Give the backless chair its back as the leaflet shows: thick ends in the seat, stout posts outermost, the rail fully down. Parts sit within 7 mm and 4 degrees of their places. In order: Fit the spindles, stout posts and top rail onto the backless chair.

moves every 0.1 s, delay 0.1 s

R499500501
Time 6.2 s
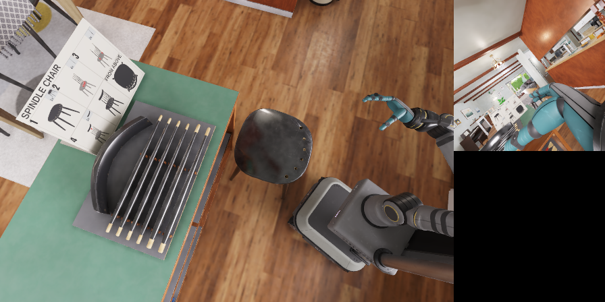C573 R611665330406501466466490594081t513490603i518589604m503590605e676672245

R492501498502498499500t500506501i500494501m500494500
R479504494505495496500t500511501i500489501m500488500
R464506487510490495500t500511501i500488501m500488500
R453508479513486494500t500512500i500489500m500488500
R448508470516482495500t500511500i500489500m500488500
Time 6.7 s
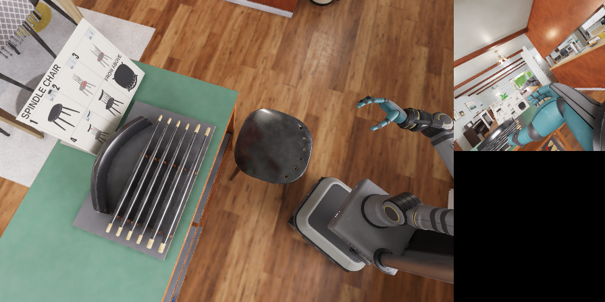C573 R604666328409507460459485590065t513500605i518577606m503578605e675671247

R445509464518480496500t500512500i500489500m500488500
R444510459519480497500t500513500i500489500m500488500
R444511457519480498500t500511500i500489500m500489500
R443513454519480499500t500509500i500494500m500495500
R443514451519480499500t500503500i500495500m500495500
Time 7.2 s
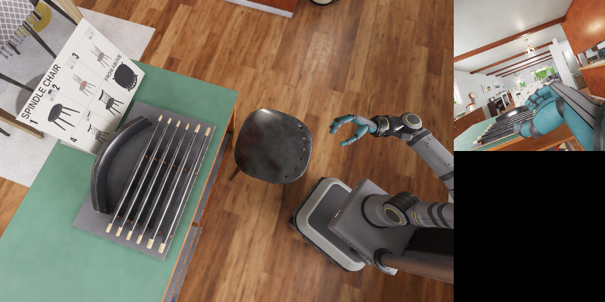C573 R581671312423525441436467569032t513517605i518561606m503561605e673669254

R444515448519481500500t500499500m500499500
R445515446519482500500t501506498i500493498m500496499
R447514444519484501500t500502500i500499500m500499500
R448513443518485501500t500506499i500497499m500498499
R451513441518486501500t500499501i500503501m500500501
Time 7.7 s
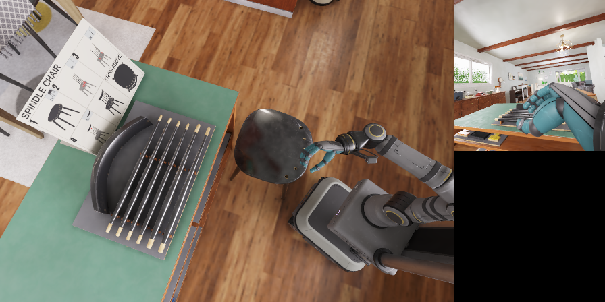C573 R559678290441543432421453539022t513522604i518556605m504557605e667668262

R453513438519488502500
R456513436519489502500m500501500
R459513434520491503500t500499500i500501500
R462514433520492503500
R465515432521493504500
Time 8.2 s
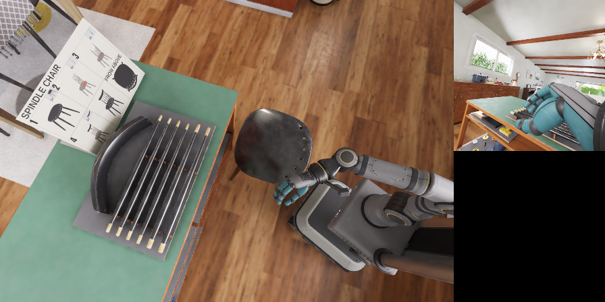C573 R540684264451560437418444510024t513521605i518558605m503558605e658669268

R469517430522494504500
R473518429522494505500
R479518427523494506500
R484518426523494508500
R491515426521493509500
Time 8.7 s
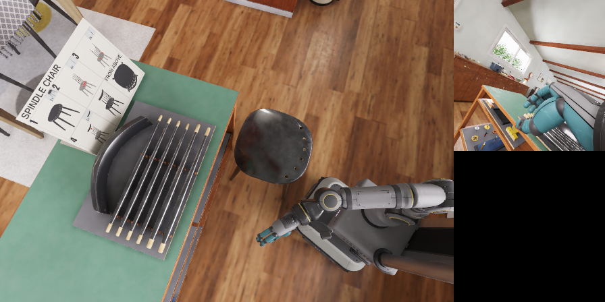C573 R528692235453575454421441484025t513521605i518558605m503558605e648671269

R497513428519492510500
R502509437515492509500
R504506449512493507500
R504503466507495505500
R502501482
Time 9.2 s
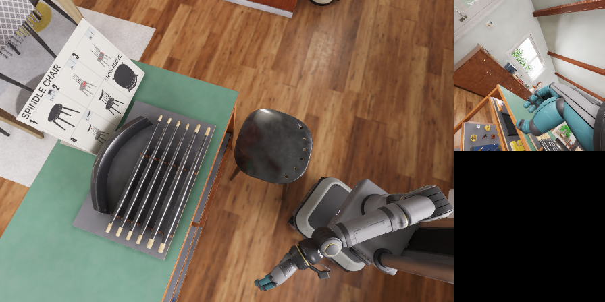C573 R526697208448579467431439461025t513521605i518558605m503558605e641673264

hold
hold
R501499501500500500500
hold
hold
R500500501 B500502498
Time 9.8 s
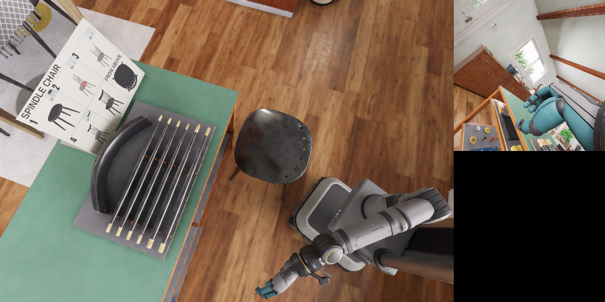C573 R527697205447579468433438459025t513521605i518558605m503558605e640673263

B498511490
B495526476
B493539463
B493544459
B494538464
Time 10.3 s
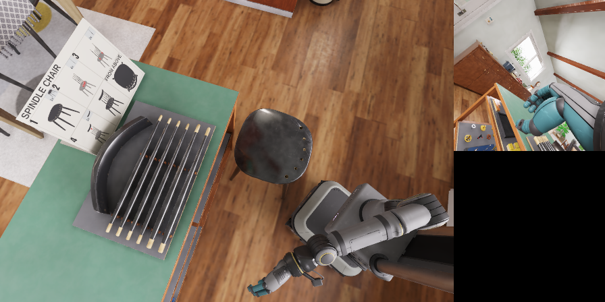C573 R519697207445579471430438463025t513521605i518558605m503558605e636673257

B496523478
B498510490
B499509490
B500517482
B500528472
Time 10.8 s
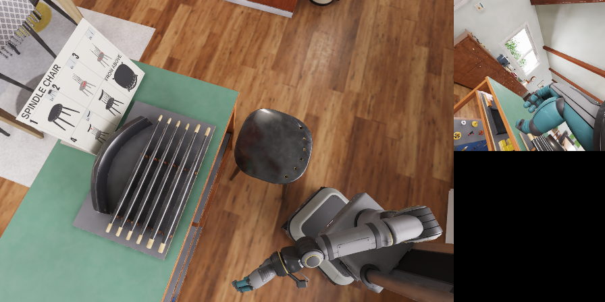C573 R510697210443579476428438469025t513521605i518558605m503558605e630673250

R499500500 B500537463
B500546454
B500553446
B501559440
B501564435
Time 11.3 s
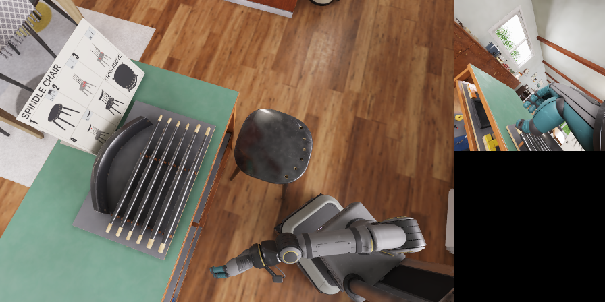C573 R491697219440579484424438480025t513521605i518558605m503558605e616673242

B502568431
B502571428
B502572428
B502571428
B502568430
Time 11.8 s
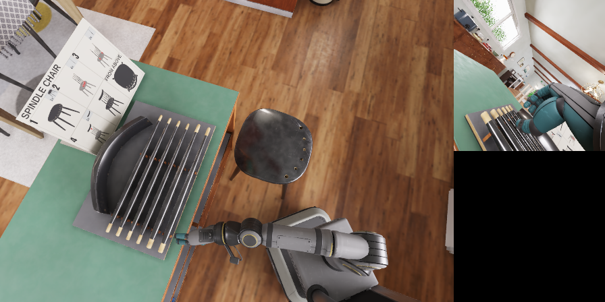C573 R463697242438579500421438500025t513521605i518558605m503558605e590673233

B501565434
B501561439
B501555445
B501547452
B500539460
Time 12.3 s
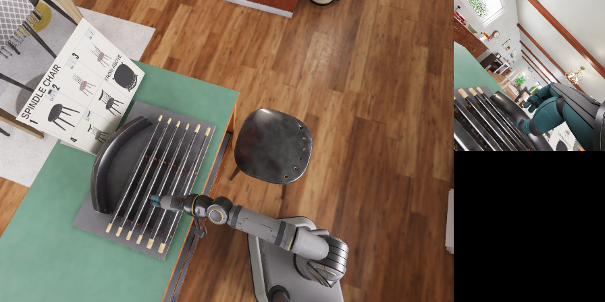C573 R443697269440579514423439518025t513521605i518558605m503558605e565673231

B500530469
B499521479
B500511489
hold
hold
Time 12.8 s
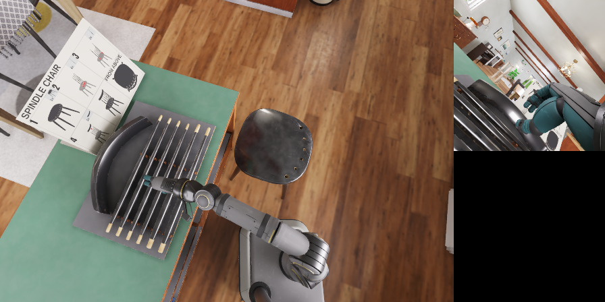C573 R437697282442579520425439526025t513521605i518558605m503558605e554673232

hold
hold
hold
R501500500500500499500
R500504500498500495500
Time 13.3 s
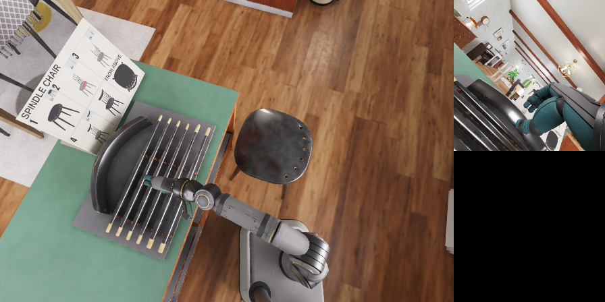C573 R437697282442579520425438526025t513521605i518558605m503558605e554673232

R500509500497500490500
R500514500495500485500
R500518501493500480500
R500520501493501478500
R500522501493501477500
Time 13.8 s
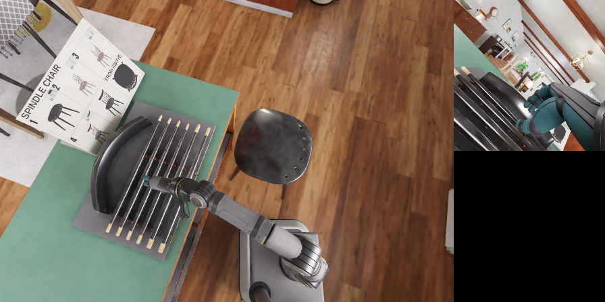C573 R437703282457589514416454529025t513521605i518558605m503558605e549675231

R499521501493501478500
R499522501493500479500
R499526501494500482500
R499531500495500485500
R499533501497500490500
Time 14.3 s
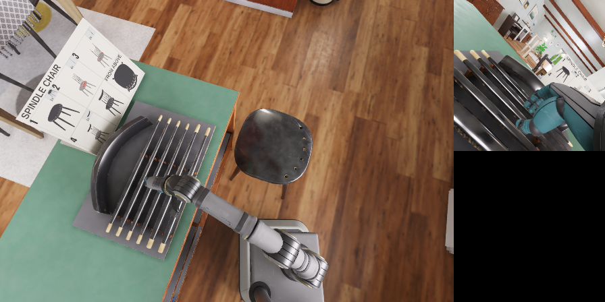C573 R437713282485599505407484532025t513521605i518558605m503558605e537682234

R498532501
R499526501
R499521500
R500512500
hold
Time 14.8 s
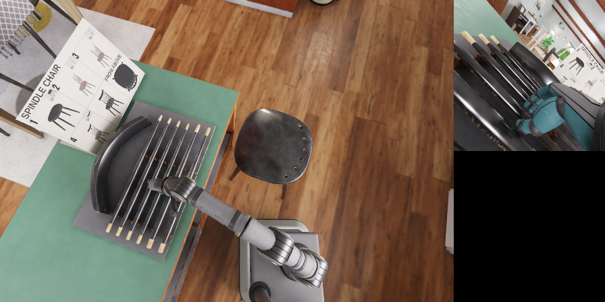C573 R436725282492600503406491532025t513521605i518558605m503558605e534685235

hold
R501500501
hold
Rm500500501
hold
Rt500503500i500497500m500498501
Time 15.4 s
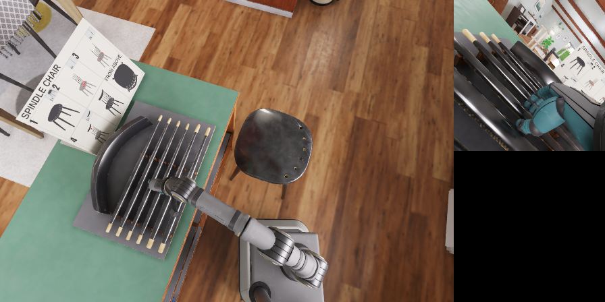C573 R436725282491600503406491532024t513521604i518558605m504558605e534685235

Rt500505500i500495500m500495500
Ri500495500m500494500
Rt500504500i500495500m500494500
Rt500499500i500494500m500494500
Rt500501499i500499499m500498499
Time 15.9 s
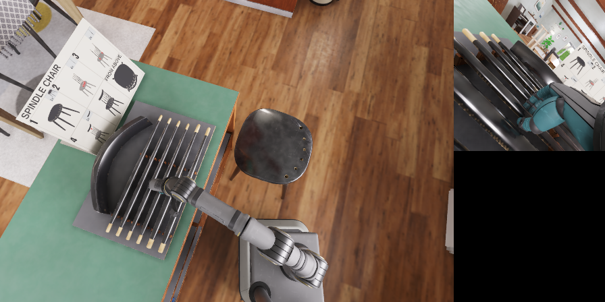C573 R436725282491600503406491532016t513524605i518553606m504552606e534685235

Rt500509497i500495498m500497498
Rt501517495i499491497m500495497
Rt502521493i499487496m500493497
hold
Ri500487495m500492497
hold
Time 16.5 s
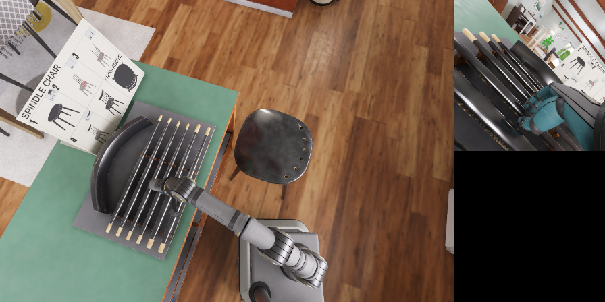C573 R436726282491600503406491532013t513526604i517551605m503552605e534685235

hold
Rt502520493
hold
hold
R502498500
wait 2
R501488501
R502475500
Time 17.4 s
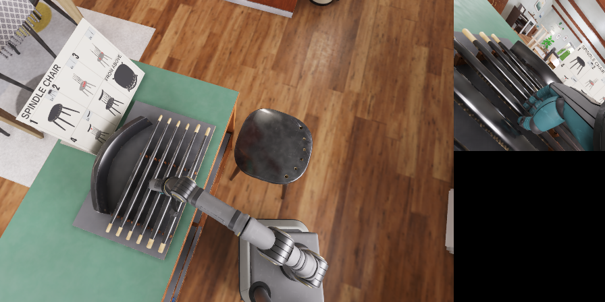C573 R436725282491600503406491532012t513526604i519551605m503551606e534685235

R508460497501500502500
R514453493502500505500
R521454488502500508500
R524462486502500509500
R519476490502500507500
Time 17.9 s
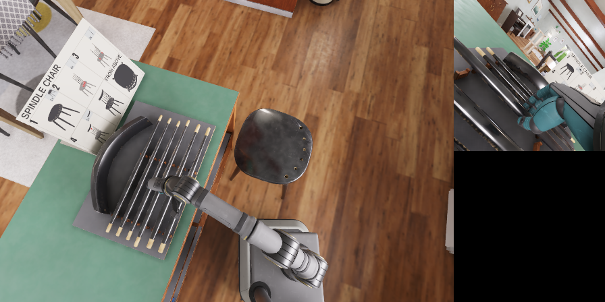C573 R440711280487599505406486532012t513526604i519551605m503551606e538681233

R511487494
R504495498
hold
hold
Rt503519493m501492496
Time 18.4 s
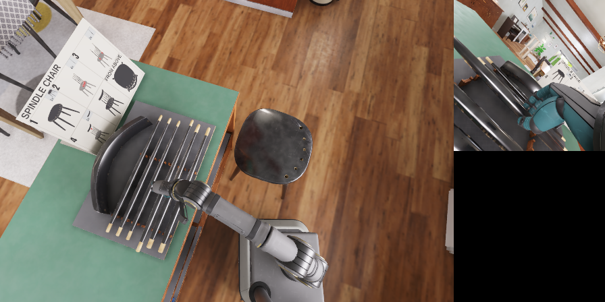C573 R444705278481598507407480532012t513526604i519551605m503551606e545676229

Ri498490496
hold
Rt502520493
Rt500520493i500489496
Rm500494497
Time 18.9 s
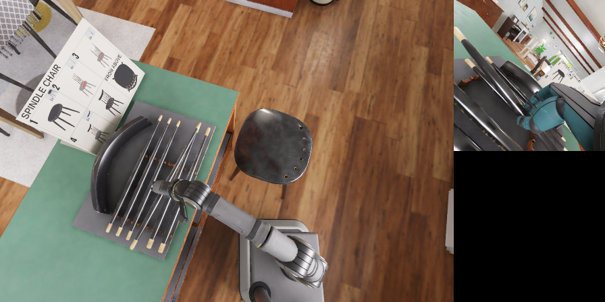C573 R444705278481598507407480532012t514526604i517552605m503551605e545676229

hold
hold
hold
R510491509502501500500
R520483518505502500500
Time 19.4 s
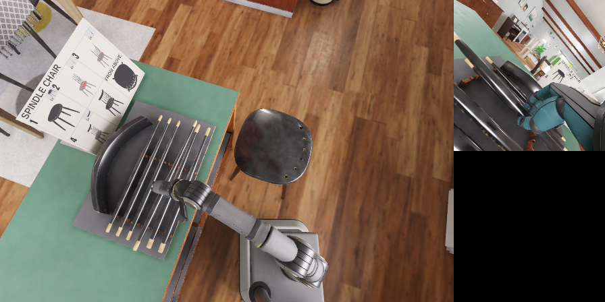C573 R444705278481598507407480532012t513526604i518552605m503551605e545676229

R534476530508504499500
R545476538510505498500
R554478543512506497500
R560481545513507497500
R563485544513508497500
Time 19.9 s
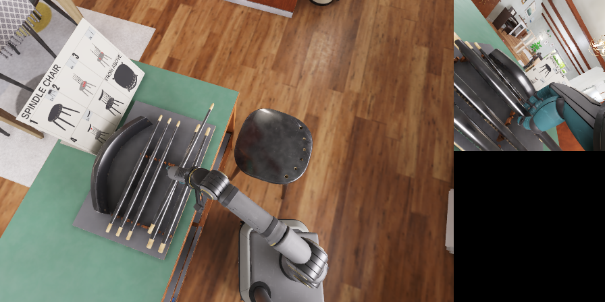C573 R460697291484597520409478535012t513526604i518552605m503551605e552673228

R565489544513508496500
R566494543512509496500
R567498542512509496500
R568503540512510495500
R568508539512510495500
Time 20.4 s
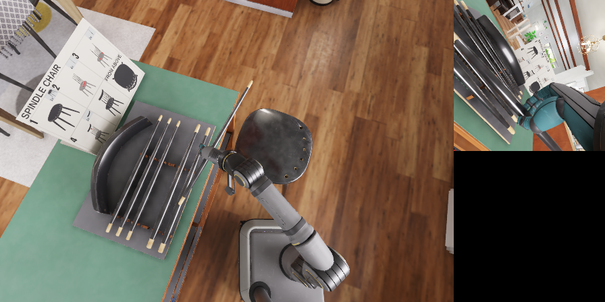C573 R487693309492592538412475541012t513526604i518552605m503551605e563669223

R567513538512511495500
R566518538512512494500
R564523538512512494500
R563527538512512493500
R561531537512512493500
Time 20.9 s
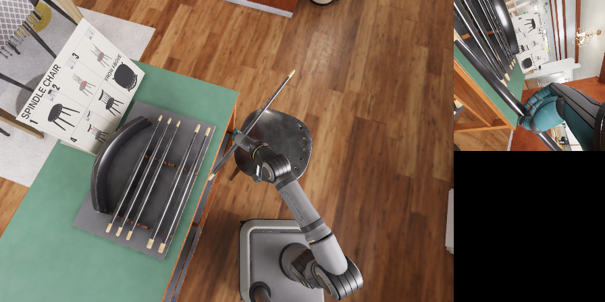C573 R517701327508583555418474551012t513526604i518552605m503551605e570668219

R560534537513512492500
R559538537513512491500
R555539536513511490500
R549537532511509490500
R541533528509507491500
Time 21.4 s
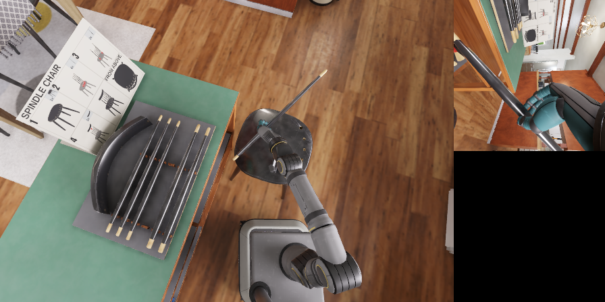C573 R539714340526571565424474559012t513526604i518552605m503551605e570669221

R536529524508505492500e500504522
R538532525509504491500e502506526
R544539528510504489500e504509533
R549545530511503487500e504513540
R553549530511501487500
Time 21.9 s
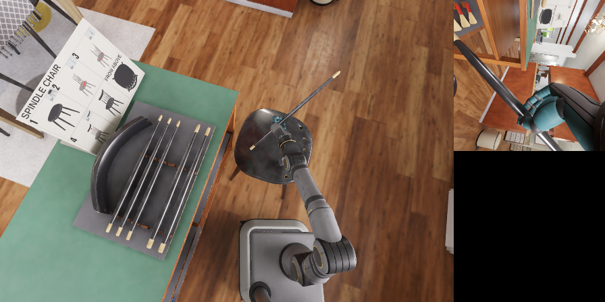C573 R556728351540558571425477561012t513526604i518552605m503551605e569671231

R555551526510499487500
R556552521509497488500
R558551515508495489500
R561550509507494490500
R564548502506494491500
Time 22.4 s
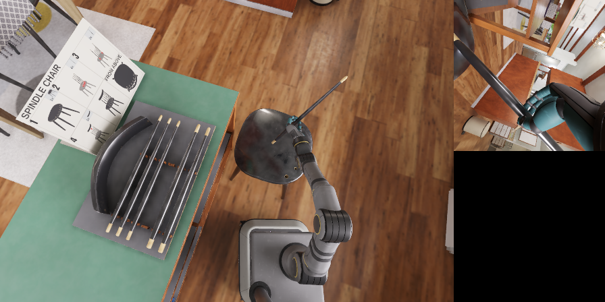C573 R579748361547540579419483557012t513526604i518552605m503551605e574679249

R566544495505495492500
R567539486505495493500
R566534479505496494500
R559527475505497495500
R549521474504498496500
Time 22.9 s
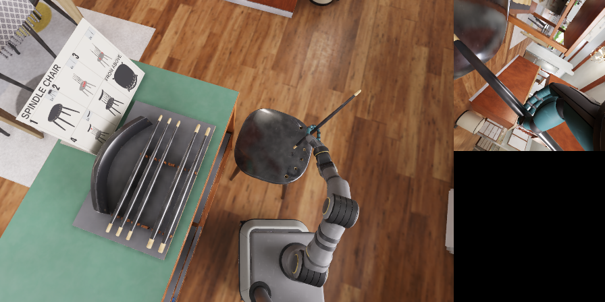C573 R609766356545528585414488549012t513526604i518552605m503551605e588692261

R533513479
R518507487502499499500
hold
hold
hold
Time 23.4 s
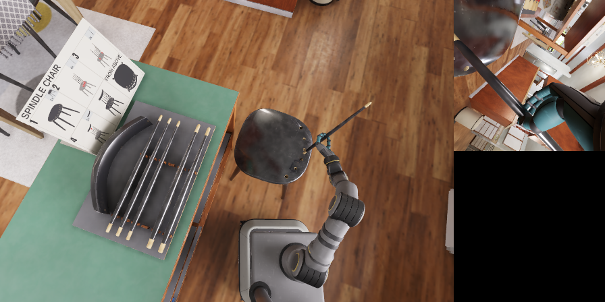C573 R617769350544524586413489548012t513526604i518552605m503551605e593694261

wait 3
R500500500
hold
hold
R505489508504497499500
R509480516507493499500
R510479524511487499500
R507487528513482498500
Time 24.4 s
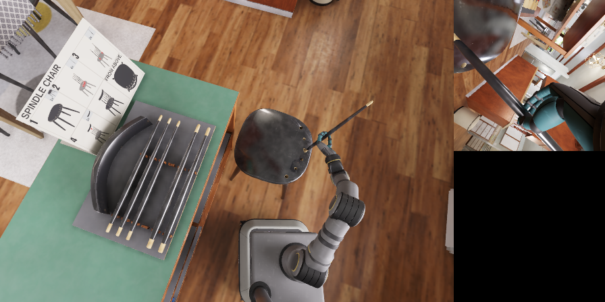C573 R618767352542521588411488545012t513526604i518552605m503551605e594695262

R507505527514481497500
R508520524515482496500
R504529517512485496500
R498528510508488497500
R496519504
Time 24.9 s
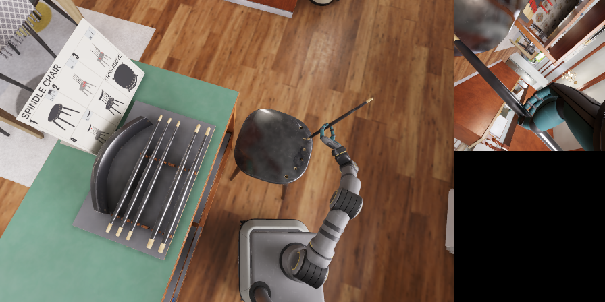C573 R621768363519502598403486519012t513526604i518552605m503551605e602714268

R497509501501497499500
hold
hold
hold
R499501501
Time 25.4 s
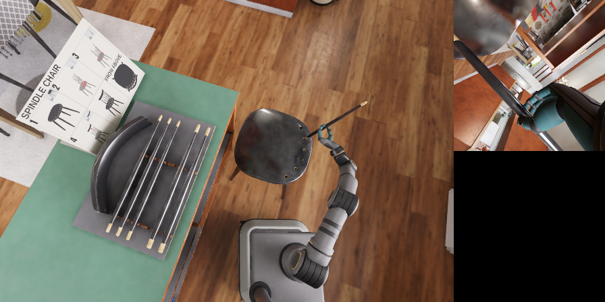C573 R619773364513499599402487513012t513526604i518552605m503551605e603721269

R499503501
R499505501
R499505500
R499505500
R499506500
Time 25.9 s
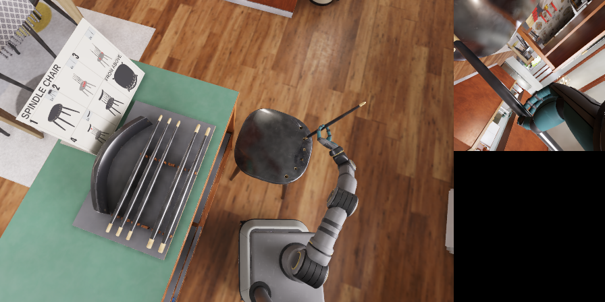C573 R619774365513499599402487513012t513526604i518552605m503551605e603722269

R499506500
R499506500
R499506501
R499506501
R499507501
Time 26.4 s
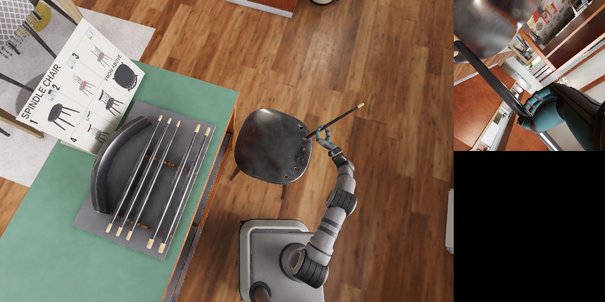C573 R619777365513499599402487513012t513526604i518552605m503551605e604724270

R499507500
R499507500
R499507501
R499507501
R499507501
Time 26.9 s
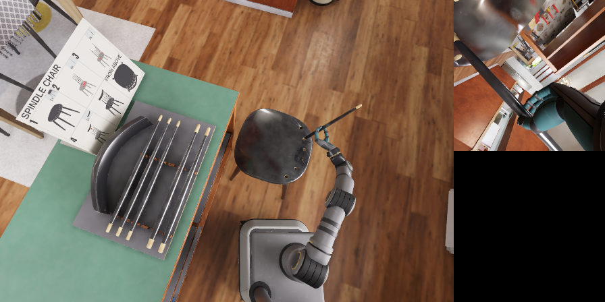C573 R618780365513499599402487513012t513526604i518552605m503551605e604727270

R499507500
R498507500
hold
R499503500
hold
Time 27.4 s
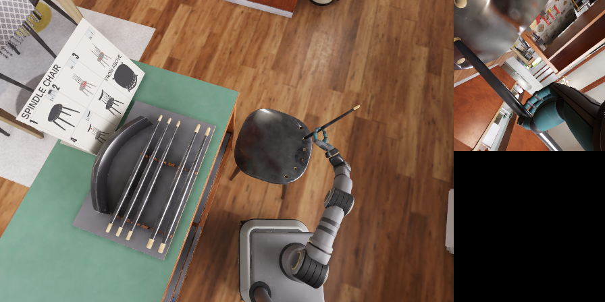C573 R618783365513499599402487513012t513526604i518552605m503551605e604729270

hold
Rt502514496i500492497m500495498
Rt501504499i500498499m500499499
Rt500499500i500501500m500501500
Rt500499500i500502500m500502500
Rt500498500i500502500m500502500
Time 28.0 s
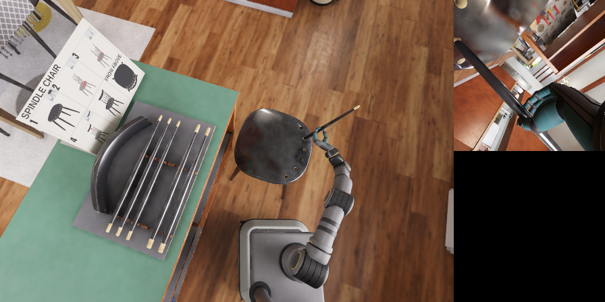C573 R618783365513499599402487513015t513525605i518553605m503552605e604729270

Rt500498500i500502500m500503500
Rt500494500i500506500m500506500
Ri500506500m501506500
Rm501505500
hold
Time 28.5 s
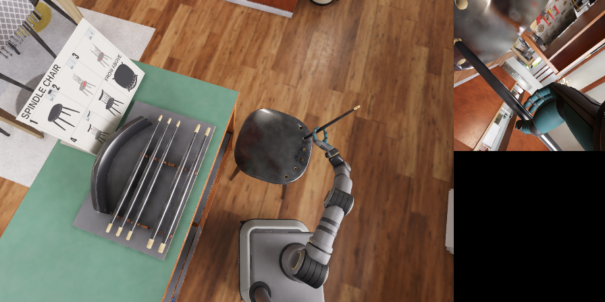C573 R618783365513499599402487513027t513519605i518559605m503559605e604729270

hold
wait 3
R495502490498499500500
R488502480496498500500
R470496475492498501500
R453486477489498502500
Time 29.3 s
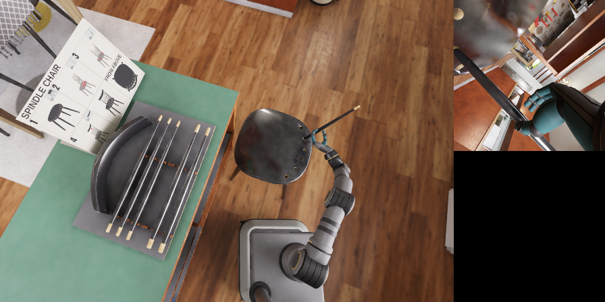C573 R615784361512501599402488512030t513518605i518560605m504560605e603727270

R439476484487499503500
R431468490486501505500
R428464494487502506500
R427462495488503507500
R428461494489503508500
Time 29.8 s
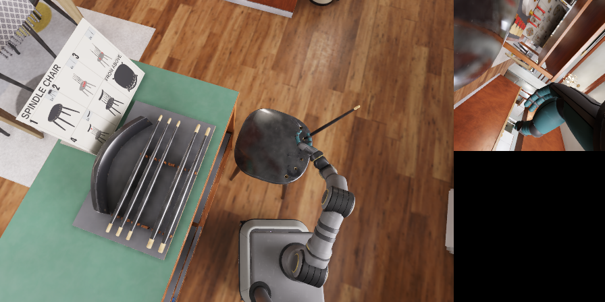C573 R590773356513520597403484516030t513518605i518560605m504560605e591704268

R429460492490503509500
R430460488491503509500
R430461485491502509500
R431461482491502509500
R431461480492501509500
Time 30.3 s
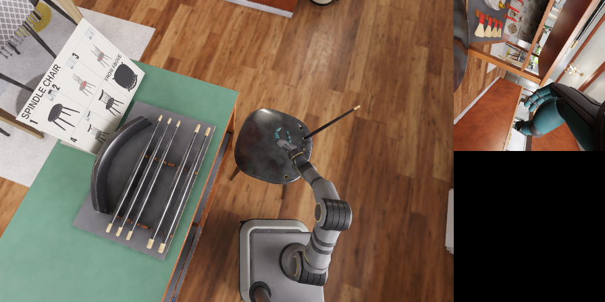C573 R561758352513534593406474523030t513518605i518560605m504560605e578685257

R432462478492501509500
R434462476492500508500
R435461474492500508500
R436460473492499507500
R436460472492498507500
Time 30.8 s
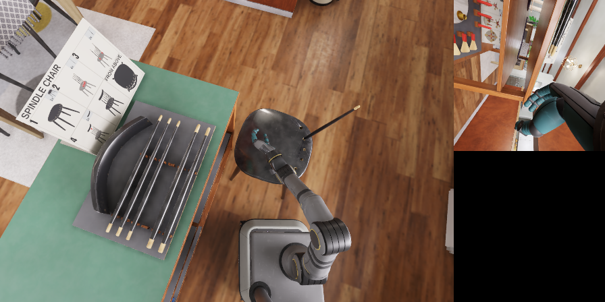C573 R533742343510546588410466528030t513518605i518560605m504560605e569675242

R437461471492497507500
R437461470491496507500
R437462469490496507500
R437463468489495508500
R437464467488494509500
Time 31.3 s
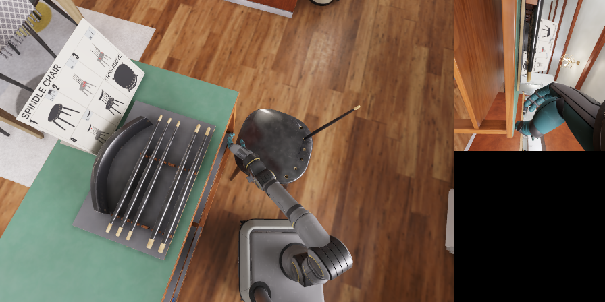C573 R506727331501557582413461529030t513518605i518560605m504560605e566670229

R437466466487492510500
R437468465485491511500
R437471463483490511500
R437473461482489512500
R437477458481488512500
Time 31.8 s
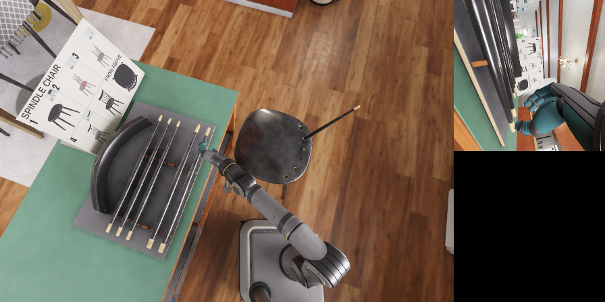C573 R479714317483571568416454528030t513518605i518560605m504560605e563670225

R438479456480488512500
R439482454479487511500
R441485452479487511500
R443488452479487510500
R447492451480487509500e480509511
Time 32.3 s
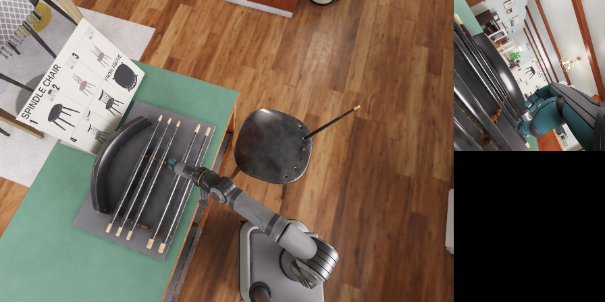C573 R453707298461583541419448527030t513518605i518560605m504560605e558671229

R454498458483489507500
R464504467487491505500
R477505480492494504500
R489503490496497502500
hold
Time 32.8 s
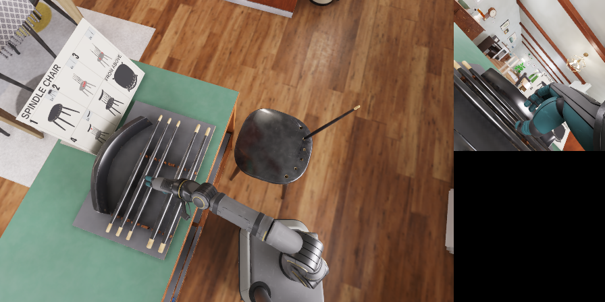C573 R436707283450585517420447527030t513518605i518560605m504560605e551675233

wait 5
R502498501
hold
hold
R501499501
hold
hold
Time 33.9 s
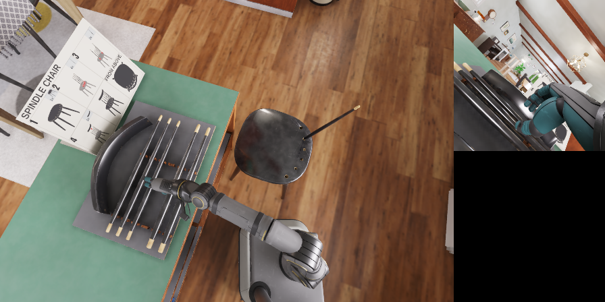C573 R436707282450585517420447527030t513518605i518560605m504560605e550675233

R497511503500500499500
R492523505499500498500
R487533506
R486535506499501498500
R487532505
R488527504
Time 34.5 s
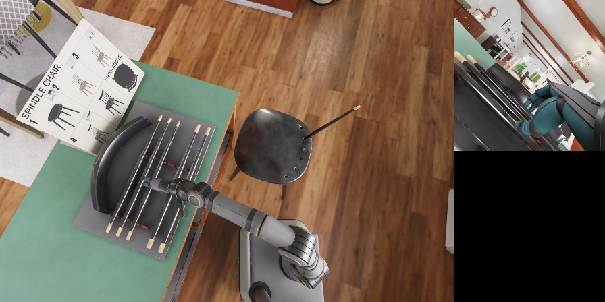C573 R432716284452586516419449528030t513518605i518560605m504560605e546678237

R490521504
R493516503
R496510502
hold
hold
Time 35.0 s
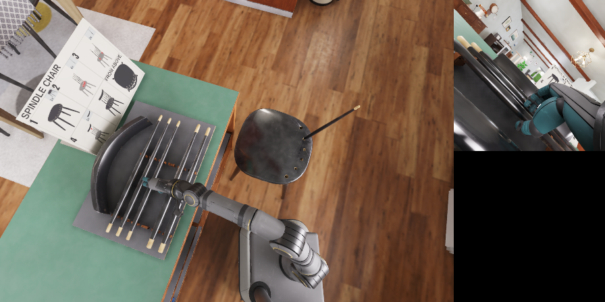C573 R428725285453586516418450529030t513518605i518560605m504560605e542682240

hold
hold
Rt500506500i500496500m500496500
hold
Rt500506500i500496500m500496500
Rt500505500i500495500m500495500
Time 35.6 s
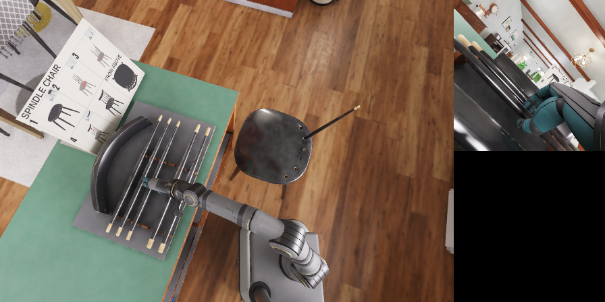C573 R428726285452586516418450528022t513523605i518557605m504557605e542682241

Rt500505500
Rt500505500i500495500m500495500
Rt500500499i500497500m500495500
Rt500508497i499496498m500498499
Rt501515495i499491497m500496498
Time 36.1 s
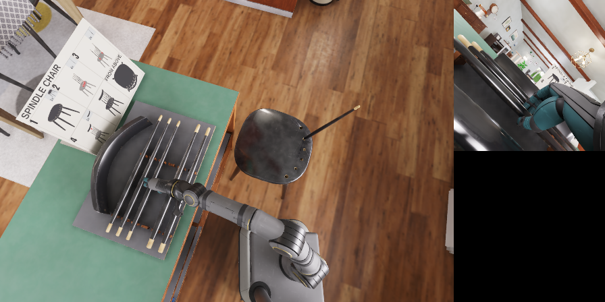C573 R428726285452586516418450528015t513525605i518553606m503553606e542682241

Rt502522492i499488495m500495497
Rt502520493m500494497
Ri500488496
hold
hold
R501488501
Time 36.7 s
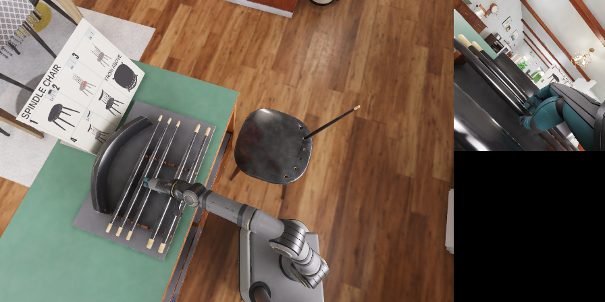C573 R428726285452586516418450529013t513528604i518553605m503553605e542682241

R502475500
R507460497
R514452493500500501500
R520454489501500502500
R523461487501500503500
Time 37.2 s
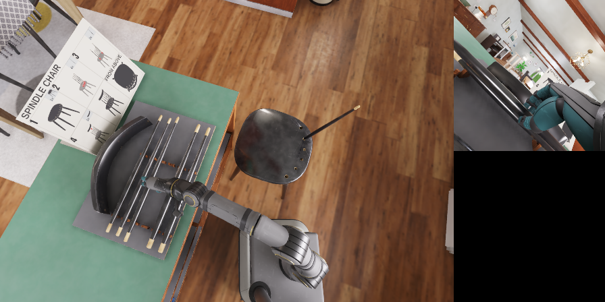C573 R430714284452586516419449528013t513528604i518552605m503553605e543679236

R518476490
R511488495
hold
hold
hold
Rt503519493
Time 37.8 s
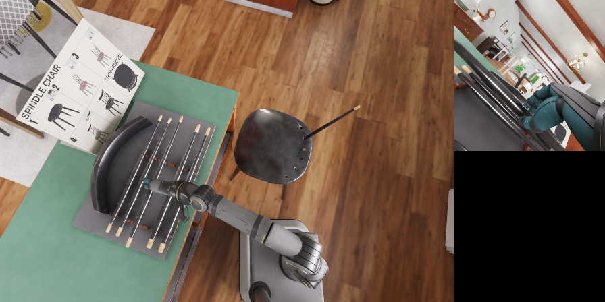C573 R435706281450585517420447528013t513528604i518552605m503553605e550675232

Rt504519493
hold
hold
Rt502519493
Rt501519493i499489497
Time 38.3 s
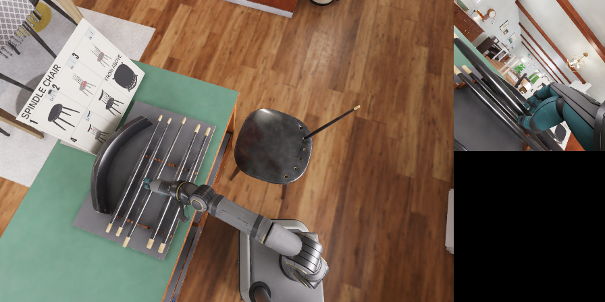C573 R435706281450585517420447528012t514528604i518553605m503553605e550675232

hold
hold
hold
R507489508502502501500
R515479517505506503500
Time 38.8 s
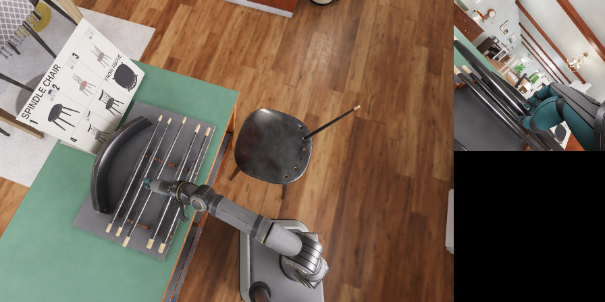C573 R435706281450585517420447528012t513528604i518553606m503553605e550675232

R527470530509510505500
R537468539512514506500
R545469545514517506500
R551471547516518506500
R555475546517518505500
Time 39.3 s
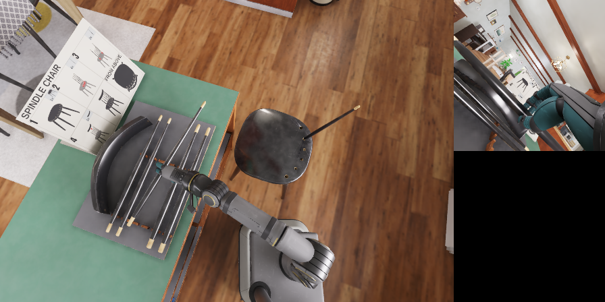C573 R448694295449578537429438532012t513528604i518553606m503553605e556672228

R557479545518518504500
R560482542519518503500
R562484540520517502500
R566486537520516501500
R568489535520516499500
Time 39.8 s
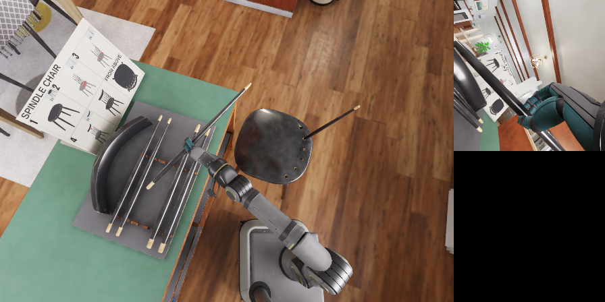C573 R472685313459561568440426531012t513528604i518553606m503553605e564669222

R570492532521515498500e508498482
R571495530521515496500
R572499528521514494500
R572503525520513492500
R573508523519511490500
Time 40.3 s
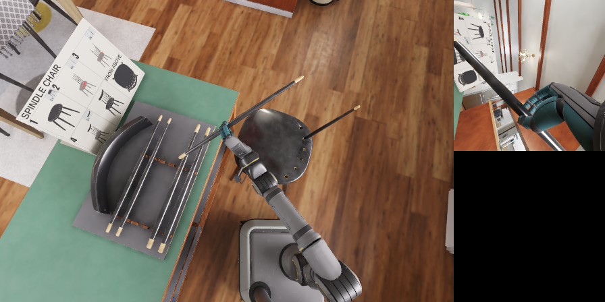C573 R501682326478539590442421520012t513528604i518553606m503553605e568668215

R574513521518509489500
R573519520516507487500
R572525519513506486500
R570530519510505486500
R568535518508503486500
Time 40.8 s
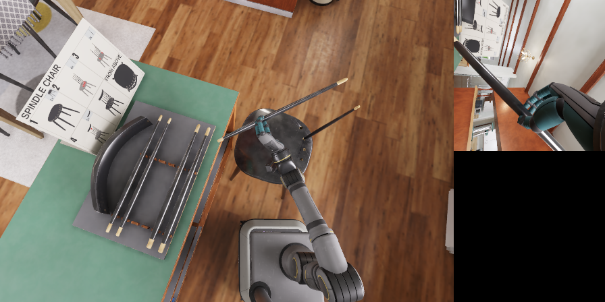C573 R532688335494519598430429509012t513528604i518553606m503553605e570668215

R567539517506502486500
R565541517504501486500
R564544517502501487500
R563545517501501488500
R562547516500501488500
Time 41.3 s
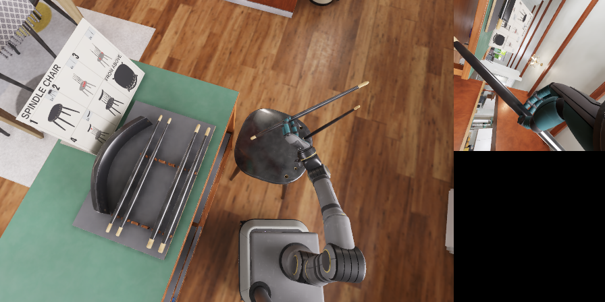C573 R559704341499512599418444506012t513528604i518553606m503553605e574669226

R561548514500502489500
R559550513500502489500
R558551512500502489500
R557553511501502489500
R556554509501502489500
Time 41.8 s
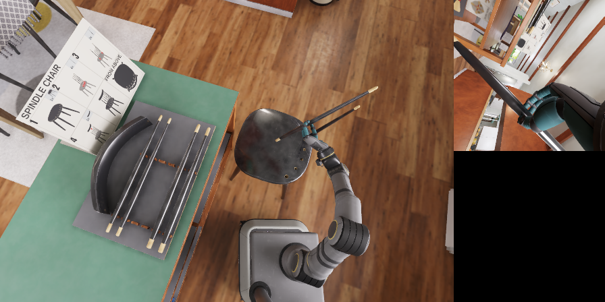C573 R584725347503512599410458508012t513528604i518553606m503553605e583676242

R555556507502503488500
R553558505502503488500
R551560503503503488500
R548562502504503488500
R543561500504503488500
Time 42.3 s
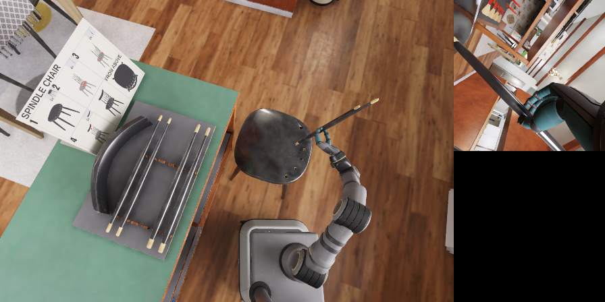C573 R606748349508507599404473510012t513528604i518553606m503553605e594690257

R535559499504503489500
R525551498504503492500
R515541499503503494500
R508526499
hold
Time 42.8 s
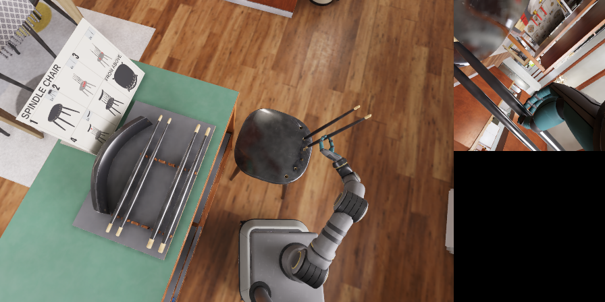C573 R618770349512500599402485512012t513528604i518553606m503553605e604708265

hold
R500500500500500500500
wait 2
R499501500
R499503499
R498505498
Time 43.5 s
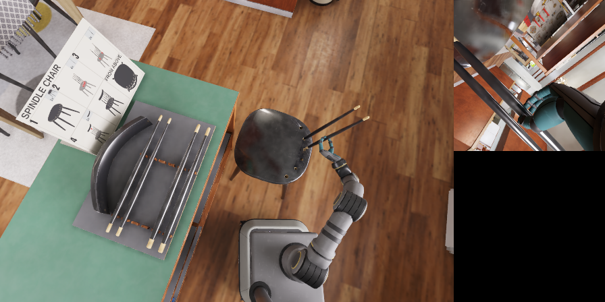C573 R619772349513500599402486513012t513528604i518553606m503553605e604711265

R498506498
R498506499
R498506500
R499506500
R499506500
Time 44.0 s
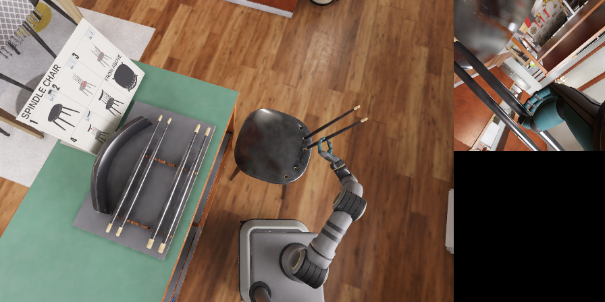C573 R618774348513500599402486513012t513528604i518553606m503553605e604713266

R499506500
R499506501
R499506501
R499506502
R499507501
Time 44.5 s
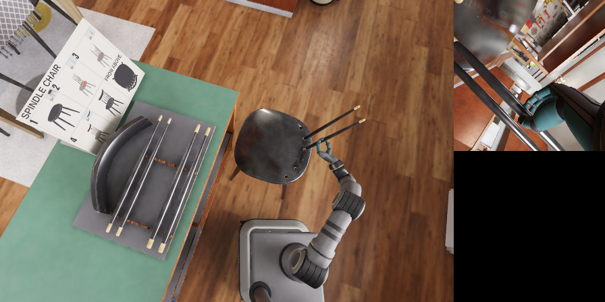C573 R618777348513500599402486513012t513528604i518553606m503553605e605714267

R499507501
R499507501
R499507501
R499507500
R499507500
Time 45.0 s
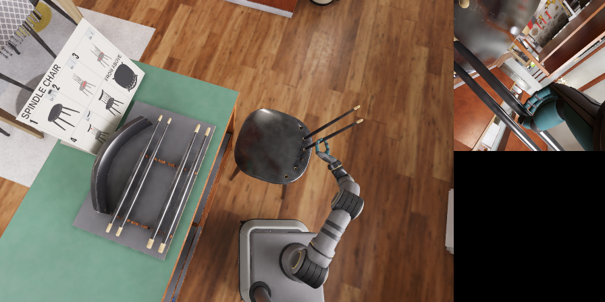C573 R617780349513500599402486513012t513528604i518553606m503553605e605717267

R499507500
R499506500
hold
hold
hold
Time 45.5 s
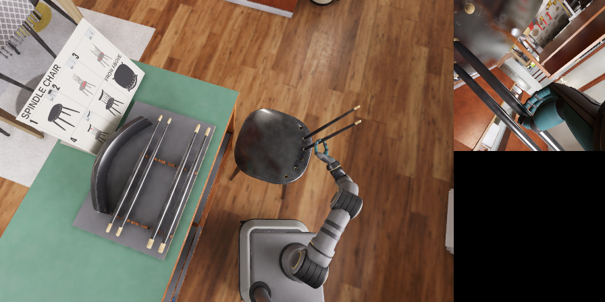C573 R617782349513500599402486513012t513528604i518553606m503553605e605719268

Rt501510497i500494498m500497499
Rt501500500i500499500m500499500
Rt500499500i500501500m500501500
Rt500499500i500502500m500502500
Rt500499500i500502500m500503500
Rt500498500i500503500m500503500
Rt500492500i500506500m500506500
Rt500493500m500504500
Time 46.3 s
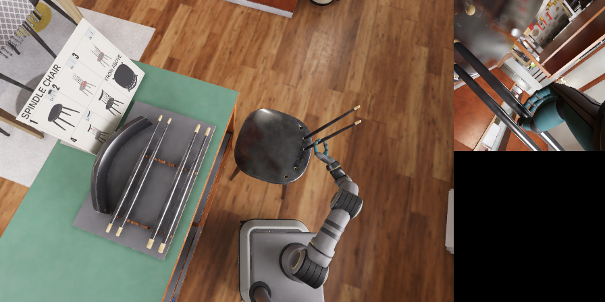C573 R617783349513500599402486513018t513525605i518556606m503556605e605719268

hold
Ri500501500
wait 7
R499500500
hold
hold
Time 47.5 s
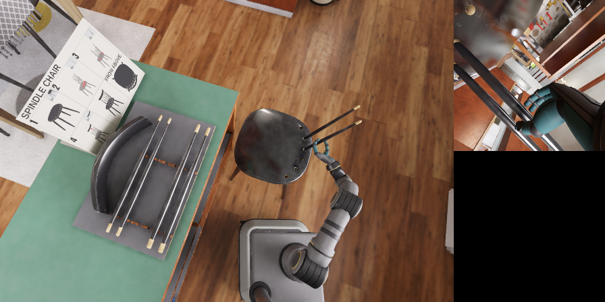C573 R617783349513500599402486513029t512518605i518561606m503560605e605719268

R496501489498500501500e504493496
R490501480497500501500e502486495
R474495479494502503500e491472496
R456486488491504506500e479461496
R441477501489505508500
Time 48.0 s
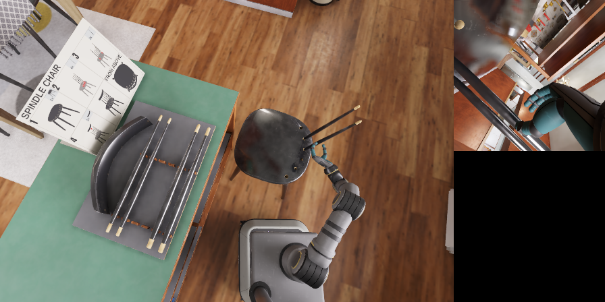C573 R612782344514505599402484515029t512518605i518561606m503560605e605715267

R434471510488505509500
R431468513489504508500
R430467513489504508500
R429466510489503507500
R429465506489503506500
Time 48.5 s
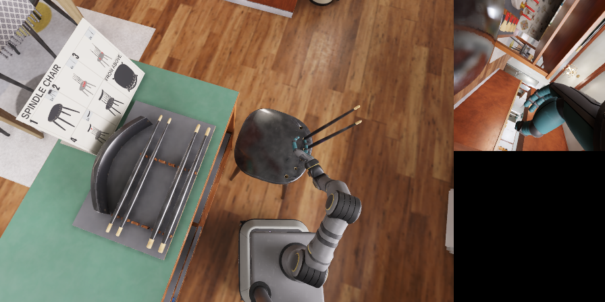C573 R582770348520524595407476526030t512518605i518561606m503560605e589693262

R430464501489502506500
R430464497490501505500
R431464492490501505500
R432463488490501504500
R434462484491501504500
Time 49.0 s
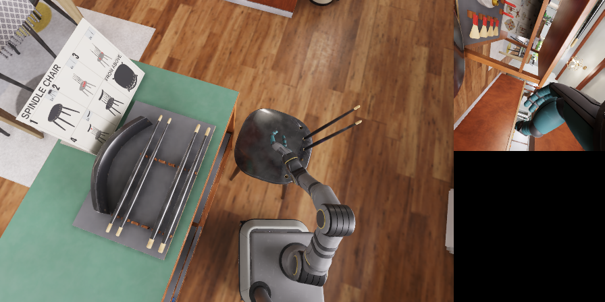C573 R556757348520537591409473531030t512518605i518561606m503560605e578682253

R435462482491500505500
R436462479492500506500
R437461477492500506500
R438460476492499507500
R438459475492498509500
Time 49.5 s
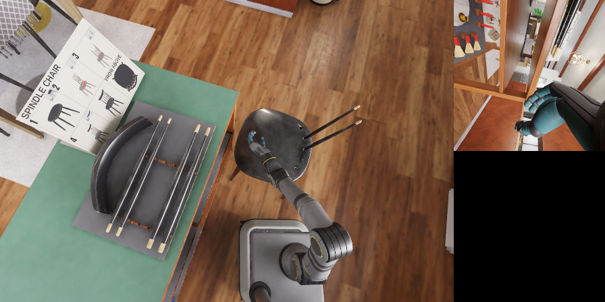C573 R529742340518549585411470535030t512518605i518561606m503560605e569673239

R439459475491497511500
R439459475491497512500
R439460474490496513500
R439460474490495514500
R439462474489493516500
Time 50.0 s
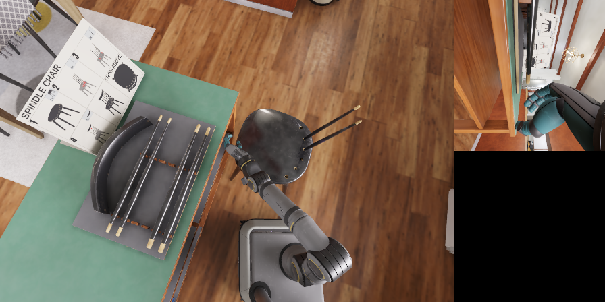C573 R503726330506562578415461537030t512518605i518561606m503560605e565670228

R439464474488492517500
R438467474487490517500
R437469472486489516500
R437472470485488516500
R436475468485487515500
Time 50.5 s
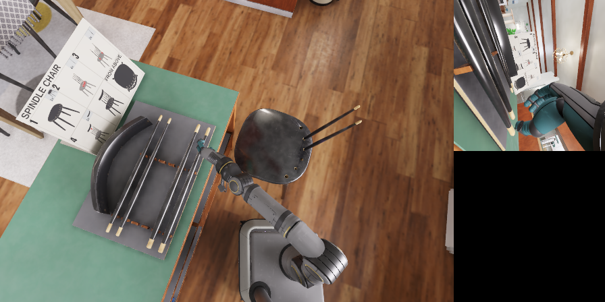C573 R477712319481573566422449535030t512518605i518561606m503560605e563670227

R437479465485486514500
R437483463485485512500
R438487459485485511500e475508507
R440491457486485509500
R443496454486485508500
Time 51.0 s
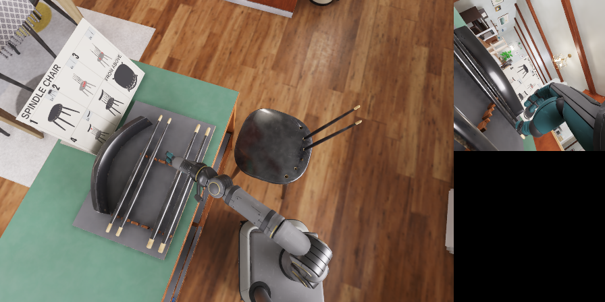C573 R450706303456579542425442531030t512518605i518561606m503560605e555673230

R447500455488485507500
R455505461489487505500
R465508470492490503500
R478507481495494502500
hold
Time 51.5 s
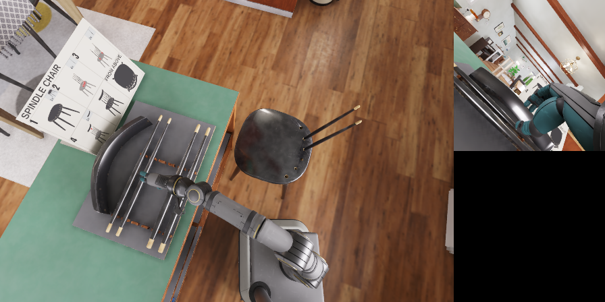C573 R429707286445581521424441527030t512518605i518561606m503560605e545677233

hold
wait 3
R501499501
hold
R501498501
hold
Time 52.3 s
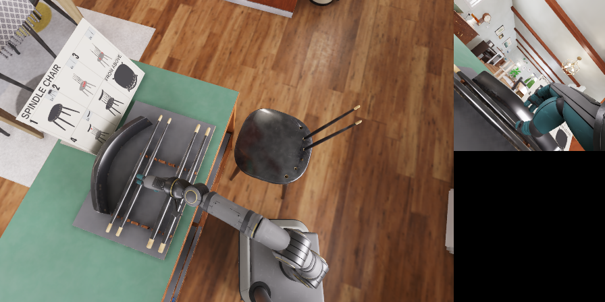C573 R428708285444580519424440526030t512518605i518561606m503560605e544678234

R501499501
hold
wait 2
R496511502
R491523505500499499500
R486532507
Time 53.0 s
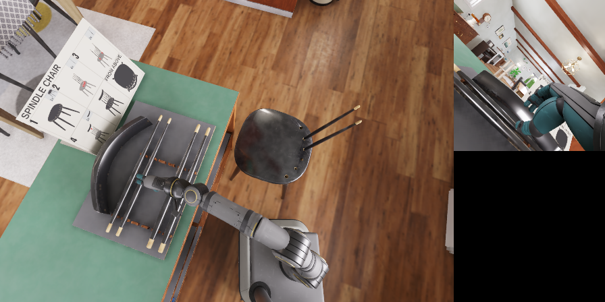C573 R427709285443580519424440526030t512518605i518561606m503560605e543679235

R484534507
R484530506
R486526506
R489520505
R492515504
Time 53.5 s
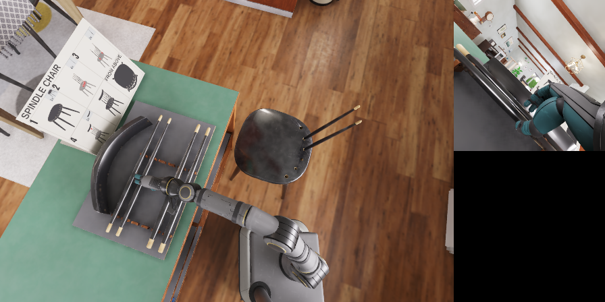C573 R421722288444581518423441526030t512518605i518561606m503560605e539686243

R495509502
hold
hold
hold
Rt500504500i500495499m501498500
Rt500506500i500493499m501495500
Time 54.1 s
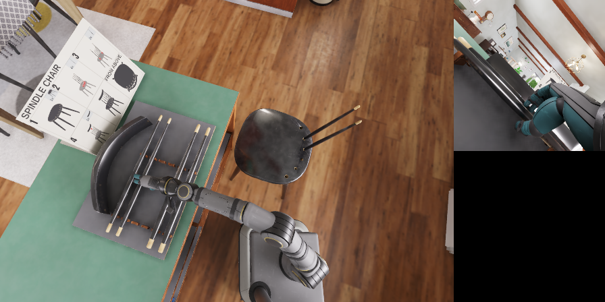C573 R419726289444581519423441526029t512518605i518561606m503560605e537689246

hold
Rt500505500i500495500m500495500
Rt500504500i500498500m500495500
Rt500504500i500501500m500495500
Rt500505500m500501500
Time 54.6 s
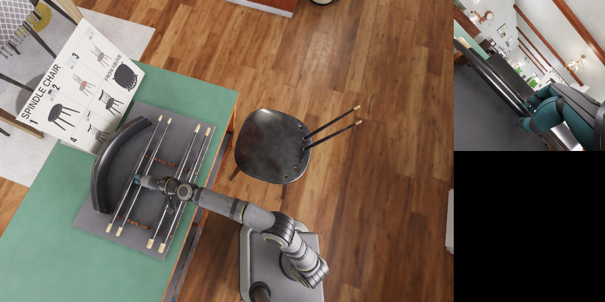C573 R419726289444581519423441526016t513525605i518554605m504554605e537689246

Rt500504499i500497499m500499499
Rt501511496i499491498m500496498
Rt502517493i499487496m500492497
Rt502519493i499487496m500491497
hold
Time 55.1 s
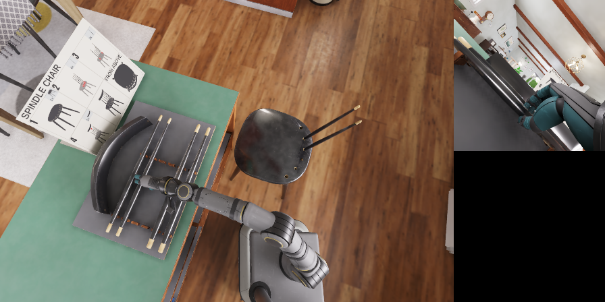C573 R419726288444581519423441526013t513528604i518553605m504553605e537689246

Rt502518493
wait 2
R500489500
R501476500
R507460496
R514450493
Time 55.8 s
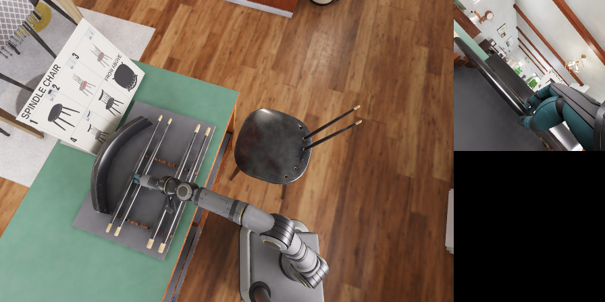C573 R418724289444581518423441526013t513528604i517553605m503553605e536688244

R521452489
R524461488500501501500
R519475491
hold
hold
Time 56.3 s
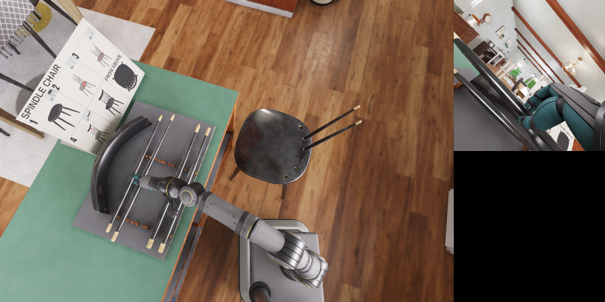C573 R425707284443580519424440526013t513528604i517553605m503553605e541679233

hold
hold
Rt503518493
hold
hold
Rt501518493
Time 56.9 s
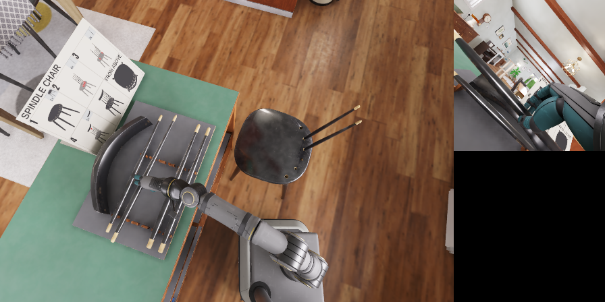C573 R426706284444580519424440526012t514528604i517553605m503553605e542679233

Rt500518493m500494497
hold
R501499500
hold
hold
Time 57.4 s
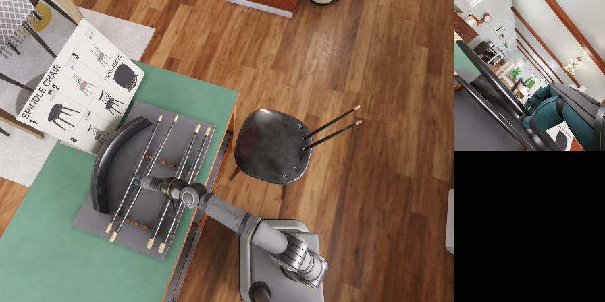C573 R426706284444580519424440526012t513528604i517553605m503553605e542679233

R506493512503503500500
R512487526506507501500
R521482543510512502500
R529482554513516503500
R537482560515518502500
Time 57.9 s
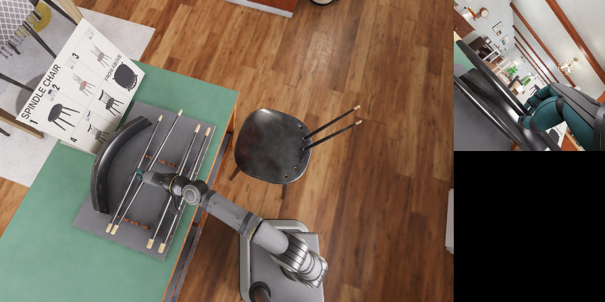C573 R430702293445578529427438528012t513528604i517553605m503553605e543678233

R542483562516519502500
R547484560517519501500
R550484558517519501500e525496517
R554483555518519500500e525496514
R557483552518518500500e523496509
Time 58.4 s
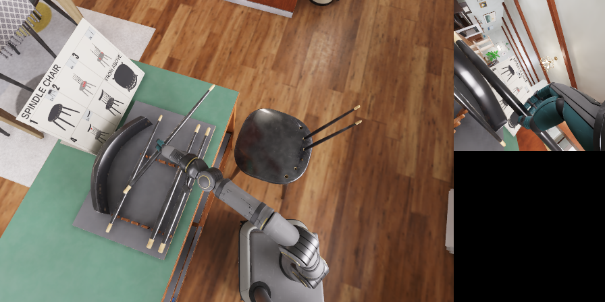C573 R446696316454568557435430531012t513528604i517553605m503553605e549677237

R560482547519518499500e521495503
R562482543519517498500
R565483539520517497500
R568484536521516495500
R570484531521516494500
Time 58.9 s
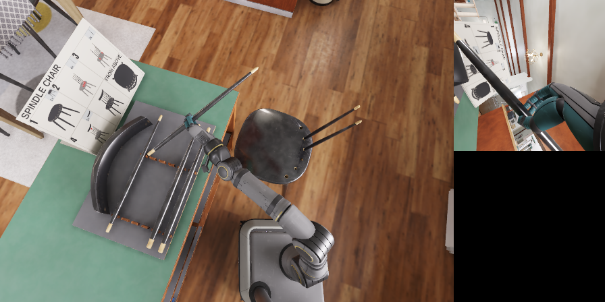C573 R471688336473550582441424527012t513528604i517553605m503553605e558675239

R572485526522515492500
R573488520522515491500
R574491515522514489500
R574497510522512486500
R574503506520511483500
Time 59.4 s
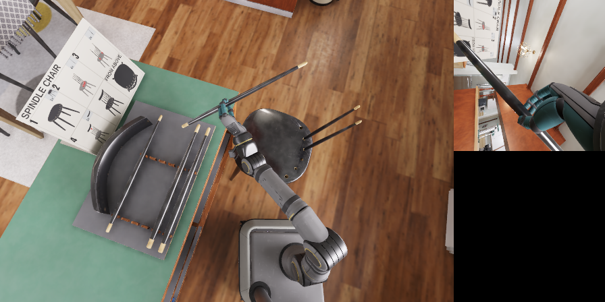C573 R502682347496523597437424516012t513528604i517553605m503553605e565672234

R575513502518510481500
R575521499515508480500
R574530496512507479500
R572537494508505480500
R569542493504504481500
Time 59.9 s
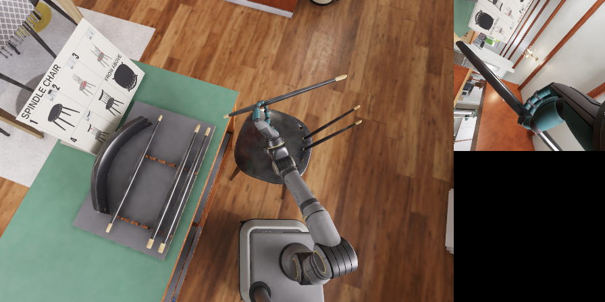C573 R533686347512497599420441508012t513528604i517553605m503552605e570670229

R568545493500503484500
R567546493498503486500
R567546492497503489500
R567545492496503491500
R567545492496503493500
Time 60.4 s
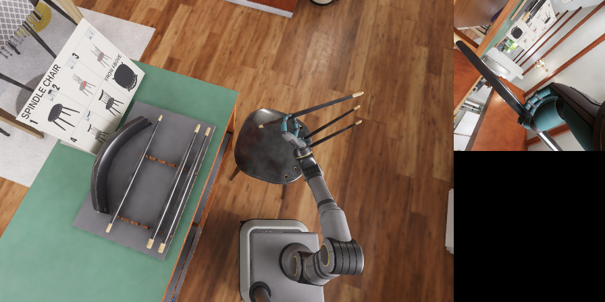C573 R561704344515491599409461510012t513528604i517553605m503552605e574670231

R566546493496503494500
R565547493496503496500
R563550494496503496500
R561552494497503496500
R556557494497502495500
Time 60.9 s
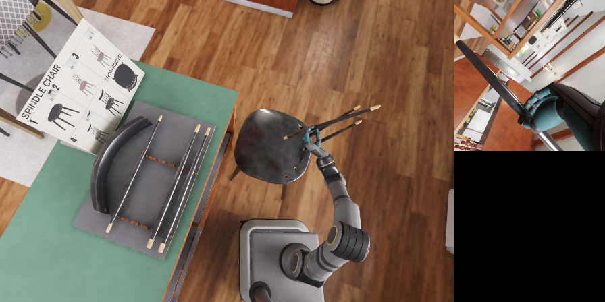C573 R588723340518496598406469516012t513528604i517553605m503552605e582675240

R552561493497501494500
R545566492497500493500
R538569491497498492500
R529570490497497491500
R521566490497495490500
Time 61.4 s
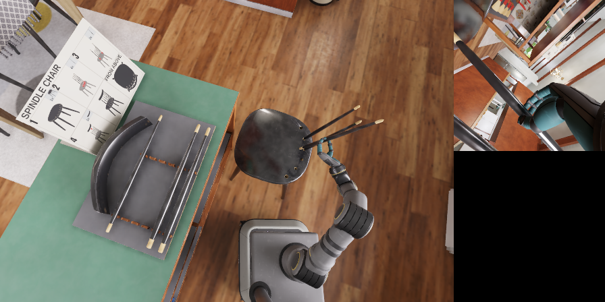C573 R608749337519498598404478518012t513528604i517553605m503553605e594688255

R512556492498496492500
R505543494499496494500
R501526497
hold
hold
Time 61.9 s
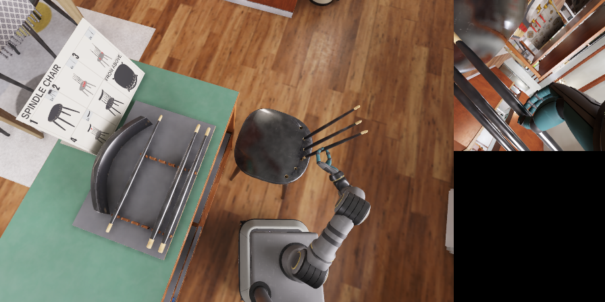C573 R613771334513498599401488513012t513528604i517553605m503553605e602703263

hold
R500500500
hold
R499501500
R499503500
R498505499
R498506499
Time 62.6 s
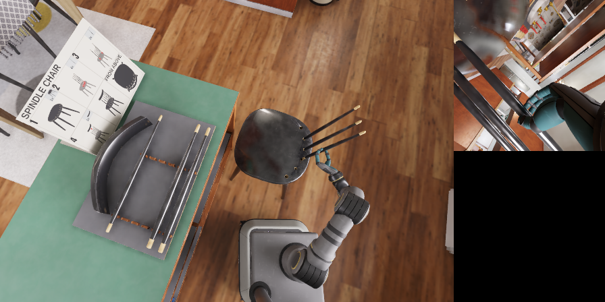C573 R613772334513499599401489512012t513528604i517553605m503553605e602704263

R498507500
R499507500
R499506500
R499506500
R499506501
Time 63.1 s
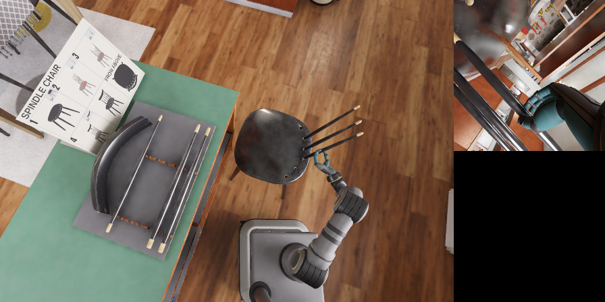C573 R612775333513499599401489512012t513528604i517553605m503553605e603706264

R500506501
R500506501499500500500
R500507501
R499507501
R499507501
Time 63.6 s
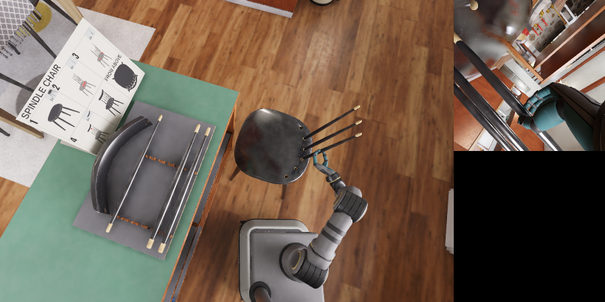C573 R612778334513499599401489512012t513528604i517553605m503552605e603708265

R499507501
R499507501
R499507500
R499507500
R499507500
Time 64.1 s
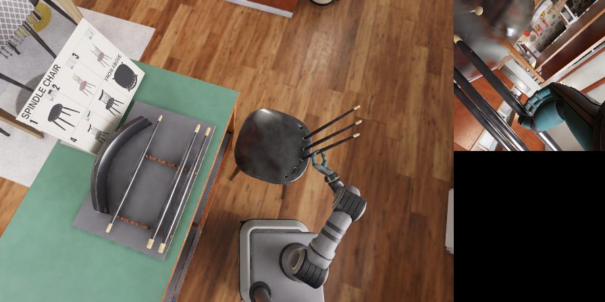C573 R612781334513499599401489512012t513528604i517553605m503552605e603711266

R499506501
hold
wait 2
Rt502513495i500492497m500496498
Rt501504499i500498499m500499499
Rt500499500i500501500m500501500
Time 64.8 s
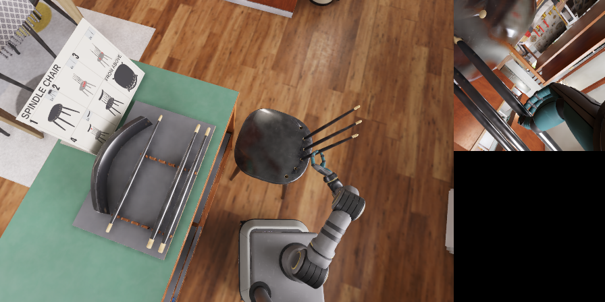C573 R612783334513499599401489512013t513528604i517553605m503553605e604712266

Rt500499500i500502500m500501500
Rt500498500i500502500m500502500
Rt500498500i500502500m500503500
Rt500493500i500506500m500506500
hold
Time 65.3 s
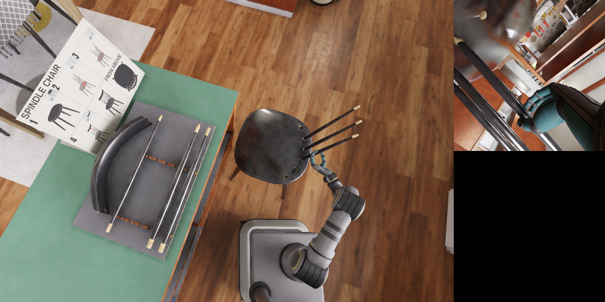C573 R612783334513499599401489512019t512524604i517556605m503556605e604712266

Ri500503500
hold
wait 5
R500500499
hold
hold
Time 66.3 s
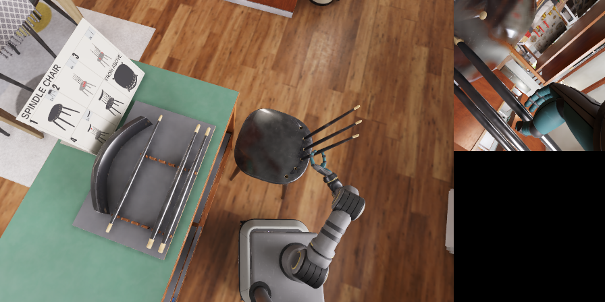C573 R611783334513499599401489512029t512518604i517560605m503560605e604712266

hold
R496501489499499500500
R490500479497498500500
R475492476494497501500
R459481481491496503500
R446471492489496504500
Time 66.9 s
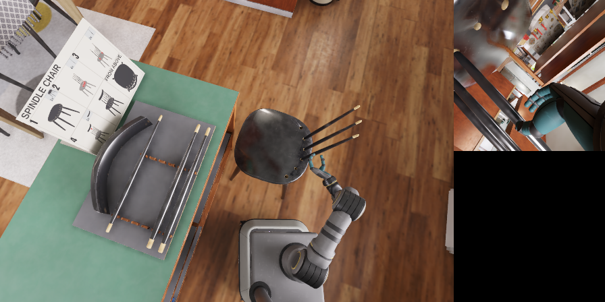C573 R608783329511502599401489511029t512518604i517560605m503560605e603709266

R438465501489497506500
R435462507490497507500
R433461509491498508500
R433461508491498509500
R432462506492499509500
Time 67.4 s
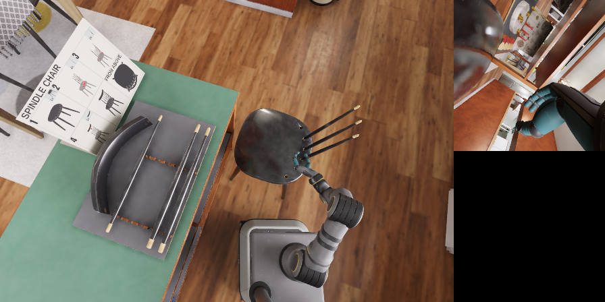C573 R584770329506517598402482510029t512518604i517560605m503560605e589690259

R432462504492499510500
R432463502493499510500
R433463499493499510500
R432463497493499509500
R433463495493498509500
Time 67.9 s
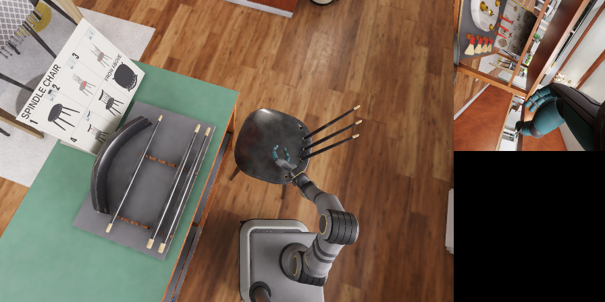C573 R556755331502529596405470511029t512518604i517560605m503560605e577678247

R433462493493498509500
R433462491493498508500
R433462490493498508500
R434461489493498507500
R434461489492498507500
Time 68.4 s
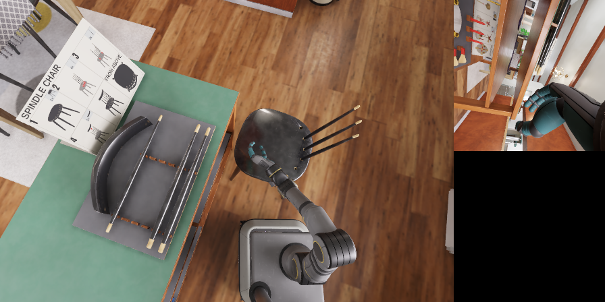C573 R527740329496538592409460513029t512518604i517560605m503560605e569671233

R435461487492498506500
R434462486492497506500
R434462485491496506500
R434463485490495506500
R434464484488495506500
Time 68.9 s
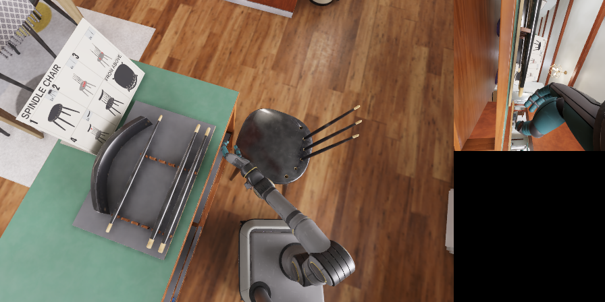C573 R497723323489549587413453515029t512518604i517560605m503560605e566670226

R434465483486494507500
R433467482484493508500
R433470482482492509500
R433473480481491510500
R433477479479490511500
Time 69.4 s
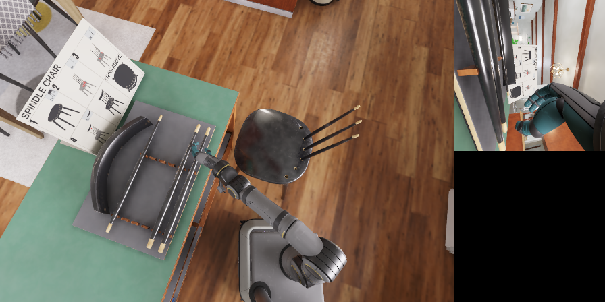C573 R472711317477563575416448518029t512518604i517560605m503560605e561671229

R433482476478489512500
R434487474478488512500
R436492470478488511500
R437496466479488510500
R441501462480489508500
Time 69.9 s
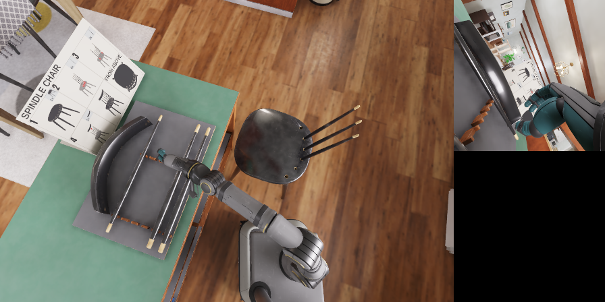C573 R443704306457576548422442523029t512518604i517560605m503560605e549676235

R445505460482489507500
R454509464486491505500
R464511472490493504500
R478509483
hold
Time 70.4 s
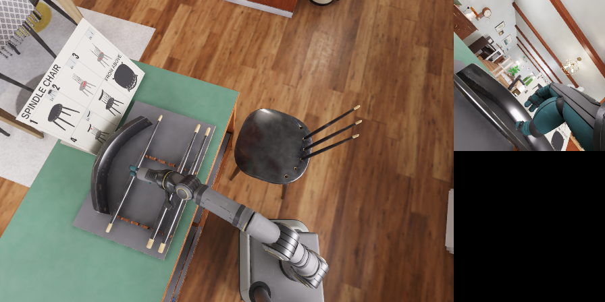C573 R421707291445581522424441526029t512518604i517560605m503560605e537685239

R497501497
hold
hold
hold
hold
hold
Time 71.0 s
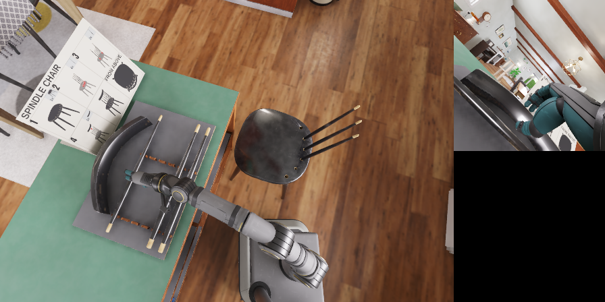C573 R418708288444580520424440526029t512518604i517560605m503560605e535686239

R502499501
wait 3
R496511503499500500500
R491522505
R486532506
R484533506499500499500
R485530506
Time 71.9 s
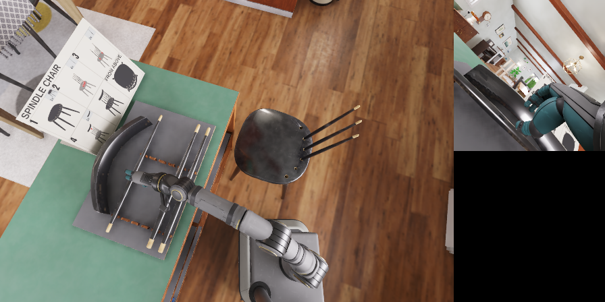C573 R415715290444581519424441526029t512518604i517560605m503560605e532691242

R486526505
R489520504
R491515503
R495508502
R498504501
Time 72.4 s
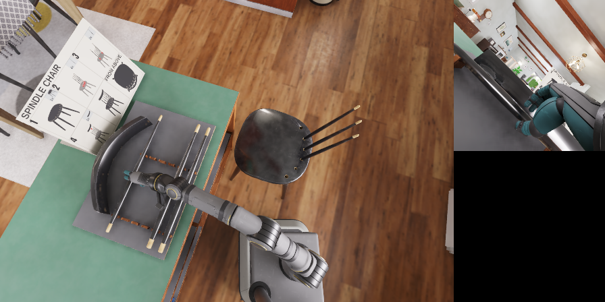C573 R410724292445581518423442527029t512518604i517560605m503560605e527697244

hold
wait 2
Rt500503500i500499500m501498500
Rt500505500i500496500m501496500
hold
Rt500504500m500496500
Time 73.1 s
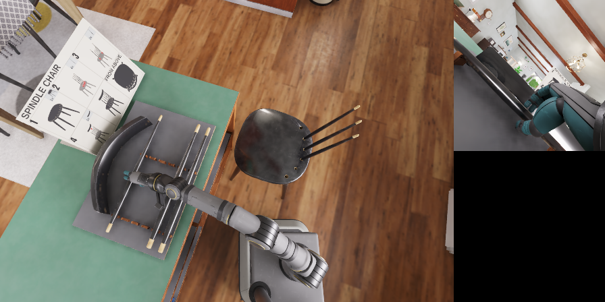C573 R409726292445581518423442527026t512520604i517559605m503559605e527698244

Rt500504500i500497500m500496500
Ri500497500
Rt500504500i500497500m500496500
Rt500504500i500496500m500501500
Rt500502499i500499500m500499500
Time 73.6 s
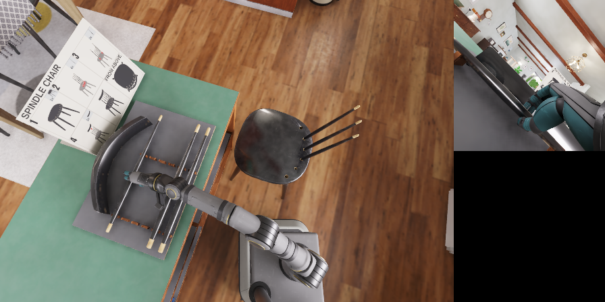C573 R409726292444581518423441527016t513525604i517555605m504554605e527698244

Rt501509497i500495499m500497499
Rt502516494i500490497m500494498
Rt502518493i500488495m500493497
Rt502518493i500487495m500492497
hold
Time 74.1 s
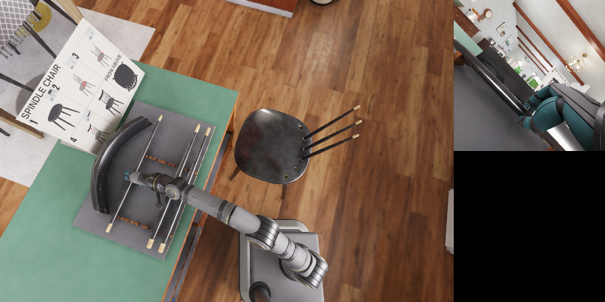C573 R409726292444581518423442527013t513528604i518553605m503554605e527698244

Ri499488496
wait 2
R501489500
R501477500
R504461499500500501500
R508451497
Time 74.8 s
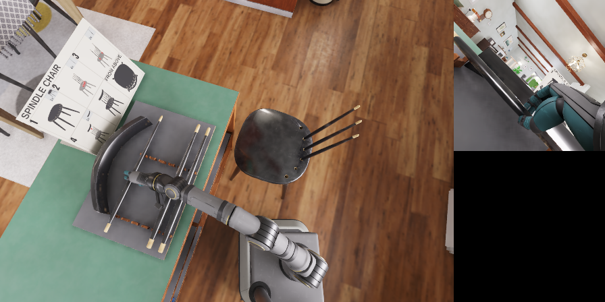C573 R409723292445581518423442527012t513528604i517553605m503553605e526698243

R515446493501500502500
R520448489502500503500
R521456489
R519466490501500502500
R512479494
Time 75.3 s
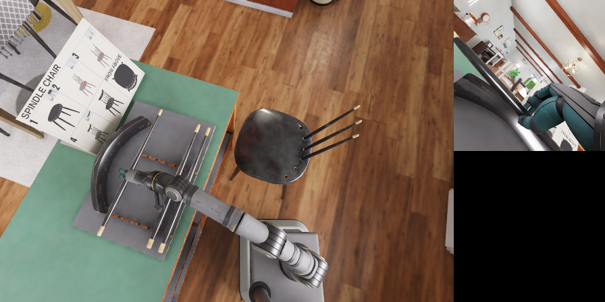C573 R414703289442579520425439526012t513528604i517553605m503553605e531689239

hold
hold
hold
Rt502517494
hold
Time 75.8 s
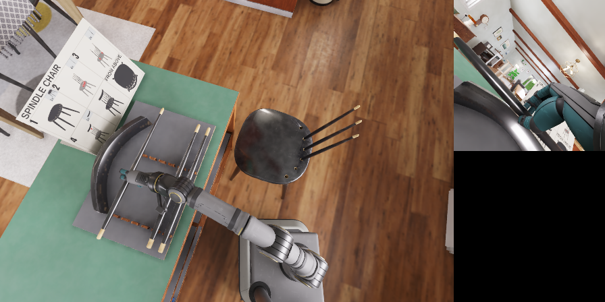C573 R417698287442579520425438525012t513528604i517553605m503553605e534686237

hold
hold
hold
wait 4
B497499504
B487495517
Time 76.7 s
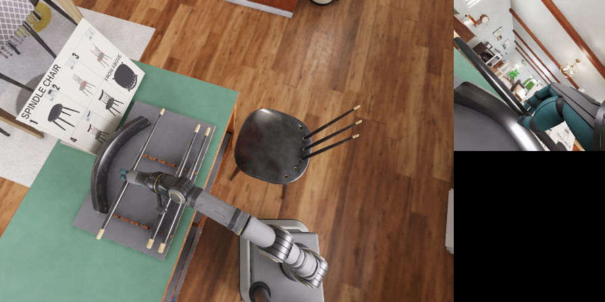C573 R417699287442579519425438525012t513528604i517553605m503552605e534686237

B473489534
B461482550
B453478561
B450477566
B452478565
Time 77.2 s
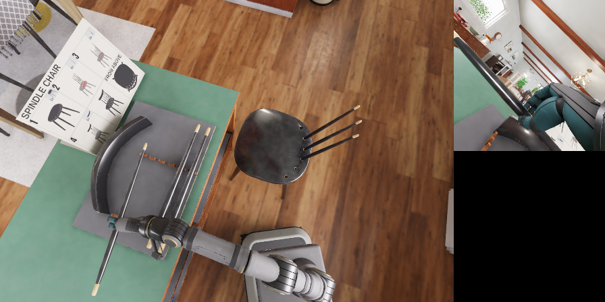C573 R413698244439579510422438513012t513528604i517553605m503552605e536686217

B458480557
B467485543
B480491526
hold
R500500503
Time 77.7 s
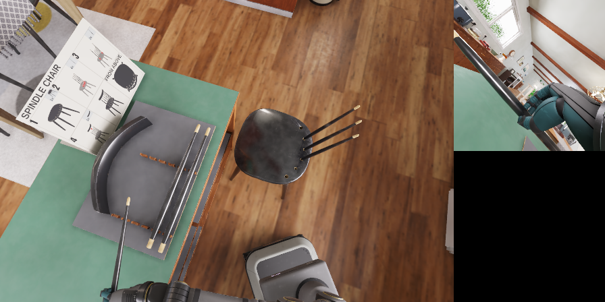C573 R416698201438579501421438501012t513528604i517553605m503552605e542686191

hold
hold
hold
hold
R503502515502503500500
R506504530505505500500
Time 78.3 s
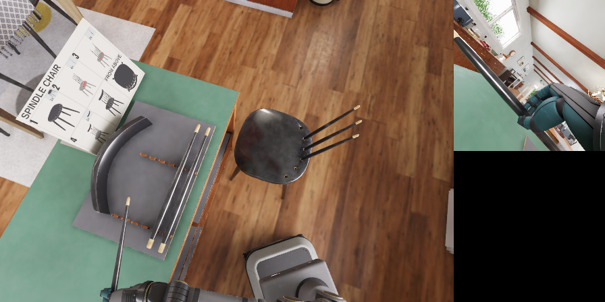C573 R416698202438579501421438501012t513528604i517553605m503552605e543686190

R515504548509508499500
R525500557512509498500
R539496558514509495500
R550491555515508494500
R559491549515507492500
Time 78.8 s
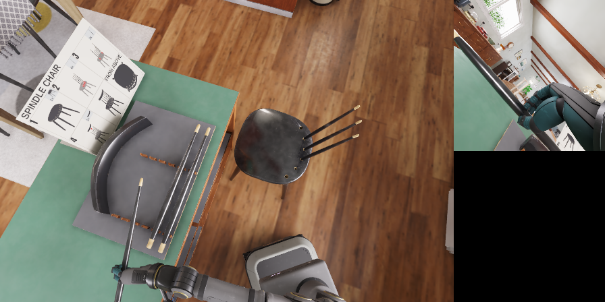C573 R423699219441579516420440501012t513528604i517553605m503552605e548682193

R565493543514507491500
R568499537514507490500
R570505534514508489500
R570513533513509489500
R569519533513509489500
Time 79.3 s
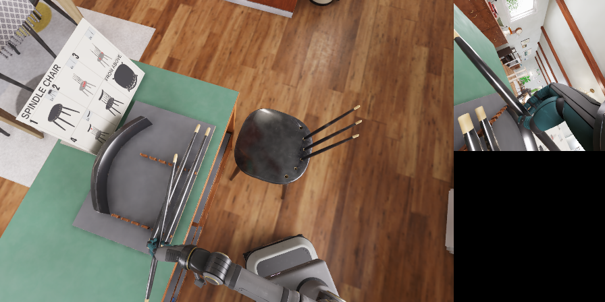C573 R449698237453580538413450498012t513528604i517553605m503552605e566672190

R567524534512510489500
R565527536512511490500
R563531537512511490500
R562533539512511491500
R560535540512511492500
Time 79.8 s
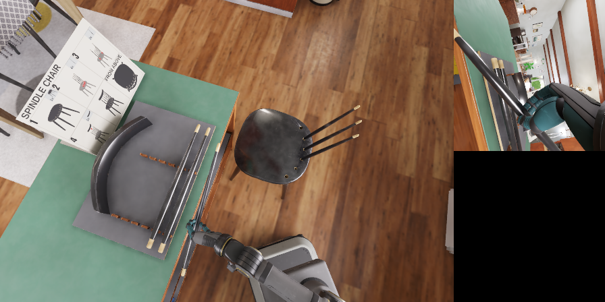C573 R477707251471576558407463503012t513528604i517553605m503552605e581668183

R559535541512511493500
R558535542512511493500
R558534544513511494500e498500497
R558534545513510494500
R558534546514509495500
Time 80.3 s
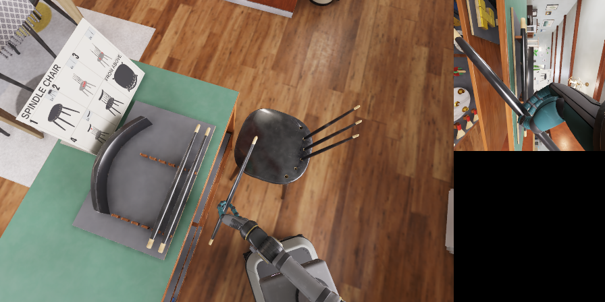C573 R502721268489567574405471512012t513528604i517553605m503552605e585668181

R557533545515507495500
R557532546515507495500
R557530546516505495500
R557530547516504495500
R558530546516502495500
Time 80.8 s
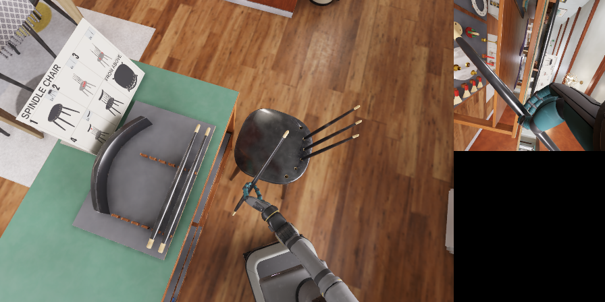C573 R526734287502550586405475516012t514528604i517553605m503552605e582669188

R559530545515502496500
R561529543515501496500
R563529540514500496500
R565530537514500496500
R566531533514500497500
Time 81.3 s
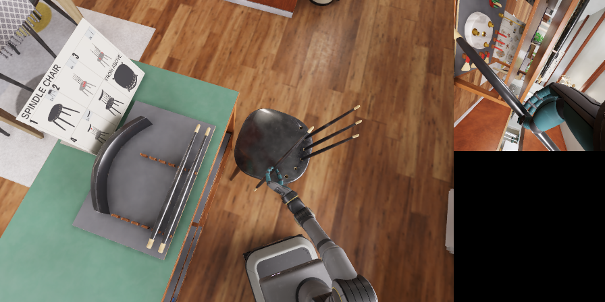C573 R550746305506530595403478513012t514528604i517553605m503552605e580675208

R568531529513500497500
R569531525513501496500
R571532520512502495500
R570533516512503495500
R567532512512503495500
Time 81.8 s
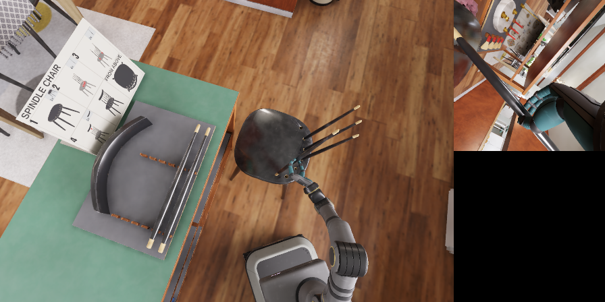C573 R579758317508511599402481510012t514528604i517553605m503552605e587689228

R561532508511504496500
R547529505509504496500
R532526502506503497500
R517518501
hold
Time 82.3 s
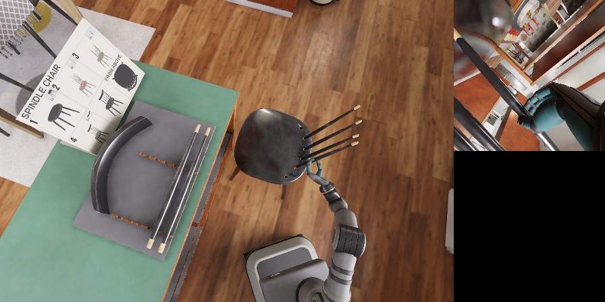C573 R602770321512496599402486512012t514528604i517553605m503552605e597706238

hold
R501500500500501500500
hold
hold
R501500500
R502502500
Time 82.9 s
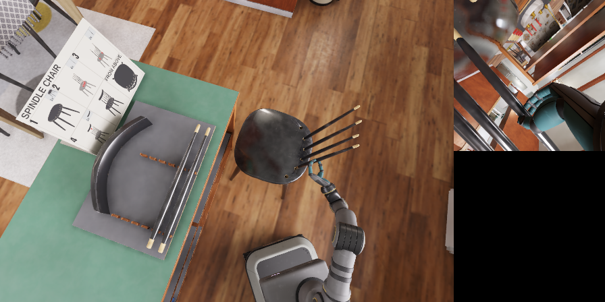C573 R604772321514495599402486513012t514528604i517553605m503552605e598708239

R503504499
R502506499
R501506500
R500506500
R499506501
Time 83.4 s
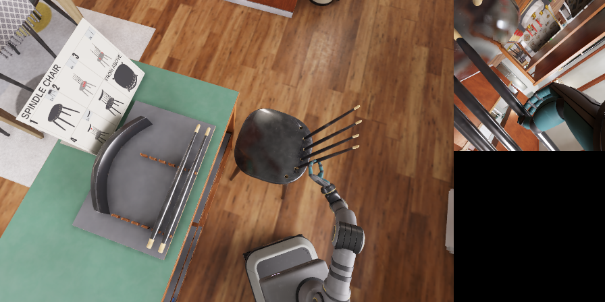C573 R605774320514495599402486513012t514528604i517553605m503552605e598710240

R498506500
R497506501500500499500
R497506501
R497506501
R497507500500500499500
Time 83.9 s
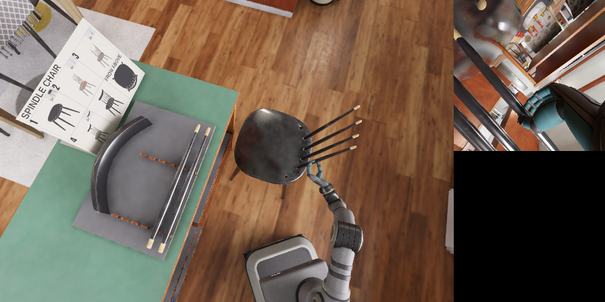C573 R604777321514495599402487513012t514528604i517553605m503552605e598712240

R497507500
R497507500
R498506500
R498507500
R499507500
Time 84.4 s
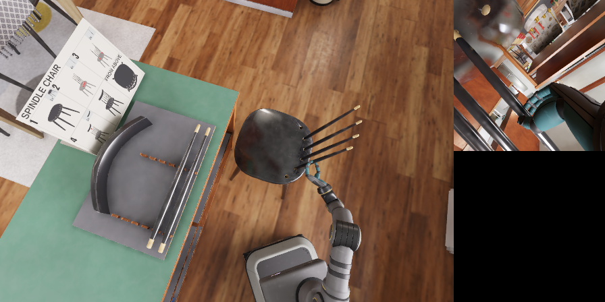C573 R603780321514495599402488513012t514528604i517553605m503552605e598714241

R499507501
R499506501
hold
hold
R500501500
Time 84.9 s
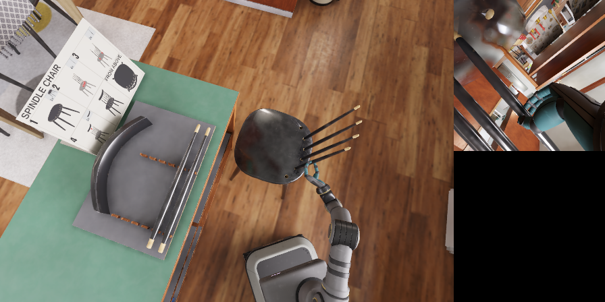C573 R602782321514495599402488513012t513528604i517553605m503552605e598716242

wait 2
R500501500t502512496i500492497m500496498
Rt501504499i500498499m500499499
Rt500499500i500501500m500501500
Rt500499500i500501500m500501500
Rt500498500i500502500m500502500
Rt500498500i500502500m500503500
Rt500493500i500507500m500506500
hold
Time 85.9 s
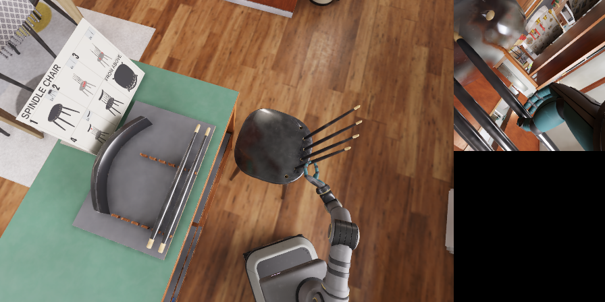C573 R602783321514495599402488513020t513524604i517557605m503556605e598717242

Ri500504500m500504500
hold
hold
Rt500499500
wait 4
R500500499
R499500499
hold
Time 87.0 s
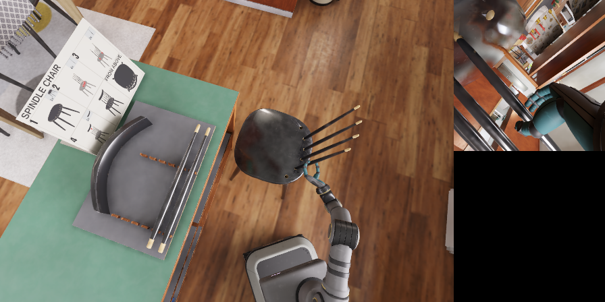C573 R602783321514495599402488513030t513518604i517561605m503560605e598717242

hold
R500500500
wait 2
R496502488499498499500t500496500i501503500m501504500
R490502477497496499500
R476496469492492501500
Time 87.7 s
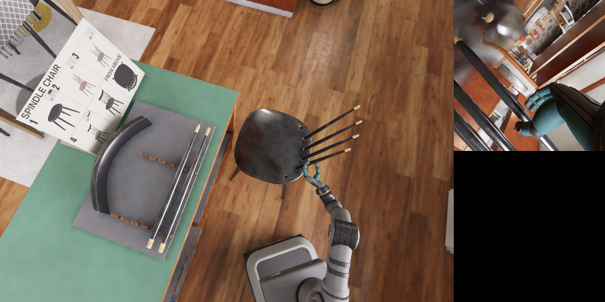C573 R601783319513496599401488512032t513517604i518562605m503562605e598716242

R463487470487488503500
R451478477482486506500
R446471485479486508500
R442466490477487510500
R440463493476488511500
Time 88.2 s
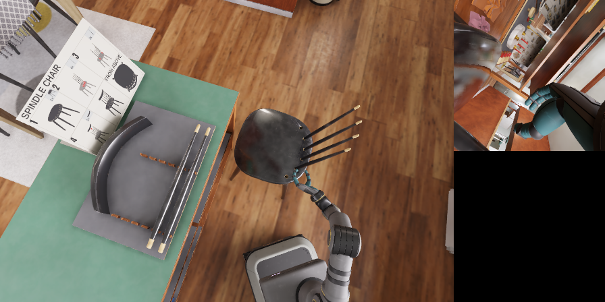C573 R584777309496517599401483499037t513514604i518564605m504564605e591703237

R438461493475489511500
R436460492475490511500
R435458490476492510500
R435457488478493509500
R435456485479493508500
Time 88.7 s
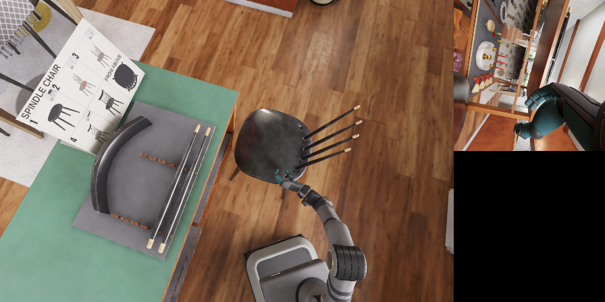C573 R557762306478547586406466495037t513514604i518564605m504564605e583686224

R435456483481493508500
R435457481482493508500
R434458480483493507500
R435460479483493507500
R434461478483494507500
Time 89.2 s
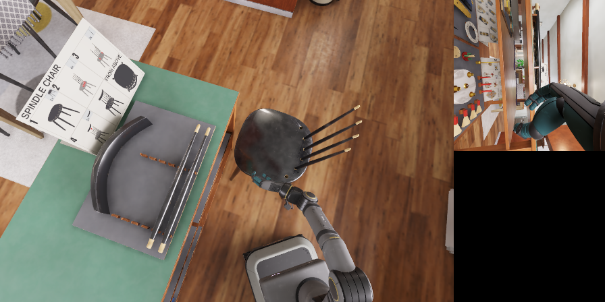C573 R530745298465564568411455496037t513514604i518564605m504564605e579676211

R434462477482494508500
R434462476481495508500
R435462474480496508500
R436462473480498508500
R437461472480499509500
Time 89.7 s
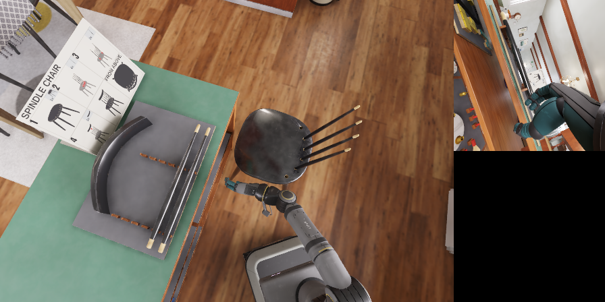C573 R502730288453575546416445503037t513514604i518564605m504564605e576674205

R438460471480500509500
R441460470481501509500
R444461471483501508500
R451468474486502507500
R460477480489502506500
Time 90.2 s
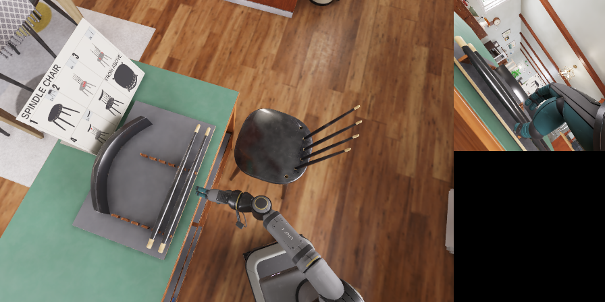C573 R476714276444579526423439519037t513514604i518564605m504564605e572674202

R474486488493501505500
R487493495
R496497499
hold
R500499500500500500500
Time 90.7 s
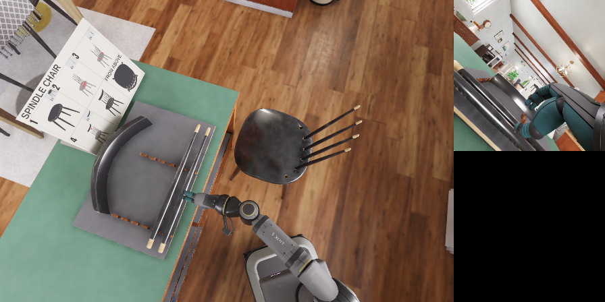C573 R467710271440577520427437525037t513514604i518564605m504564605e569675203

hold
hold
hold
R496511503
R491521505500500501500
R486530507
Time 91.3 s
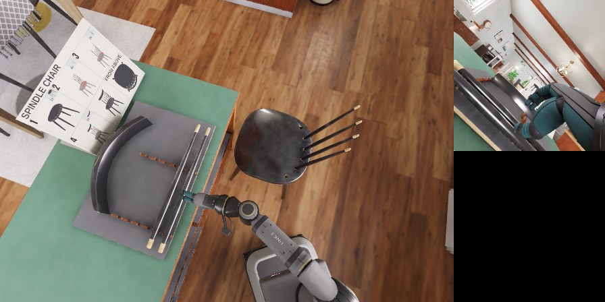C573 R467711272440578520427437525037t513514604i518564605m504564605e568675203

R484530507
R484527506501500501500
R485522506
R488517505
R491513504
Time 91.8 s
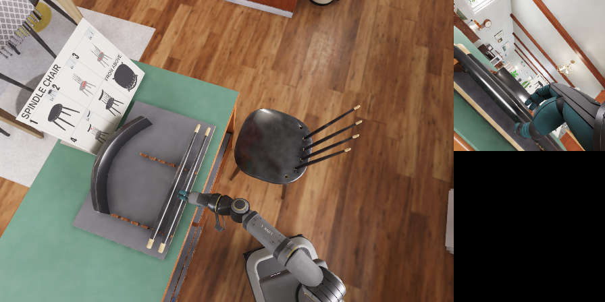C573 R460722274439577521427436525037t513514604i518564605m504564605e563680209

R495508502
hold
hold
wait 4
R501498501
hold
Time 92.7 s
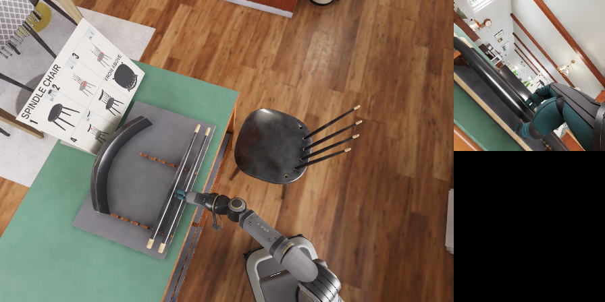C573 R458725275439577521427436524037t513514604i518564605m504564605e561682211

hold
R501499500
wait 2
Rt500503500i500498500m500498500
Rt500508500i500493500m500493500
Rt500512500i500489500m500489500
Rt500511500i500489500m500489500
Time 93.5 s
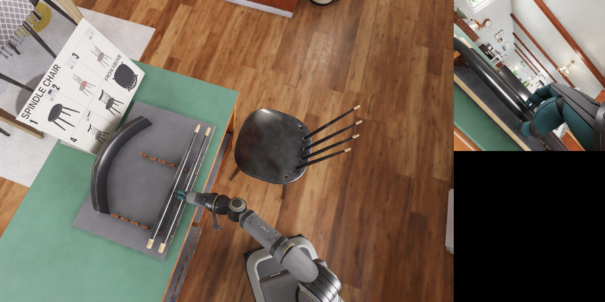C573 R458725275439577521427436524029t513519604i518560605m504560605e561682211

Rt500504499i499499500m499500500
Rt501509497i499495498m500499499
Rt502518493i499490496m500497497
Rt502519493i500488495m500494497
Rt502519493i500486495m500492497
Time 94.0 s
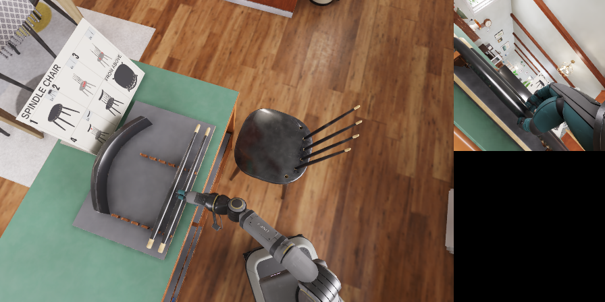C573 R458725275439577521427436524018t513525603i518556605m504557605e561682211

Rt502518494m500492498
Ri499486496
hold
hold
hold
R501489501
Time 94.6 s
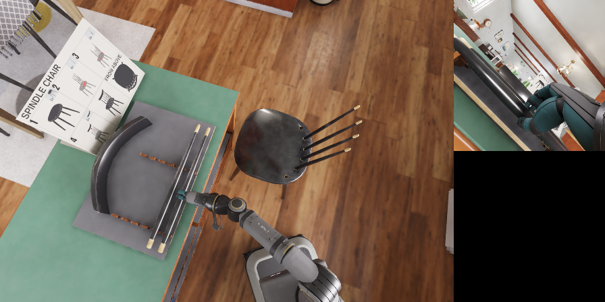C573 R458725275439577521428436524018t513525604i518555605m503556605e561682211

R502477500
R506461496
R512452491
R518453486
R521461484499501499500
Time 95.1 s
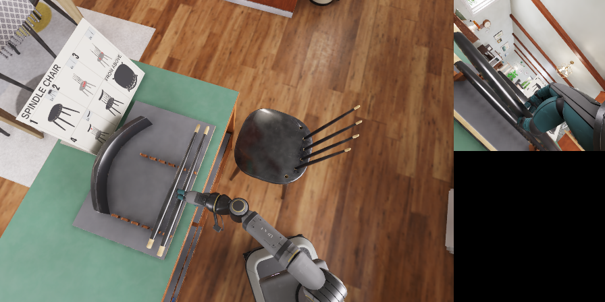C573 R460713273439577521428436524017t513525604i518555605m503555605e564679208

R516475488t501520493m500494498
hold
hold
hold
R501499500
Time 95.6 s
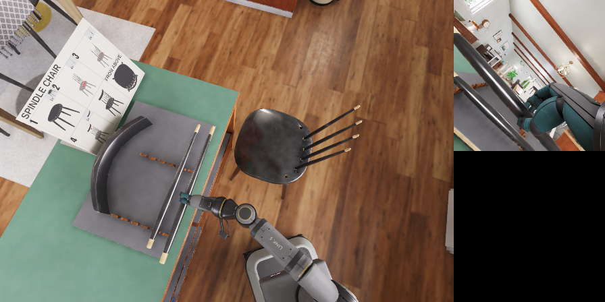C573 R465705269440577521427437526017t513525604i517555605m503555605e568674201

hold
Rt503519493
hold
Rt504519493
hold
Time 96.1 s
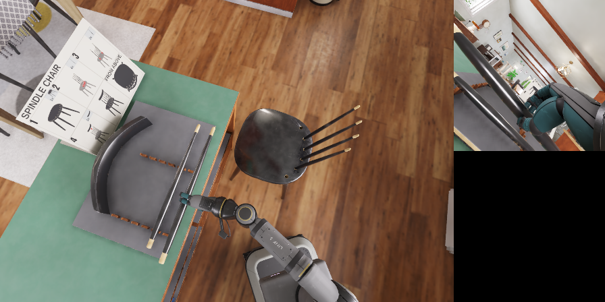C573 R465705269440577521427437526017t513525604i517555605m503555605e568674201

Rt502519493
Rt501519493m501495498
hold
hold
hold
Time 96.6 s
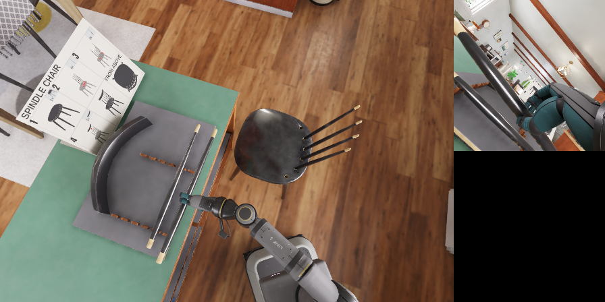C573 R465705269440577521427437526017t515525604i517555605m504554605e568674201

hold
R511500508504499499500
R522502516508498497500
R537510525513497495500
R548518530517497493500
R555526533520498493500
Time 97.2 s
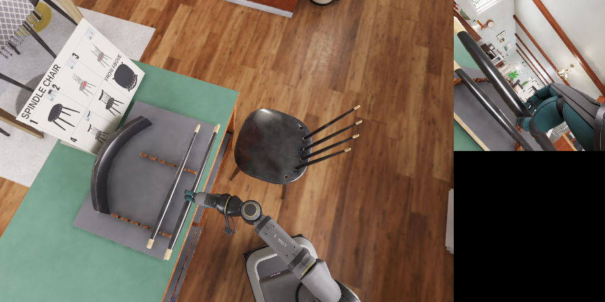C573 R470706273442577525425437520017t515525604i518555605m504554605e570674202

R559530532521498492500
R561533531521500492500
R562534529521501492500
R563535527520502493500
R563535526520503493500
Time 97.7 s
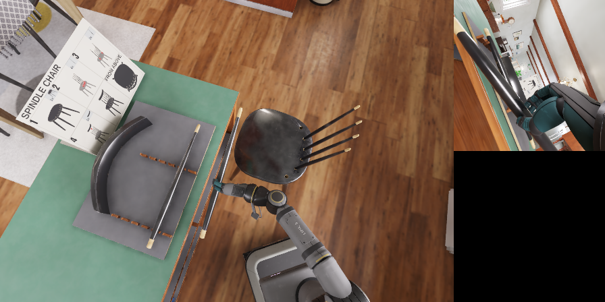C573 R494718287450573546418443501017t515525604i518555605m504554605e575673202

R564535524519504493500
R564535523519505493500
R564535523518506493500
R564535522518507493500
R564535522518508492500
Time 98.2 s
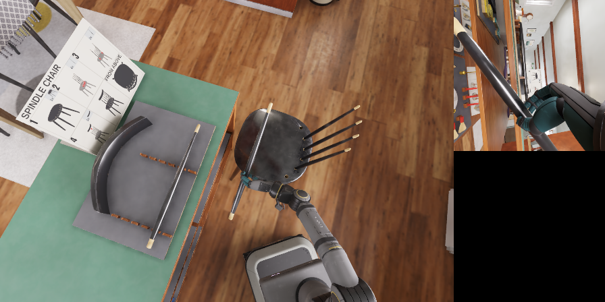C573 R521733297460562568413452491017t515525604i518555605m504554605e579674205

R564535521519508492500
R564535520521508491500
R564536519522508491500
R563535517523509490500
R560535514523509490500e506523532
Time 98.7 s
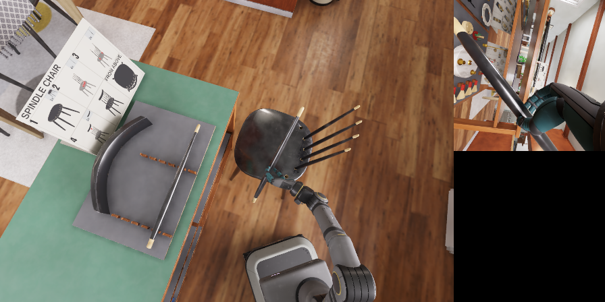C573 R548747306474544586407466489017t515525604i518555605m504554605e583678214

R557534511524510490500
R555533508524511490500
R554531506523513491500
R551530503522515491500
R546529500520516493500
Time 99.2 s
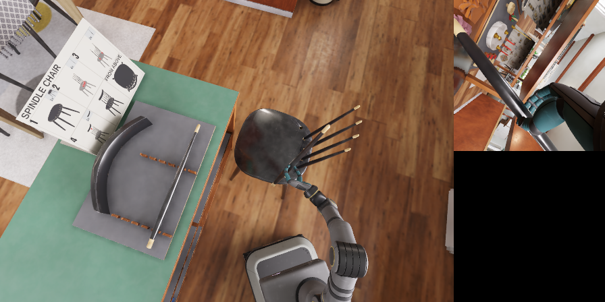C573 R572760310492515598402482494017t515525604i518555605m504554605e586689227

R540528498518515494500
R530526497513513496500
R521524498509510497500
R511516498505506498500
R505509499
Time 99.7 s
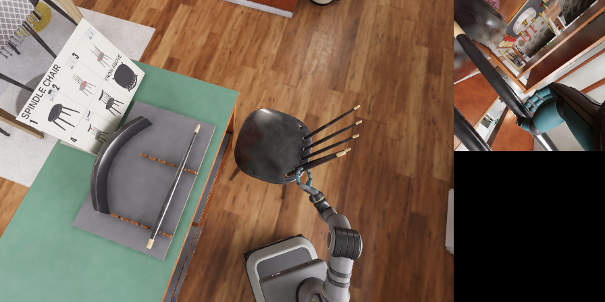C573 R589770310511492599401490511017t515525604i518555605m504555605e591702237

hold
hold
hold
hold
hold
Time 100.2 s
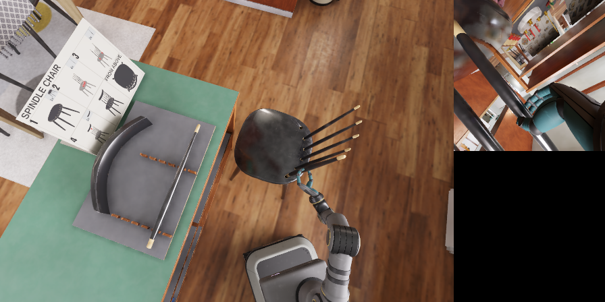C573 R590773310514490599401491513017t515525604i518555605m504555605e591704238

R499500500
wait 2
R499500500
R498501498
R498503496
R498504496
R499506498
R499506499
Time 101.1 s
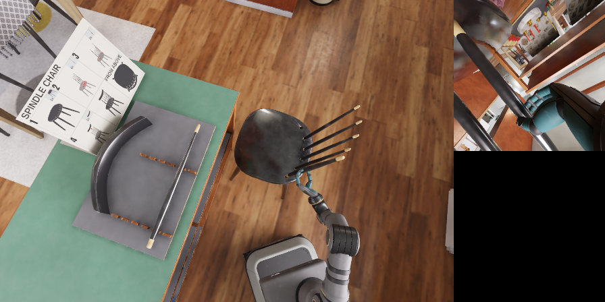C573 R589774309514490599401491513017t515525604i518555605m504555605e591704238

R499506500
R499506500
R499506501
R500506501500500501500
R500506501
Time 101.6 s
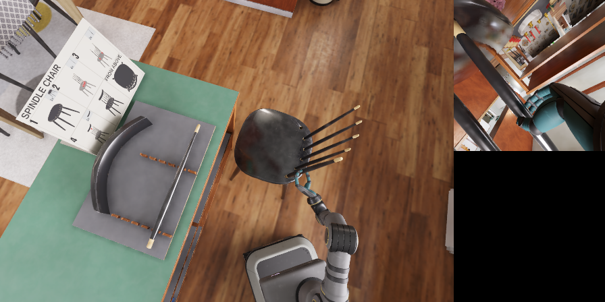C573 R589776309514490599401491513017t515525604i518555605m504555605e591707239

R500507501
R500507501
R500507501
R500507501
R499507501
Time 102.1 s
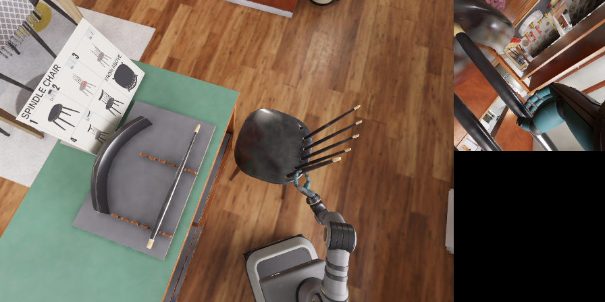C573 R589779309514490599401490513017t514525604i518555605m504555605e591710240

R499507501
R499507500
R499507500
hold
hold
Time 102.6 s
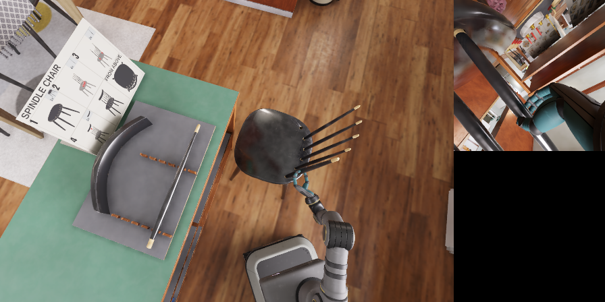C573 R588782309514490599401490513017t514525604i518555605m504555605e592712241

R500502500499500500500
R500500500500500500500
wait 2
R500500500
R500500500499500500500
hold
Rt502517494i500488496m500495498
Rt501508498i500495499m500498499
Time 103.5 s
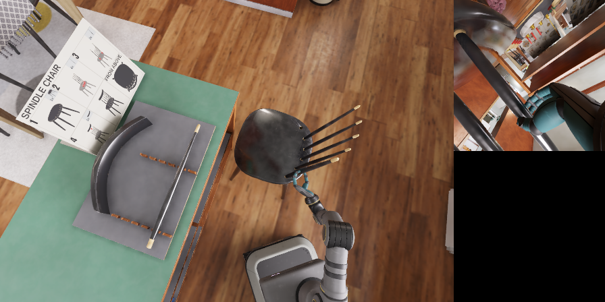C573 R588782309514490599401490513017t514525604i517555605m504555605e592712242

Rt500499500i500501500m500501500
hold
Rt500499500i500502500m500502500
Rt500498500i500502500m500502500
Rt500497500i500504500m500504500
Rt500492500i500507500m500507500
Rt499493500i500505500
hold
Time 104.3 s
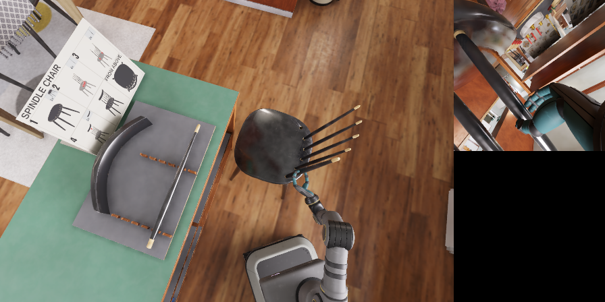C573 R588782309514490599401490513028t514520604i518561605m504560605e592712242

hold
hold
hold
R498504489499500500500
R493506478497500500500
R477503469492501501500
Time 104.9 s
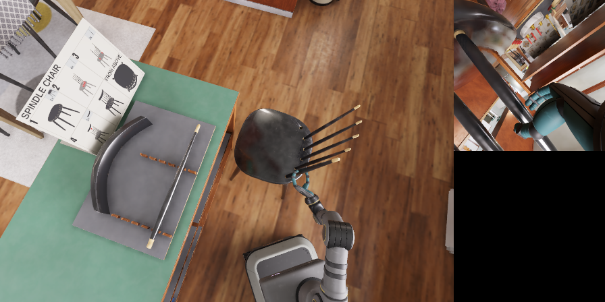C573 R588783309514491599401490513036t513515604i518564605m504564605e591712241

R459495469487502502500
R442484477483502504500
R433475485481503505500
R429468490481503507500
R428464491482503507500
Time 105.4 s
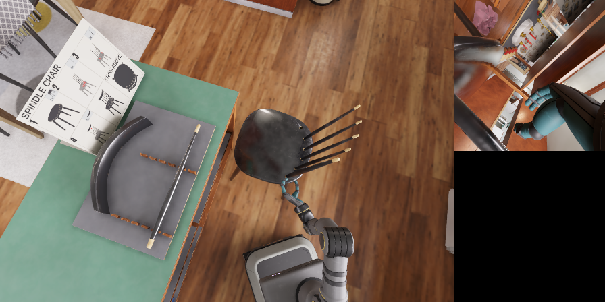C573 R571780299517508598402489518036t513515604i518564605m504564605e584699236

R430460489483503508500
R432458487485503509500
R434455485486502509500
R435454484487502510500
R437452483487501510500
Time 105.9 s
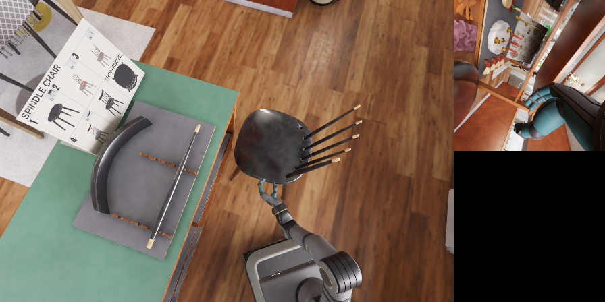C573 R543765294519533593405482525036t513515604i518564605m504564605e576681217

R438451483487501511500
R439450483487500511500
R439450484486499512500
R439450486484497513500
R439450489482495514500
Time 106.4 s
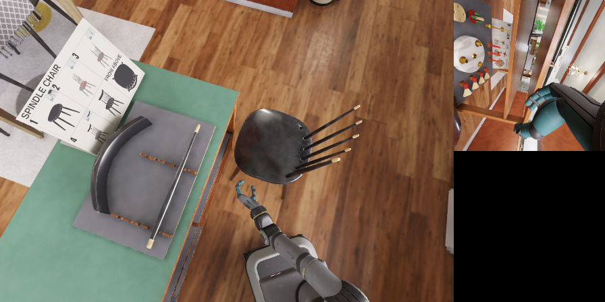C573 R517746288514552585409473531036t513515604i518564605m504564605e575672200

R441452491480493515500
R442455493479492516500
R446459494480490517500
R449464495480489517500
R452467494481488518500
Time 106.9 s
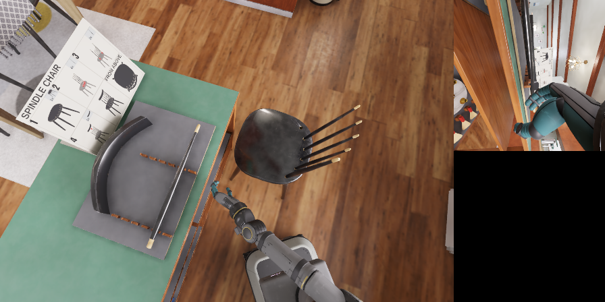C573 R492728284494573568413463532036t513515604i518564605m504564605e573672197

R454468493481487518500e484508511
R457469493482487519500e487509514
R459470492483486519500
R462472490485486519500
R465475489486486518500
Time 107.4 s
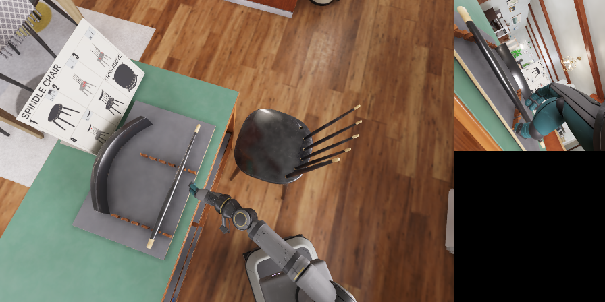C573 R472716280463583543419449528036t513515604i518564605m504564605e567675202

R469482490488488516500
R473489492490490513500
R482495496493494509500
hold
R498499500499499502500
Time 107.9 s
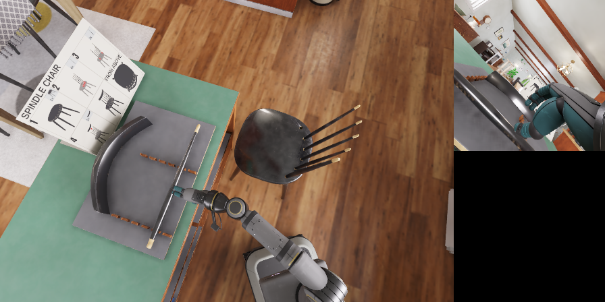C573 R458709275441578522426437525036t513515604i518564605m504564605e564680209

hold
hold
hold
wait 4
R495511502
R490522504
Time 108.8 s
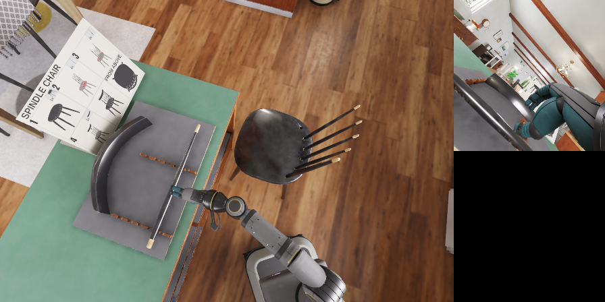C573 R457709275440577521427436525036t513515604i518564605m504564605e564680210

R484531506
R483531506500500501500
R483528506
R485524505
R487519504
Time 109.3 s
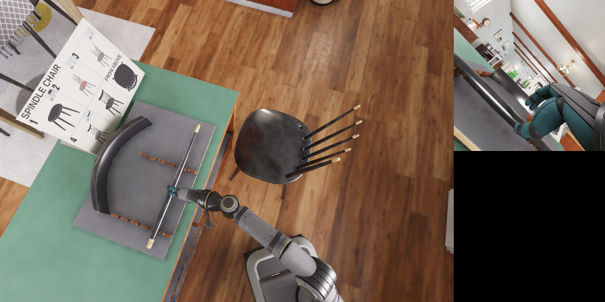C573 R452719277439577521427436525036t513515604i518564605m504564605e560685215

R491514504
R494508502
hold
hold
hold
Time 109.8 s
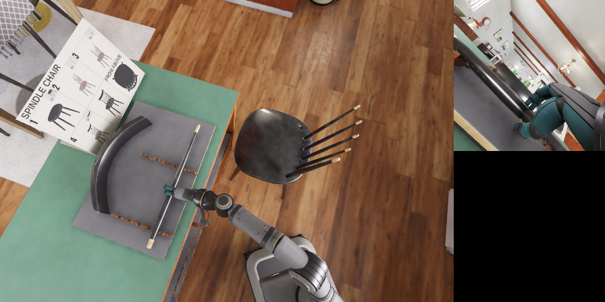C573 R448725278439577521428436525036t513515604i518564605m504564605e557690218

R501499501
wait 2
Rt500506500i500495500m500495500
Rt500511500i500490500m500490500
Rt500511500i500489500m500489500
Rt500502500i500499500m499500500
Rt501506498i500496498m500500499
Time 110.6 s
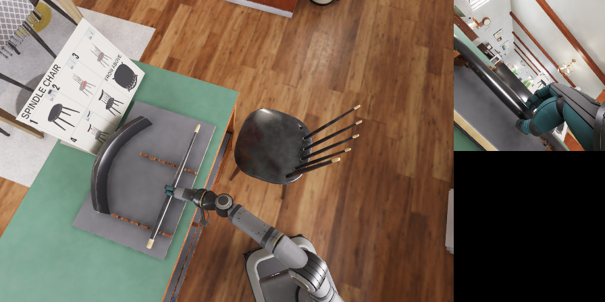C573 R448725279439577521428436525022t513523604i518557605m504557605e557690218

Rt501514495i500491497m500497498
Rt502519493i500487496m500494498
hold
Rt502518494i499486496m500493498
Rm500492498
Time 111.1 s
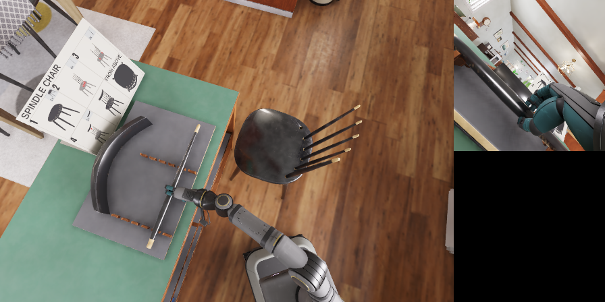C573 R448725279439577521428436525019t513526603i518557605m503557605e557690218

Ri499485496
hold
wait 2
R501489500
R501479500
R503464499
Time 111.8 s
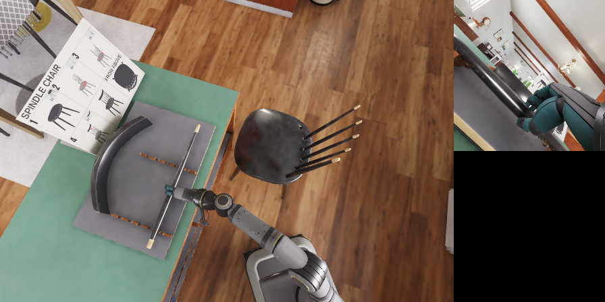C573 R448724278439577521428436525018t513525604i518555605m503556605e557690218

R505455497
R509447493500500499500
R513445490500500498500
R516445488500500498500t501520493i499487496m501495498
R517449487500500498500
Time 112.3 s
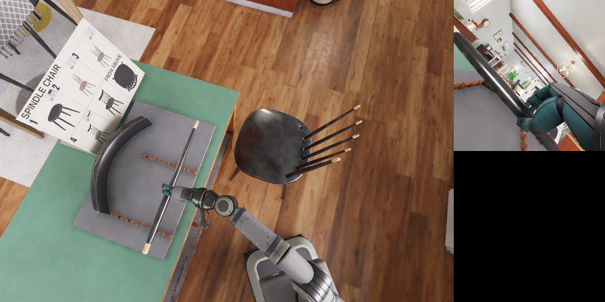C573 R450705276440577521427437525018t513525604i518555605m503555605e557685212

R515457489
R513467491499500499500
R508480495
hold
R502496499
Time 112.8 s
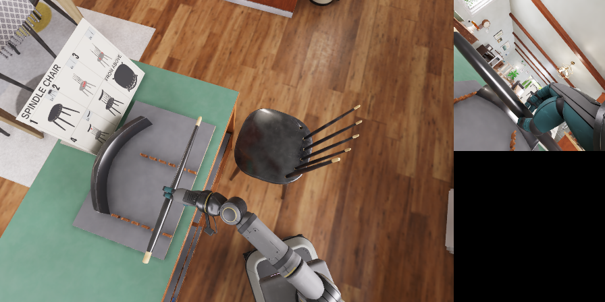C573 R455691272441579520426438525018t513525604i517555605m504556605e560680206

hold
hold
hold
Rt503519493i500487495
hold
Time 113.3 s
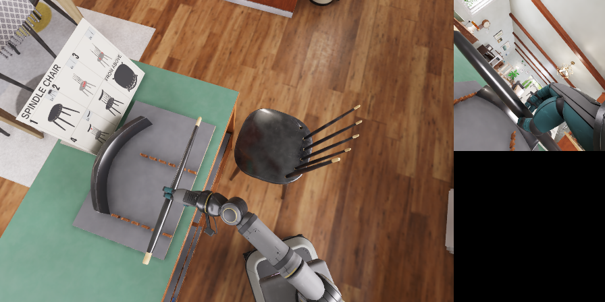C573 R455690272441579520426438525018t513525604i517555605m504556605e560679205

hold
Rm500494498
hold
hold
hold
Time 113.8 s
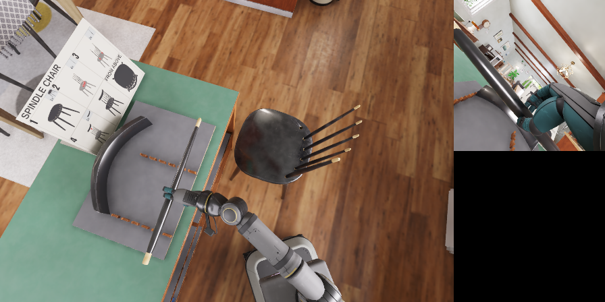C573 R455690272441579520426438525018t514525604i518555605m504556605e560679205

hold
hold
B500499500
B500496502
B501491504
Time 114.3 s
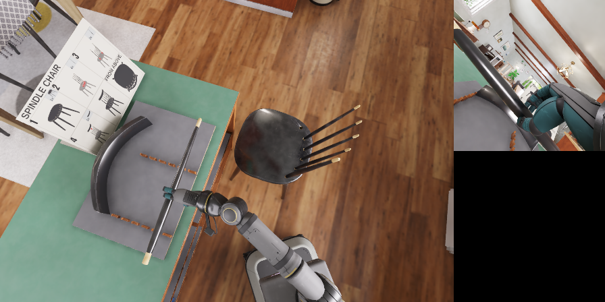C573 R455690272442579520426438525018t514525604i518555605m504556605e560679205

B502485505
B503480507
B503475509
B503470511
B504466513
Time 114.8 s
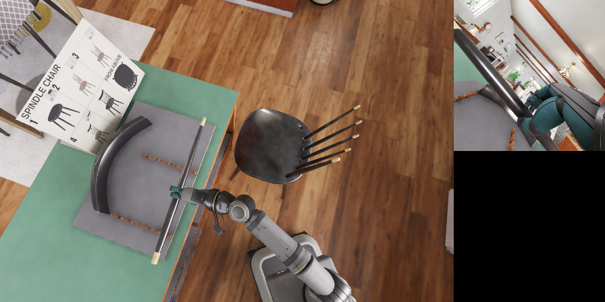C573 R462690272441579518425438523018t514525604i518555605m504556605e567679208

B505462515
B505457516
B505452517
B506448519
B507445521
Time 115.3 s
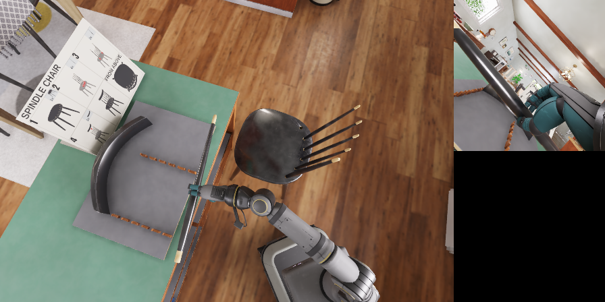C573 R476690274440579515424438519018t514525604i518555605m504555605e584679216

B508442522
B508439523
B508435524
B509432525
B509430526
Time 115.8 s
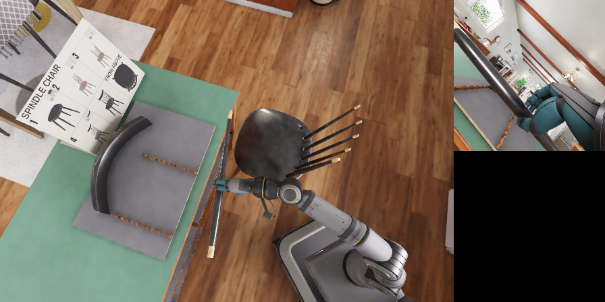C573 R496690278439579510422438513018t514525604i518555605m504555605e608679229

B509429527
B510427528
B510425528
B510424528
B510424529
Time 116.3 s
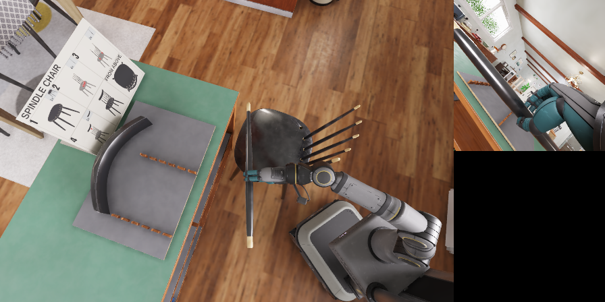C573 R520690286438579504422438505018t514525604i518555605m504555605e636679247

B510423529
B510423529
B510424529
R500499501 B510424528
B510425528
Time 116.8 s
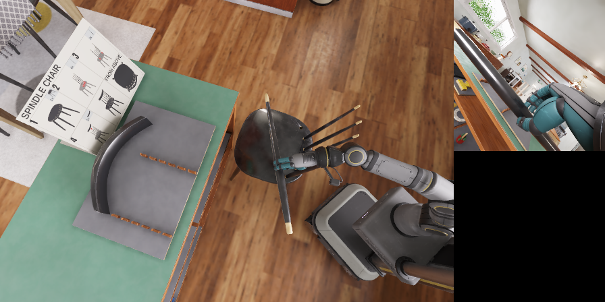C573 R544690295438579497421438496018t514525604i518555605m504555605e663679270

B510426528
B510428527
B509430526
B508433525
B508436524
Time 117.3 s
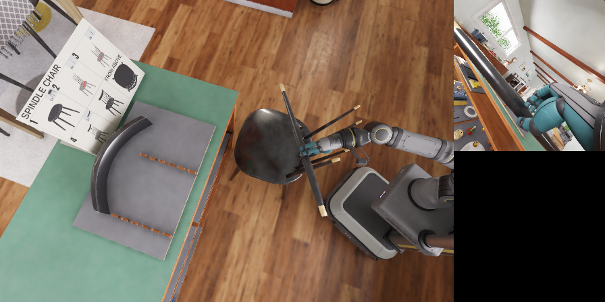C573 R566690308439579491422438489018t514525604i518555605m504555605e687680294

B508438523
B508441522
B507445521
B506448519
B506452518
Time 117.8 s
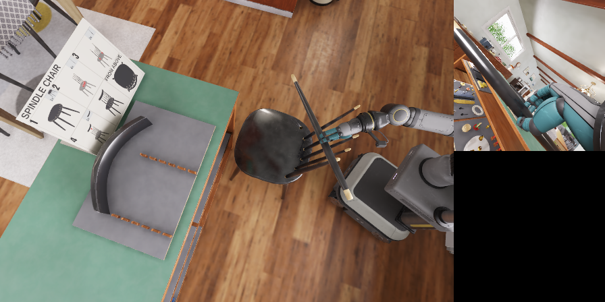C573 R583690319440579486423438482018t514525604i518555605m504555605e705680315

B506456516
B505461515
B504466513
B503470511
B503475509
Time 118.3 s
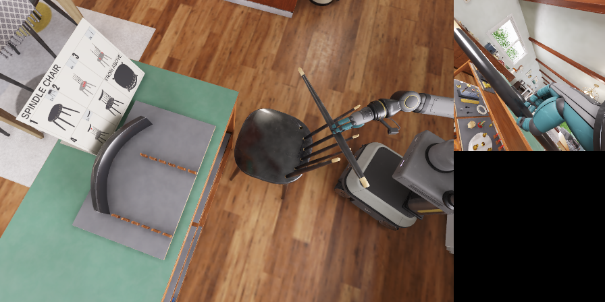C573 R593690327441579483425438478018t514525604i518555605m504555605e716680331

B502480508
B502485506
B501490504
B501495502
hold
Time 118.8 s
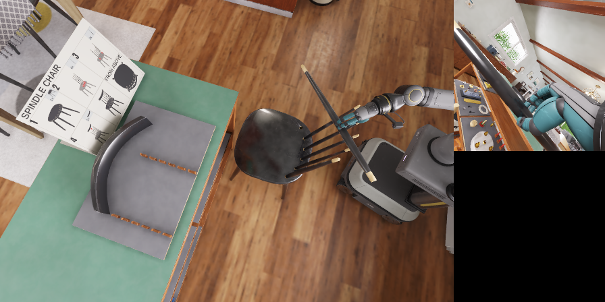C573 R598690331441579481425438477018t514525604i518555605m504555605e721680339

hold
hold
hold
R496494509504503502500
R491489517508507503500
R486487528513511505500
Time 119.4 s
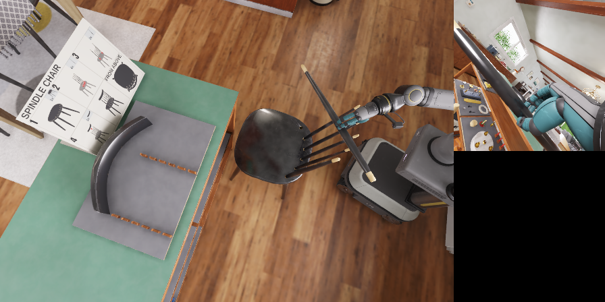C573 R597690331441579482425438476018t514525604i518555605m504555605e721680339

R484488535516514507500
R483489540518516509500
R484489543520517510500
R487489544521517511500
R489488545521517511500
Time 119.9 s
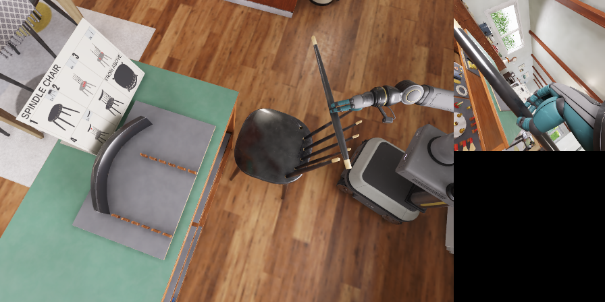C573 R591685346433573511426437477018t514525604i518555605m504555605e717682337

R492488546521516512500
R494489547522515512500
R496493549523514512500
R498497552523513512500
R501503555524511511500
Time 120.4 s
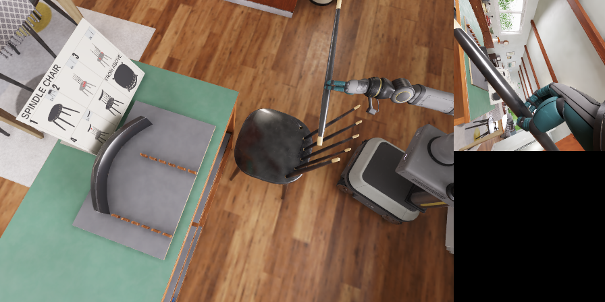C573 R587681366429553547431433472018t514525604i518555605m504555605e714685337

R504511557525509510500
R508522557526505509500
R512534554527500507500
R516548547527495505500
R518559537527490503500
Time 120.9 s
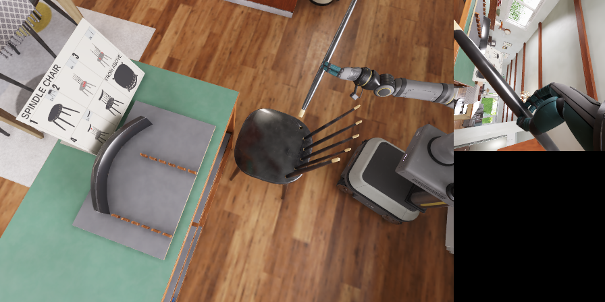C573 R589686390431523569436437456018t514525604i518555605m504555605e715687351

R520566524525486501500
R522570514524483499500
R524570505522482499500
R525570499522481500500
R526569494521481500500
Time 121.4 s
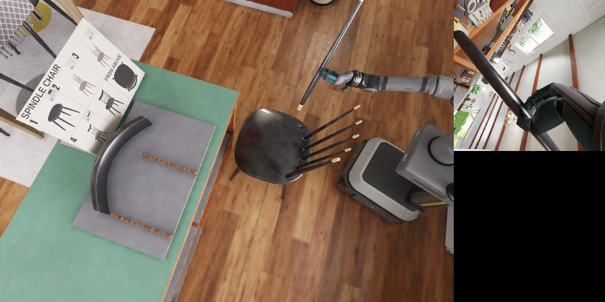C573 R597711400419497559448457426018t514525604i518555605m504555605e717692364

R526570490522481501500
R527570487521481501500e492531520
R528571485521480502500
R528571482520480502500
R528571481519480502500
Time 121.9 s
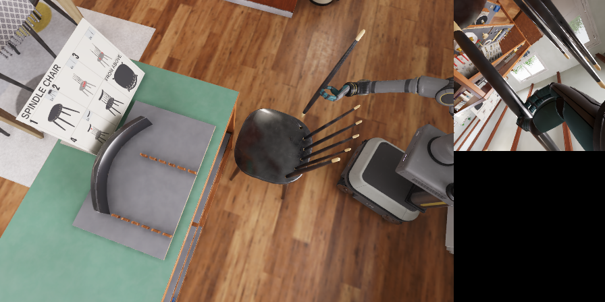C573 R607739394407483532471482406018t514525604i518555605m504555605e714703372

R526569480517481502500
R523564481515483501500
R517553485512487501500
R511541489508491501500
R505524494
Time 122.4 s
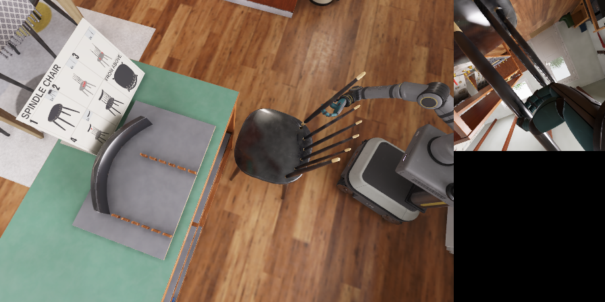C573 R617766385403476502497505400018t514525604i518555605m504555605e710719376

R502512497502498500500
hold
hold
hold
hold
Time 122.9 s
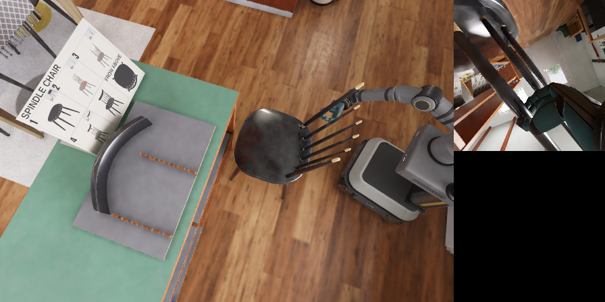C573 R619772383403476497501509400018t514525604i518555605m504555605e709724377

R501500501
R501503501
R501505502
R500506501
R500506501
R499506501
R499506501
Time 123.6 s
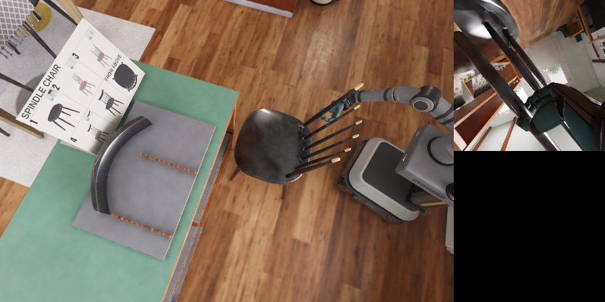C573 R619774384403476497501509400018t514525604i518555605m504555605e709726377

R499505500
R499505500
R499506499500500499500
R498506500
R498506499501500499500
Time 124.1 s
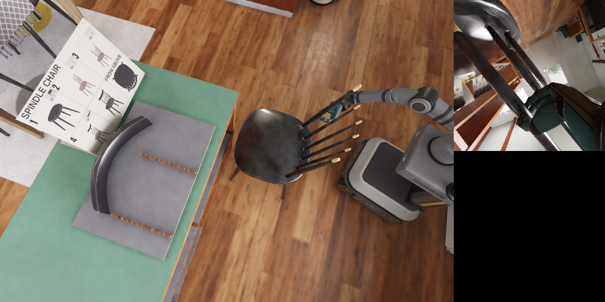C573 R618777384403476497501509400018t514525604i518555605m504555605e708728377

R498506500
R499507500
R499507500
R499507500
R499506501
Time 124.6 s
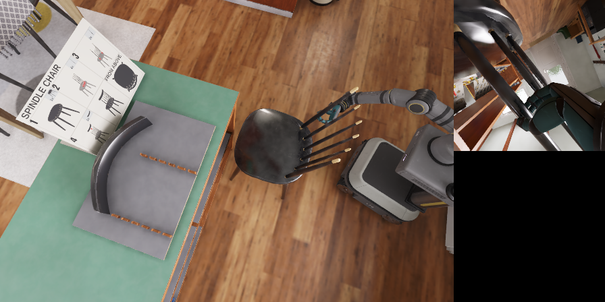C573 R617780384403477497501510400018t514525604i518555605m504555605e708731377

R499507501
R499506501
hold
hold
R500499500
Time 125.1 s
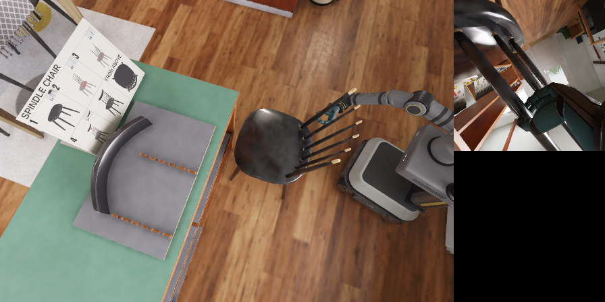C573 R617782384403477497501510400018t514525604i518555605m504555605e708734376

hold
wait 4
Rt502515495i499490497m500495499
Rt501506499i500496499m500498500
Rt500499500i500501500m500501500
Rt500499500i500501500
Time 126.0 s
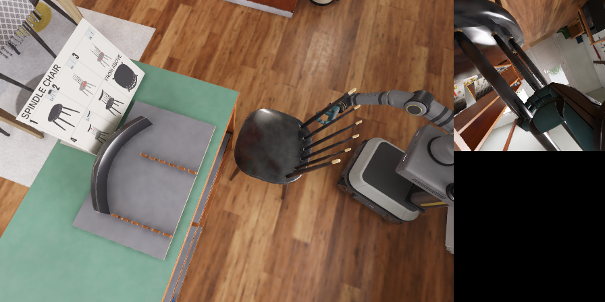C573 R617782384403477497501510400019t514524604i518556605m504556605e708734376

Rt500499500i500502500m500502500
Rt500498500i500502500m500503500
Rt500494500i500505500m500505500
Rt499493500i500506500m500506500
Rt499494500
hold
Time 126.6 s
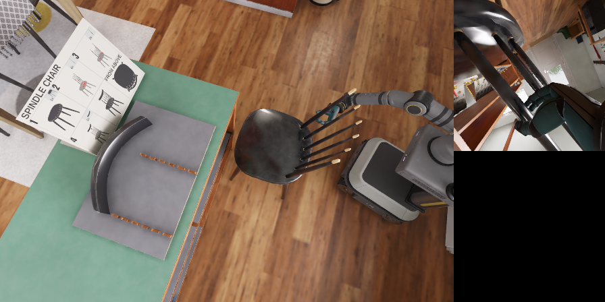C573 R617782384403477497501510400032t514517604i518562605m504562605e708734376

hold
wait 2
R512504503500501499500t499495500i500505500m500505500
R523508508499501498500t499492500i500508500m500508500
R532506517494504495500
R534499526488508493500t500495500
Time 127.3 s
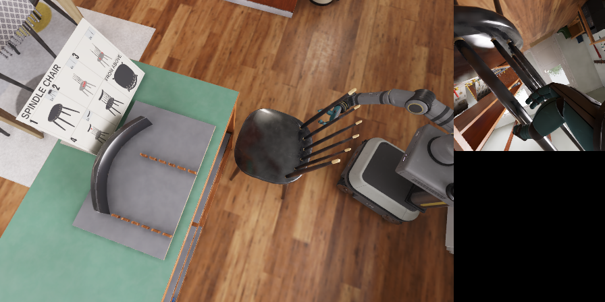C573 R621784385402478498500509400046t512510604i518569605m504569605e708732377

R527491531483511490500
R518484533480512489500
R509480533478512489500
R504478533477512489500
R502477532477512489500
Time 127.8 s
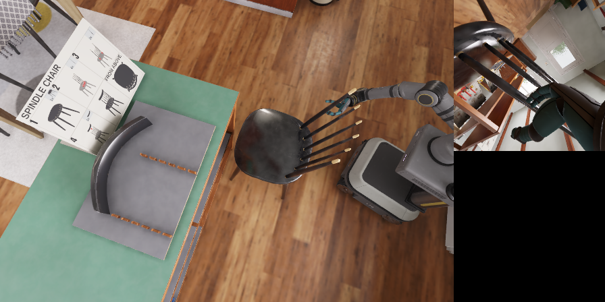C573 R630780398402494517484485402052t513507604i518572605m504571605e714723382

R501477531476512489500
R502478531476512489500
R503479531476512490500
R505479531477513490500
R506478532477513490500
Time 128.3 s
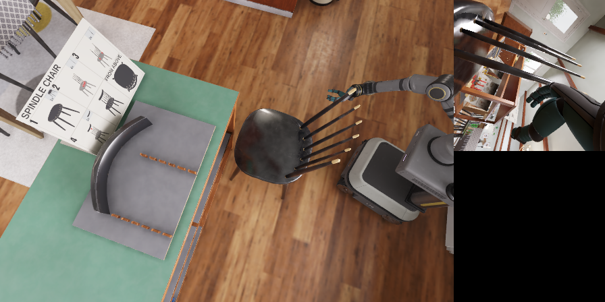C573 R631772412407518531464457417052t513507604i518572605m504571605e719714383

R507476533477514490500
R509475534477514490500
R510473535478515490500
R512473535478516491500
R512472535479517491500
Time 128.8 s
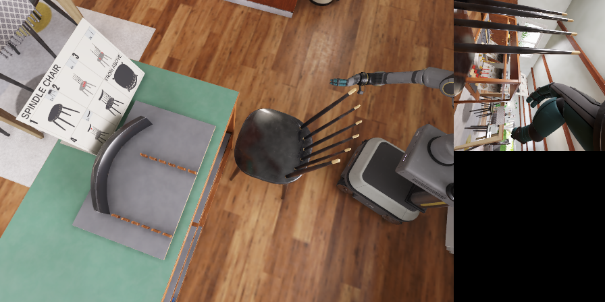C573 R636762427420544540441440447052t513507604i518572605m504571605e725702381

R513473532479517491500
R512475530479517492500
R512477528479517492500
R512480525479518493500
R511482523480519493500
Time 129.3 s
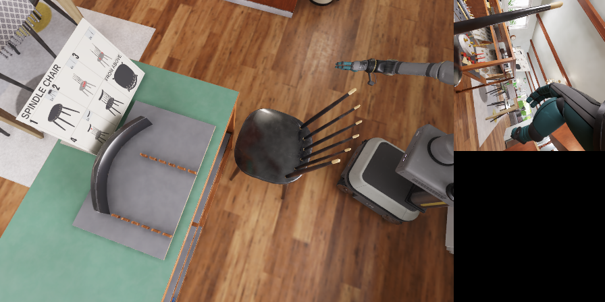C573 R641753439434563541426436479052t513507604i518572605m504571605e729694378

R511483521480519494500
R511483520480520495500
R512482519481521496500
R513481518482521497500
R514481516483521499500
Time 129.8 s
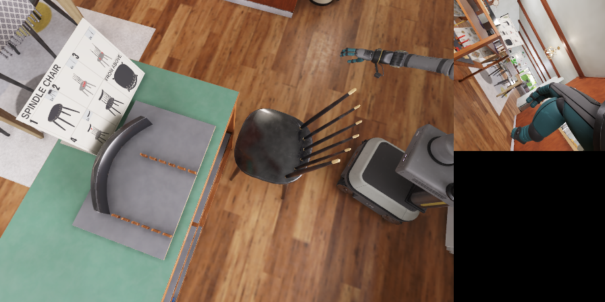C573 R646747447450579536421442519052t513507604i518572605m504571605e732688373

R515481515485520501500
R515483512487518502500
R513487509491514503500
R508491505494508502500
R504496503497504501500
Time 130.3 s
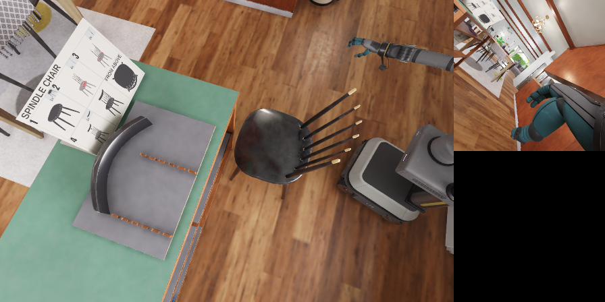C573 R652740452457585532431447549052t513507604i518572605m504571605e735683369

hold
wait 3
R500497500e500497500
R500491500e500492500
R500484500e500484500
R500477501e500478500
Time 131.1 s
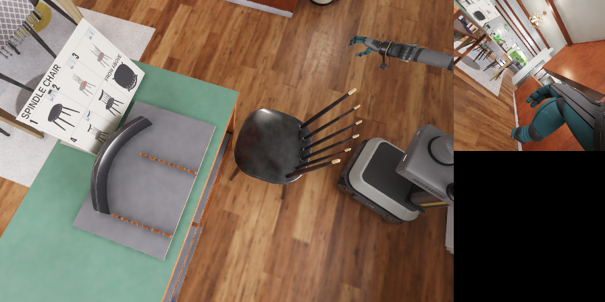C573 R653739452457585531432447551052t513507604i518572605m504571605e736682369

R500471501e501473500
R500467501e502471499
R500467500e502471499
R500469500e501472499
R500473500e500473500
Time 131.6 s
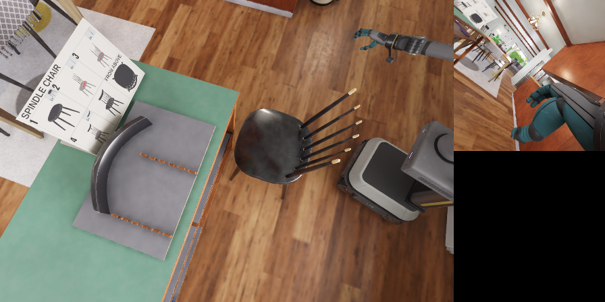C573 R653726452458585532432447551052t513507604i518572605m504571605e736670369

R500473500e500473500
R500473500e500473500
R500473500e500473500
R500473500e500473500
R500473500e500473500
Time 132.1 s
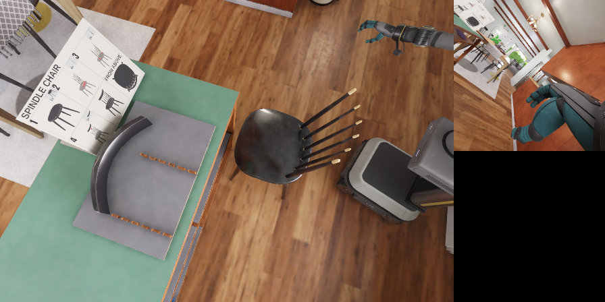C573 R653716452457585532432447551052t513507604i518572605m504571605e736661369

R500473500e500473500
R500473500e500473500
R500473500e500473500
R500473500e500473500
R500473501e500473500
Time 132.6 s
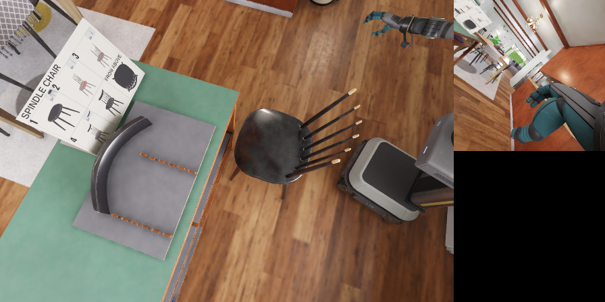C573 R653705452458585532432447551052t513507604i518572605m504571605e736650369

R500474501e500473500
R500476501e499474501
R500482500e498477501
R500489500
hold
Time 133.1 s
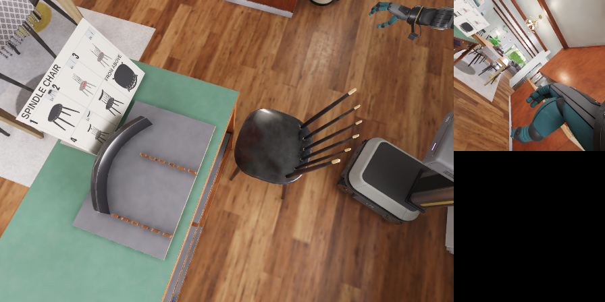C573 R653695452457585532432447551052t513507604i518572605m504571605e736639369

hold
hold
hold
B501503501
B502508502
B503514503
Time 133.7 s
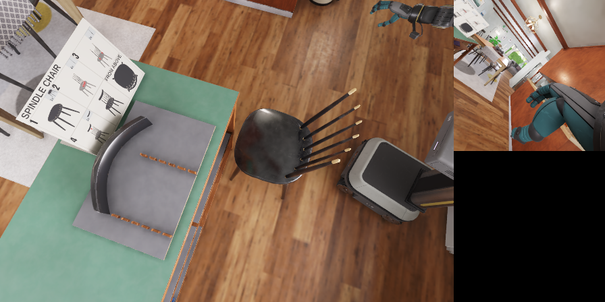C573 R652694452457585531432447551052t513507604i518572605m504571605e734637368

B505520504
B506525505
B507530506
B508534507
B510539508
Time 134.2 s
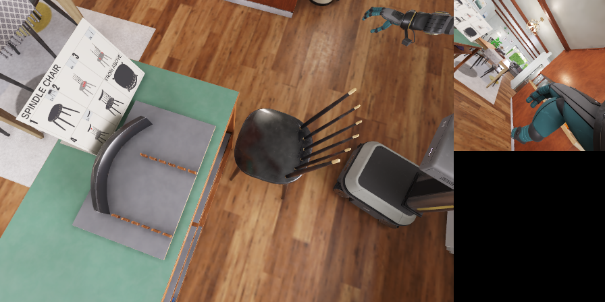C573 R640694441457585531431447549052t513507604i518572605m504571605e723637358

B511544510
B512549511
B512553511
B513556511
B514559513
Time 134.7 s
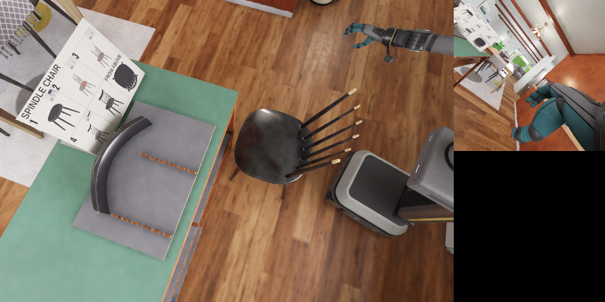C573 R616694420456585529429447547052t513507604i518572605m504571605e701637339

B515563514
B516566514
B516568514
B517570515
B517572515
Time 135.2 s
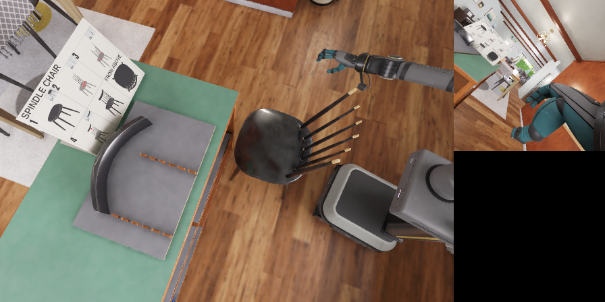C573 R588694392455585527427447544052t513507604i518572605m504571605e680637318

B517573515
B517574516
B518575516
B518575516
B517575516
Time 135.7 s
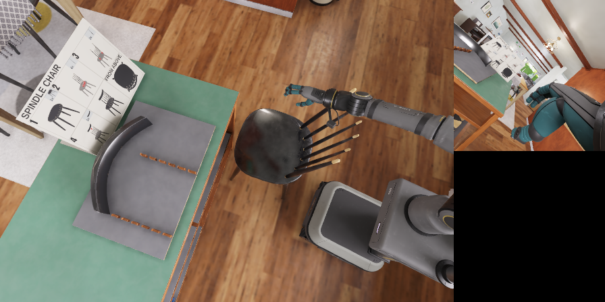C573 R555694355453585524425447539052t513507604i518572605m504571605e650637286

B517574516
R501499500 B517573515
B517572515
B517570515
B516567514
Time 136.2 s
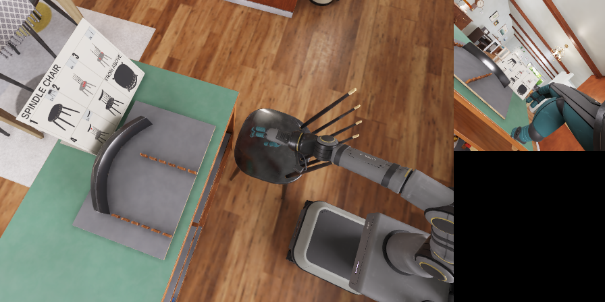C573 R524694316452585522423447535052t513507604i518572605m504571605e623637253

B515564514
B514562513
B514559513
B513555512
B513551511
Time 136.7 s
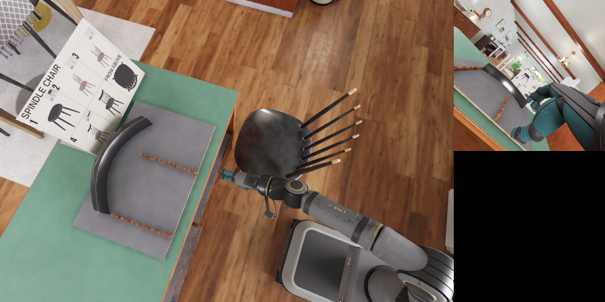C573 R499694281451585519421447531052t513507604i518572605m504571605e601637223

B512547510
B510543509
B509538508
B508533507
B507528506
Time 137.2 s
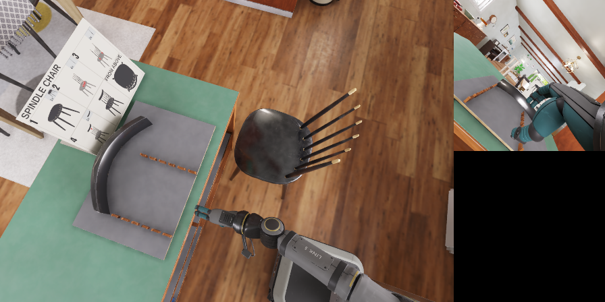C573 R482694255450585518420447528052t513507604i518572605m504571605e586637201

B505523505
B504518504
B503512502
B502507501
B502502500
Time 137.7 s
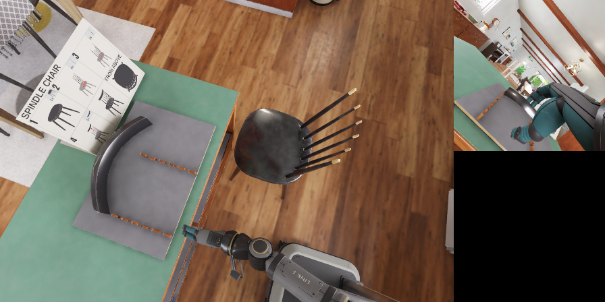C573 R474694243450585517419447527052t513507604i518572605m504571605e579637190

B508498500
B517495500
B526493500
B535491500
B543488500
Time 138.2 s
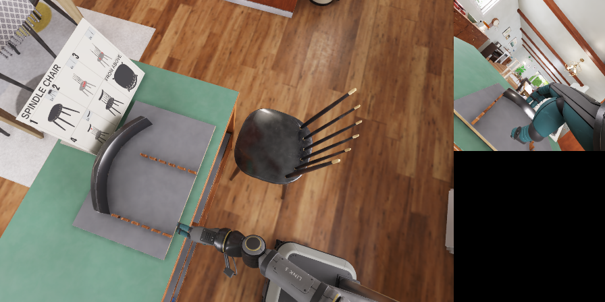C573 R469693246450585517420447527052t513507604i518572605m504571605e573637193

B551486500
B557485500
B562484499
B565483499
B568483500
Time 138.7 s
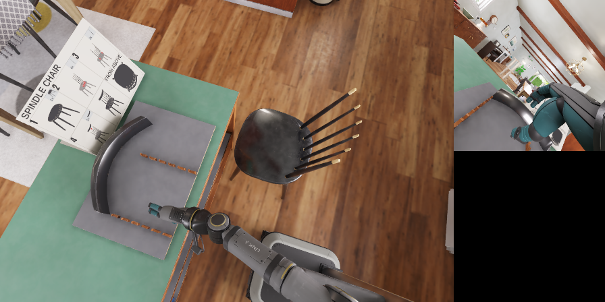C573 R445693261450585517420447527052t513507604i518572605m504571605e550637209

B569482500
B568482500
B567482499
B564483499
B559485500
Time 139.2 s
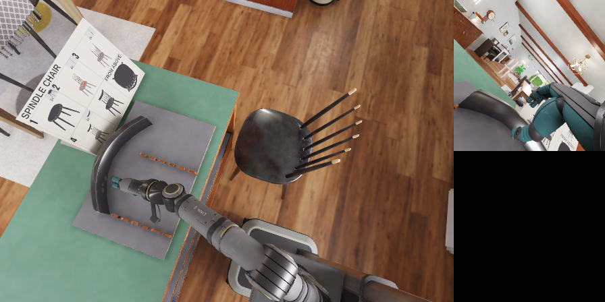C573 R414694281450585517420447527052t513507604i518572605m504571605e519637228

B553486500
B547488500
B540490500
B531492500
B522494500
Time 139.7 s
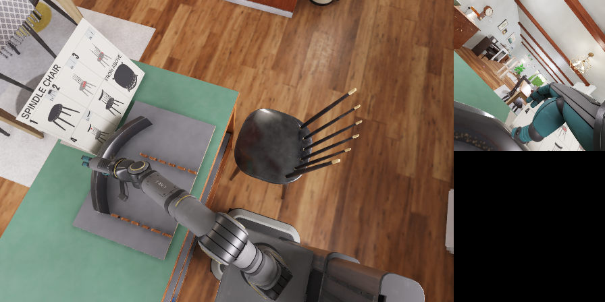C573 R390694297450585517419447527052t513507604i518572605m504571605e495637243

B512497500
hold
hold
hold
hold
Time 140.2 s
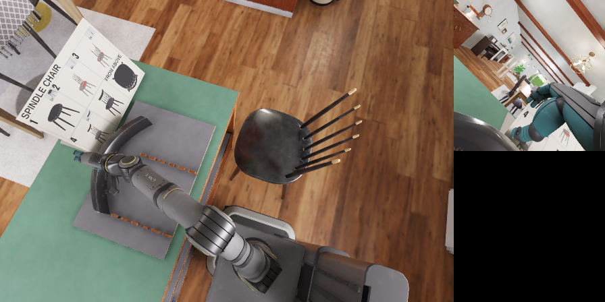C573 R385694300450585517420447527052t513507604i518572605m504571605e490637247

R497505507498500496500
R495510514497500492500
R492516524495500487500
R490521530495501483500
R490529530495501481500
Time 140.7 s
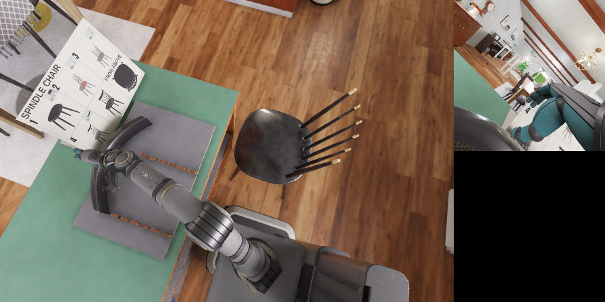C573 R384696303456588514416453528052t513507604i518572605m504571605e488640250

R490536527495501482500
R494541519497501487500
R496543511498501492500
R499540504
R499535501
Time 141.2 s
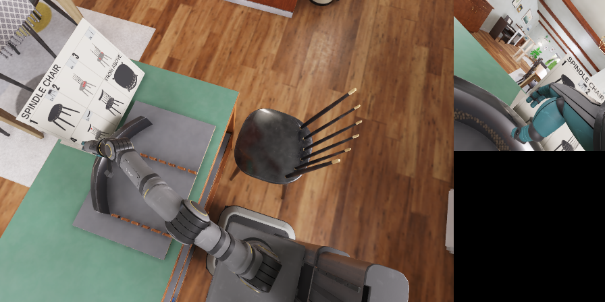C573 R381711313476597508408475531052t513507604i518572605m504571605e474656252

R500528501
R500522501
hold
R500506500
hold
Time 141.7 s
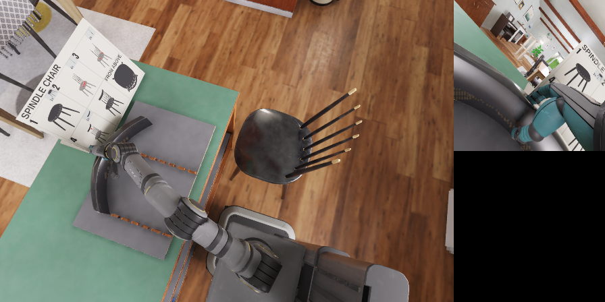C573 R381723313477597508408476532052t513507604i518572605m504571605e472661254

hold
R501500500
hold
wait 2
Rt500507500i500494500m500495500
hold
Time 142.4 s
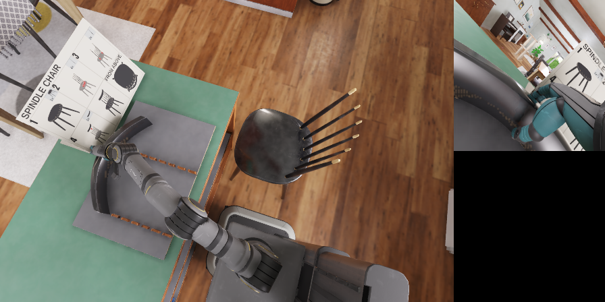C573 R381723313477597508408475532052t513507604i518572605m504571605e472661254

Ri500494500m500495500
Rt500505500i500495500m500495500
Ri500495500m500495500
Rt500504500i500495500m500495500
Rt500503500i500496500m500495500
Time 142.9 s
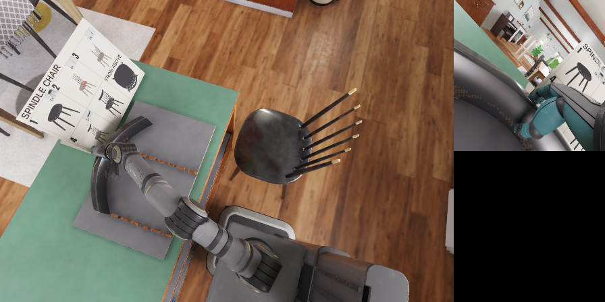C573 R381723313477597508408476532036t513515604i518564605m504564605e472661254

Rt500504500i500496500m500495500
Ri500496500m500495500
Rt500504500i500496500m500495500
R500500500t500504500i500501500m500495500
Rt500504500m499500500
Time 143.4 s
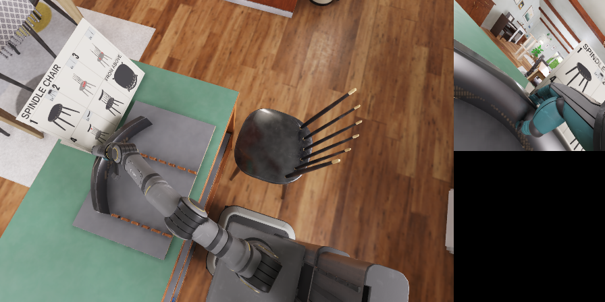C573 R381723313477597508408475532026t513519604i518558605m504557605e472661254

Rt500501500i500499500m500499500
Rt501512497i499491498m500495498
Rt502523492i499483495m500490496
Rt503531486i499479492m500487494
Rt503530487i499480493
Rm501487495
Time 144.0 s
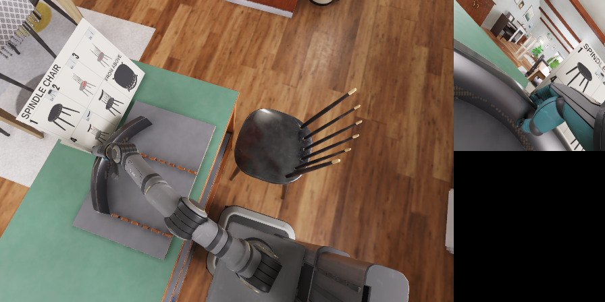C573 R381723313477597508408476532020t513523604i517556605m503556605e472661254

Ri500480493
hold
hold
hold
R500489500
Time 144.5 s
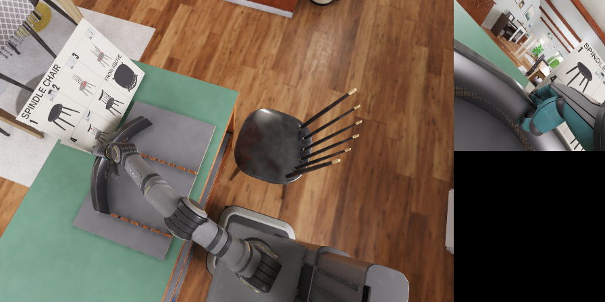C573 R381723313478597508408476532019t514524604i519556605m504556605e472661254

R500476500
R500459500
R502446499500500500500
R509439495499500497500
R518438489498500492500
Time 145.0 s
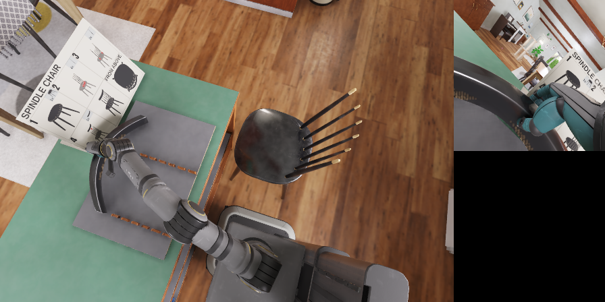C573 R381711313477597508408476532017t513524604i519553604m504554605e473658252

R531446482496500487500
R541456476494500482500t503530487i498484494
R547464473493500480500
R547470472493500479500
R541475476494501482500
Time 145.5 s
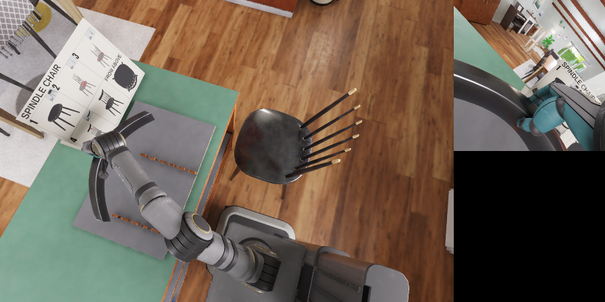C573 R396692305497600501405496532017t513523604i519553604m504554605e477646243

R533481481495501485500
R521487488497500490500
R511493493498500494500
hold
hold
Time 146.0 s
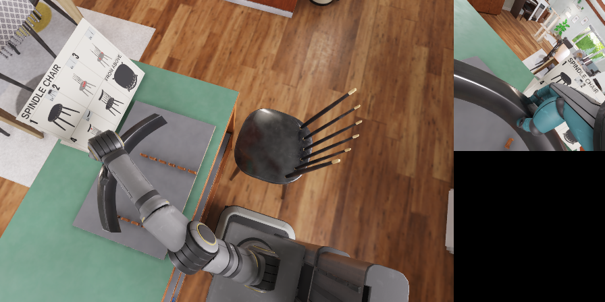C573 R406686298512599496406513533017t513524604i518553604m504554605e480640238

R501499500
hold
Rt505530486m500490496
hold
hold
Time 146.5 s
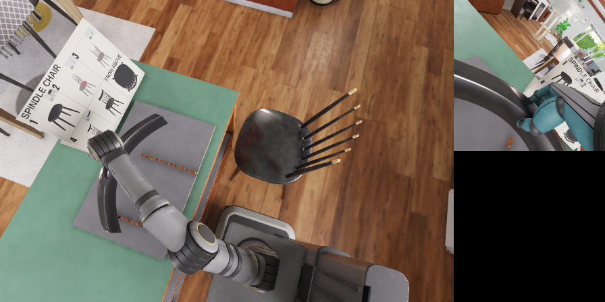C573 R407686298513599496406514533017t514524604i518553604m504554605e480640238

Rt503530487
Rt502530486
Rt500530486
hold
hold
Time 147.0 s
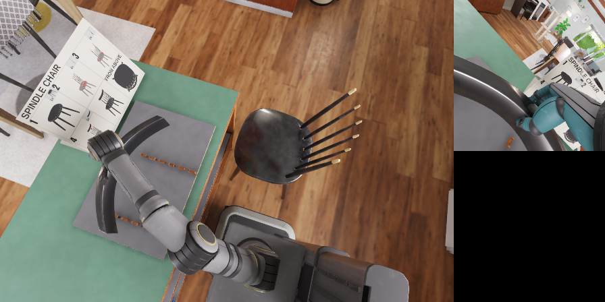C573 R407686298513599496406514533017t514524604i518554605m503553605e480640238

hold
hold
B498500497
B493499488
B485498476
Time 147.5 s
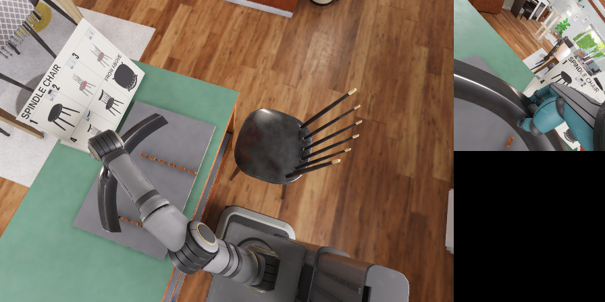C573 R407686299513599495407514533017t513524604i518554605m503554605e480640238

B477498463
B470498450
B464498440
B458497432
B454497426
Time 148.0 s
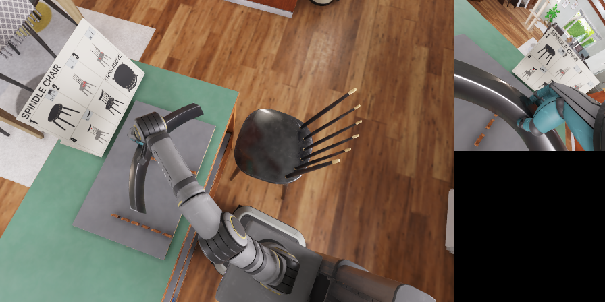C573 R437686315512599493414514548017t513524604i518554605m503554605e497640243

B453498423
B452498422
B453498423
B455497426
B459497432
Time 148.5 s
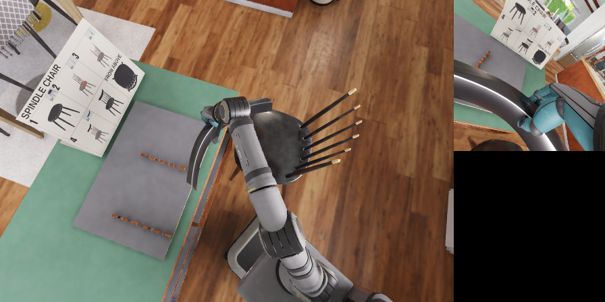C573 R493686330509599490430514570017t513524604i518554605m503554605e529640244

B464498441
B470498451
B477498463
B485499476
B494499488
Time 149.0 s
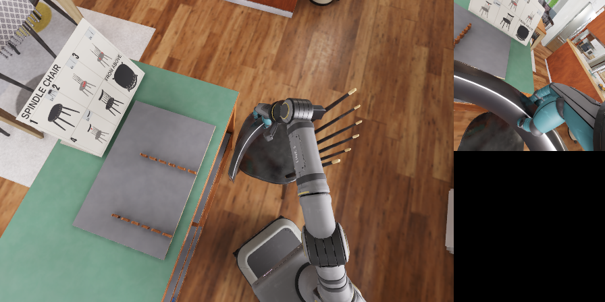C573 R530686332507599489444513582017t513524604i518554605m503554605e552640240

B499493489
R499500501499500499500 B501481476
R503499502 B502468458
B502457445
B501452438
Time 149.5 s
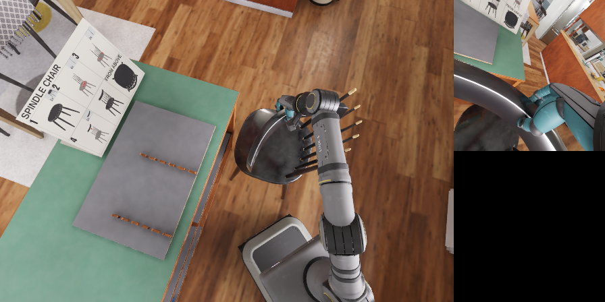C573 R552686341507599488453514587017t513524604i518554605m503554605e563641246

B500453438
B501459445
B501469459
B501483477
hold
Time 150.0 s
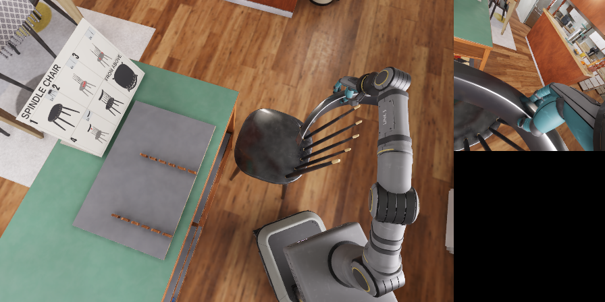C573 R599686357504599486470514594017t512524604i518554605m503554605e594641261

hold
hold
hold
hold
hold
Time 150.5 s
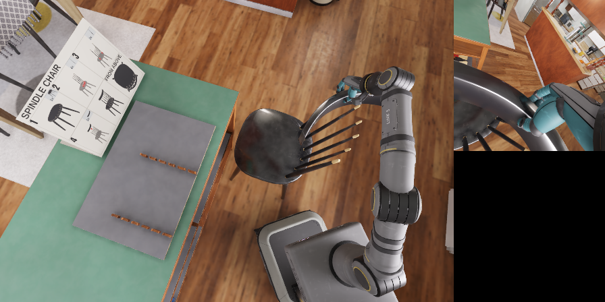C573 R600686356504599486470514594017t512524604i518554605m503554605e596641262

R499496507504501503500
R499494514509502506500
R502494520514505509500
R508494521517509511500
R515496519519512512500
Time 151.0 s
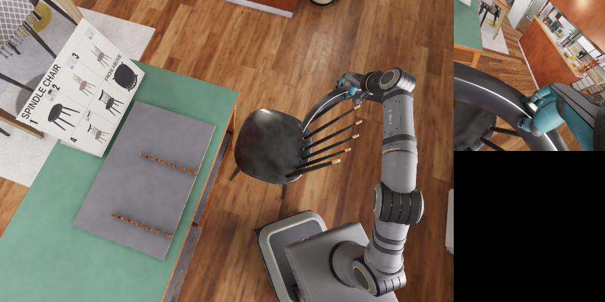C573 R600684362496600500474499597017t512524604i518554605m503554605e597640261

R521498516519515512500
R526500511518517511500
R529502506517520510500
R529503500516522509500
R528504496514523507500
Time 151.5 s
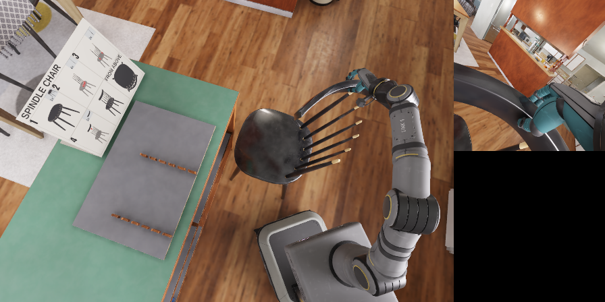C573 R608685368485595525497474596017t512524604i518553605m503554605e599636257

R526505491512525505500
R524505488510526503500
R521503484508527501500
R518501482506527500500e497491482
R514499480503527500500e493493484
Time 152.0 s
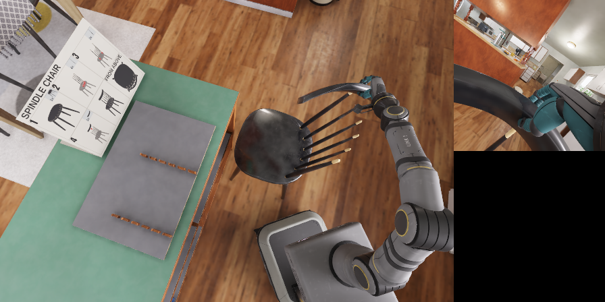C573 R618686365492589546532459585017t511524604i518553605m503554605e601630249

R513499479500528500500
R510499477496528501500
R507498477495528502500
R505496478493527505500
R503495480493526506500
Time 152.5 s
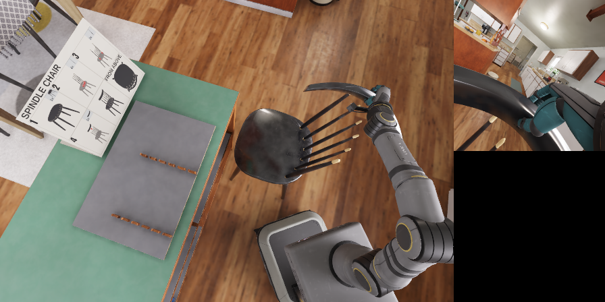C573 R624685356510589544563460566017t511524604i518553605m503554605e599628243

R502495482492525509500
R501496483491525510500
R502497484491524512500
R501499486491523513500
R502500487492523514500
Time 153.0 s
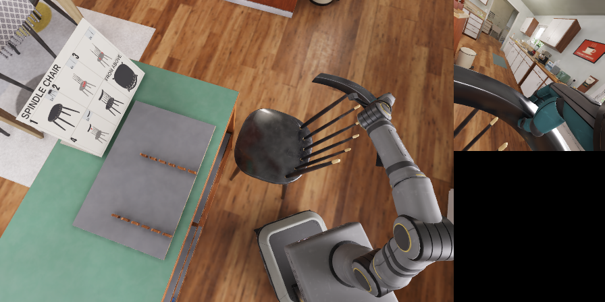C573 R625685348511595530587477543017t511524604i518553605m503554605e599628243

R502501488492523514500
R503502489492523514500
R504503489492523515500
R505505490492523515500
R506506491492523514500
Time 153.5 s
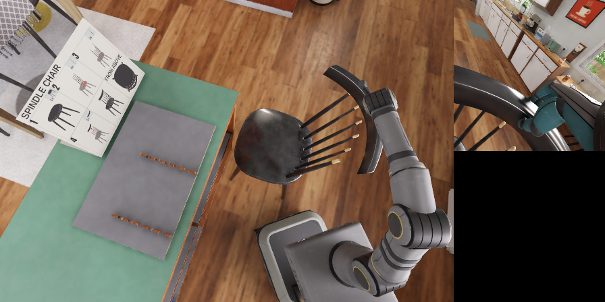C573 R625686342499599517599499513017t511524604i518553605m503554605e598631249

R508507492492523513500
R509509492493523512500
R511511492494523510500
R511513493494522508500
R510514494495519506500
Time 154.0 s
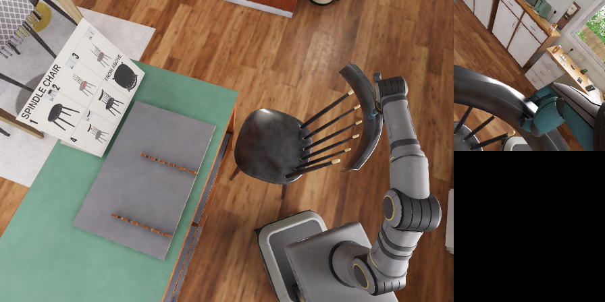C573 R628691338486598510597516479017t511524604i518553605m503554605e600636258

R508515496496514504500
R505511497498508502500
hold
R501500499500501501500
hold
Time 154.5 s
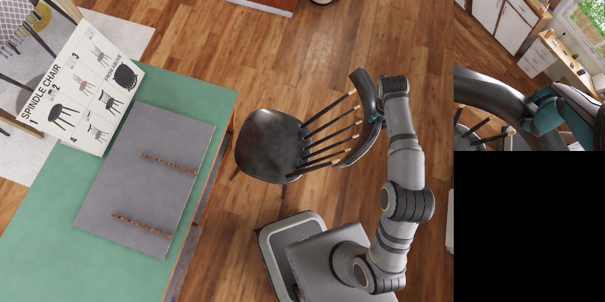C573 R630696337483598508591519464017t511524604i518553605m503554605e602640262

hold
hold
R500500500
R499502501500502500500
R499504501500503500500
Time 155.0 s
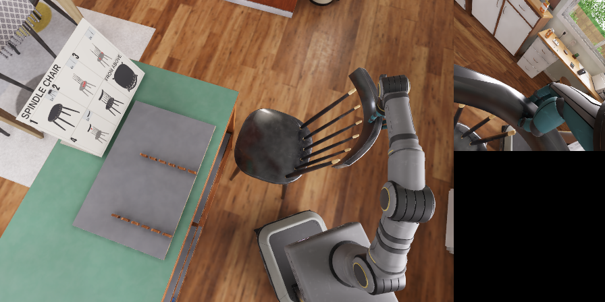C573 R630696337483598508591519463017t511524604i518553605m503554605e602640262

R498505501499503501500
R498506501499503501500
R498506501
R499506501
R499506500
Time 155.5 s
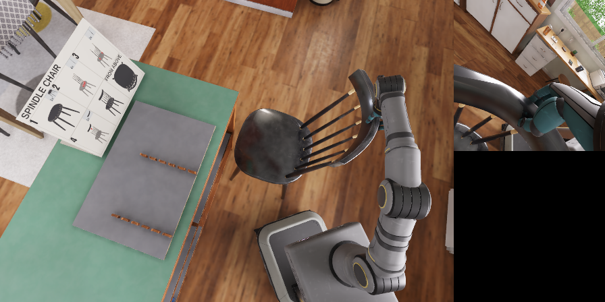C573 R629699337483598508590519460017t511524604i518553605m503554605e602642264

R499506500
R499506500
R499505501
R499505501
R499505501
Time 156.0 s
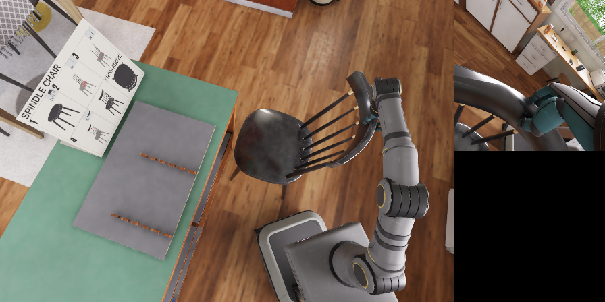C573 R629702338483598508589519459017t511524604i518553605m503554605e601643265

R499506501
R499506501
R499506500
R499506500
R499506500
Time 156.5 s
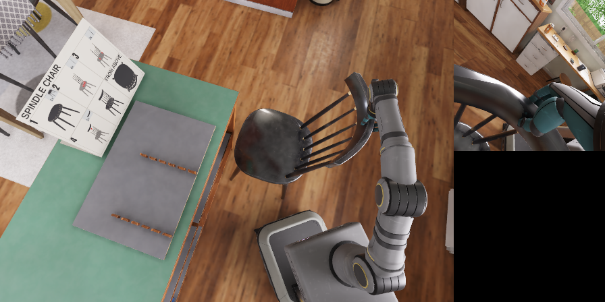C573 R628705338483598508589519460017t511524604i518553605m503554605e601643265

R499506500
R499505500500501500500
R499505500
R499505500
R498506501
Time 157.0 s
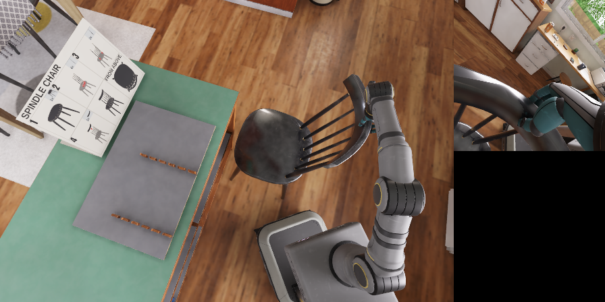C573 R628708338483598508589518459017t511524604i518553605m503554605e600644266

R498506500
R498505500
hold
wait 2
R500502501t504518494i499490497m500493498
Rt501503500i500498500m500499500
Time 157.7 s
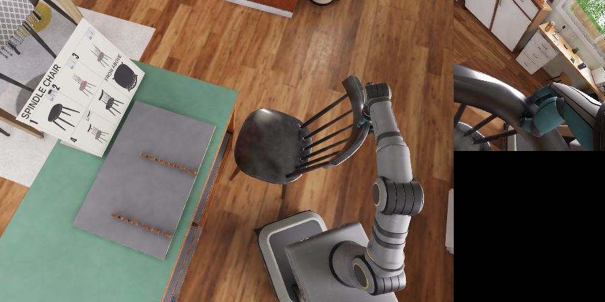C573 R627710338483598508589519459017t511524604i518553605m503554605e600645266

Rt500499500i500501500m500501500
Rt500499500i500502500m500502500
Rt500499500i500502500m500502500
Rt500498500i500502500m500502500
Rt500492500i500508500m500507500
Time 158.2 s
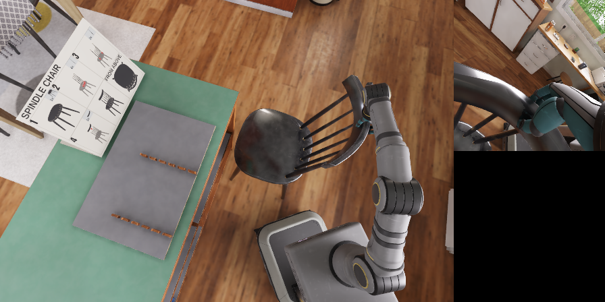C573 R627710338483598508589519459022t511522604i519556605m503557605e600645267

R500500500t501488500i499515500m500513499
Rt501489500i499515500m500513499
Ri499507500m500507500
Ri500501500
hold
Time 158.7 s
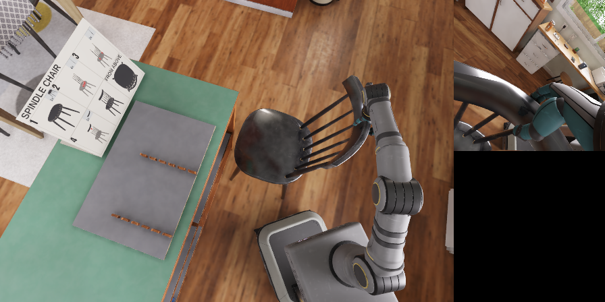C573 R627710338483598508589519459048t512510604i518571605m503570605e600645267

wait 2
R502487499t500496500i500503500m500503500
R505473497t500492500i500508500m500508500
R509456494i500507500
R511447488
R514447476
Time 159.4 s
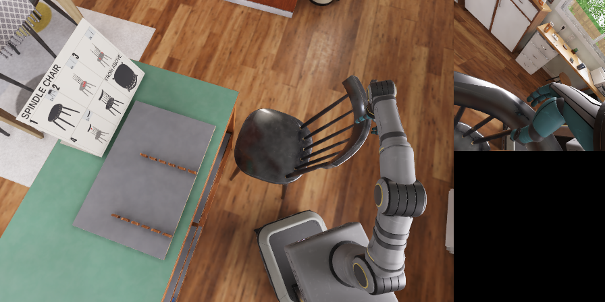C573 R628703338483598508589519459060t512503604i518576605m503576605e601643265

R517453463
R519461452
R519468449
R516476454
R513482463
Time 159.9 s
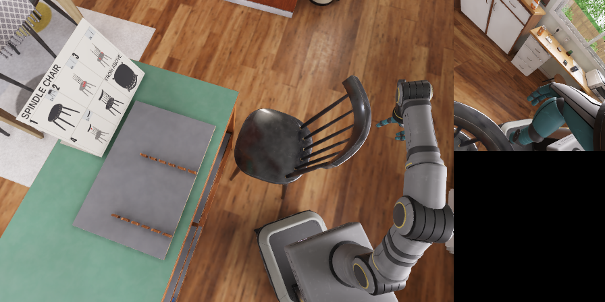C573 R635685323483598509589519459064t512501604i518577605m503578605e603631250

R508489477
R504495489
hold
hold
hold
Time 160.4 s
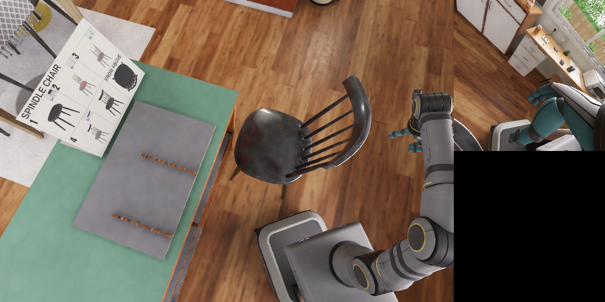C573 R638680313483598508589519459064t512501604i518577605m503578605e605627241

hold
hold
hold
hold
hold
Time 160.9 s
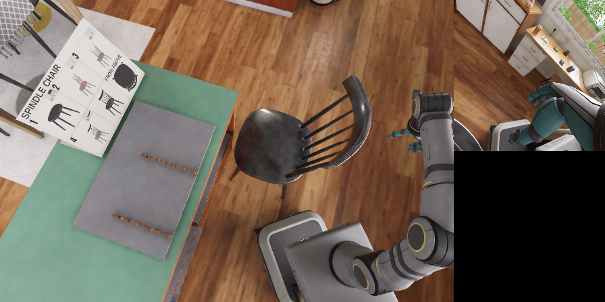C573 R638680313483598508589519459064t512501604i518577605m503578605e605627241

hold
hold
hold
hold
hold
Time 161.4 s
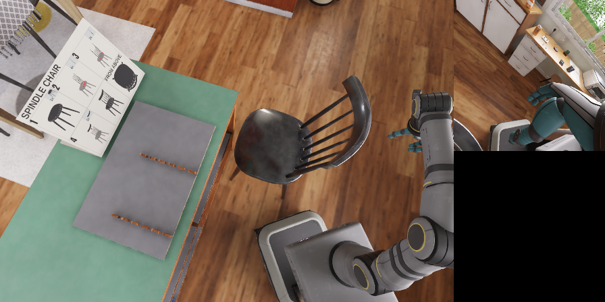C573 R638680313483598508589519459064t512501604i518577605m503578605e605627241

done
